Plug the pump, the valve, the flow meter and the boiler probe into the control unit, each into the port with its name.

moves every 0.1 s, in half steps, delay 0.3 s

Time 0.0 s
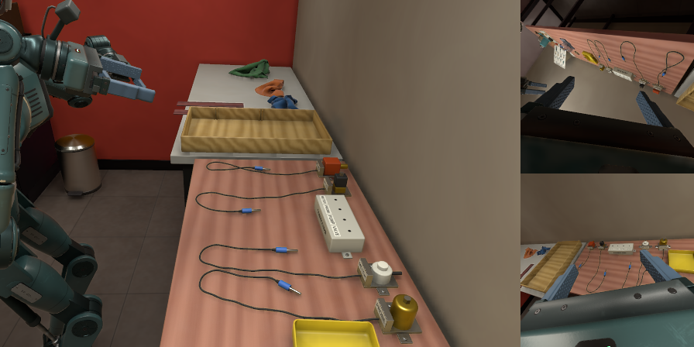C529 R448549417584534542543506410110e395599365 L406589525561548437553534577110e332615595

hold
R500494500 L500494500
R500482500e500482500 L500482500e500482500
R500466500e500466500 L500466500e500464500
R500452500e500452498 L500452500e502454500
R500448500e501446496 L500448500e506452501
R500452500e500452498 L500452500e504454501
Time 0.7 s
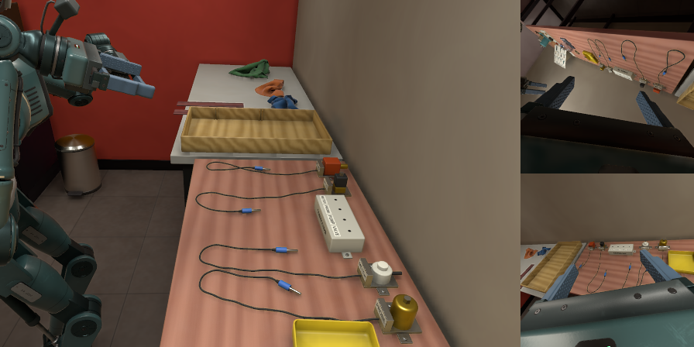C529 R448546417584534542543506410110e395597364 L406586525561548437553534577110e333614595

R500458500e500458500 L500458500e500458500
R500460500e500460500 L500460500e498460500
R500466500e499468504 L500466500e494464499
R500482500e499484506 L500482500e490476498
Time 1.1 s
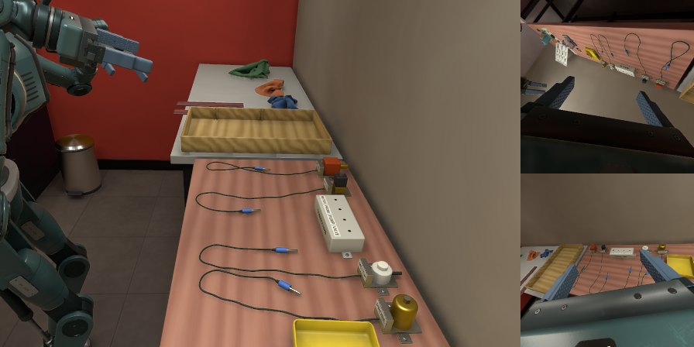C529 R448536417584534542543506410110e395586364 L406575525561548437553534577110e334604596

hold
hold
hold
hold
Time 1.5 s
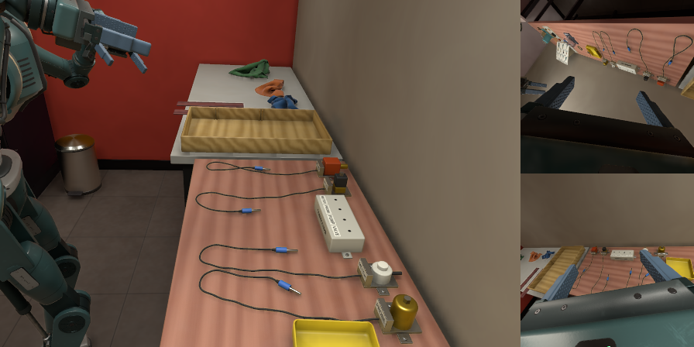C529 R448530417584534542543506410110e395580365 L406570525561548437553534578110e333596595

hold
B503498497
B511493492
B521486484
B531480476
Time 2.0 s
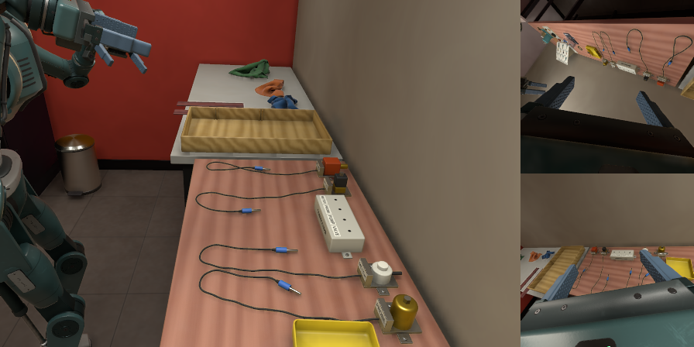C529 R448530417584534542543506410110e395580365 L406570525561548437553534577110e332596595

B539474469
B546470464
B551466459
B554463456
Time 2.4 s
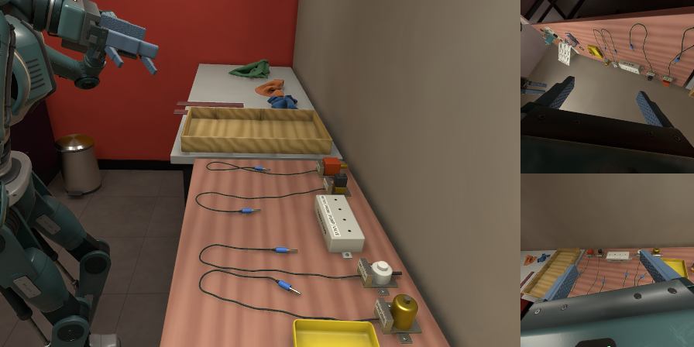C529 R453530412585534539540505408110e399580360 L414570521559547435556534576110e347596594

B555462455
B555463456
B552464458
B548467461
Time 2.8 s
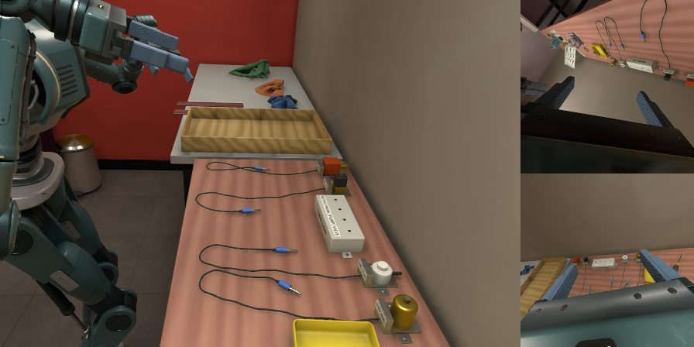C529 R471530391590534528528505404110e410580348 L446570504550548428565534568110e385596586

B542471466
B536477472
B527482478
B517489486
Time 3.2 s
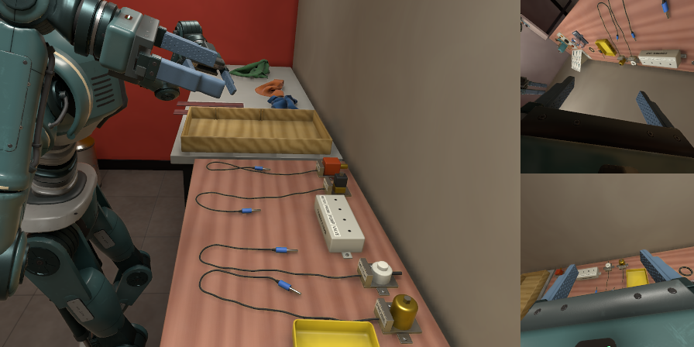C529 R486530368592535517516506401110e420580333 L476570483541548422573534559110e425596572

B508495494
hold
hold
hold
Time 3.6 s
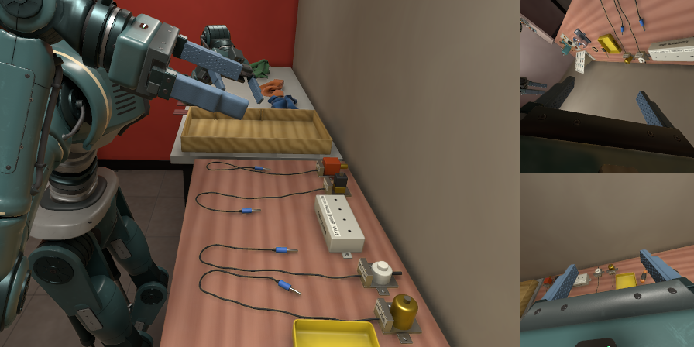C529 R493530355593535510509506401110e425580324 L491570470535548420577534554110e446596562

hold
hold
hold
E501501
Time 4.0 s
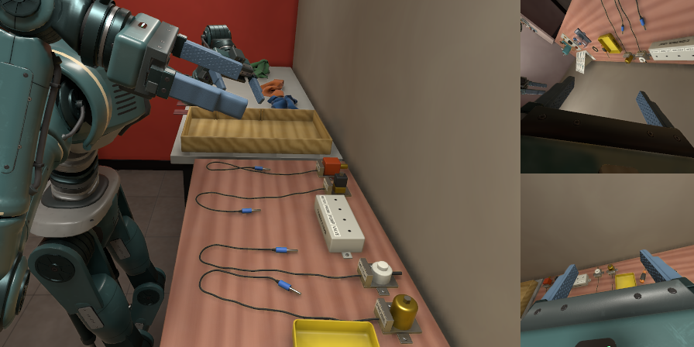C529 R493530355593534510509505401110e425580324 L490570471536548420577534554110e446596562

E507516
E519544
E532576
E541597
E541598
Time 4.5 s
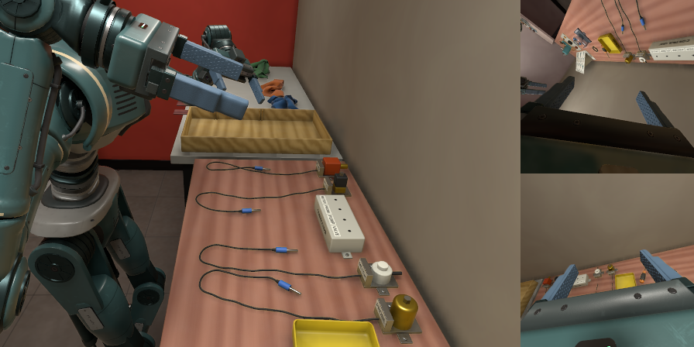C529 R493530355593534510509506401110e425580324 L491570470536548420577534554110e446596562

E532577
hold
hold
hold
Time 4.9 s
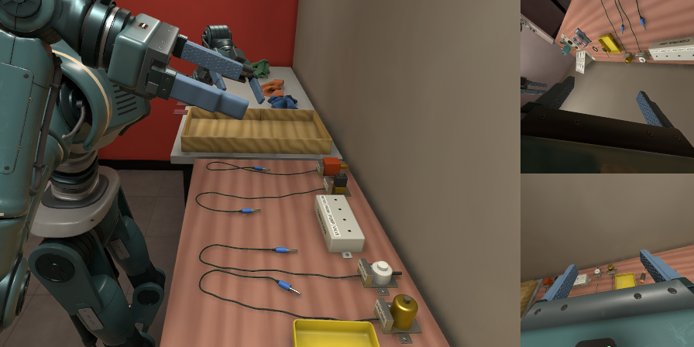C529 R493530355593534510509506401110e425580324 L491570470536548420577534554110e446596562

hold
hold
hold
hold
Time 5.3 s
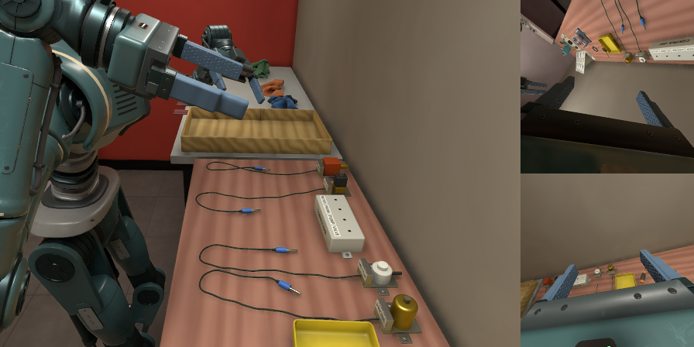C529 R493530355593534510509506401110e425580324 L491570470536548420577534554110e446596562

hold
L498498496498502500500
L495496490496506498500
L493494481492508495500e500502498
L490490473488512495500e500502500
L486484467484516495500e500504496
L483480461481518493500e501506492
L479476456475520490500e499508492
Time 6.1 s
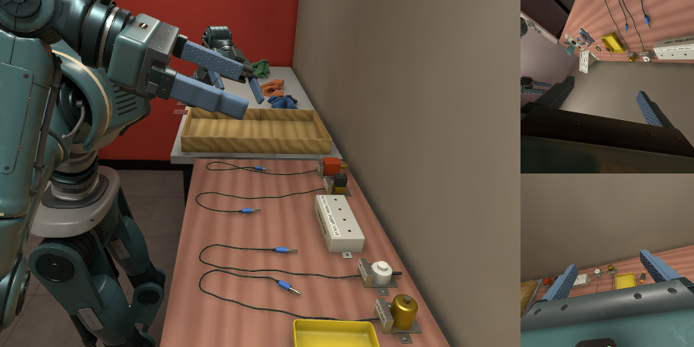C529 R493530355593534510509506401110e425580324 L490569468533545417579535550110e446597562

L477470454471520490500e501510492
L479464454467518491500e501512490
L479458456463516491500e501512488
L483454461459514491500e499514488
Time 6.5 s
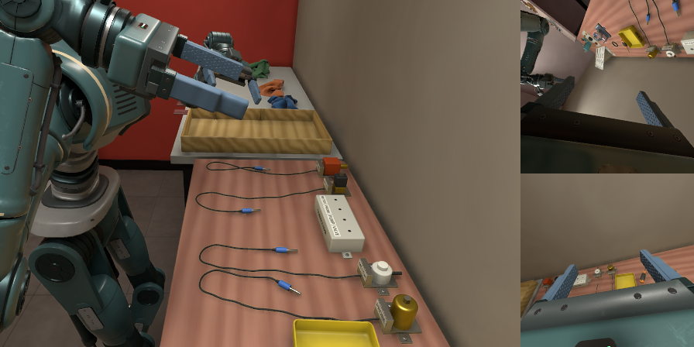C529 R493530355593534510509506401110e425580324 L486565460524531408587536535110e447598561

L489452465457510491500e501514486
L498452472454504493500e499514486
L507454481452496494500e497516486
L519458489452490498500e497518484
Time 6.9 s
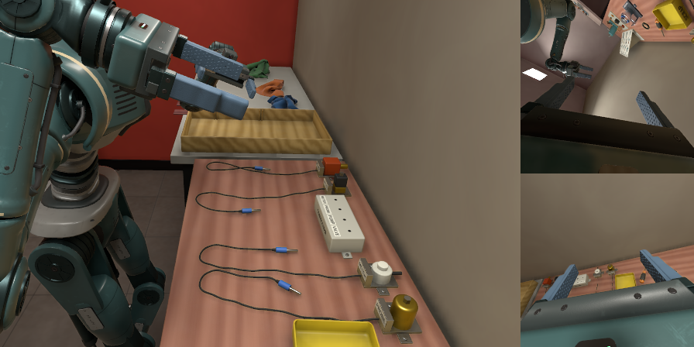C529 R493530355593534510509506401110e425580324 L482558452515508401592537516110e447600558

L531466494454482505500e499518482
L544478501457474509500e499516482
L556494508461468511500e497516482
L563512513469462516500e497516482
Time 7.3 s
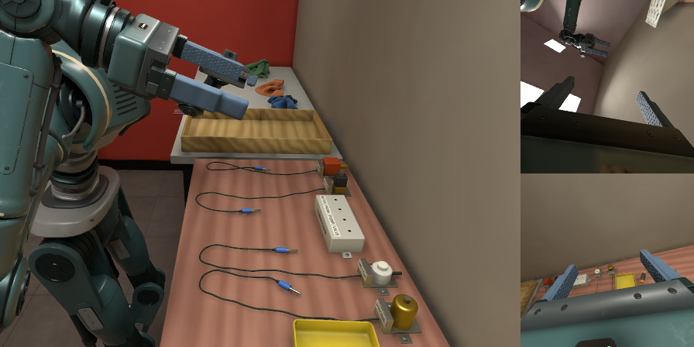C529 R493530355593534510509506401110e425580324 L483547446514470406593536503110e447603555

L567530515476456522500e495516482
L577558518486450531500e495516482
L573580520496448532500e495516482
L565596521505450535500
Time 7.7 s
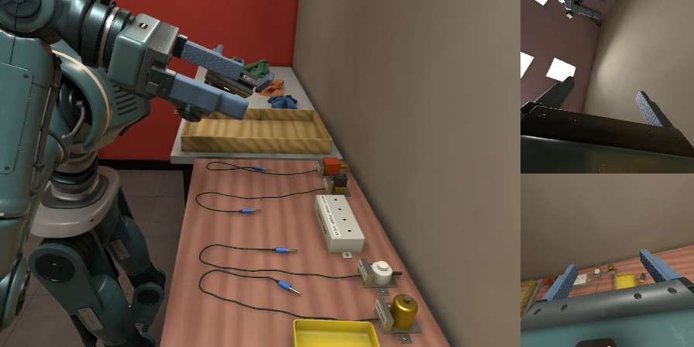C529 R493530355593534510509506401110e425580324 L494544447536447423589544511110e447607551

L553612520513450537500
L539624519521454540500e496516480
L525634520529456542500e497514482
L510638523535462543500e497512484
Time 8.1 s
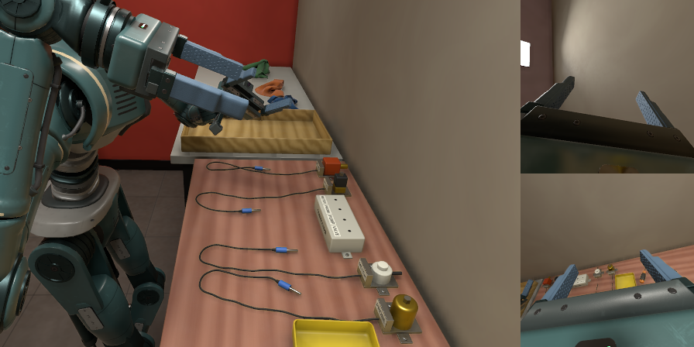C529 R493530355593534510509506401110e425580324 L509560451572457445567564538110e446610547

L496638526539466541500e495512484
L482632527543472541500e497510484
L470624526545476541500e497510484
L462614527545480539500e497510486
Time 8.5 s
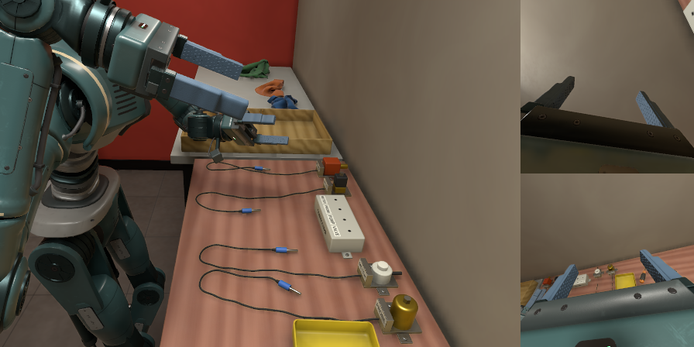C529 R493530355593534510509506401110e425580324 L514584455592486464535569564110e445613543

L456602529543484535500e495510488
L454588529540490533500e495508490
L452574526538492531500e497508490
L454562525534494529500e499506490
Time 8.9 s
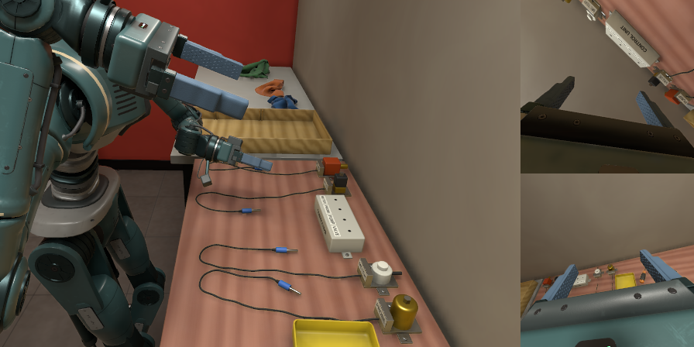C529 R493530355593534510509506401110e425580324 L509615461596526487499546589110e444616540

L460550523528496524500e499504492
L466538520523496518500
L473528514519498513500
L481518511513500511500
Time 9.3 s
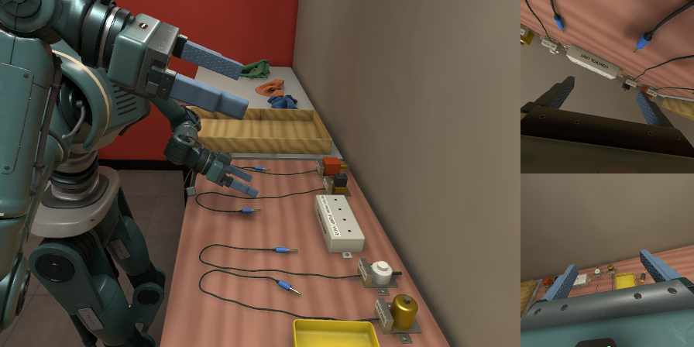C529 R493530355593534510509506401110e425580324 L499631467587548504486517598110e443617538

L489510507508500507500
L496506504
hold
hold
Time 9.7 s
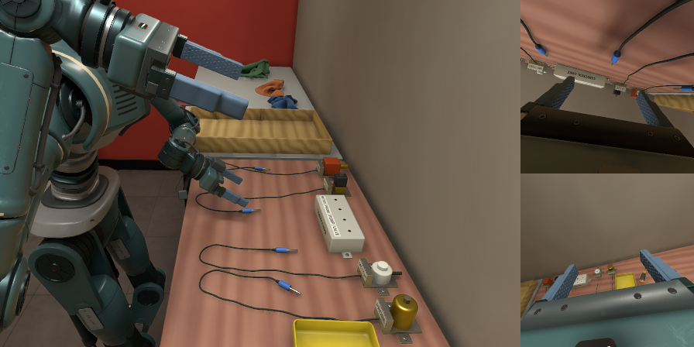C529 R493530355593534510509506401110e425580324 L493637470582557512484502599110e442618537

hold
L504504500500500500460
L508510501500500500460
L510518503500498500460
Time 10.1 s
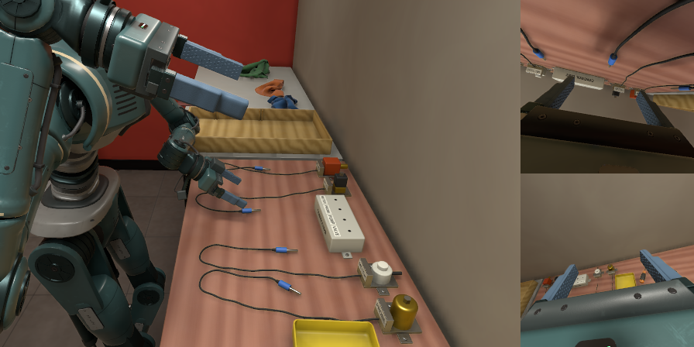C529 R493530355593534510509506401110e425580324 L492638470581557513484500599110e442618537

L512524503500498500460
L512528503500500500460
L510530503500500500460
L508530501500500500460
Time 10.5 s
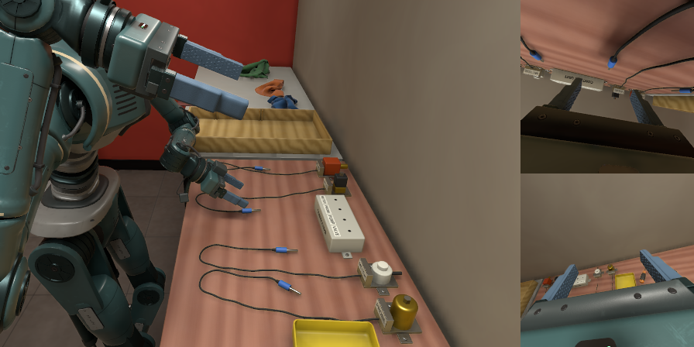C529 R493530355593534510509506401110e425580324 L494641471581557514483500599081e442618537

L506530500
L504530500
L502530500
L500524500
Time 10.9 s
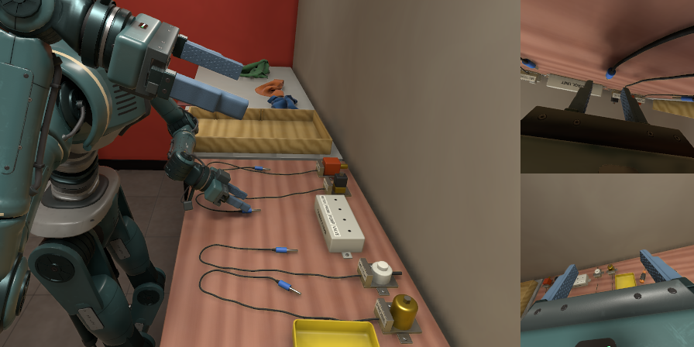C529 R493530355593534510509506401110e425580324 L496647471581557514483500599045e441619538

L500518500
L500514500
L500510500
hold
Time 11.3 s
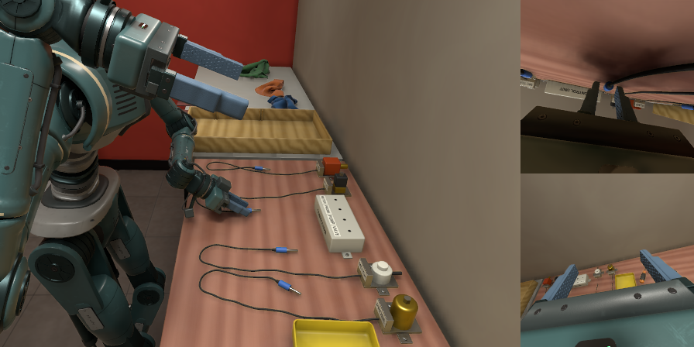C529 R493530355593534510509506401110e425580324 L496653471581557514483500599028e439619538

L500510500500500502472
hold
hold
hold
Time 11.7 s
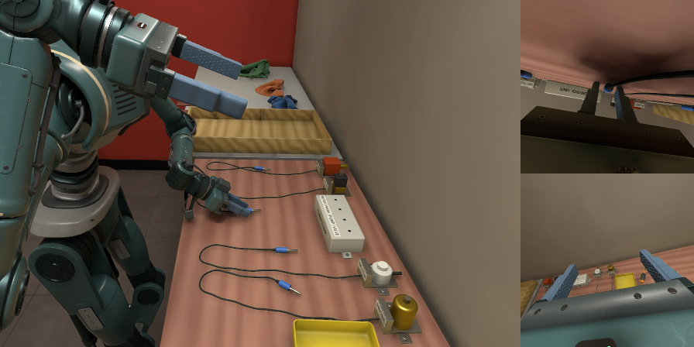C529 R493530355593534510509506401110e425580324 L496653471582556514483500599028e439619537

hold
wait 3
L502504498498500504500
L504496498496498506500
L508480495492492505500
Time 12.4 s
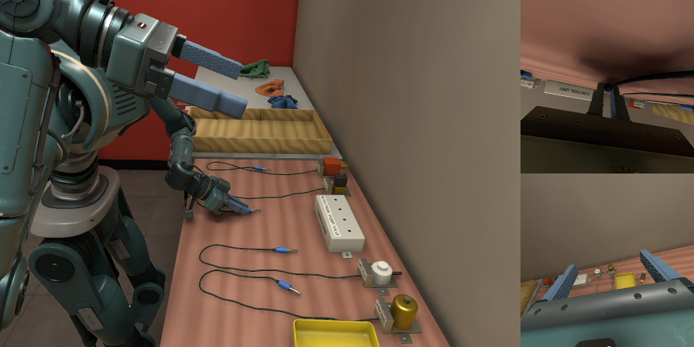C529 R493530355593534510509505401110e425580324 L496653471582556514483500599012e439620537

L513460493486486505500
L513452489479480506500
L517452487475476508500
L521454484473474508500
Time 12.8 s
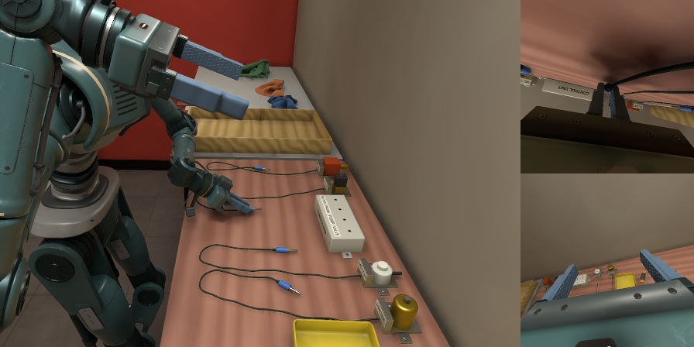C529 R493530355593534510509505401110e425580324 L497651471579559515479504598012e440620537

L525456482473474508500
L528458480473474508500
L530460480471474508500
L532462478471476508500
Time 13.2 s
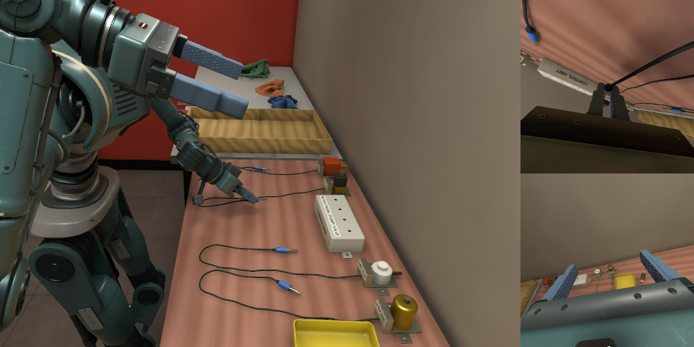C529 R493530355593534510509505401110e425580324 L501640467573567516462520590012e442620530

L534466476473476508500
L536468475473474508500
L538470475473474508500
L540472475471474508500
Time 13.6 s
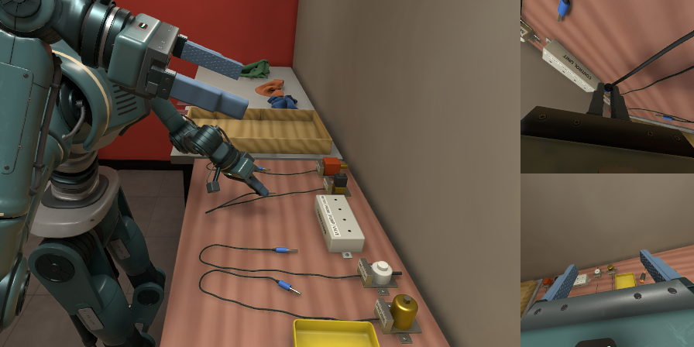C529 R493530355593534510509506401110e425580324 L507633464566573515446532578012e446620521

L540474475471476508500
L540476475473476508500
L540478473473474510500
L542482475471474510500
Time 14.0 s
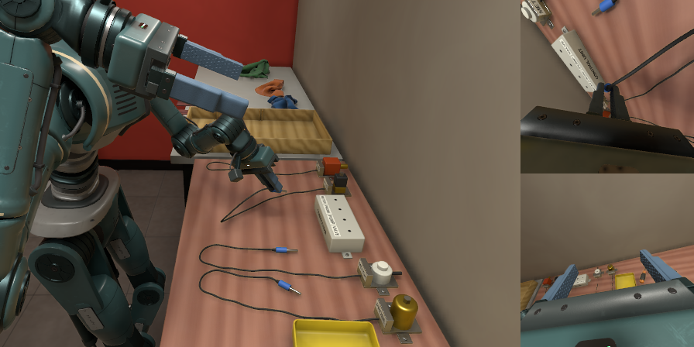C529 R493530355593534510509506401110e425580324 L516626458558581511429543556012e450618509

L542484475471474508500
L542488475473474508500e522474470
L542488475473474508500e531466484
L544490477471474508500e536462499
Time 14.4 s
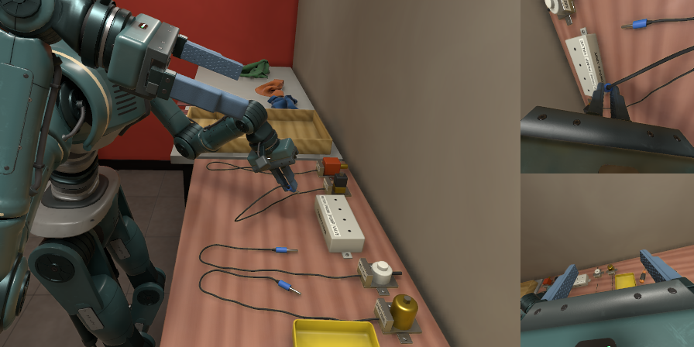C529 R493530355593534510509506401110e425580324 L525621452550586504417547532012e454614499

L544492477471476508500e536462505
L544496479471476508500e534464507
L544496479473474508500e530464504
L544498479473474508500e523468494
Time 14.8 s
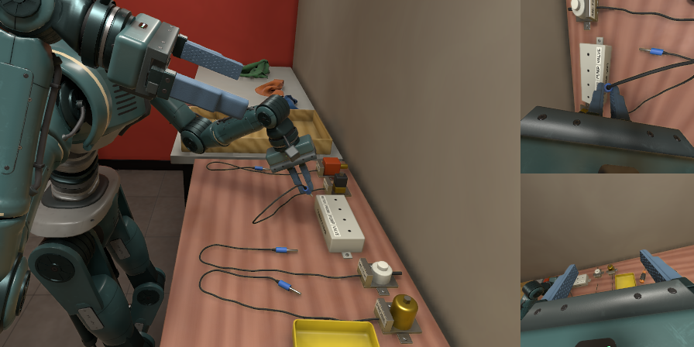C529 R493530355593534510509506401110e425580324 L534619447545589495411545506012e460607495

L542502479471474508500e521470492
L542506481471474508500e516472495
L541508485471474508500e515476493
L541512485471476508500e514476495
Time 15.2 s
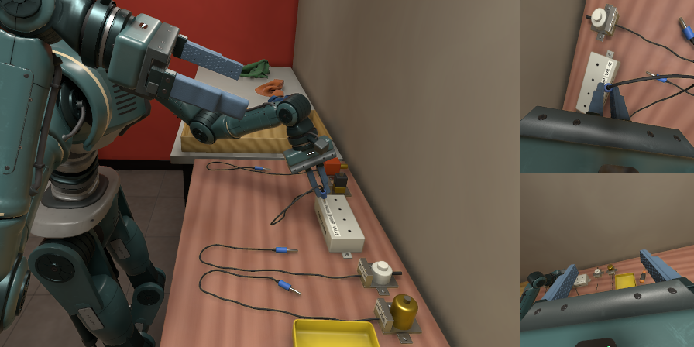C529 R493530355593534510509505401110e425580324 L542619443541590487409539484012e467599495

L539516487473476508500e514476497
L535518491473474508500
L529522494473474508500
L524520500471474508500
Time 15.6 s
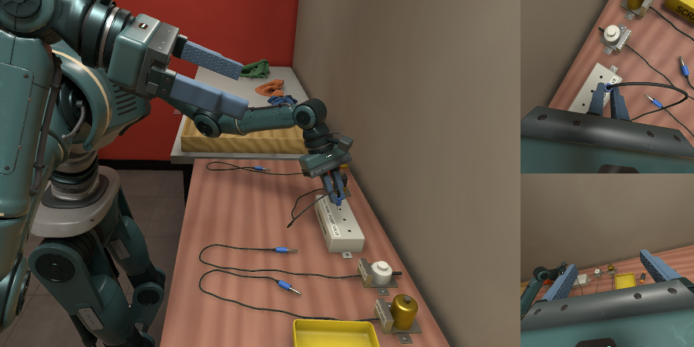C529 R493530355593534510509506401110e425580324 L552621439539588474413525457012e470594494

L518518505473474508500
L510514507479480506500
L506510504484486505500
L502504502492492503500
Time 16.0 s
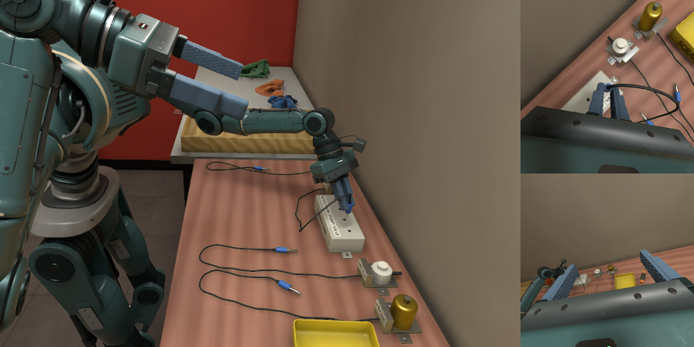C529 R493530355593534510509506401110e425580324 L558625438539585464422509437012e471591493

hold
L500500500500500500500
hold
L502500500
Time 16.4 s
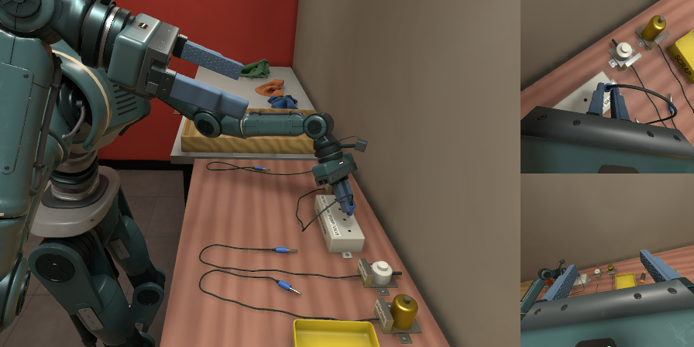C529 R493530355593534510509506401110e425580324 L559627439540582459428500430012e470593493

L506504500
L508508501
L508514501
L506516500
L504516500
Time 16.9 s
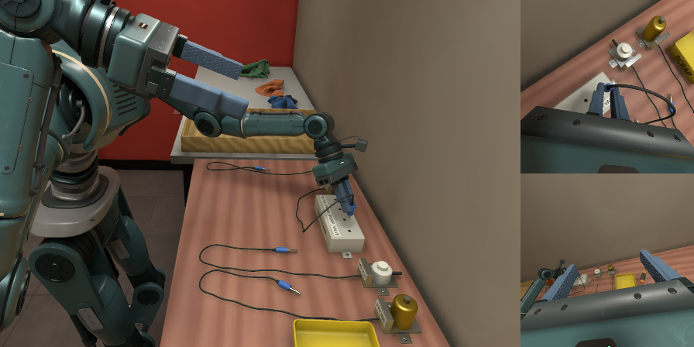C529 R493530355593534510509506401110e425580324 L560627439540582459428500430012e470593493

L502516500
L502514500
L500516500
L500514500
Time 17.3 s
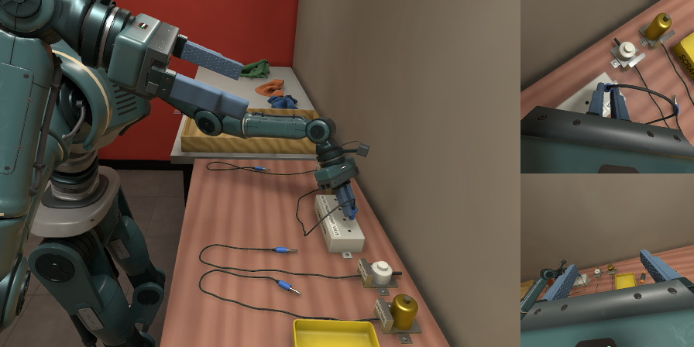C529 R493530355593534510509506401110e425580324 L561630439540582459428500430012e471592493

L500514500
hold
hold
hold
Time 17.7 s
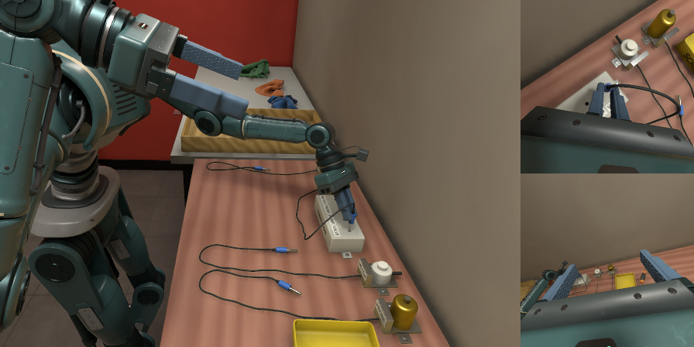C529 R493530355593534510509506401110e425580324 L561633439540582459428500430012e471592492

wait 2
L498500502
hold
L498500502500500500500
hold
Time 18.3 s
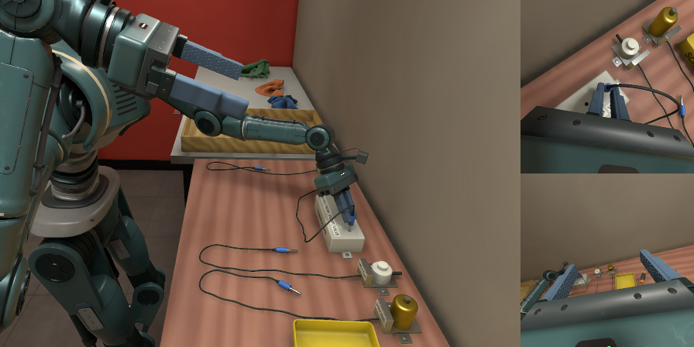C529 R493530355593534510509506401110e425580324 L562635439540582459428500430012e471592492

hold
L498512502
L498522502
L498528502
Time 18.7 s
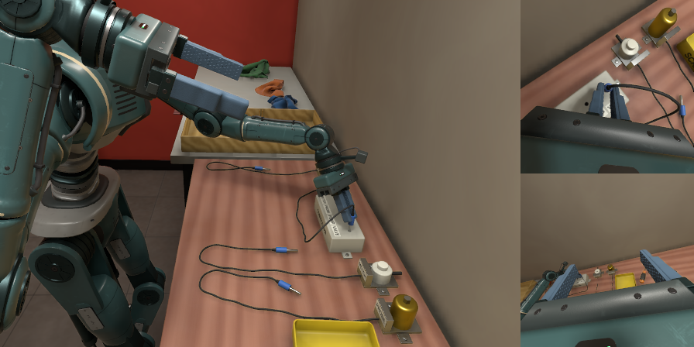C529 R493530355593534510509506401110e425580324 L561634439540582459428500430012e470593492

L498536502
L498540502
L498540502
L498546502
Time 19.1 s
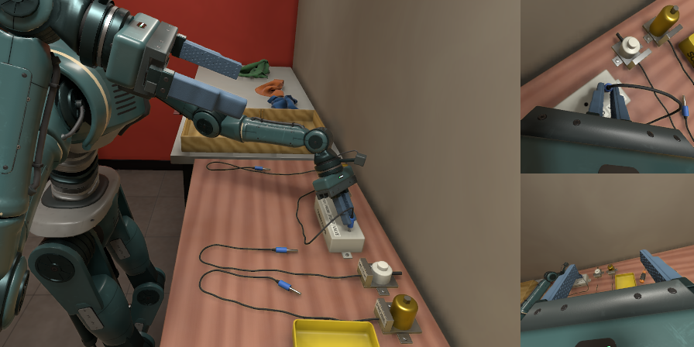C529 R493530355593534510509505401110e425580324 L561637440541581458428500430012e470593492

L498548502
L496544504
hold
hold
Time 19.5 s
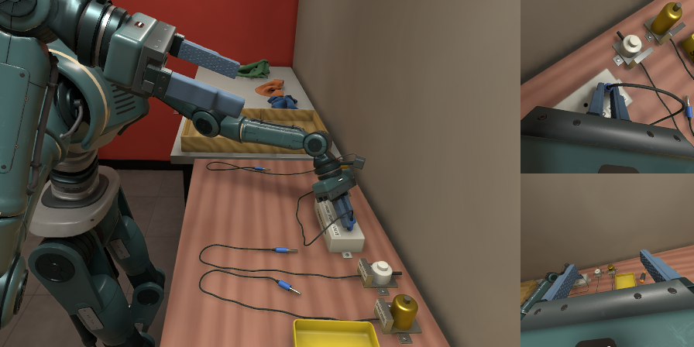C529 R492530355593534510509505401110e425580324 L562639440542581458428501430012e470593492

L498520502
L498506502
L498500502
L498494502
L498492502
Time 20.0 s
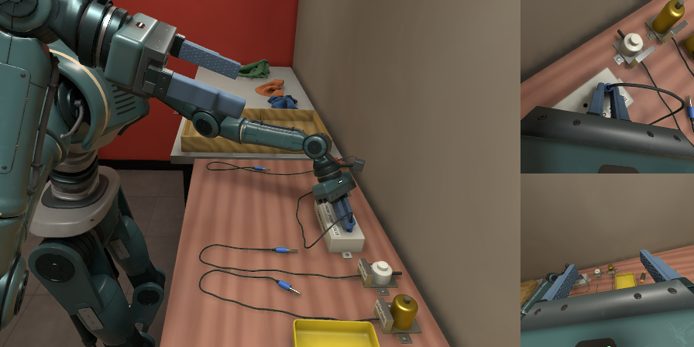C529 R492530355593534510509505401110e425580324 L562640439542581458428501430012e470593492

hold
hold
L498496500500500500518
L500498500
hold
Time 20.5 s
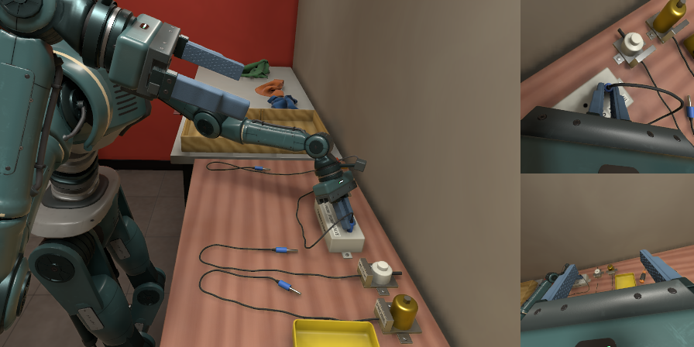C529 R493530355593535510509506401110e425580324 L562640439540582459428500430012e470593492

L502502500
hold
hold
hold
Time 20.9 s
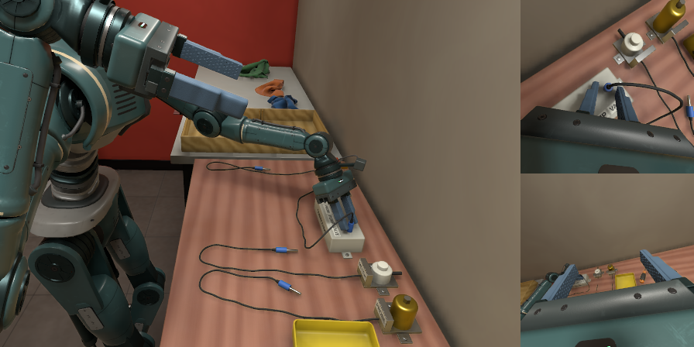C529 R493530355593534510509505401110e425580324 L562639440541582459428500430030e470592492

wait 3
L496492504500500500525
L491484509
L482474523506506498500
L473464534512512495500
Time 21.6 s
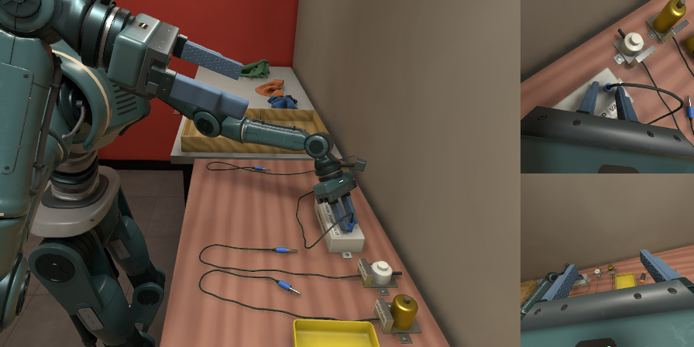C529 R493530355593534510509506401110e425580324 L562640440540582459428500430030e470592492

L469464544519518491500
L466468548523524490500
L466474550525528488500
L464478551527528488500
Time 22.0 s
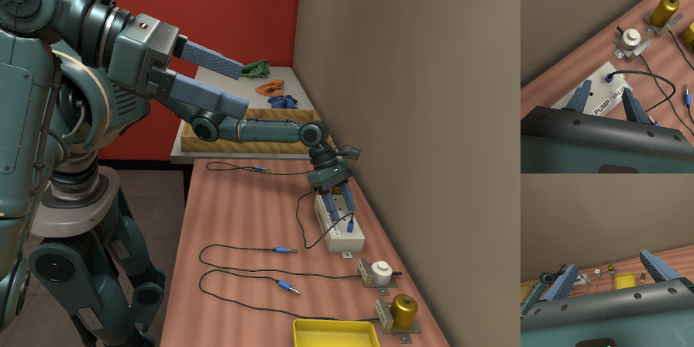C529 R493530355593534510509506401110e425580324 L557633445540583461425506434055e468598496

L464482553527528488500
L466484556527528488500
L466488556527526490500
L464488555527526490500
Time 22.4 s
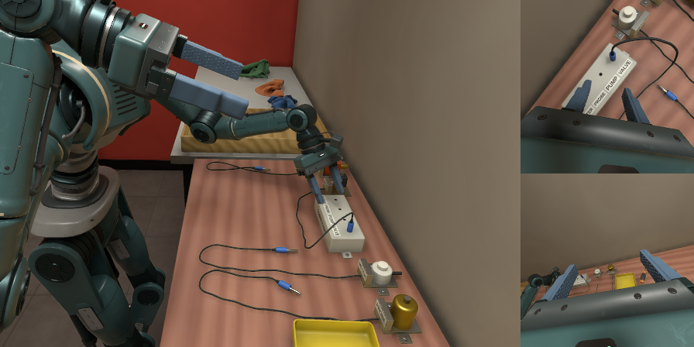C529 R493530355593534510509506401110e425580324 L550628456541586469415524453055e465604506

L464490555525528488500
L466494556525528488500
L466496556527526488500
L466496556527526490500
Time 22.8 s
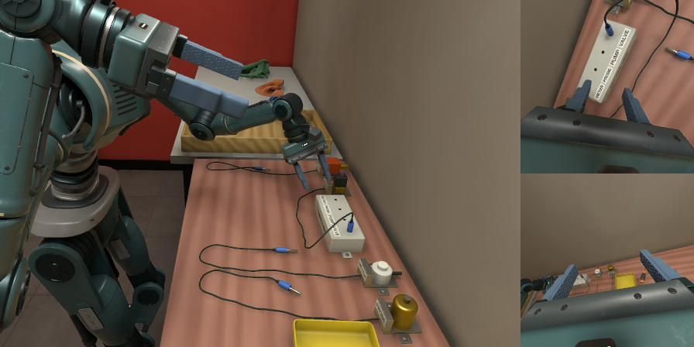C529 R493530355593534510509506401110e425580324 L542625467544587478411539477055e462607517

L466496558527528490500
L466498558527528488500
L466500558525526488500
L466502556525526488500
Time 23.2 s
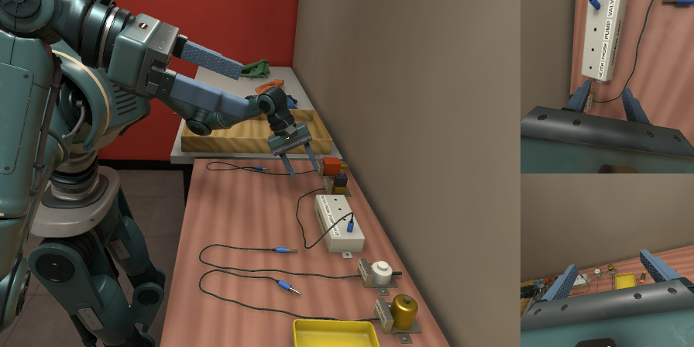C529 R493530355593534510509506401110e425580324 L535624479548587486413549503055e458609530

L466504556527528488500
L468504556527528488500
L468504556525526488500
L468506556525526488500
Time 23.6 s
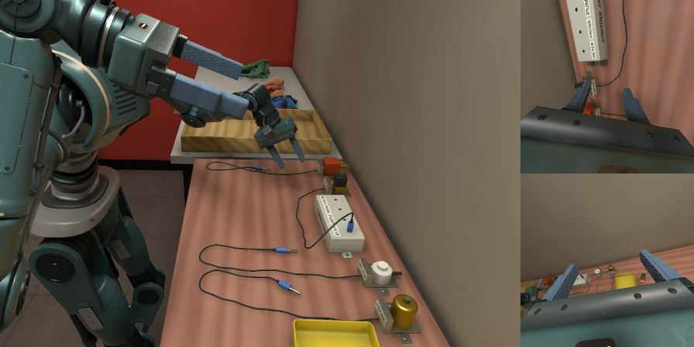C529 R493530355593534510509506401110e425580324 L528624490553584491420553527055e451608544

L468508556527526488500
L466508554527526488500
L466510554527526490500
L468512556527528488500
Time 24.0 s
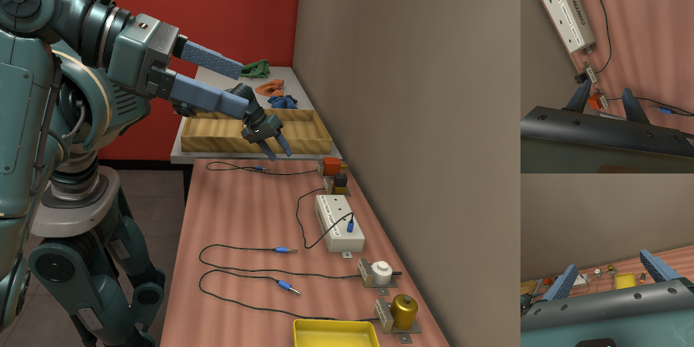C529 R493530355593534510509506401110e425580324 L520625503560580496434552555055e442605558

L468514554527528488500
L468516552525526488500
L468518552525526488500
L468520552527528488500
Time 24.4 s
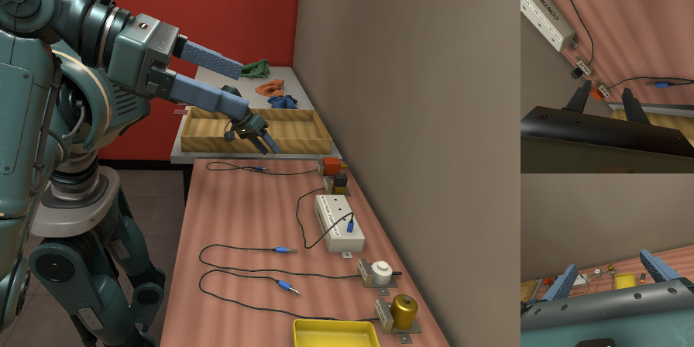C529 R493530355593534510509506401110e425580324 L513627515567575499452544576055e430598571

L470524550527528488500
L472528548527526488500
L475530540527526488500
L478534532527528488500
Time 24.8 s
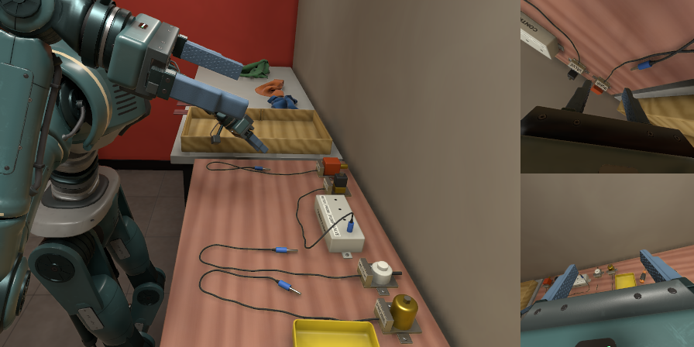C529 R493530355593534510509506401110e425580324 L506631526573568499472531591055e417587581

L486532523525528488500
L493528516525526490500
L497520508521520492500
L500512502515514493500
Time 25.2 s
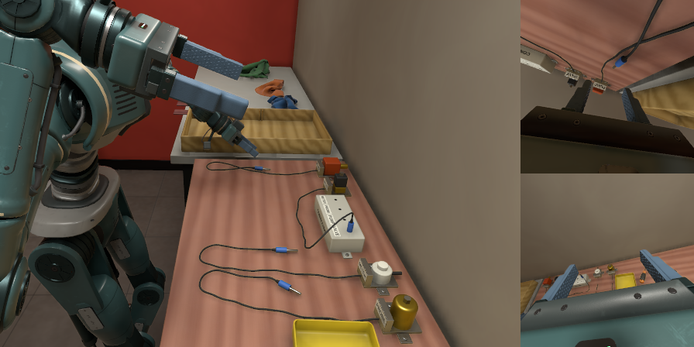C529 R493530355593534510509506401110e425580324 L501638534579562496494514599055e409578585

L500506498508508497500
hold
hold
hold
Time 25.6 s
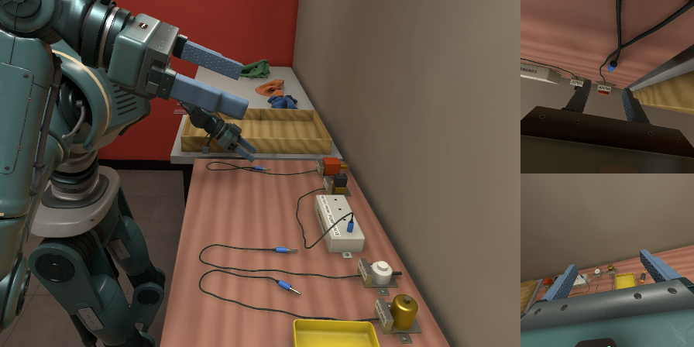C529 R493530355593534510509506401110e425580324 L500642535581558494508500600055e407577585

L508508503500500500465
L516518503
L520532503500502500500
L520540503
L512538503500502500500
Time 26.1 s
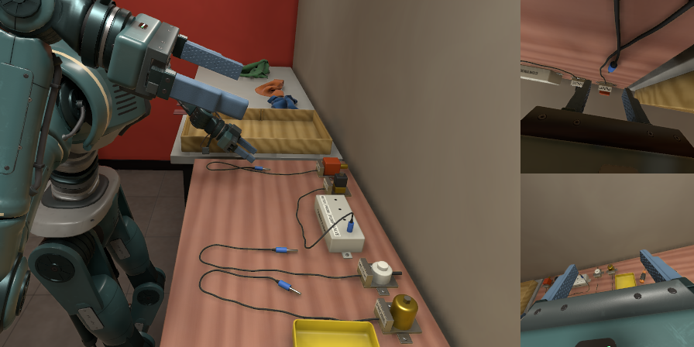C529 R493530355593534510509506401110e425580324 L500642535581558493508500600055e407578585

L504528502
L502518506
L501510510
L501510508
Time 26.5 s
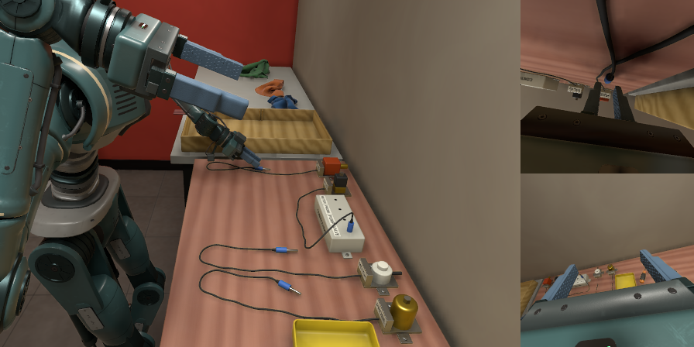C529 R493530355593534510509506401110e425580324 L505650536581558492510500600020e409584583

L500510504
L500508502500500500500
hold
L500508502500500502480
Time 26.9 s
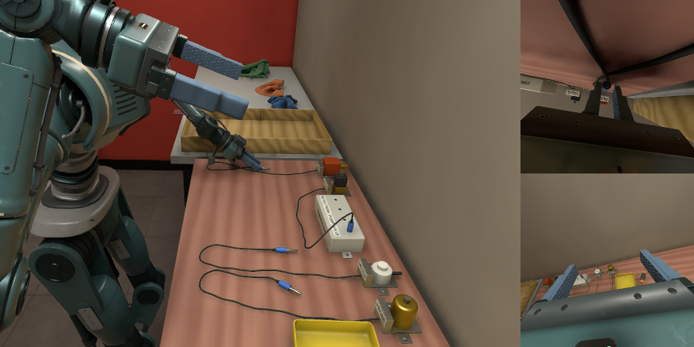C529 R493530355593534510509506401110e425580324 L505653537581557492510500600020e408585582

hold
hold
L500508506
hold
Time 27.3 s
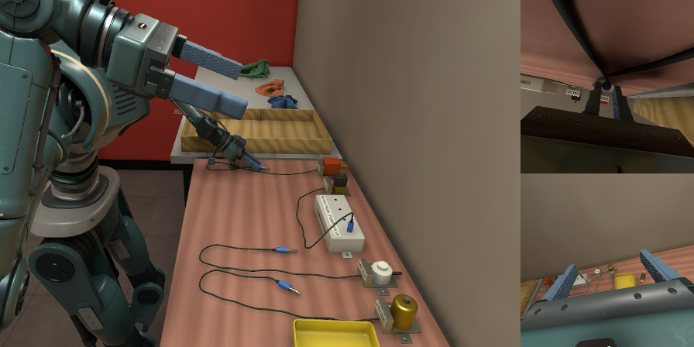C529 R493530355593534510509506401110e425580324 L505653537582557491511501599016e408585582

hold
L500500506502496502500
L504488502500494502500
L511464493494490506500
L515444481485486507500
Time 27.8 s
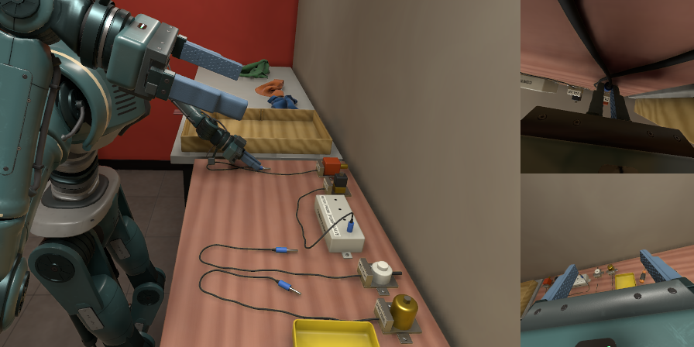C529 R493530355593534510509506401110e425580324 L505653537582557491511501599013e408585582

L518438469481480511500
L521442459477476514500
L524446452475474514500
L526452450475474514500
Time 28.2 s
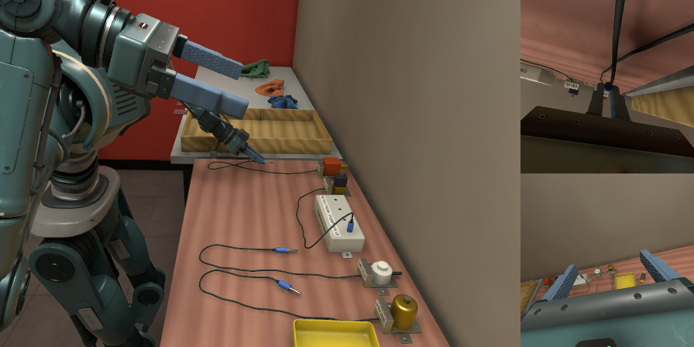C529 R493530355593534510509505401110e425580324 L507646535580559494504506600013e410583583

L528456446473474514500
L530460444473472516500
L528464442475472516500
L530466442475474514500
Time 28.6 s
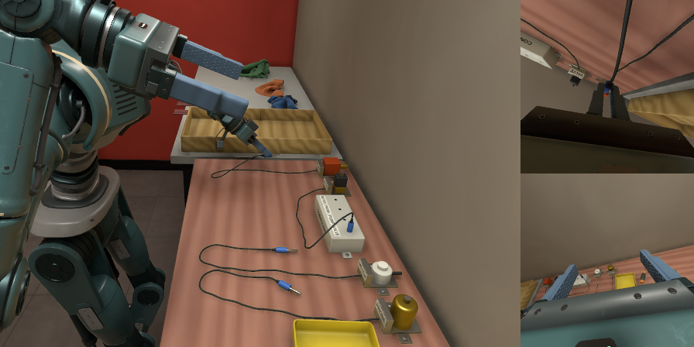C529 R493530355593534510509505401110e425580324 L512633524574568497481525595013e418587580

L532468442475474514500
L533472440475472514500
L533474438473472514500
L533476440473474514500
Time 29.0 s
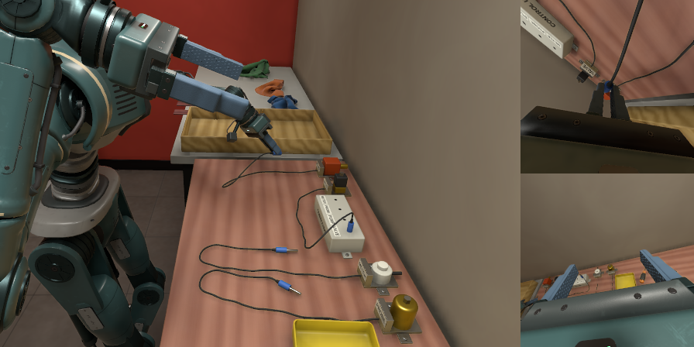C529 R493530355593534510509506401110e425580324 L519626512566575497460538583012e432595571

L534478442475474514500
L535480440475472514500
L535482440475472514500
L535484440475474514500e546506427
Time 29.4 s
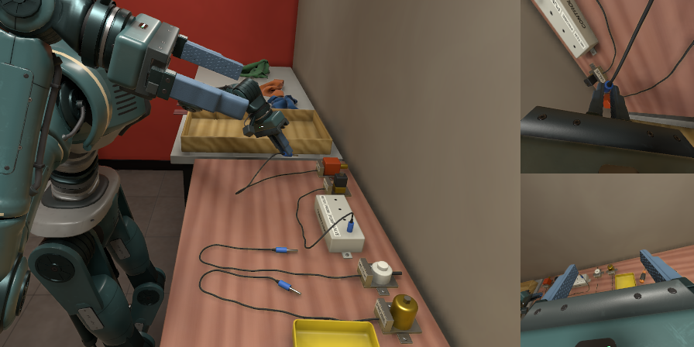C529 R493530355593534510509505401110e425580324 L526620499558581495440547565012e446600558

L535486440475474514500
L536488443475474514500
L536492445475472514500
L536494445473472514500
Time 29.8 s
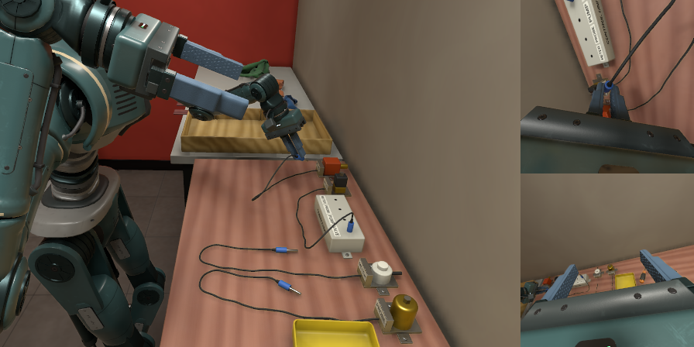C529 R493530355593534510509505401110e425580324 L533617487551586490424550542013e458602544

L534496444473474514500
L536498445475474514500
L536502445475474514500
L536504447475472514500
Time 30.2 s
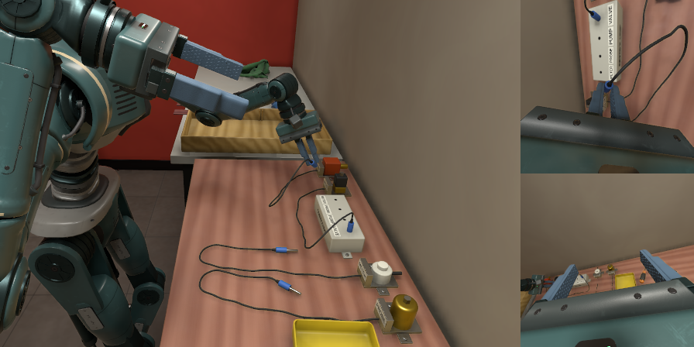C529 R493530355593534510509505401110e425580324 L541615475543588483413546516013e465601529

L536510449475472514500
L536512451475474512500
L536520453475474514500
L535524459475472514500
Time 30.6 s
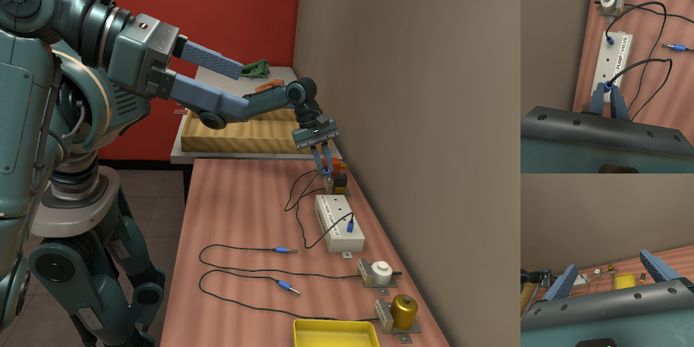C529 R493530355593534510509506401110e425580324 L549615463538589474407536490013e470597517

L533532466473472514500
L528534474473472512500
L521534486475474514500
L516528495477474514500
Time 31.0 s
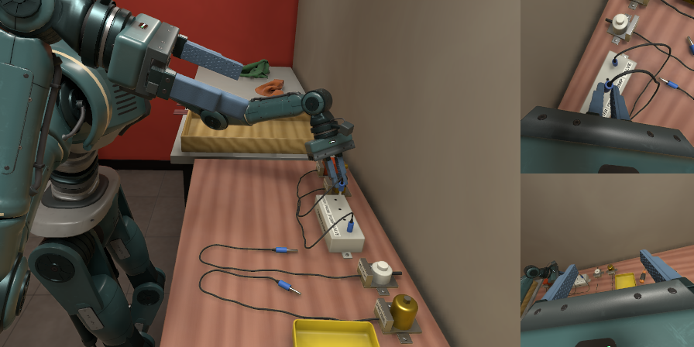C529 R493530355593534510509506401110e425580324 L556620454534587465409522466013e473593506

L512520503479478510500
L506514504485484507500
L502508504492492503500
L502502500498498502500
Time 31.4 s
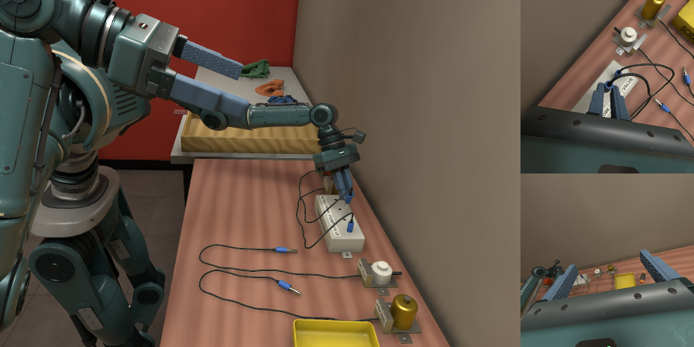C529 R493530355593534510509506401110e425580324 L560626451533584457415507449013e473591502

hold
L500498500
hold
L498506502
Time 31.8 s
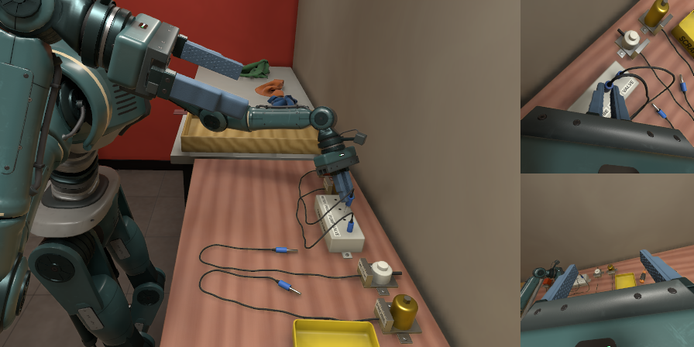C529 R493530355593534510509506401110e425580324 L561628452533582453418500442013e472592502

L498516500502500498500
L498520500
L498516500
L500514500
L500514500
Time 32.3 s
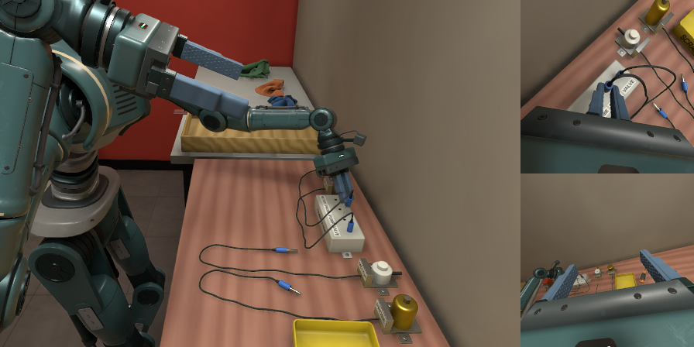C529 R493530355593534510509506401110e425580324 L561629452533582454418501442013e472593502

L500514500
L500514500
L500514500
hold
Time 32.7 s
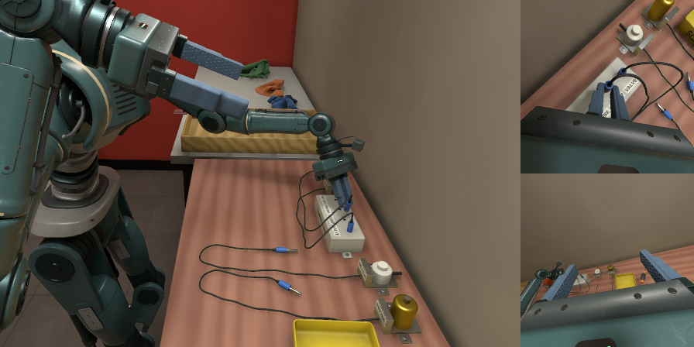C529 R493530355593534510509506401110e425580324 L561633452534582454418501442013e472594502

hold
L500502500
L500492500
L498488502
L498490504
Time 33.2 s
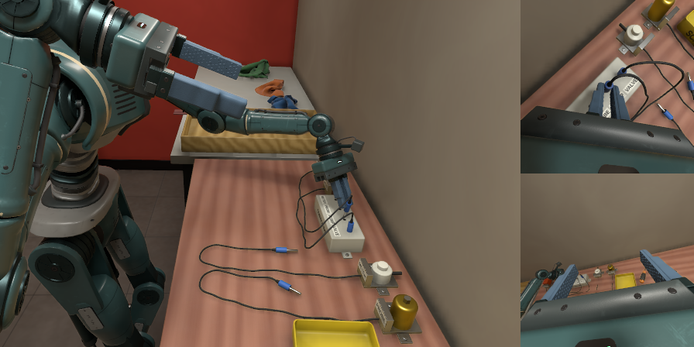C529 R493530355593534510509505401110e425580324 L561633452534582454418502442013e472594502

L498502504
L500510502
L500514500
L500514500
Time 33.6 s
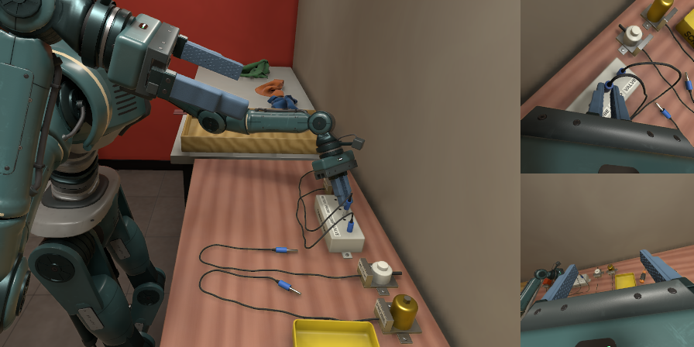C529 R493530355593534510509506401110e425580324 L561631452534582454418501442013e472594502

hold
hold
hold
L498502500
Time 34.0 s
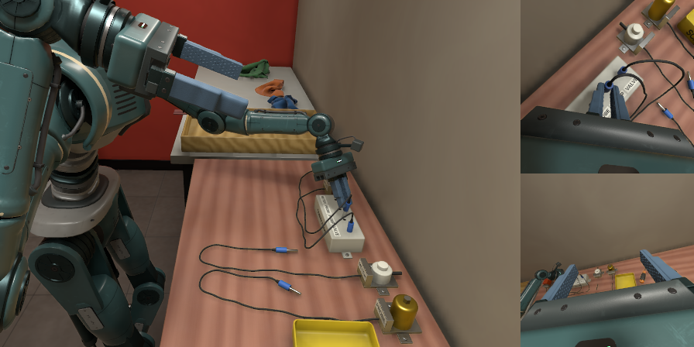C529 R493530355593534510509505401110e425580324 L561633452534582454418502442013e471594502

L498494500
L500492498
L504492496
L502502496
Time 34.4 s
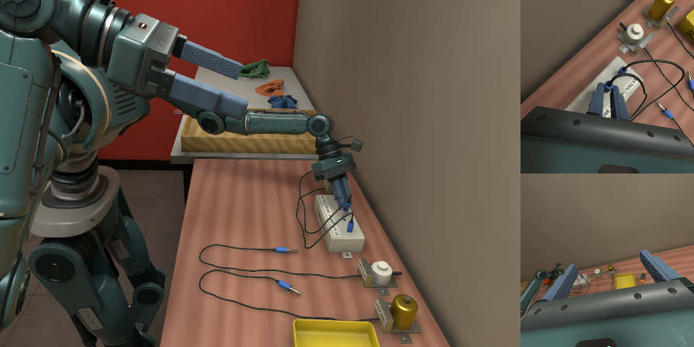C529 R493530355593534510509506401110e425580324 L560633452534582454418502442012e471595502

L500510498
L500514500
L500514500
L500514500
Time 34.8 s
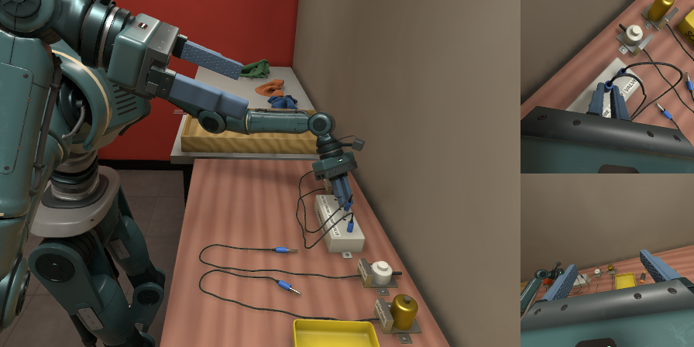C529 R493530355593534510509506401110e425580324 L561632452534582454418501442012e472594502

hold
hold
L500504500500500500500
L500492500496500498500
L500484500484500493500
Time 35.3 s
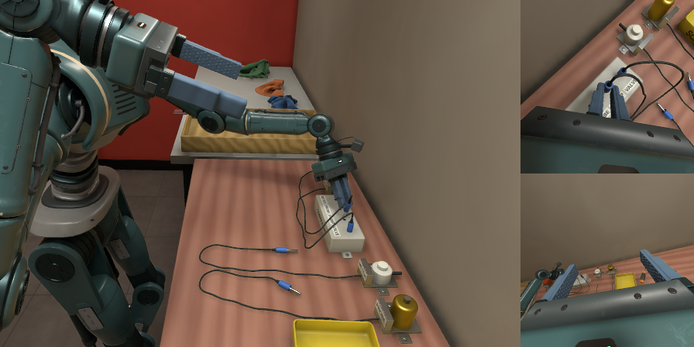C529 R493530355593534510509505401110e425580324 L561633452534582454418502442012e471594502

L498480500475500486500
L498490504473500484500
L500496504475500484500
L500500502485500491500
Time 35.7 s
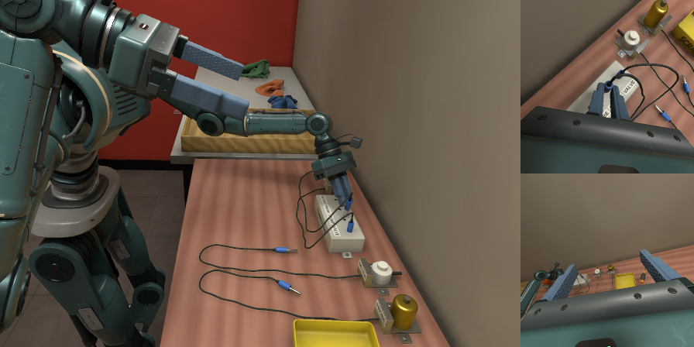C529 R493530355593534510509506401110e425580324 L561631452537577448418500442012e470596503

hold
L500500500498500500500
L500500500
hold
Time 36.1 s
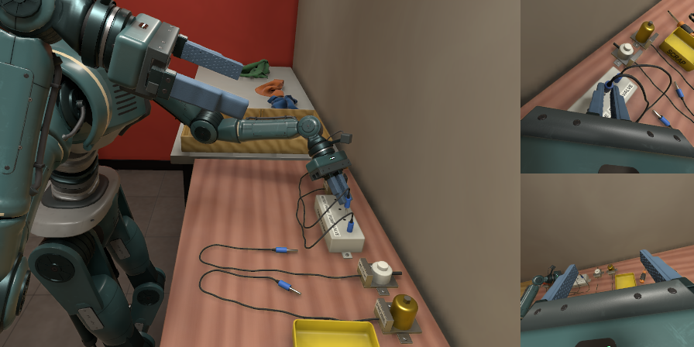C529 R493530355593534510509506401110e425580324 L560630452543566438418499442012e465604506

hold
L498506500
L498514502
L498516502
L500514500
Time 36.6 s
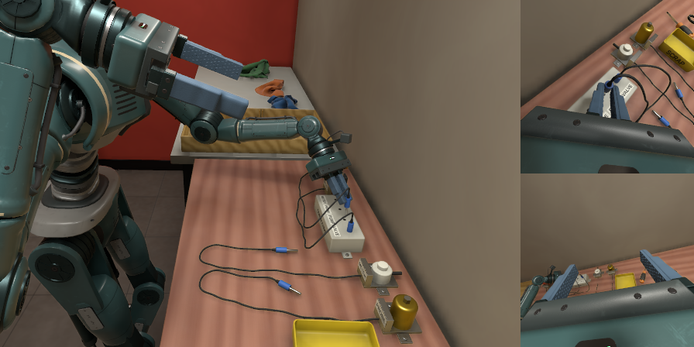C529 R493530355593534510509506401110e425580324 L560630452543565438418499442012e465604506

L500514500
L500514500
L500510500
hold
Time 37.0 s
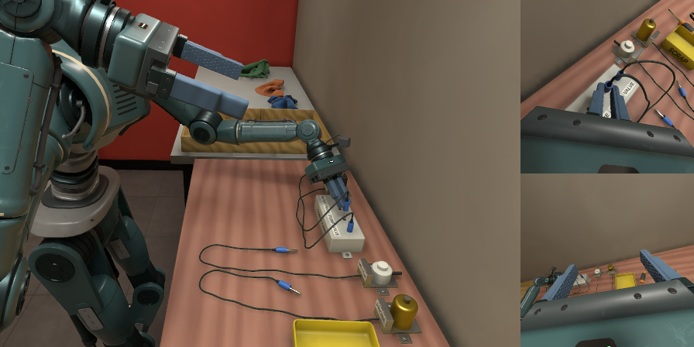C529 R493530355593534510509506401110e425580324 L560633452543565438418499442012e464605506

hold
hold
L500512502
L498522502
L498528502
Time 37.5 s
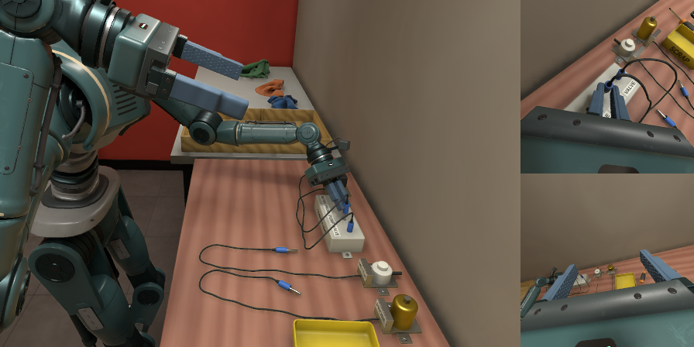C529 R493530355593534510509506401110e425580324 L560635452543565437418499442012e464605506

L498538502
L498548504
L498554504
L496560504
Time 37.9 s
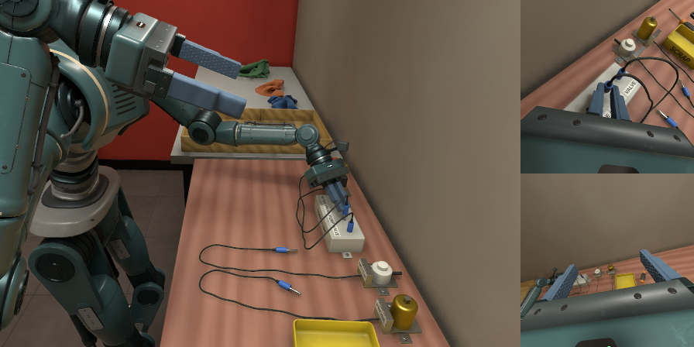C529 R492530355593534510509506401110e425580324 L560635452544563437418500442012e464605506

L496554504
L496550506
hold
hold
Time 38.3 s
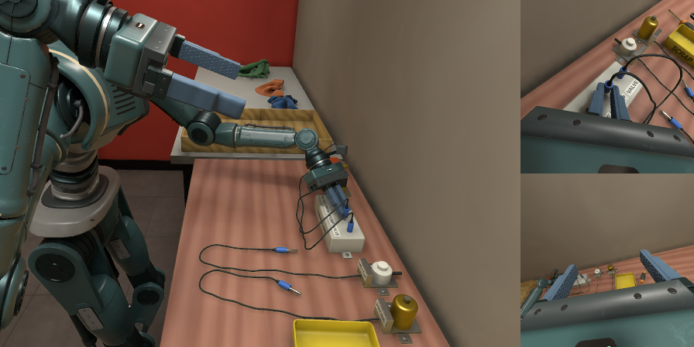C529 R492530355593534510509506401110e425580324 L561638452545562436418500442013e463606505

hold
L494532506
L494516506
L494506506
L494500506
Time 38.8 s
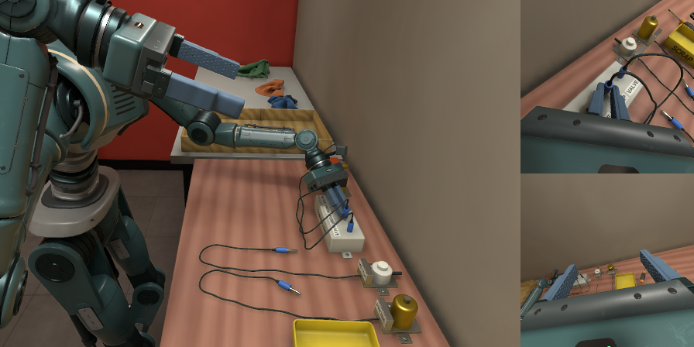C529 R492530355593534510509505401110e425580324 L561638452545562436418500443013e463606505

L493506508
L493512508
L493520508
L493526508
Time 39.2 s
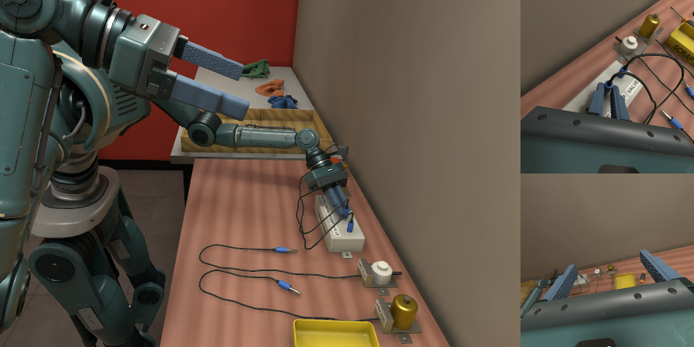C529 R493530355593535510509506401110e425580324 L561638452545564437419500442013e463606505

L493534508
L493540508
L493544510
L493546510
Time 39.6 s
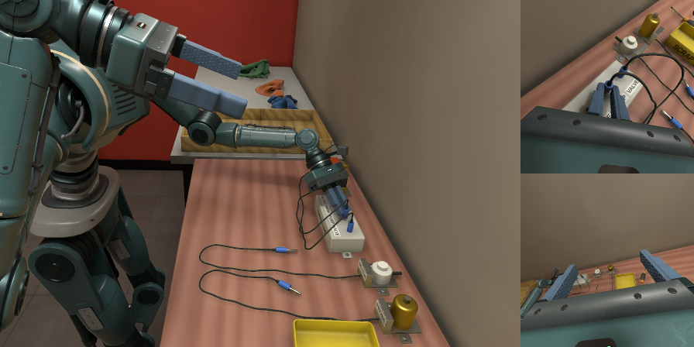C529 R493530355593534510509506401110e425580324 L561638452545563437418500442013e463606505

hold
L493548510
hold
hold
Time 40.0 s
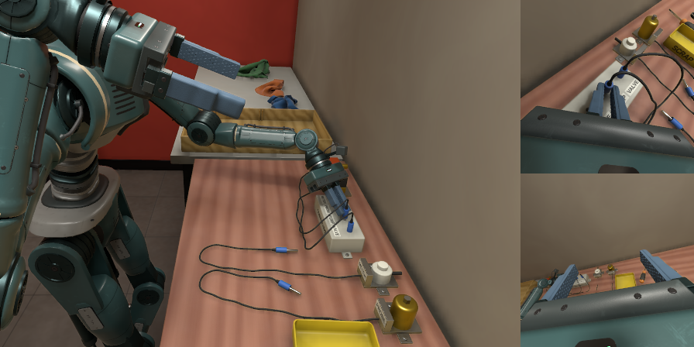C529 R492530355593534510509506401110e425580324 L561638452545562436418500442013e463606505

L496524506
L498506502507500509510
L498502502508500507509
L500494500
hold
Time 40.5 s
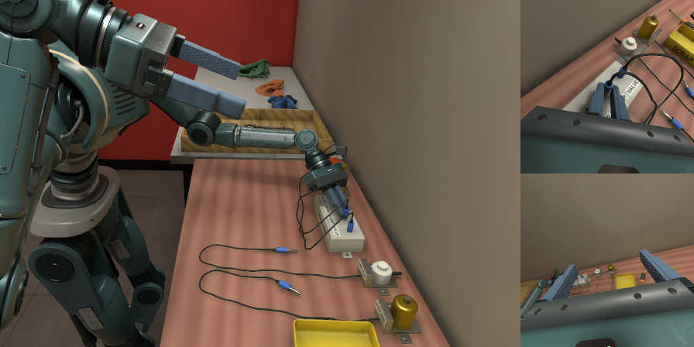C529 R493530355593534510509506401110e425580324 L561638452545562436418500442013e463606505

L500500498502500502500
L502500498511500509500
L500498498523500516500
L500494498527500518500
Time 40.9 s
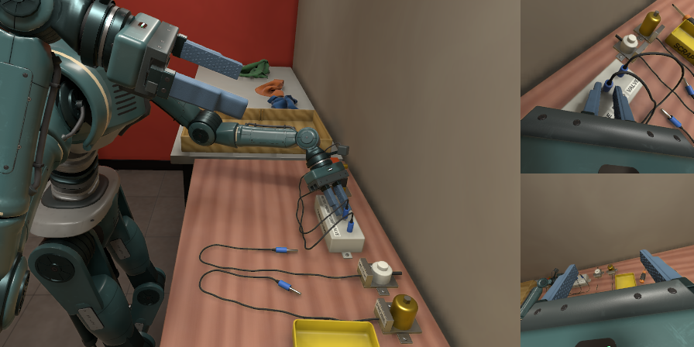C529 R493530355593534510509506401110e425580324 L560638452544565438418500442022e464606505

L500498498527500518500
L500498500517500511500
hold
hold
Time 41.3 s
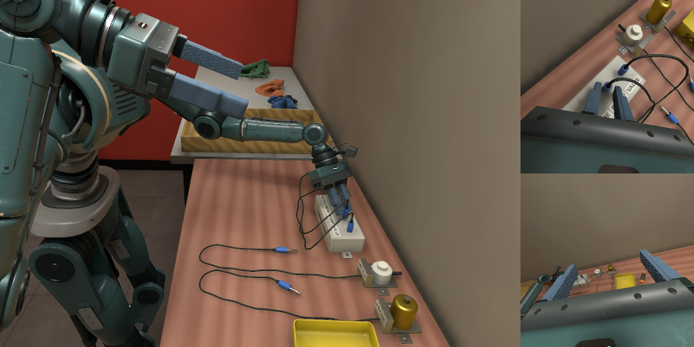C529 R493530355593534510509506401110e425580324 L561638452536578449418500442022e468599503

L500500500500500500478
hold
hold
hold
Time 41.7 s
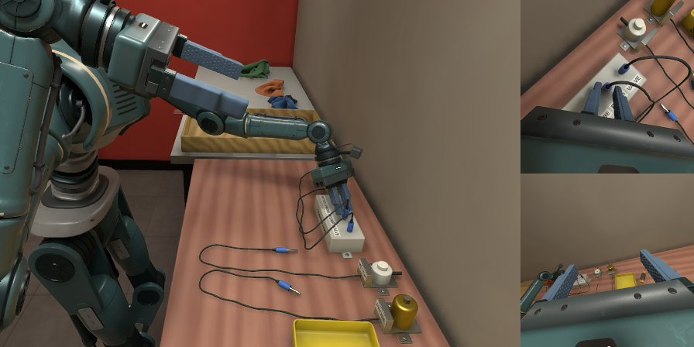C529 R493530355593534510509505401110e425580324 L560638452533582453419500442021e471595501

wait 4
L500502498
hold
hold
hold
L500510498
L500516498
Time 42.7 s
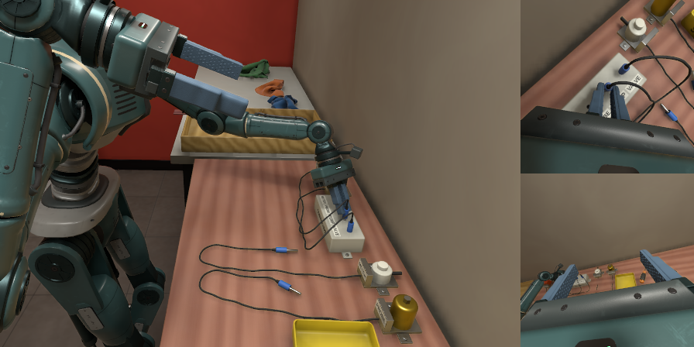C529 R493530355593534510509505401110e425580324 L561638452533582453419500442013e471595501

L500526498
L500532498
L498540498
L498546500
L498550500
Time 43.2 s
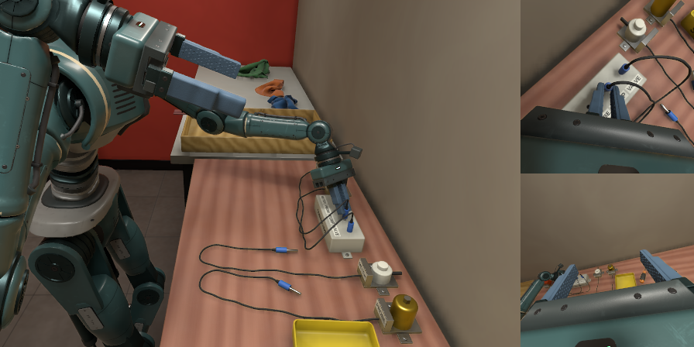C529 R492530355593534510509505401110e425580324 L561638452534581453419500442013e471594501

L498554500
hold
hold
hold
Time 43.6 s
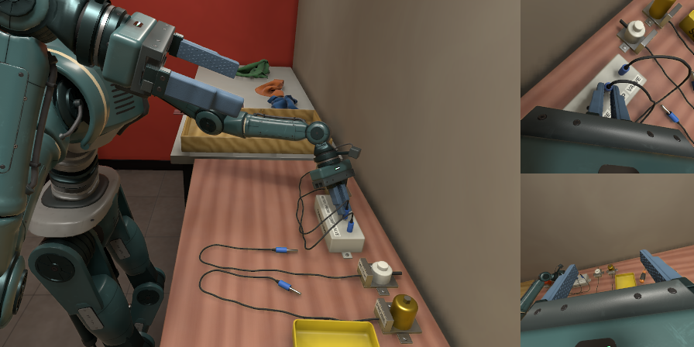C529 R492530355593534510509505401110e425580324 L561638451535580451418501442013e471595501

hold
L496552502
L496552502
L496552502
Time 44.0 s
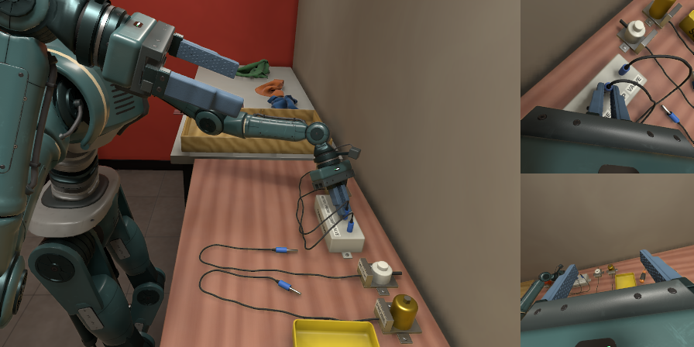C529 R492530355593534510509505401110e425580324 L561638451535580451418501442013e471595501

L496552502
hold
hold
hold
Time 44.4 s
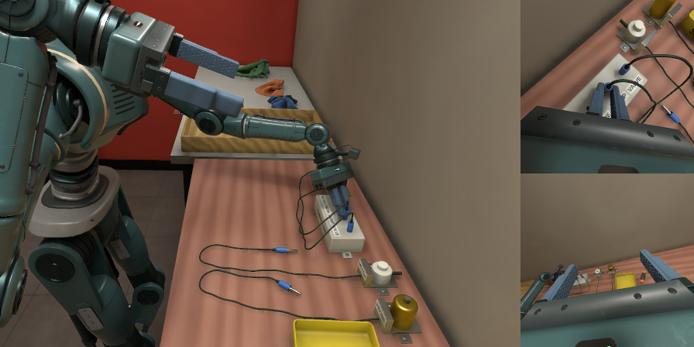C529 R492530355593534510509505401110e425580324 L561639451536579451418501442013e471595501

hold
L496550502
L496552502
L496554502
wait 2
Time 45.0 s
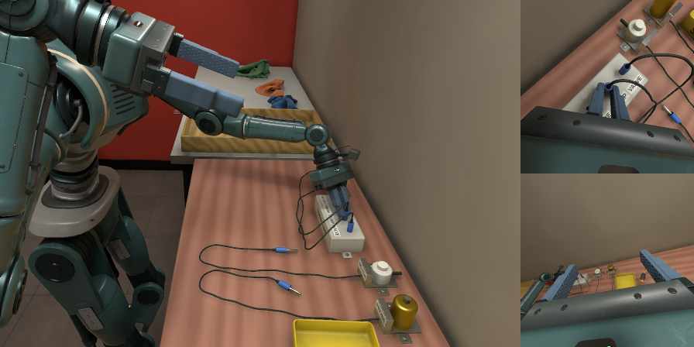C529 R492530355593534510509505401110e425580324 L561639451536579451418501442013e470596501

hold
L496552502
hold
L496548502
L496532502
L498516500
L498504500
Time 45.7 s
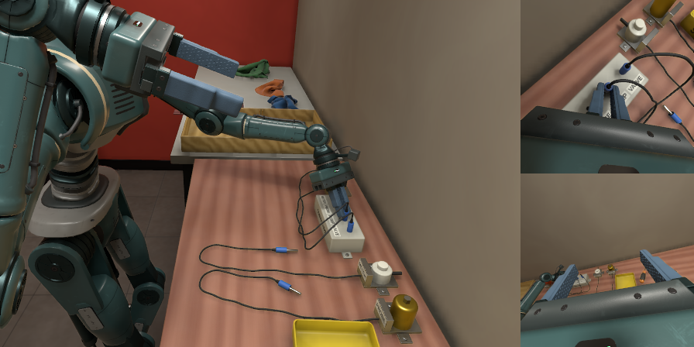C529 R492530355593534510509505401110e425580324 L561639451536579451418501442013e471595501

L498498500
L498496498
hold
hold
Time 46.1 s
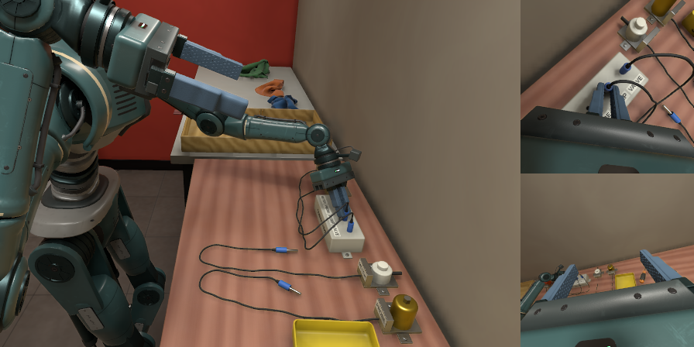C529 R493530355593534510509505401110e425580324 L561639451534581452419500442013e470596501

L498496498502502502517
hold
hold
L500500504500500500500
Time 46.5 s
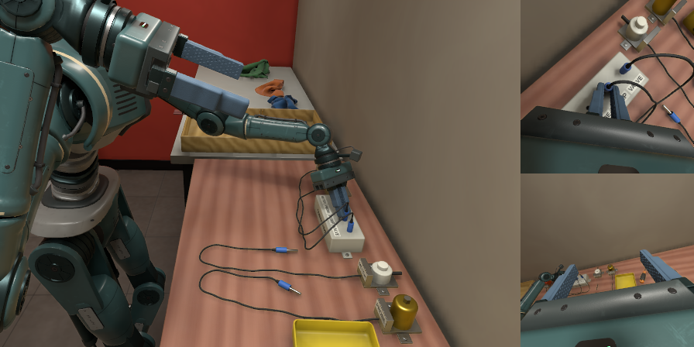C529 R493530355593534510509505401110e425580324 L561639452534582453419500442013e471595501

hold
L500502502
L498496504
L493486510
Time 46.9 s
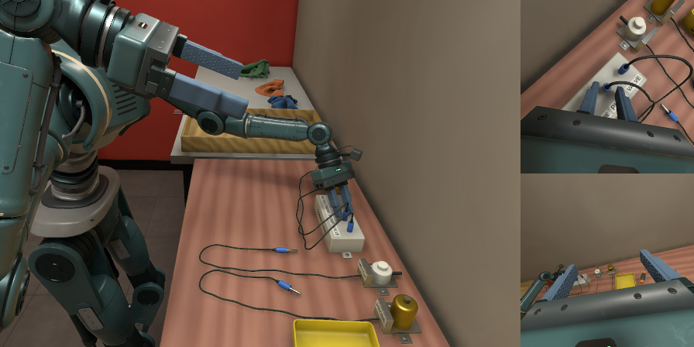C529 R493530355593534510509506401110e425580324 L561639451533582453418500442030e471595501

L486470525
L475454544
L465446562
L461448571
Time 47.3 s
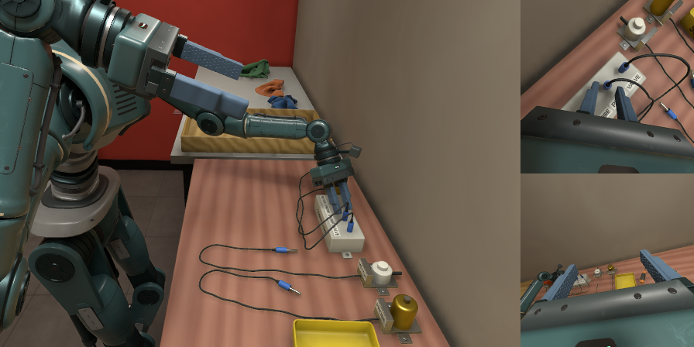C529 R493530355593534510509506401110e425580324 L560636453533582453418500442030e470596502

L460456575
L460462577
L460466579
L460468581
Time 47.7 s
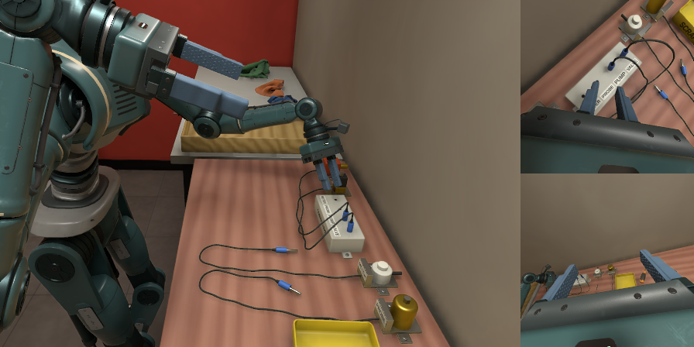C529 R493530355593534510509506401110e425580324 L552625466533582453418500442030e466603512

L462474581
L462476583
L460478585
L460480585
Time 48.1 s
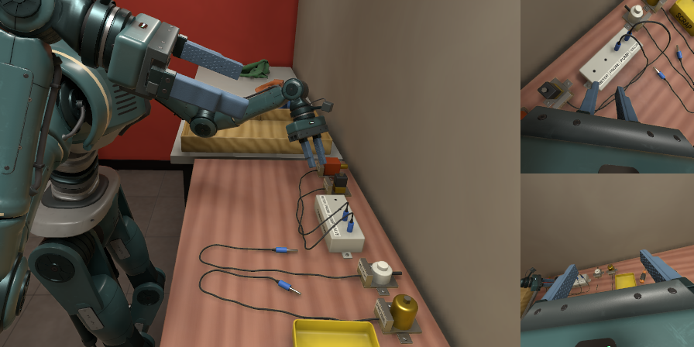C529 R493530355593534510509506401110e425580324 L544618483533582453418500442030e461607524

L462484579
L467486572
L474490556
L483494537
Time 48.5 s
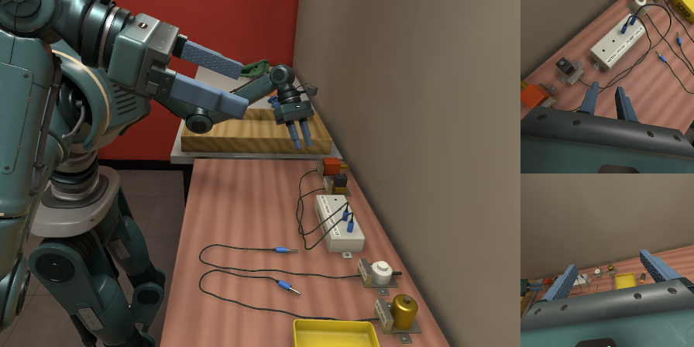C529 R493530355593534510509506401110e425580324 L535614501533582453418500442030e455609535

L491498519
hold
L500500502
hold
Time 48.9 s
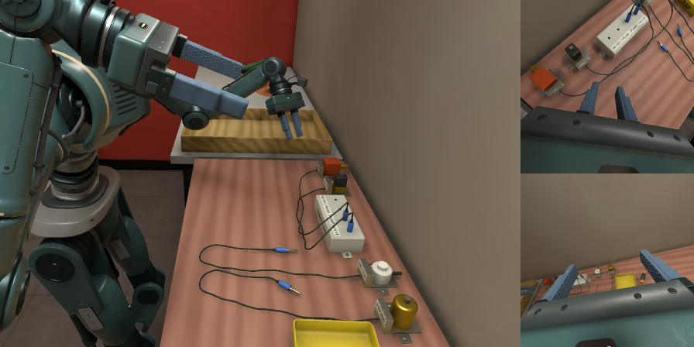C529 R493530355593534510509506401110e425580324 L530612511533582453418500443030e450609543

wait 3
R502500502500498500500
R505502508500494500500
R511504519498490498500
R516506529498484496500
R521506540498476494500
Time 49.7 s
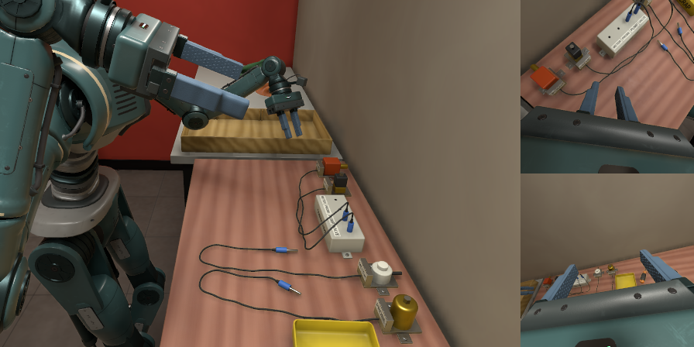C529 R493530355593534511510505401110e425580324 L530612512533582453418500443030e450609543

R524506548498470494500
R526508558499466490500
R525506568501464486500
R524504576503460484500
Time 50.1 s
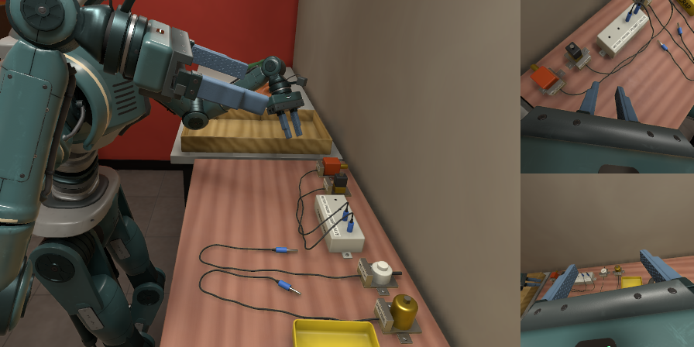C529 R497531362592532524524503403110e426581325 L530612512533582453418500443030e450609543

R522502580507458482500
R520500582512458479500e509524513
R518494582516460475500e509526513
R514490577522462472500e509528517
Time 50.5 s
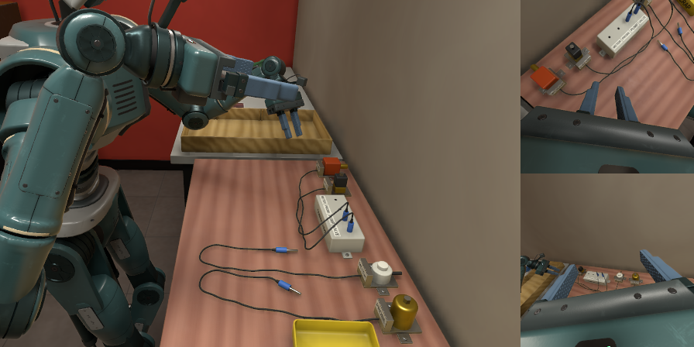C529 R503532377584523548550501413110e427585326 L530612512533582453418500443030e450609543

R513486571528466472500e511532519
R515484563534472472500e512532521
R520482554540478473500e514532523
R525486542544488477500e514532523
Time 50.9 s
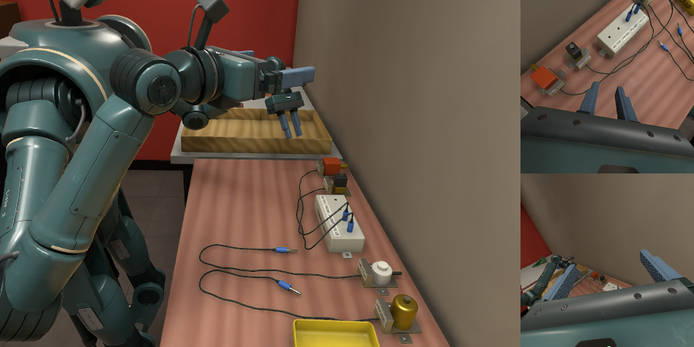C529 R506531394569500572572499431110e430590329 L530612512533582453418500443030e450609543

R534492529546498481500e514532525
R543502517545506487500e514532527
R554518508544514495500e514530527
R560538504542522503500e512530527
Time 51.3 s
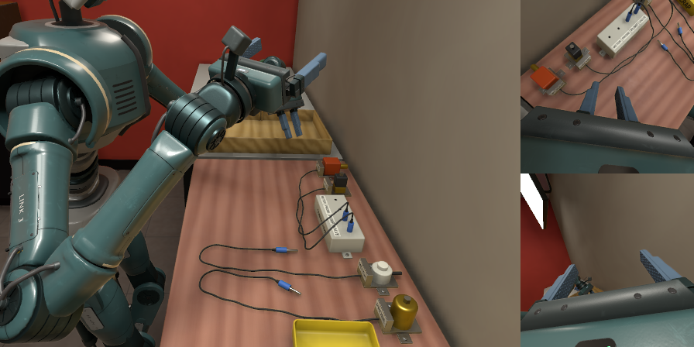C529 R511527404556467576581504442110e432596334 L530612512533582453418500443030e450609543

R566560503537530513500e512528529
R570582505528534524500e512526529
R565602511520536530500e512524529
R559624516511536539500e512522527
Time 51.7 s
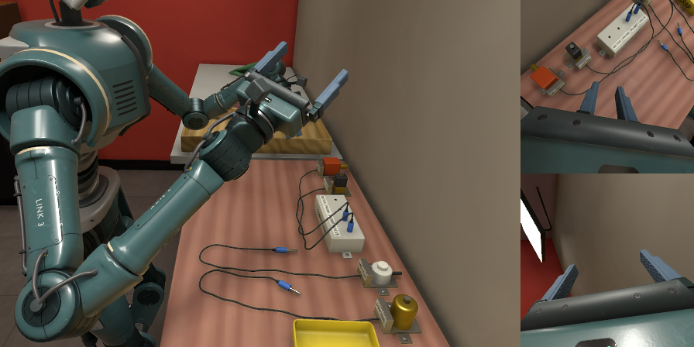C529 R521531406561446558576519438110e436603339 L530612512533582453418500443030e450610543

R546640524503534544500e512520527
R532652530492530550500e512518525
R515658537484526551500e510516525
R499660540478522553500
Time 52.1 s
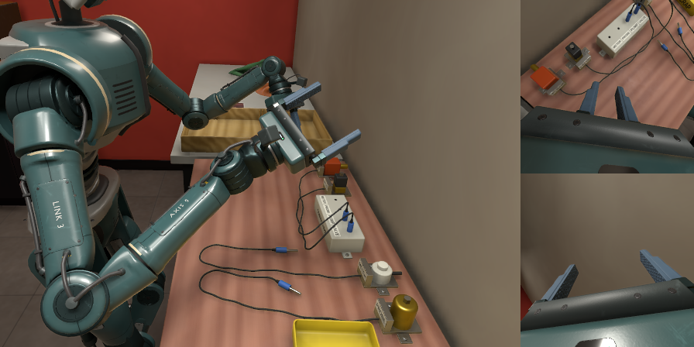C529 R537556410586457528548546425110e438609346 L530612512533582453418500443030e450609543

R483656541474516552500
R469648542470512552500
R457636539466506548500e510510521
R447624534466502546500e511508517
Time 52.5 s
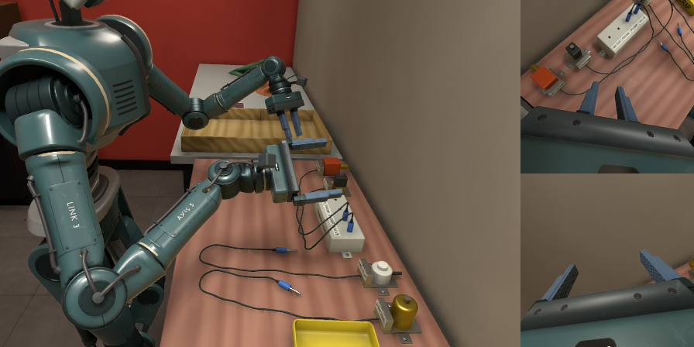C529 R540585417598489515519549415110e440613352 L530612512533582453418500443030e450609543

R444610528467500542500e509508517
R444594524469498538500e507508519
R446578518472496532500e505506514
R451564512476494526500e503506512
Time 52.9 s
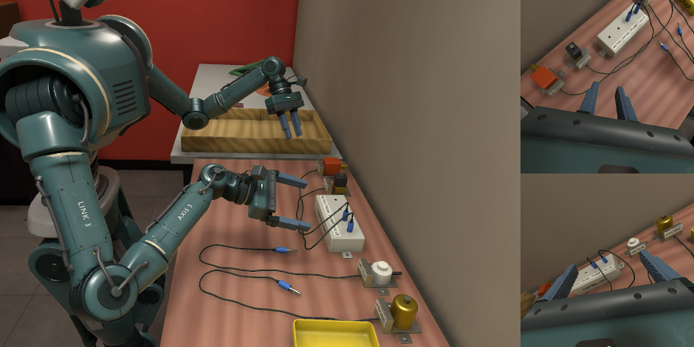C529 R531615425596527508499530405110e442615357 L530612512533582453418500443030e450609543

R459550509480494521500e503504510
R467536508485496517500
R480522504489498511500
R490512503
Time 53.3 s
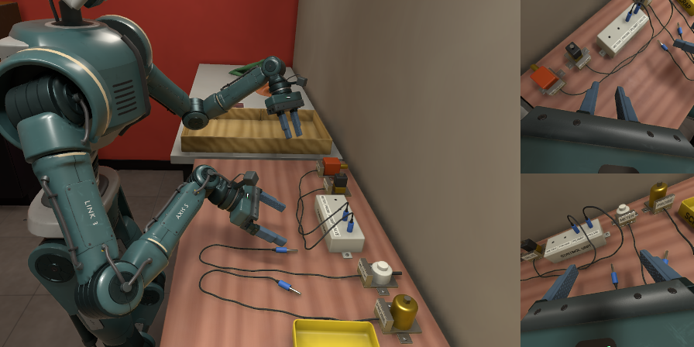C529 R520632429587550502497509400110e443617360 L530612512533582453418500443030e450609543

hold
hold
R500500500
hold
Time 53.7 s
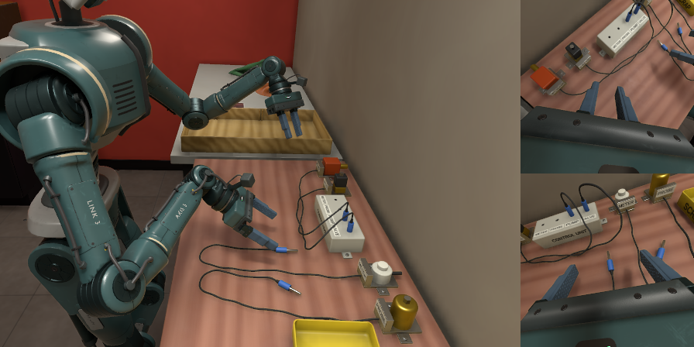C529 R515638431582557499499500400110e443618362 L530612512533582453418500443030e450609543

R502502498500500500460
R504506498500498500460
R510510501500498500460
R514516501500500500460
R516522501500500500460
R514524499500498500460
R512524501500498500460
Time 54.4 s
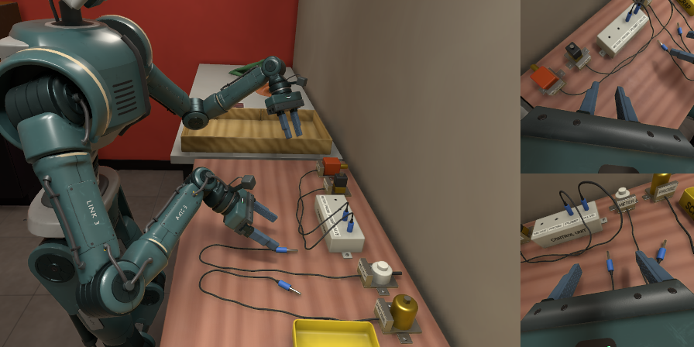C529 R516639430582557500499500400092e443618361 L530612512533582453418500443030e450609543

R508526501500498500464
R506528500
R504530498
R502528500
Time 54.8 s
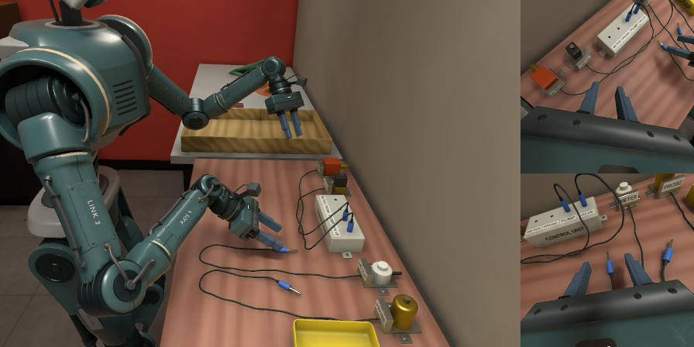C529 R519644430582557500500500400056e443618362 L530612512533582453418500443030e450609543

R500522502
R498516502
R500512500
R500506500
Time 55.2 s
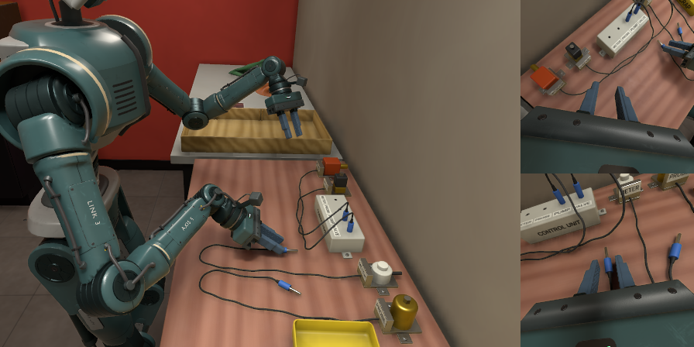C529 R520650430582557501500500400029e442618362 L530612512533582453418500443030e450609543

hold
R500504500500498502472
hold
R500504500500500500500
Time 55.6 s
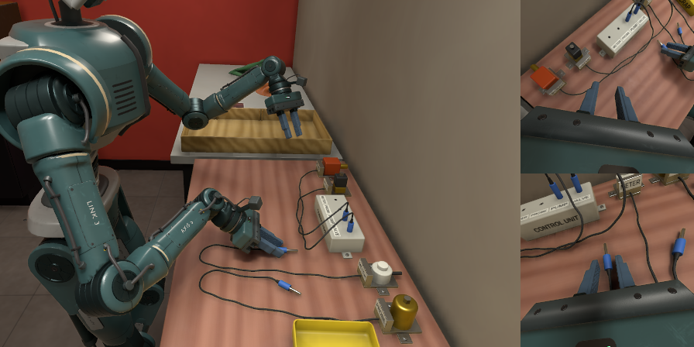C529 R520652431582557501501500400029e442619363 L530612512533582453418500443030e450609543

hold
hold
hold
R502498500
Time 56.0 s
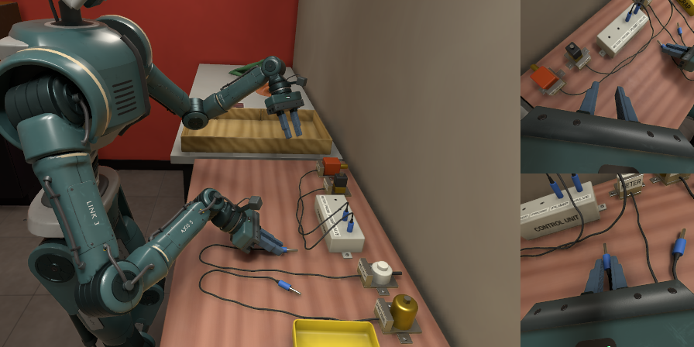C529 R520652431582557501501500400013e442619362 L530612512533582453418500443030e450609543

R504490500502502504500
R506472504508508507500
R507458509514514507500
R509454513519520511500
R511454517523522514500
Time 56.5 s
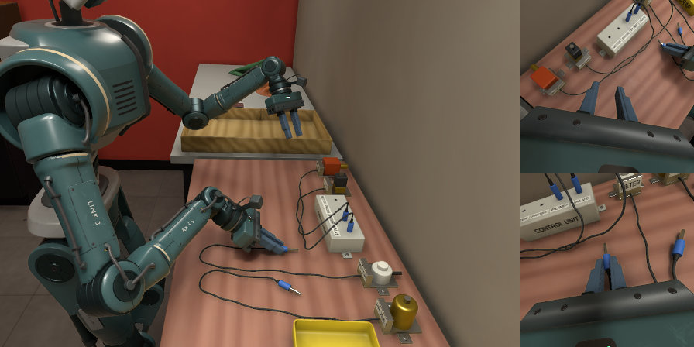C529 R520651431581558501500501400012e442619363 L530612512533582453418500443030e450609543

R513452519523524514500
R514454521523526514500
R516454523525526514500
R516458525525526514500
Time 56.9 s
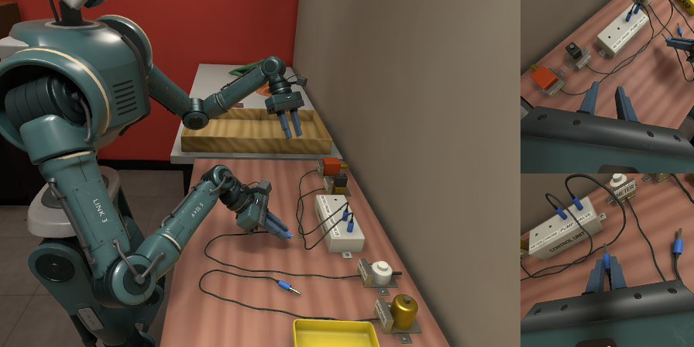C529 R522641434576565499485515402012e446620368 L530612512533582453418500443030e450609543

R518458527525524514500
R518460529523524516500
R520462532523524516500
R522464534525526514500
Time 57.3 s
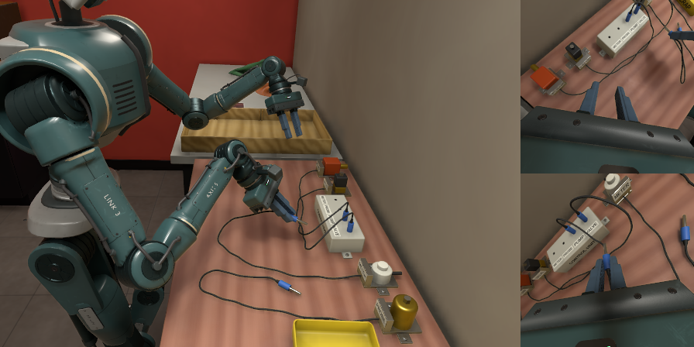C529 R525632439568573498465530411012e451621379 L530612512533582453418500443030e450609543

R524466534525526514500
R524468534525524514500
R523470536525524514500
R523472536523524514500
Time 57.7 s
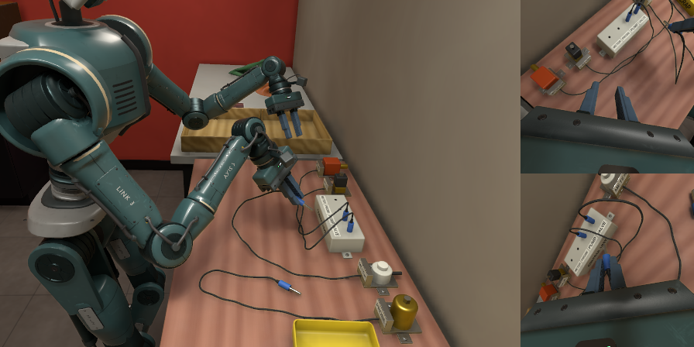C529 R530624446559581500446540426012e458619392 L530612512533582453418500443030e450609543

R525476536523526514500
R525480536525526514500
R525482536525524514500
R527484536525524514500
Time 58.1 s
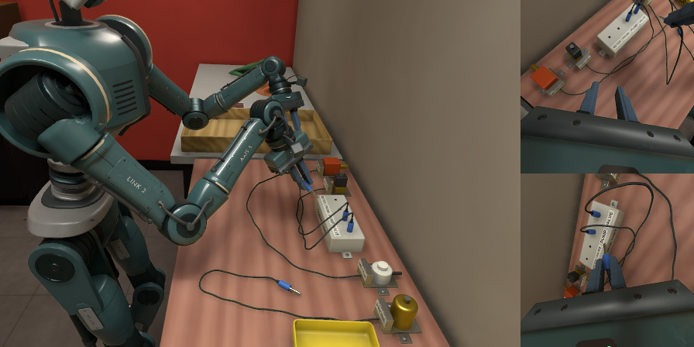C529 R535618453550586506430545445012e463614404 L530612512533582453418500443030e450609543

R527488536525524514500
R527492536525526514500e520468524
R528496534523524514500e523468512
R528500534523524514500e524470506
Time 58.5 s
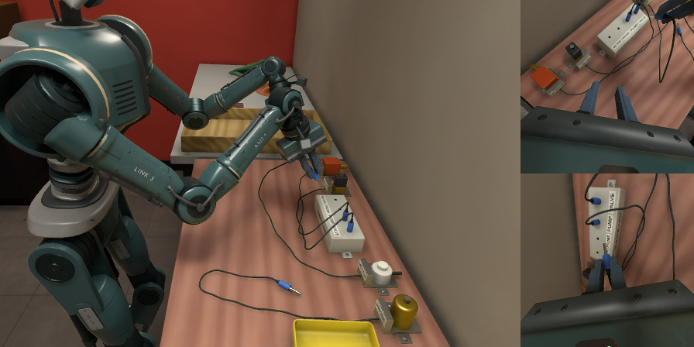C529 R540615460543589512418545464012e467609415 L530612512533582453418500443030e450609543

R528506532525524514500e520474505
R528510530525526514500e518476501
R526514526525526514500e512482505
R526520524525524514500
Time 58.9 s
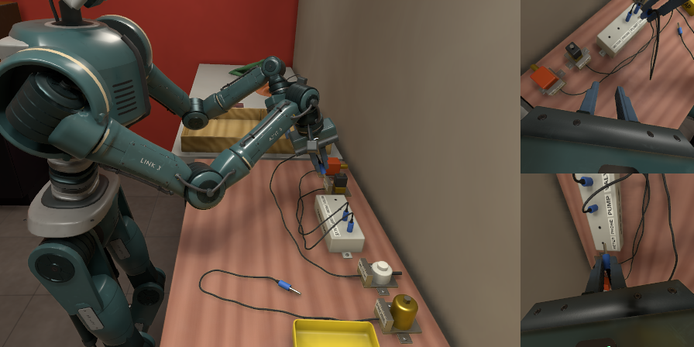C529 R546614469535591522408538490012e472602419 L530612512533582453418500443030e450609543

R525524520525524512500
R523528516525524512500e502496502
R519532507525524514500e505498490
R518532501525526516500e503502490
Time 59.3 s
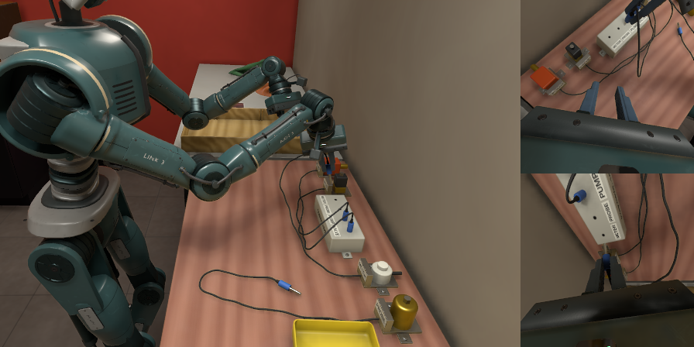C529 R552617474531589533405527514012e475597420 L530612512533582453418500443030e450609543

R514526499525526514500
R510522497523524514500
R508514495519518511500
R506508494513514509500
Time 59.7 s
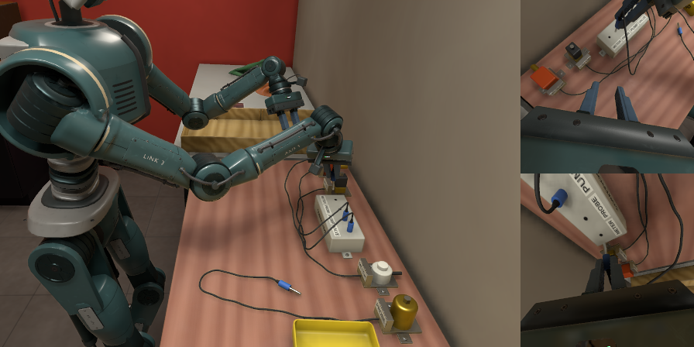C529 R556623476528586543407515533012e475597420 L530612512533582453418500443030e450609543

R502504498508508505500
hold
hold
hold
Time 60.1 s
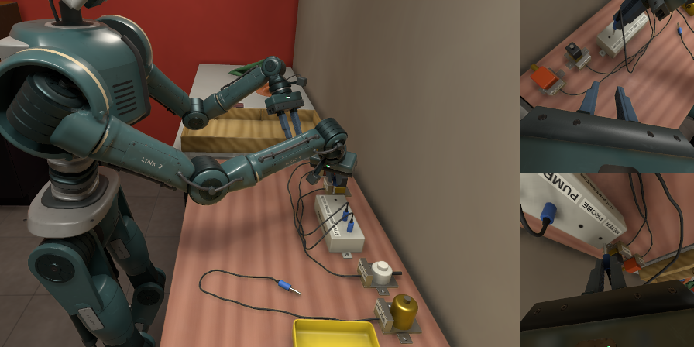C529 R558626475528581551412500548012e474599419 L530612512533582453418500443030e450609543

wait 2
R506504500
R512508499500500498500
R512510499
R510512501
R506514500
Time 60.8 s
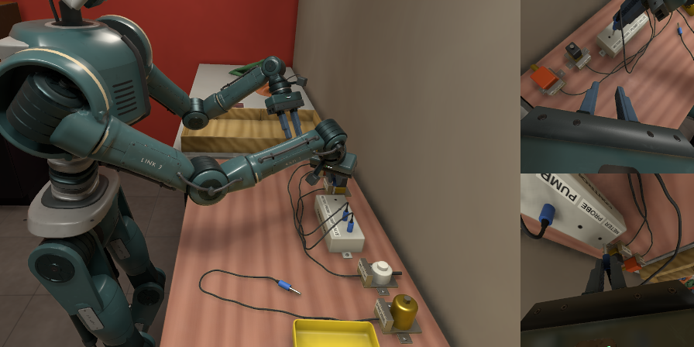C529 R557626475528581551412500548012e474599419 L530612512533582453418500443030e450609543

R504516500
R502516500
R500514500
R500514500
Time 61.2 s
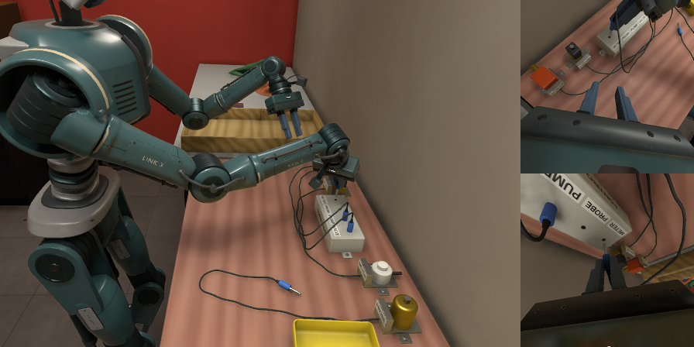C529 R560629475529581551412501548012e475597419 L530612512533582453418500443030e450609543

R500514500
R500510498
hold
hold
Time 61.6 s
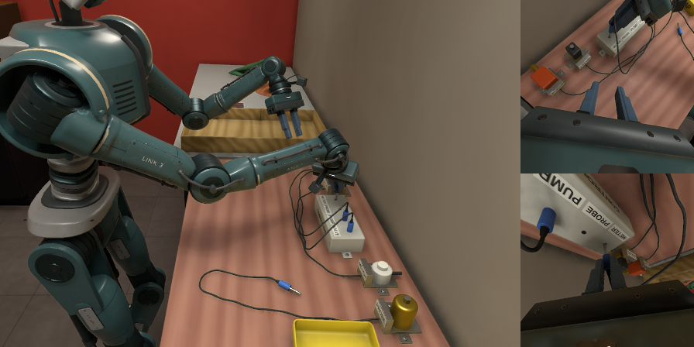C529 R560632475529581552412501548012e475598419 L530612512533582453418500443030e450609543

hold
R500512498
R500524498
R500534498
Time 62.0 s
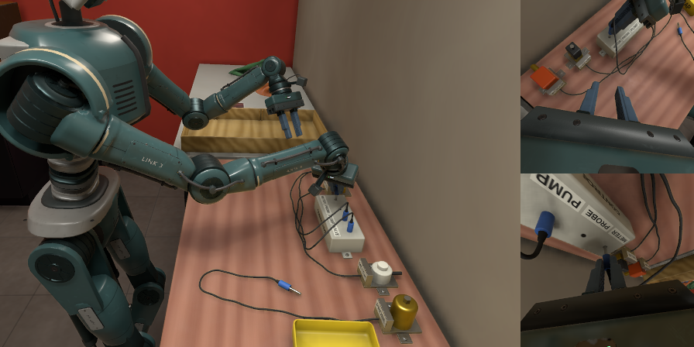C529 R560634475529581552412500548012e475598419 L530612512533582453418500443030e450609543

R500544498
R500544498
R500552496
R498558496
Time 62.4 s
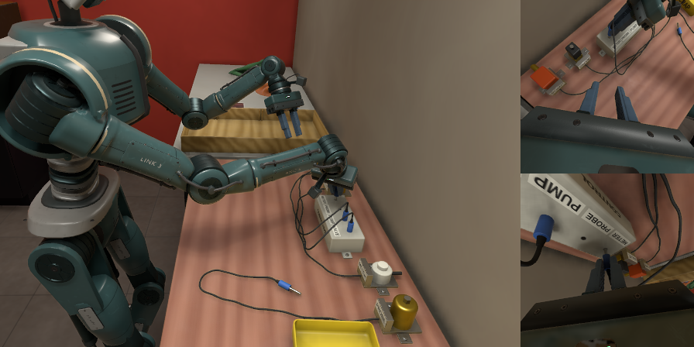C529 R560636475529580552412501548012e474598419 L529611512533582453418500443030e450609543

R498560496
R498552496
hold
hold
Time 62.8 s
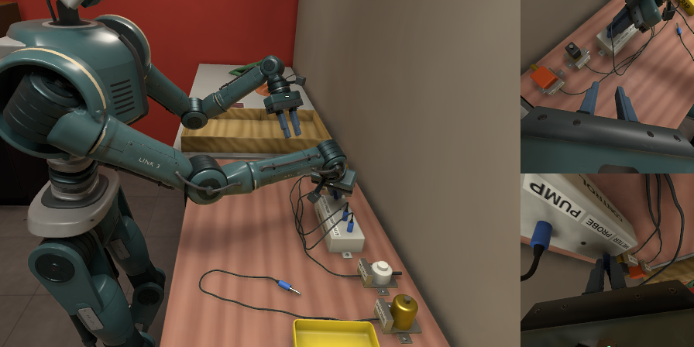C529 R560638475530579554412501548012e474599419 L529611511533582453418500443030e450609543

hold
R500528498
R500514498
R500504498
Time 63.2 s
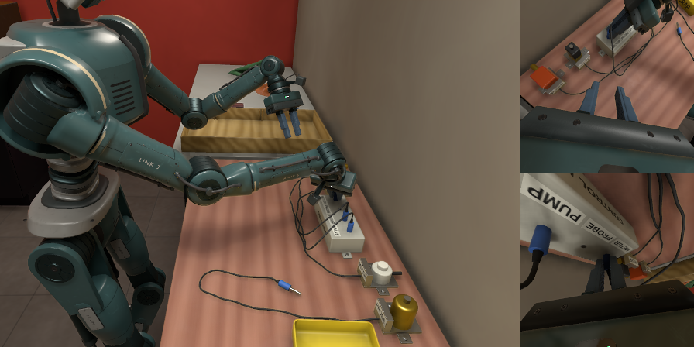C529 R560639475530579554412501548012e474599419 L529611511533582453418500443030e450609543

R500498498
R500496498
hold
hold
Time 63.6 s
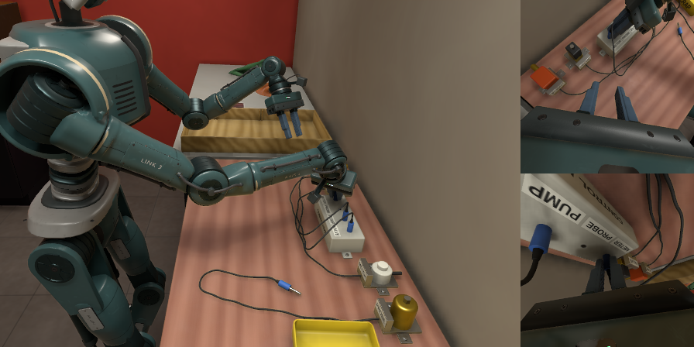C529 R560639475529580552412501548012e474599419 L530612512533582453418500443030e450610543

R500498498498500500518
R500500498
R500500500
hold
hold
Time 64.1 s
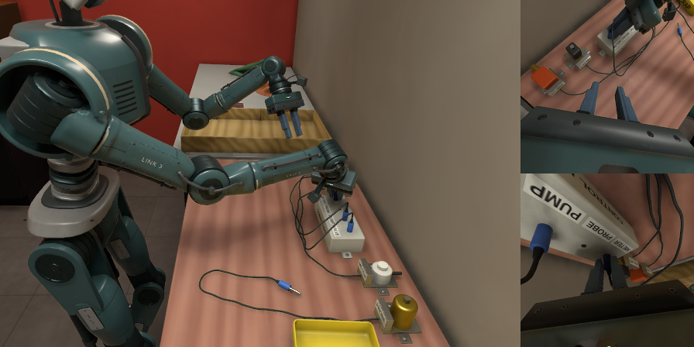C529 R560639475529581551412501548019e474599419 L530612512533582453418500443030e450609543

hold
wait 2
R498494496500500500525
R495484490
R486472477494496500500
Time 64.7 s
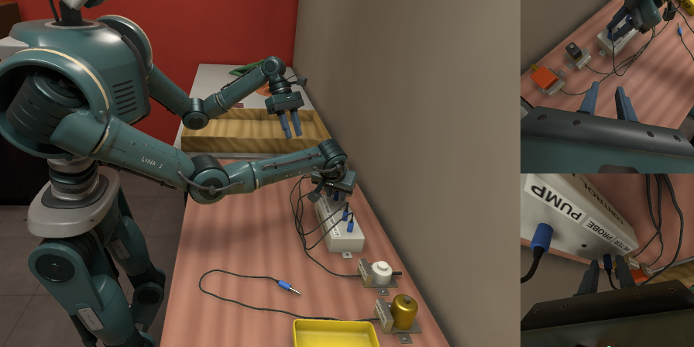C529 R560639475529581551412501548030e474598419 L530612512533582453418500443030e450609543

R479464464486490497500
R475464456478486496500
R472468452472482496500
R468472447468478494500
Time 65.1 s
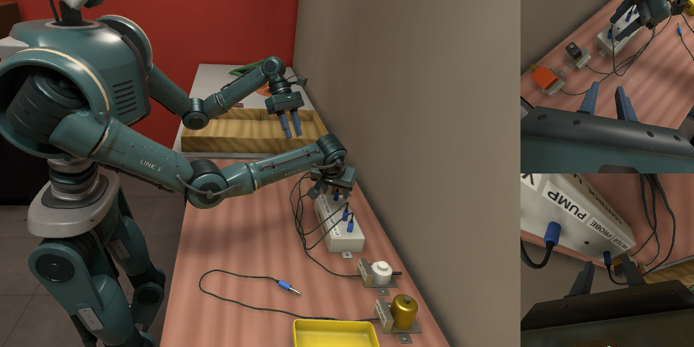C529 R558634472528582549411503546053e473600418 L530612512533582453418500443030e450609543

R466476445466478493500
R466482445466478493500
R466486443468478494500
R464490443468478496500
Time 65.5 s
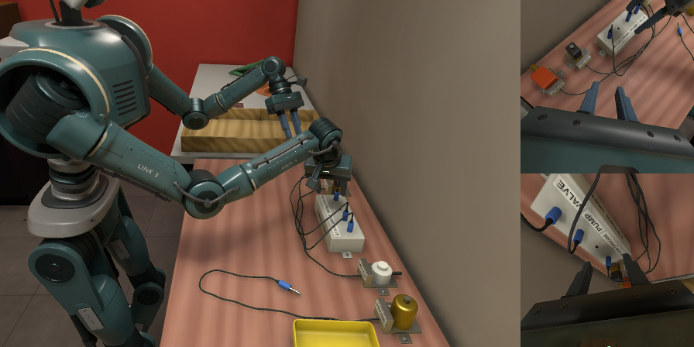C529 R552627461527590535406515532055e473603413 L530612512533582453418500443030e450609543

R464492441468480496500
R464494443468480494500
R464498443466478493500
R464500443466478493500
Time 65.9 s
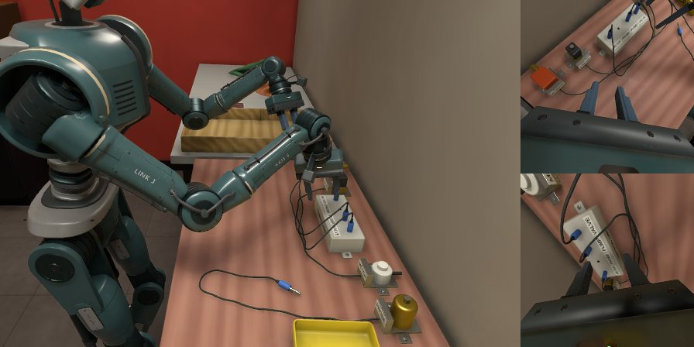C529 R544625449527595517404525512055e472606405 L530612512533582453418500443030e450609543

R464502443468478496500
R464504443468480496500
R464506443468480494500
R464510445468478494500
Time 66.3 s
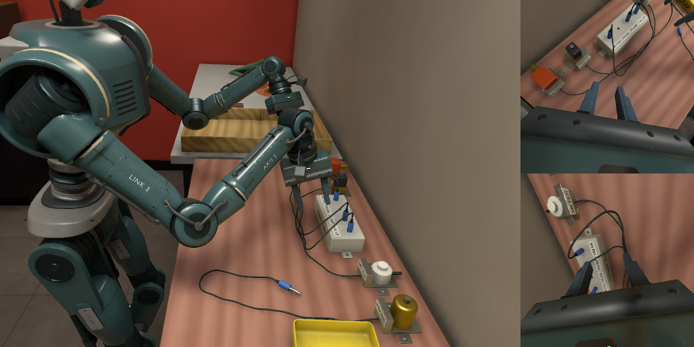C529 R537624437531595499405531490055e470609396 L530612512533582453418500443030e450609543

R464512445468478494500
R466514445468480494500
R466518445468480494500
R468520447468480496500
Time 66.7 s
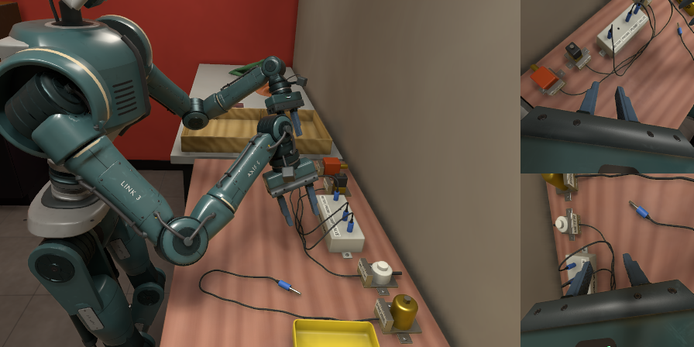C529 R529626425537591482410530468055e467611385 L530612512533582453418500443030e450609543

R468524449468478496500e470502450
R471528454468478494500
R473532458468478494500
R477534462468480494500
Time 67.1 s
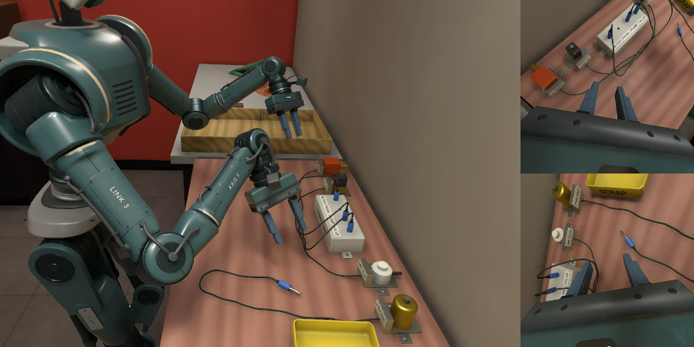C529 R522629414545583467418525448055e462611372 L530612512533582453418500443030e450609543

R482536469468480494500
R490532479468478494500
R495526488468480494500
R500518496474484494500
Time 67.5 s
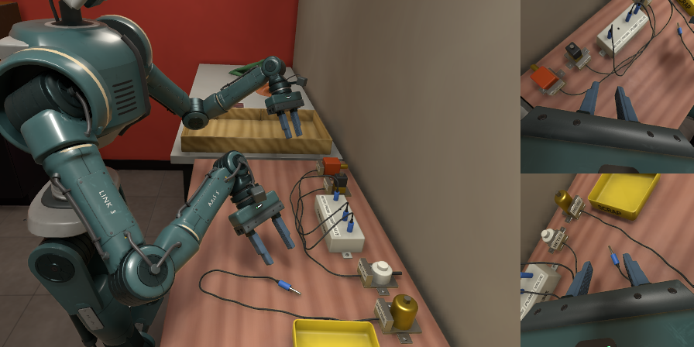C529 R517636405555571457428514432055e455611362 L530612512533582453418500443030e450609543

R502512498482488495500
hold
R500502500498498500500
hold
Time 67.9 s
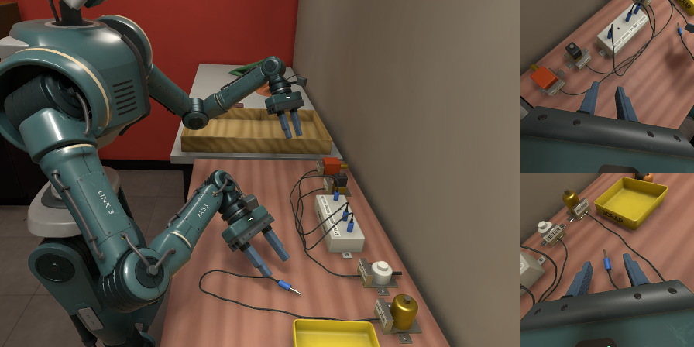C529 R516641403564559451439502421055e454610359 L530612512533582453418500443030e450609543

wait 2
R506508496500498500473
R514516495
R521530494500496500500
R522540496500496500500
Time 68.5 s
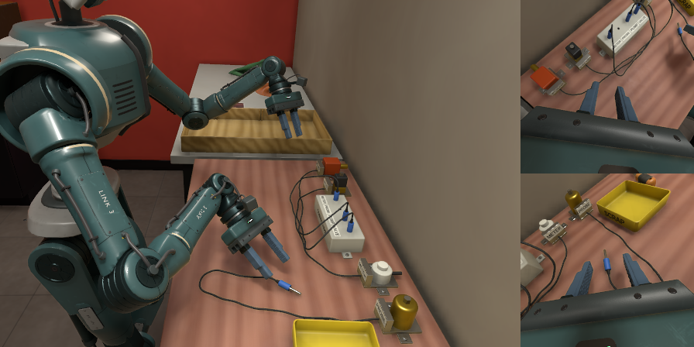C529 R516642403566557451440500420055e454610359 L530612512533582453418500443030e450609543

R514542495
R506534498500498500500
R500524500
R500514502
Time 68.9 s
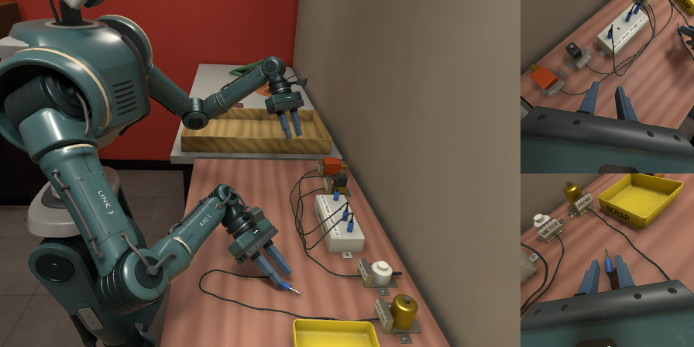C529 R520649401567557453442500418028e453610358 L530612512533582453418500443030e450609543

hold
R500506500
R500506500500500502472
hold
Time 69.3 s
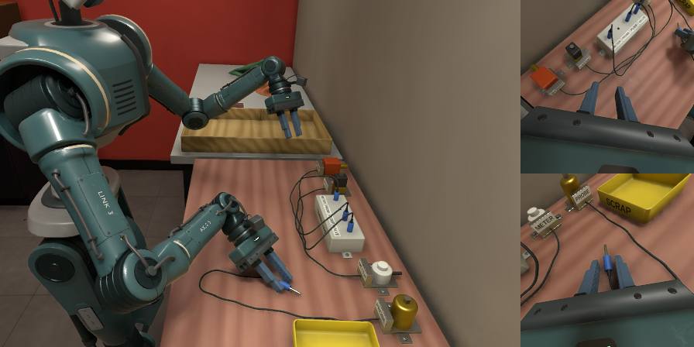C529 R521653401568557453443500418028e453611359 L530612512533582453418500443030e450609543

hold
hold
hold
hold
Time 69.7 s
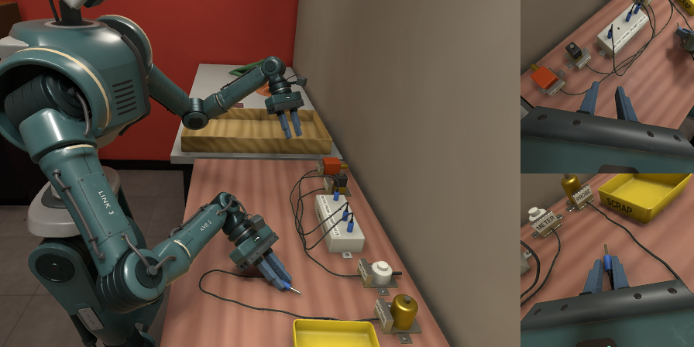C529 R521653402568557453443500418014e453611360 L530612512533582453418500443030e450609543

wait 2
R500498498502500502500
R502486498504502502500
R508464503510508501500
R513444509516514501500
R519436519524520502500
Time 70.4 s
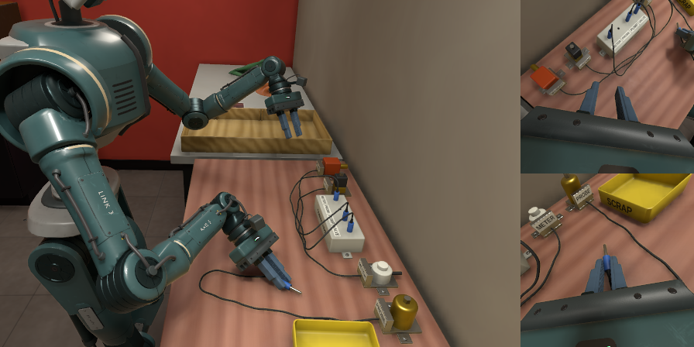C529 R521653402567557453443500418013e453611359 L530612512533582453418500443030e450609543

R520438528528522502500
R523442536530524502500
R525446540530524502500
R527450544530524502500
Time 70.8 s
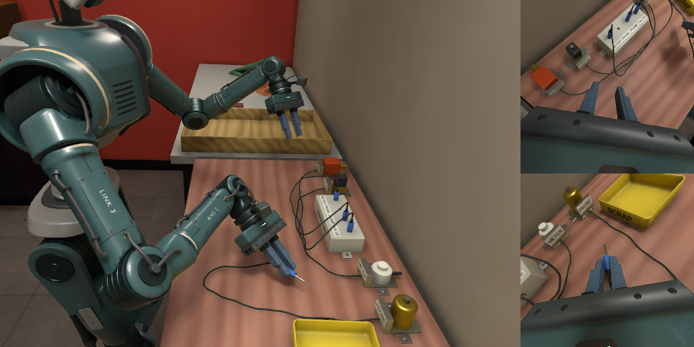C529 R523643403562563454436509424013e456610361 L530612512533582453418500443030e450609543

R527454546530524502500
R526458548530526502500
R528462550530524500500
R528466552530524500500
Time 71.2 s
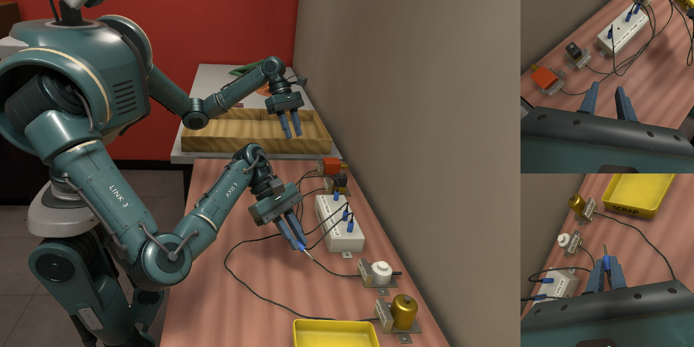C529 R528631412554574460423523440013e462610371 L530612512533582453418500443030e450609543

R528470552532524500500
R530472552532524502500
R530476552530524502500
R530478554530524500500
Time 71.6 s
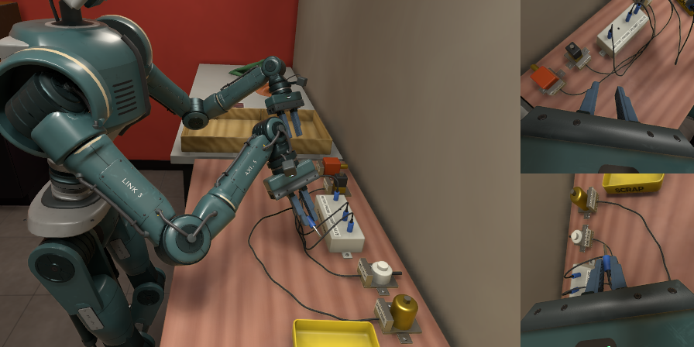C529 R534623422546583468414533461013e469608383 L530612512533582453418500443030e450609543

R530482554532524500500
R528486552532524500500
R528488550530524502500
R528492550530524502500
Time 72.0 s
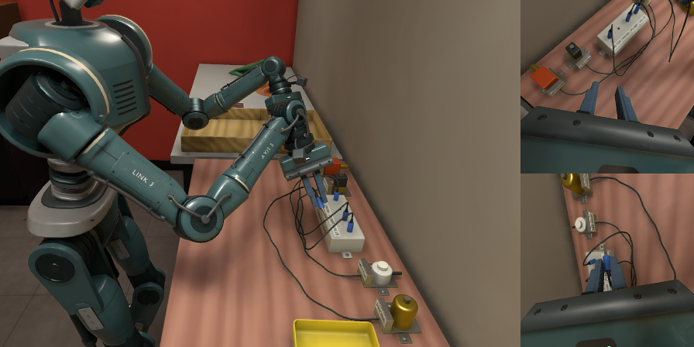C529 R539618432540589479409537482013e473605396 L530612512533582453418500443030e450609543

R530494550530524500500
R528498550530524500500
R528502548532524500500
R529508546532524500500
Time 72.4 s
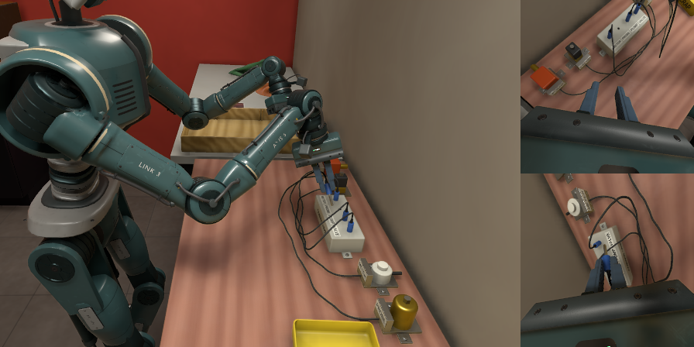C529 R546615445536593495407536511013e476601406 L530612512533582453418500443030e450609543

R529514544532524500500
R527520542530524502500
R525526538530524502500
R524532530532524500500
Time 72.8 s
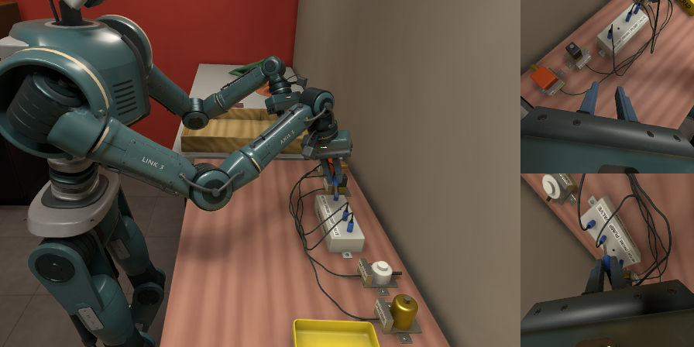C529 R552615455535593510411530535013e476598413 L530612512533582453418500443030e450609543

R521536520532524500500
R515534509530524502500
R510528501530522502500
R506520496524518500500
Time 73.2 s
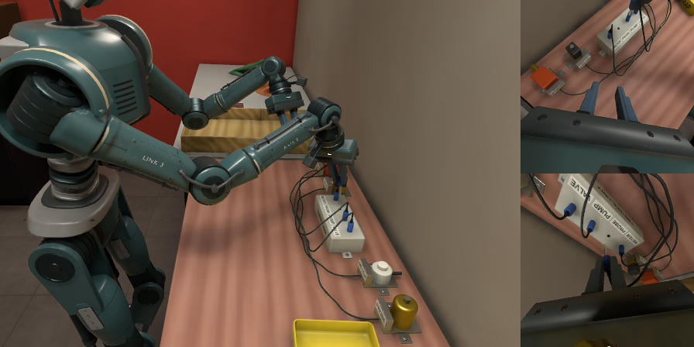C529 R558620463537590525419518556013e475598418 L530612512533582453418500443030e450609543

R504514494518514501500
R502506498510508501500
hold
hold
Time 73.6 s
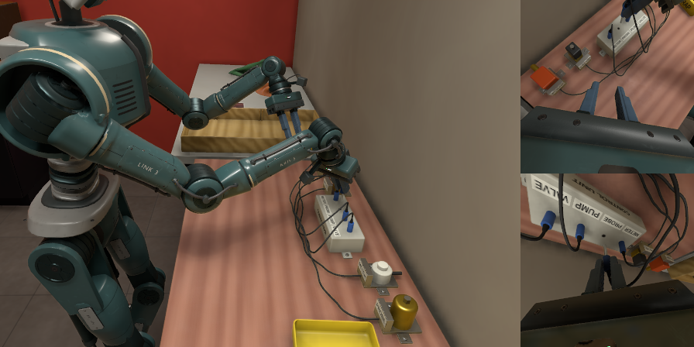C529 R561627464541583537429503570013e471603417 L530612512533582453418500443030e450609543

R498500500
hold
R500506498
R500514498502500500500
R500520498
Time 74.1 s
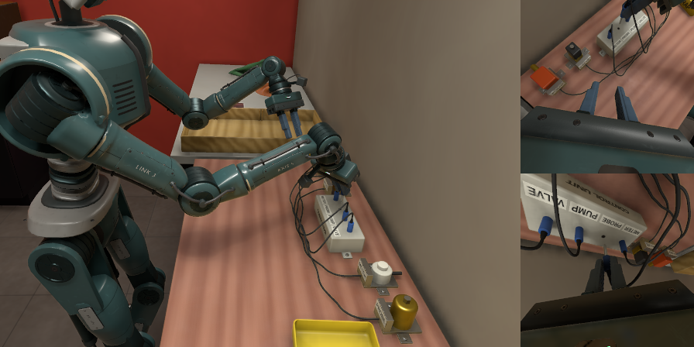C529 R561627463542582539431500573013e470604417 L530612512533582453418500443030e450609543

R500520498
R500516498
R500514500
R500512500
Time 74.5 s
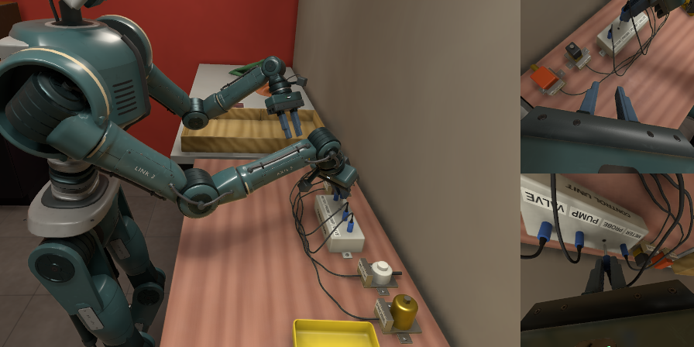C529 R561630463542582540431499573013e469605417 L530612512533582453418500443030e450609543

R500514500
R500512500
hold
hold
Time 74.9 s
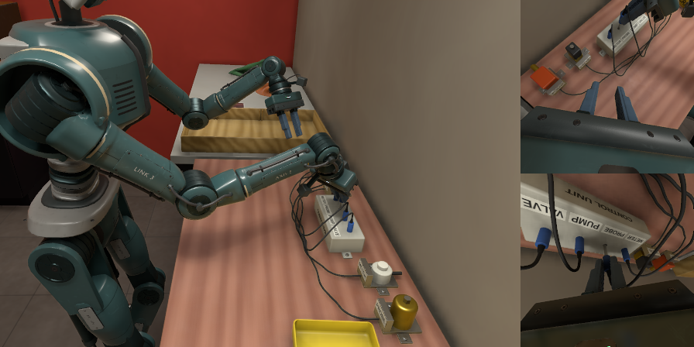C529 R561633463542581540431499573013e469606416 L530612512533582453418500443030e450609543

hold
R500512500
R500526500
R500534498
R500538498
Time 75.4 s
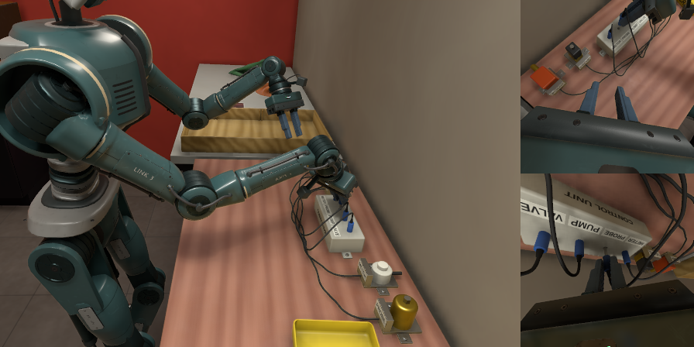C529 R561634463542582540431499573013e469606416 L530612512533582453418500443030e450609543

R498542498
R498550498
R500548498
R498546498
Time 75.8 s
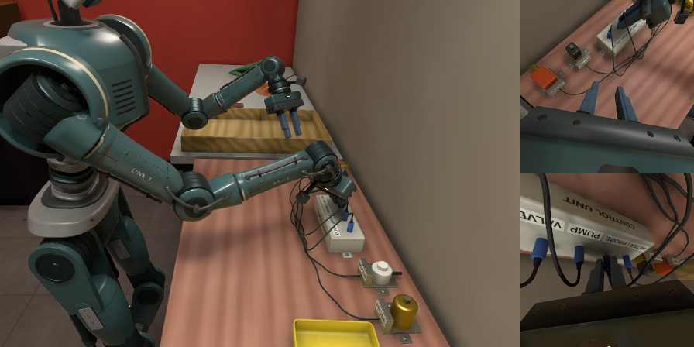C529 R561638463543581541431500573013e468607416 L529611512533582453418500443030e450609543

hold
hold
R498530498495500508500
R500514498
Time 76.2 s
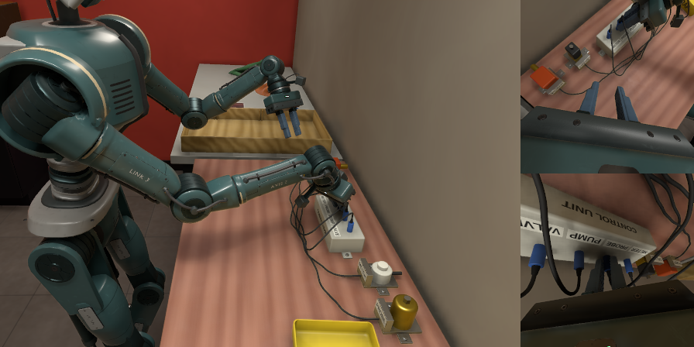C529 R561639463544580542431500573013e467608416 L529611511533582453418500443030e450609543

R500504500
R500496500
hold
hold
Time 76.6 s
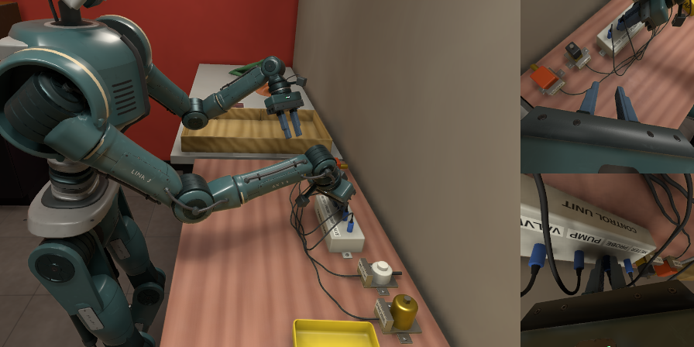C529 R561639463543581541431500573013e467608416 L530612512533582453418500443030e450609543

hold
R500496500500500500518
hold
hold
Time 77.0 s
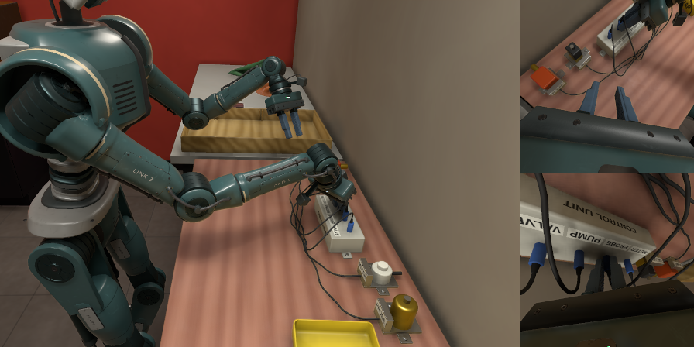C529 R561639463541582540431499573013e468607416 L530612512533582453418500443030e450609543

hold
R496494496
R491482491
R479462480
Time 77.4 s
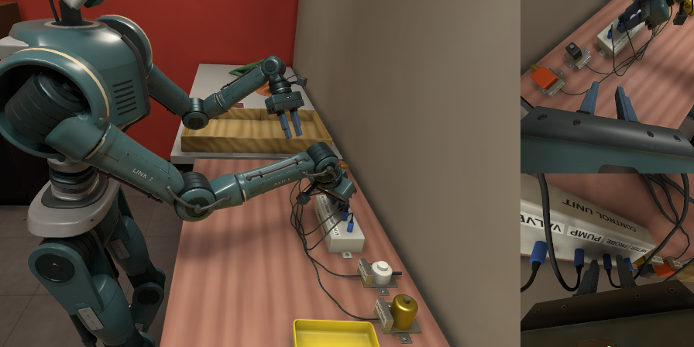C529 R561639463542582540431499573031e468607416 L530612512533582453418500443030e450609543

R464440467
R453426454
R446424448
R444436448
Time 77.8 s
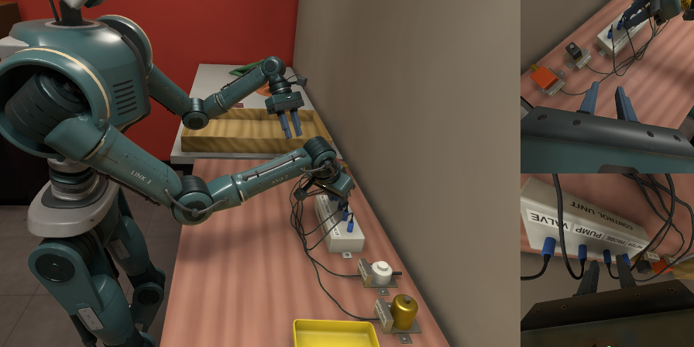C529 R559634461542582540431499573031e467609415 L530612512533582453418500443030e450609543

R447450452500500502500
R457464459e487514491
R470478472e488510495
R483490485
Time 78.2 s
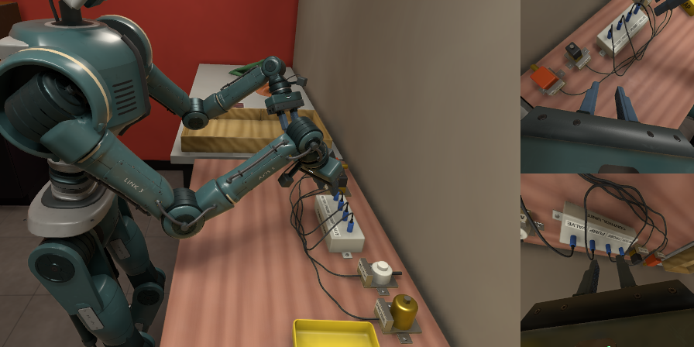C529 R546618449542581540431500573031e463614410 L530612512533582453418500443030e450609543

hold
R498500498
hold
hold
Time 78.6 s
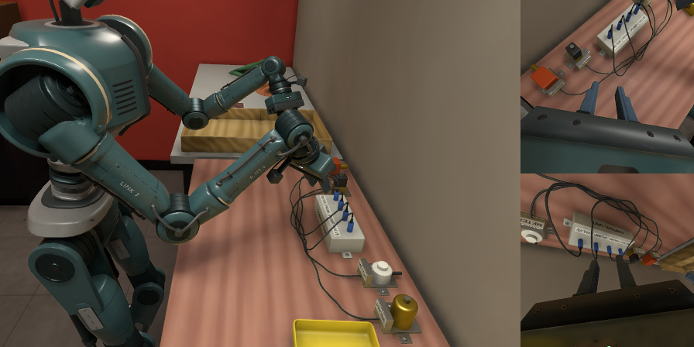C529 R541614444541582540431499573031e461616408 L530612512533582453418500443030e450609543

hold
hold
hold
hold
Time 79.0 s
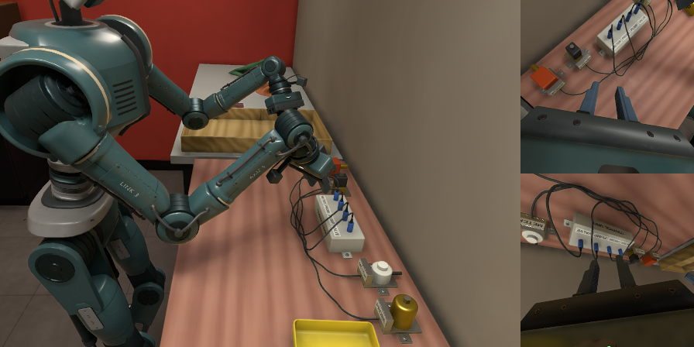C529 R541614444541582540431499573031e461616408 L530612512533582453418500443030e450609543

hold
hold
hold
hold
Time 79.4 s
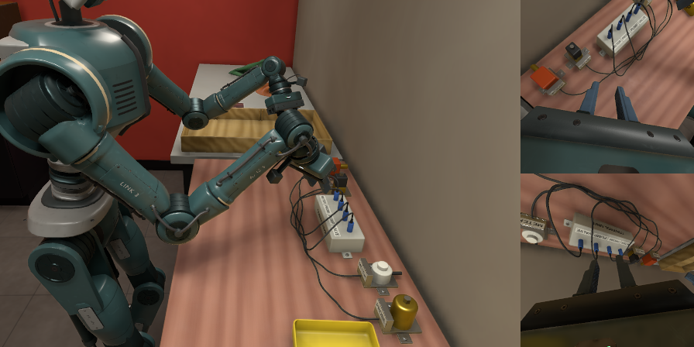C529 R541614444541582540431499573031e461616408 L530612512533582453418500443030e450609543

done
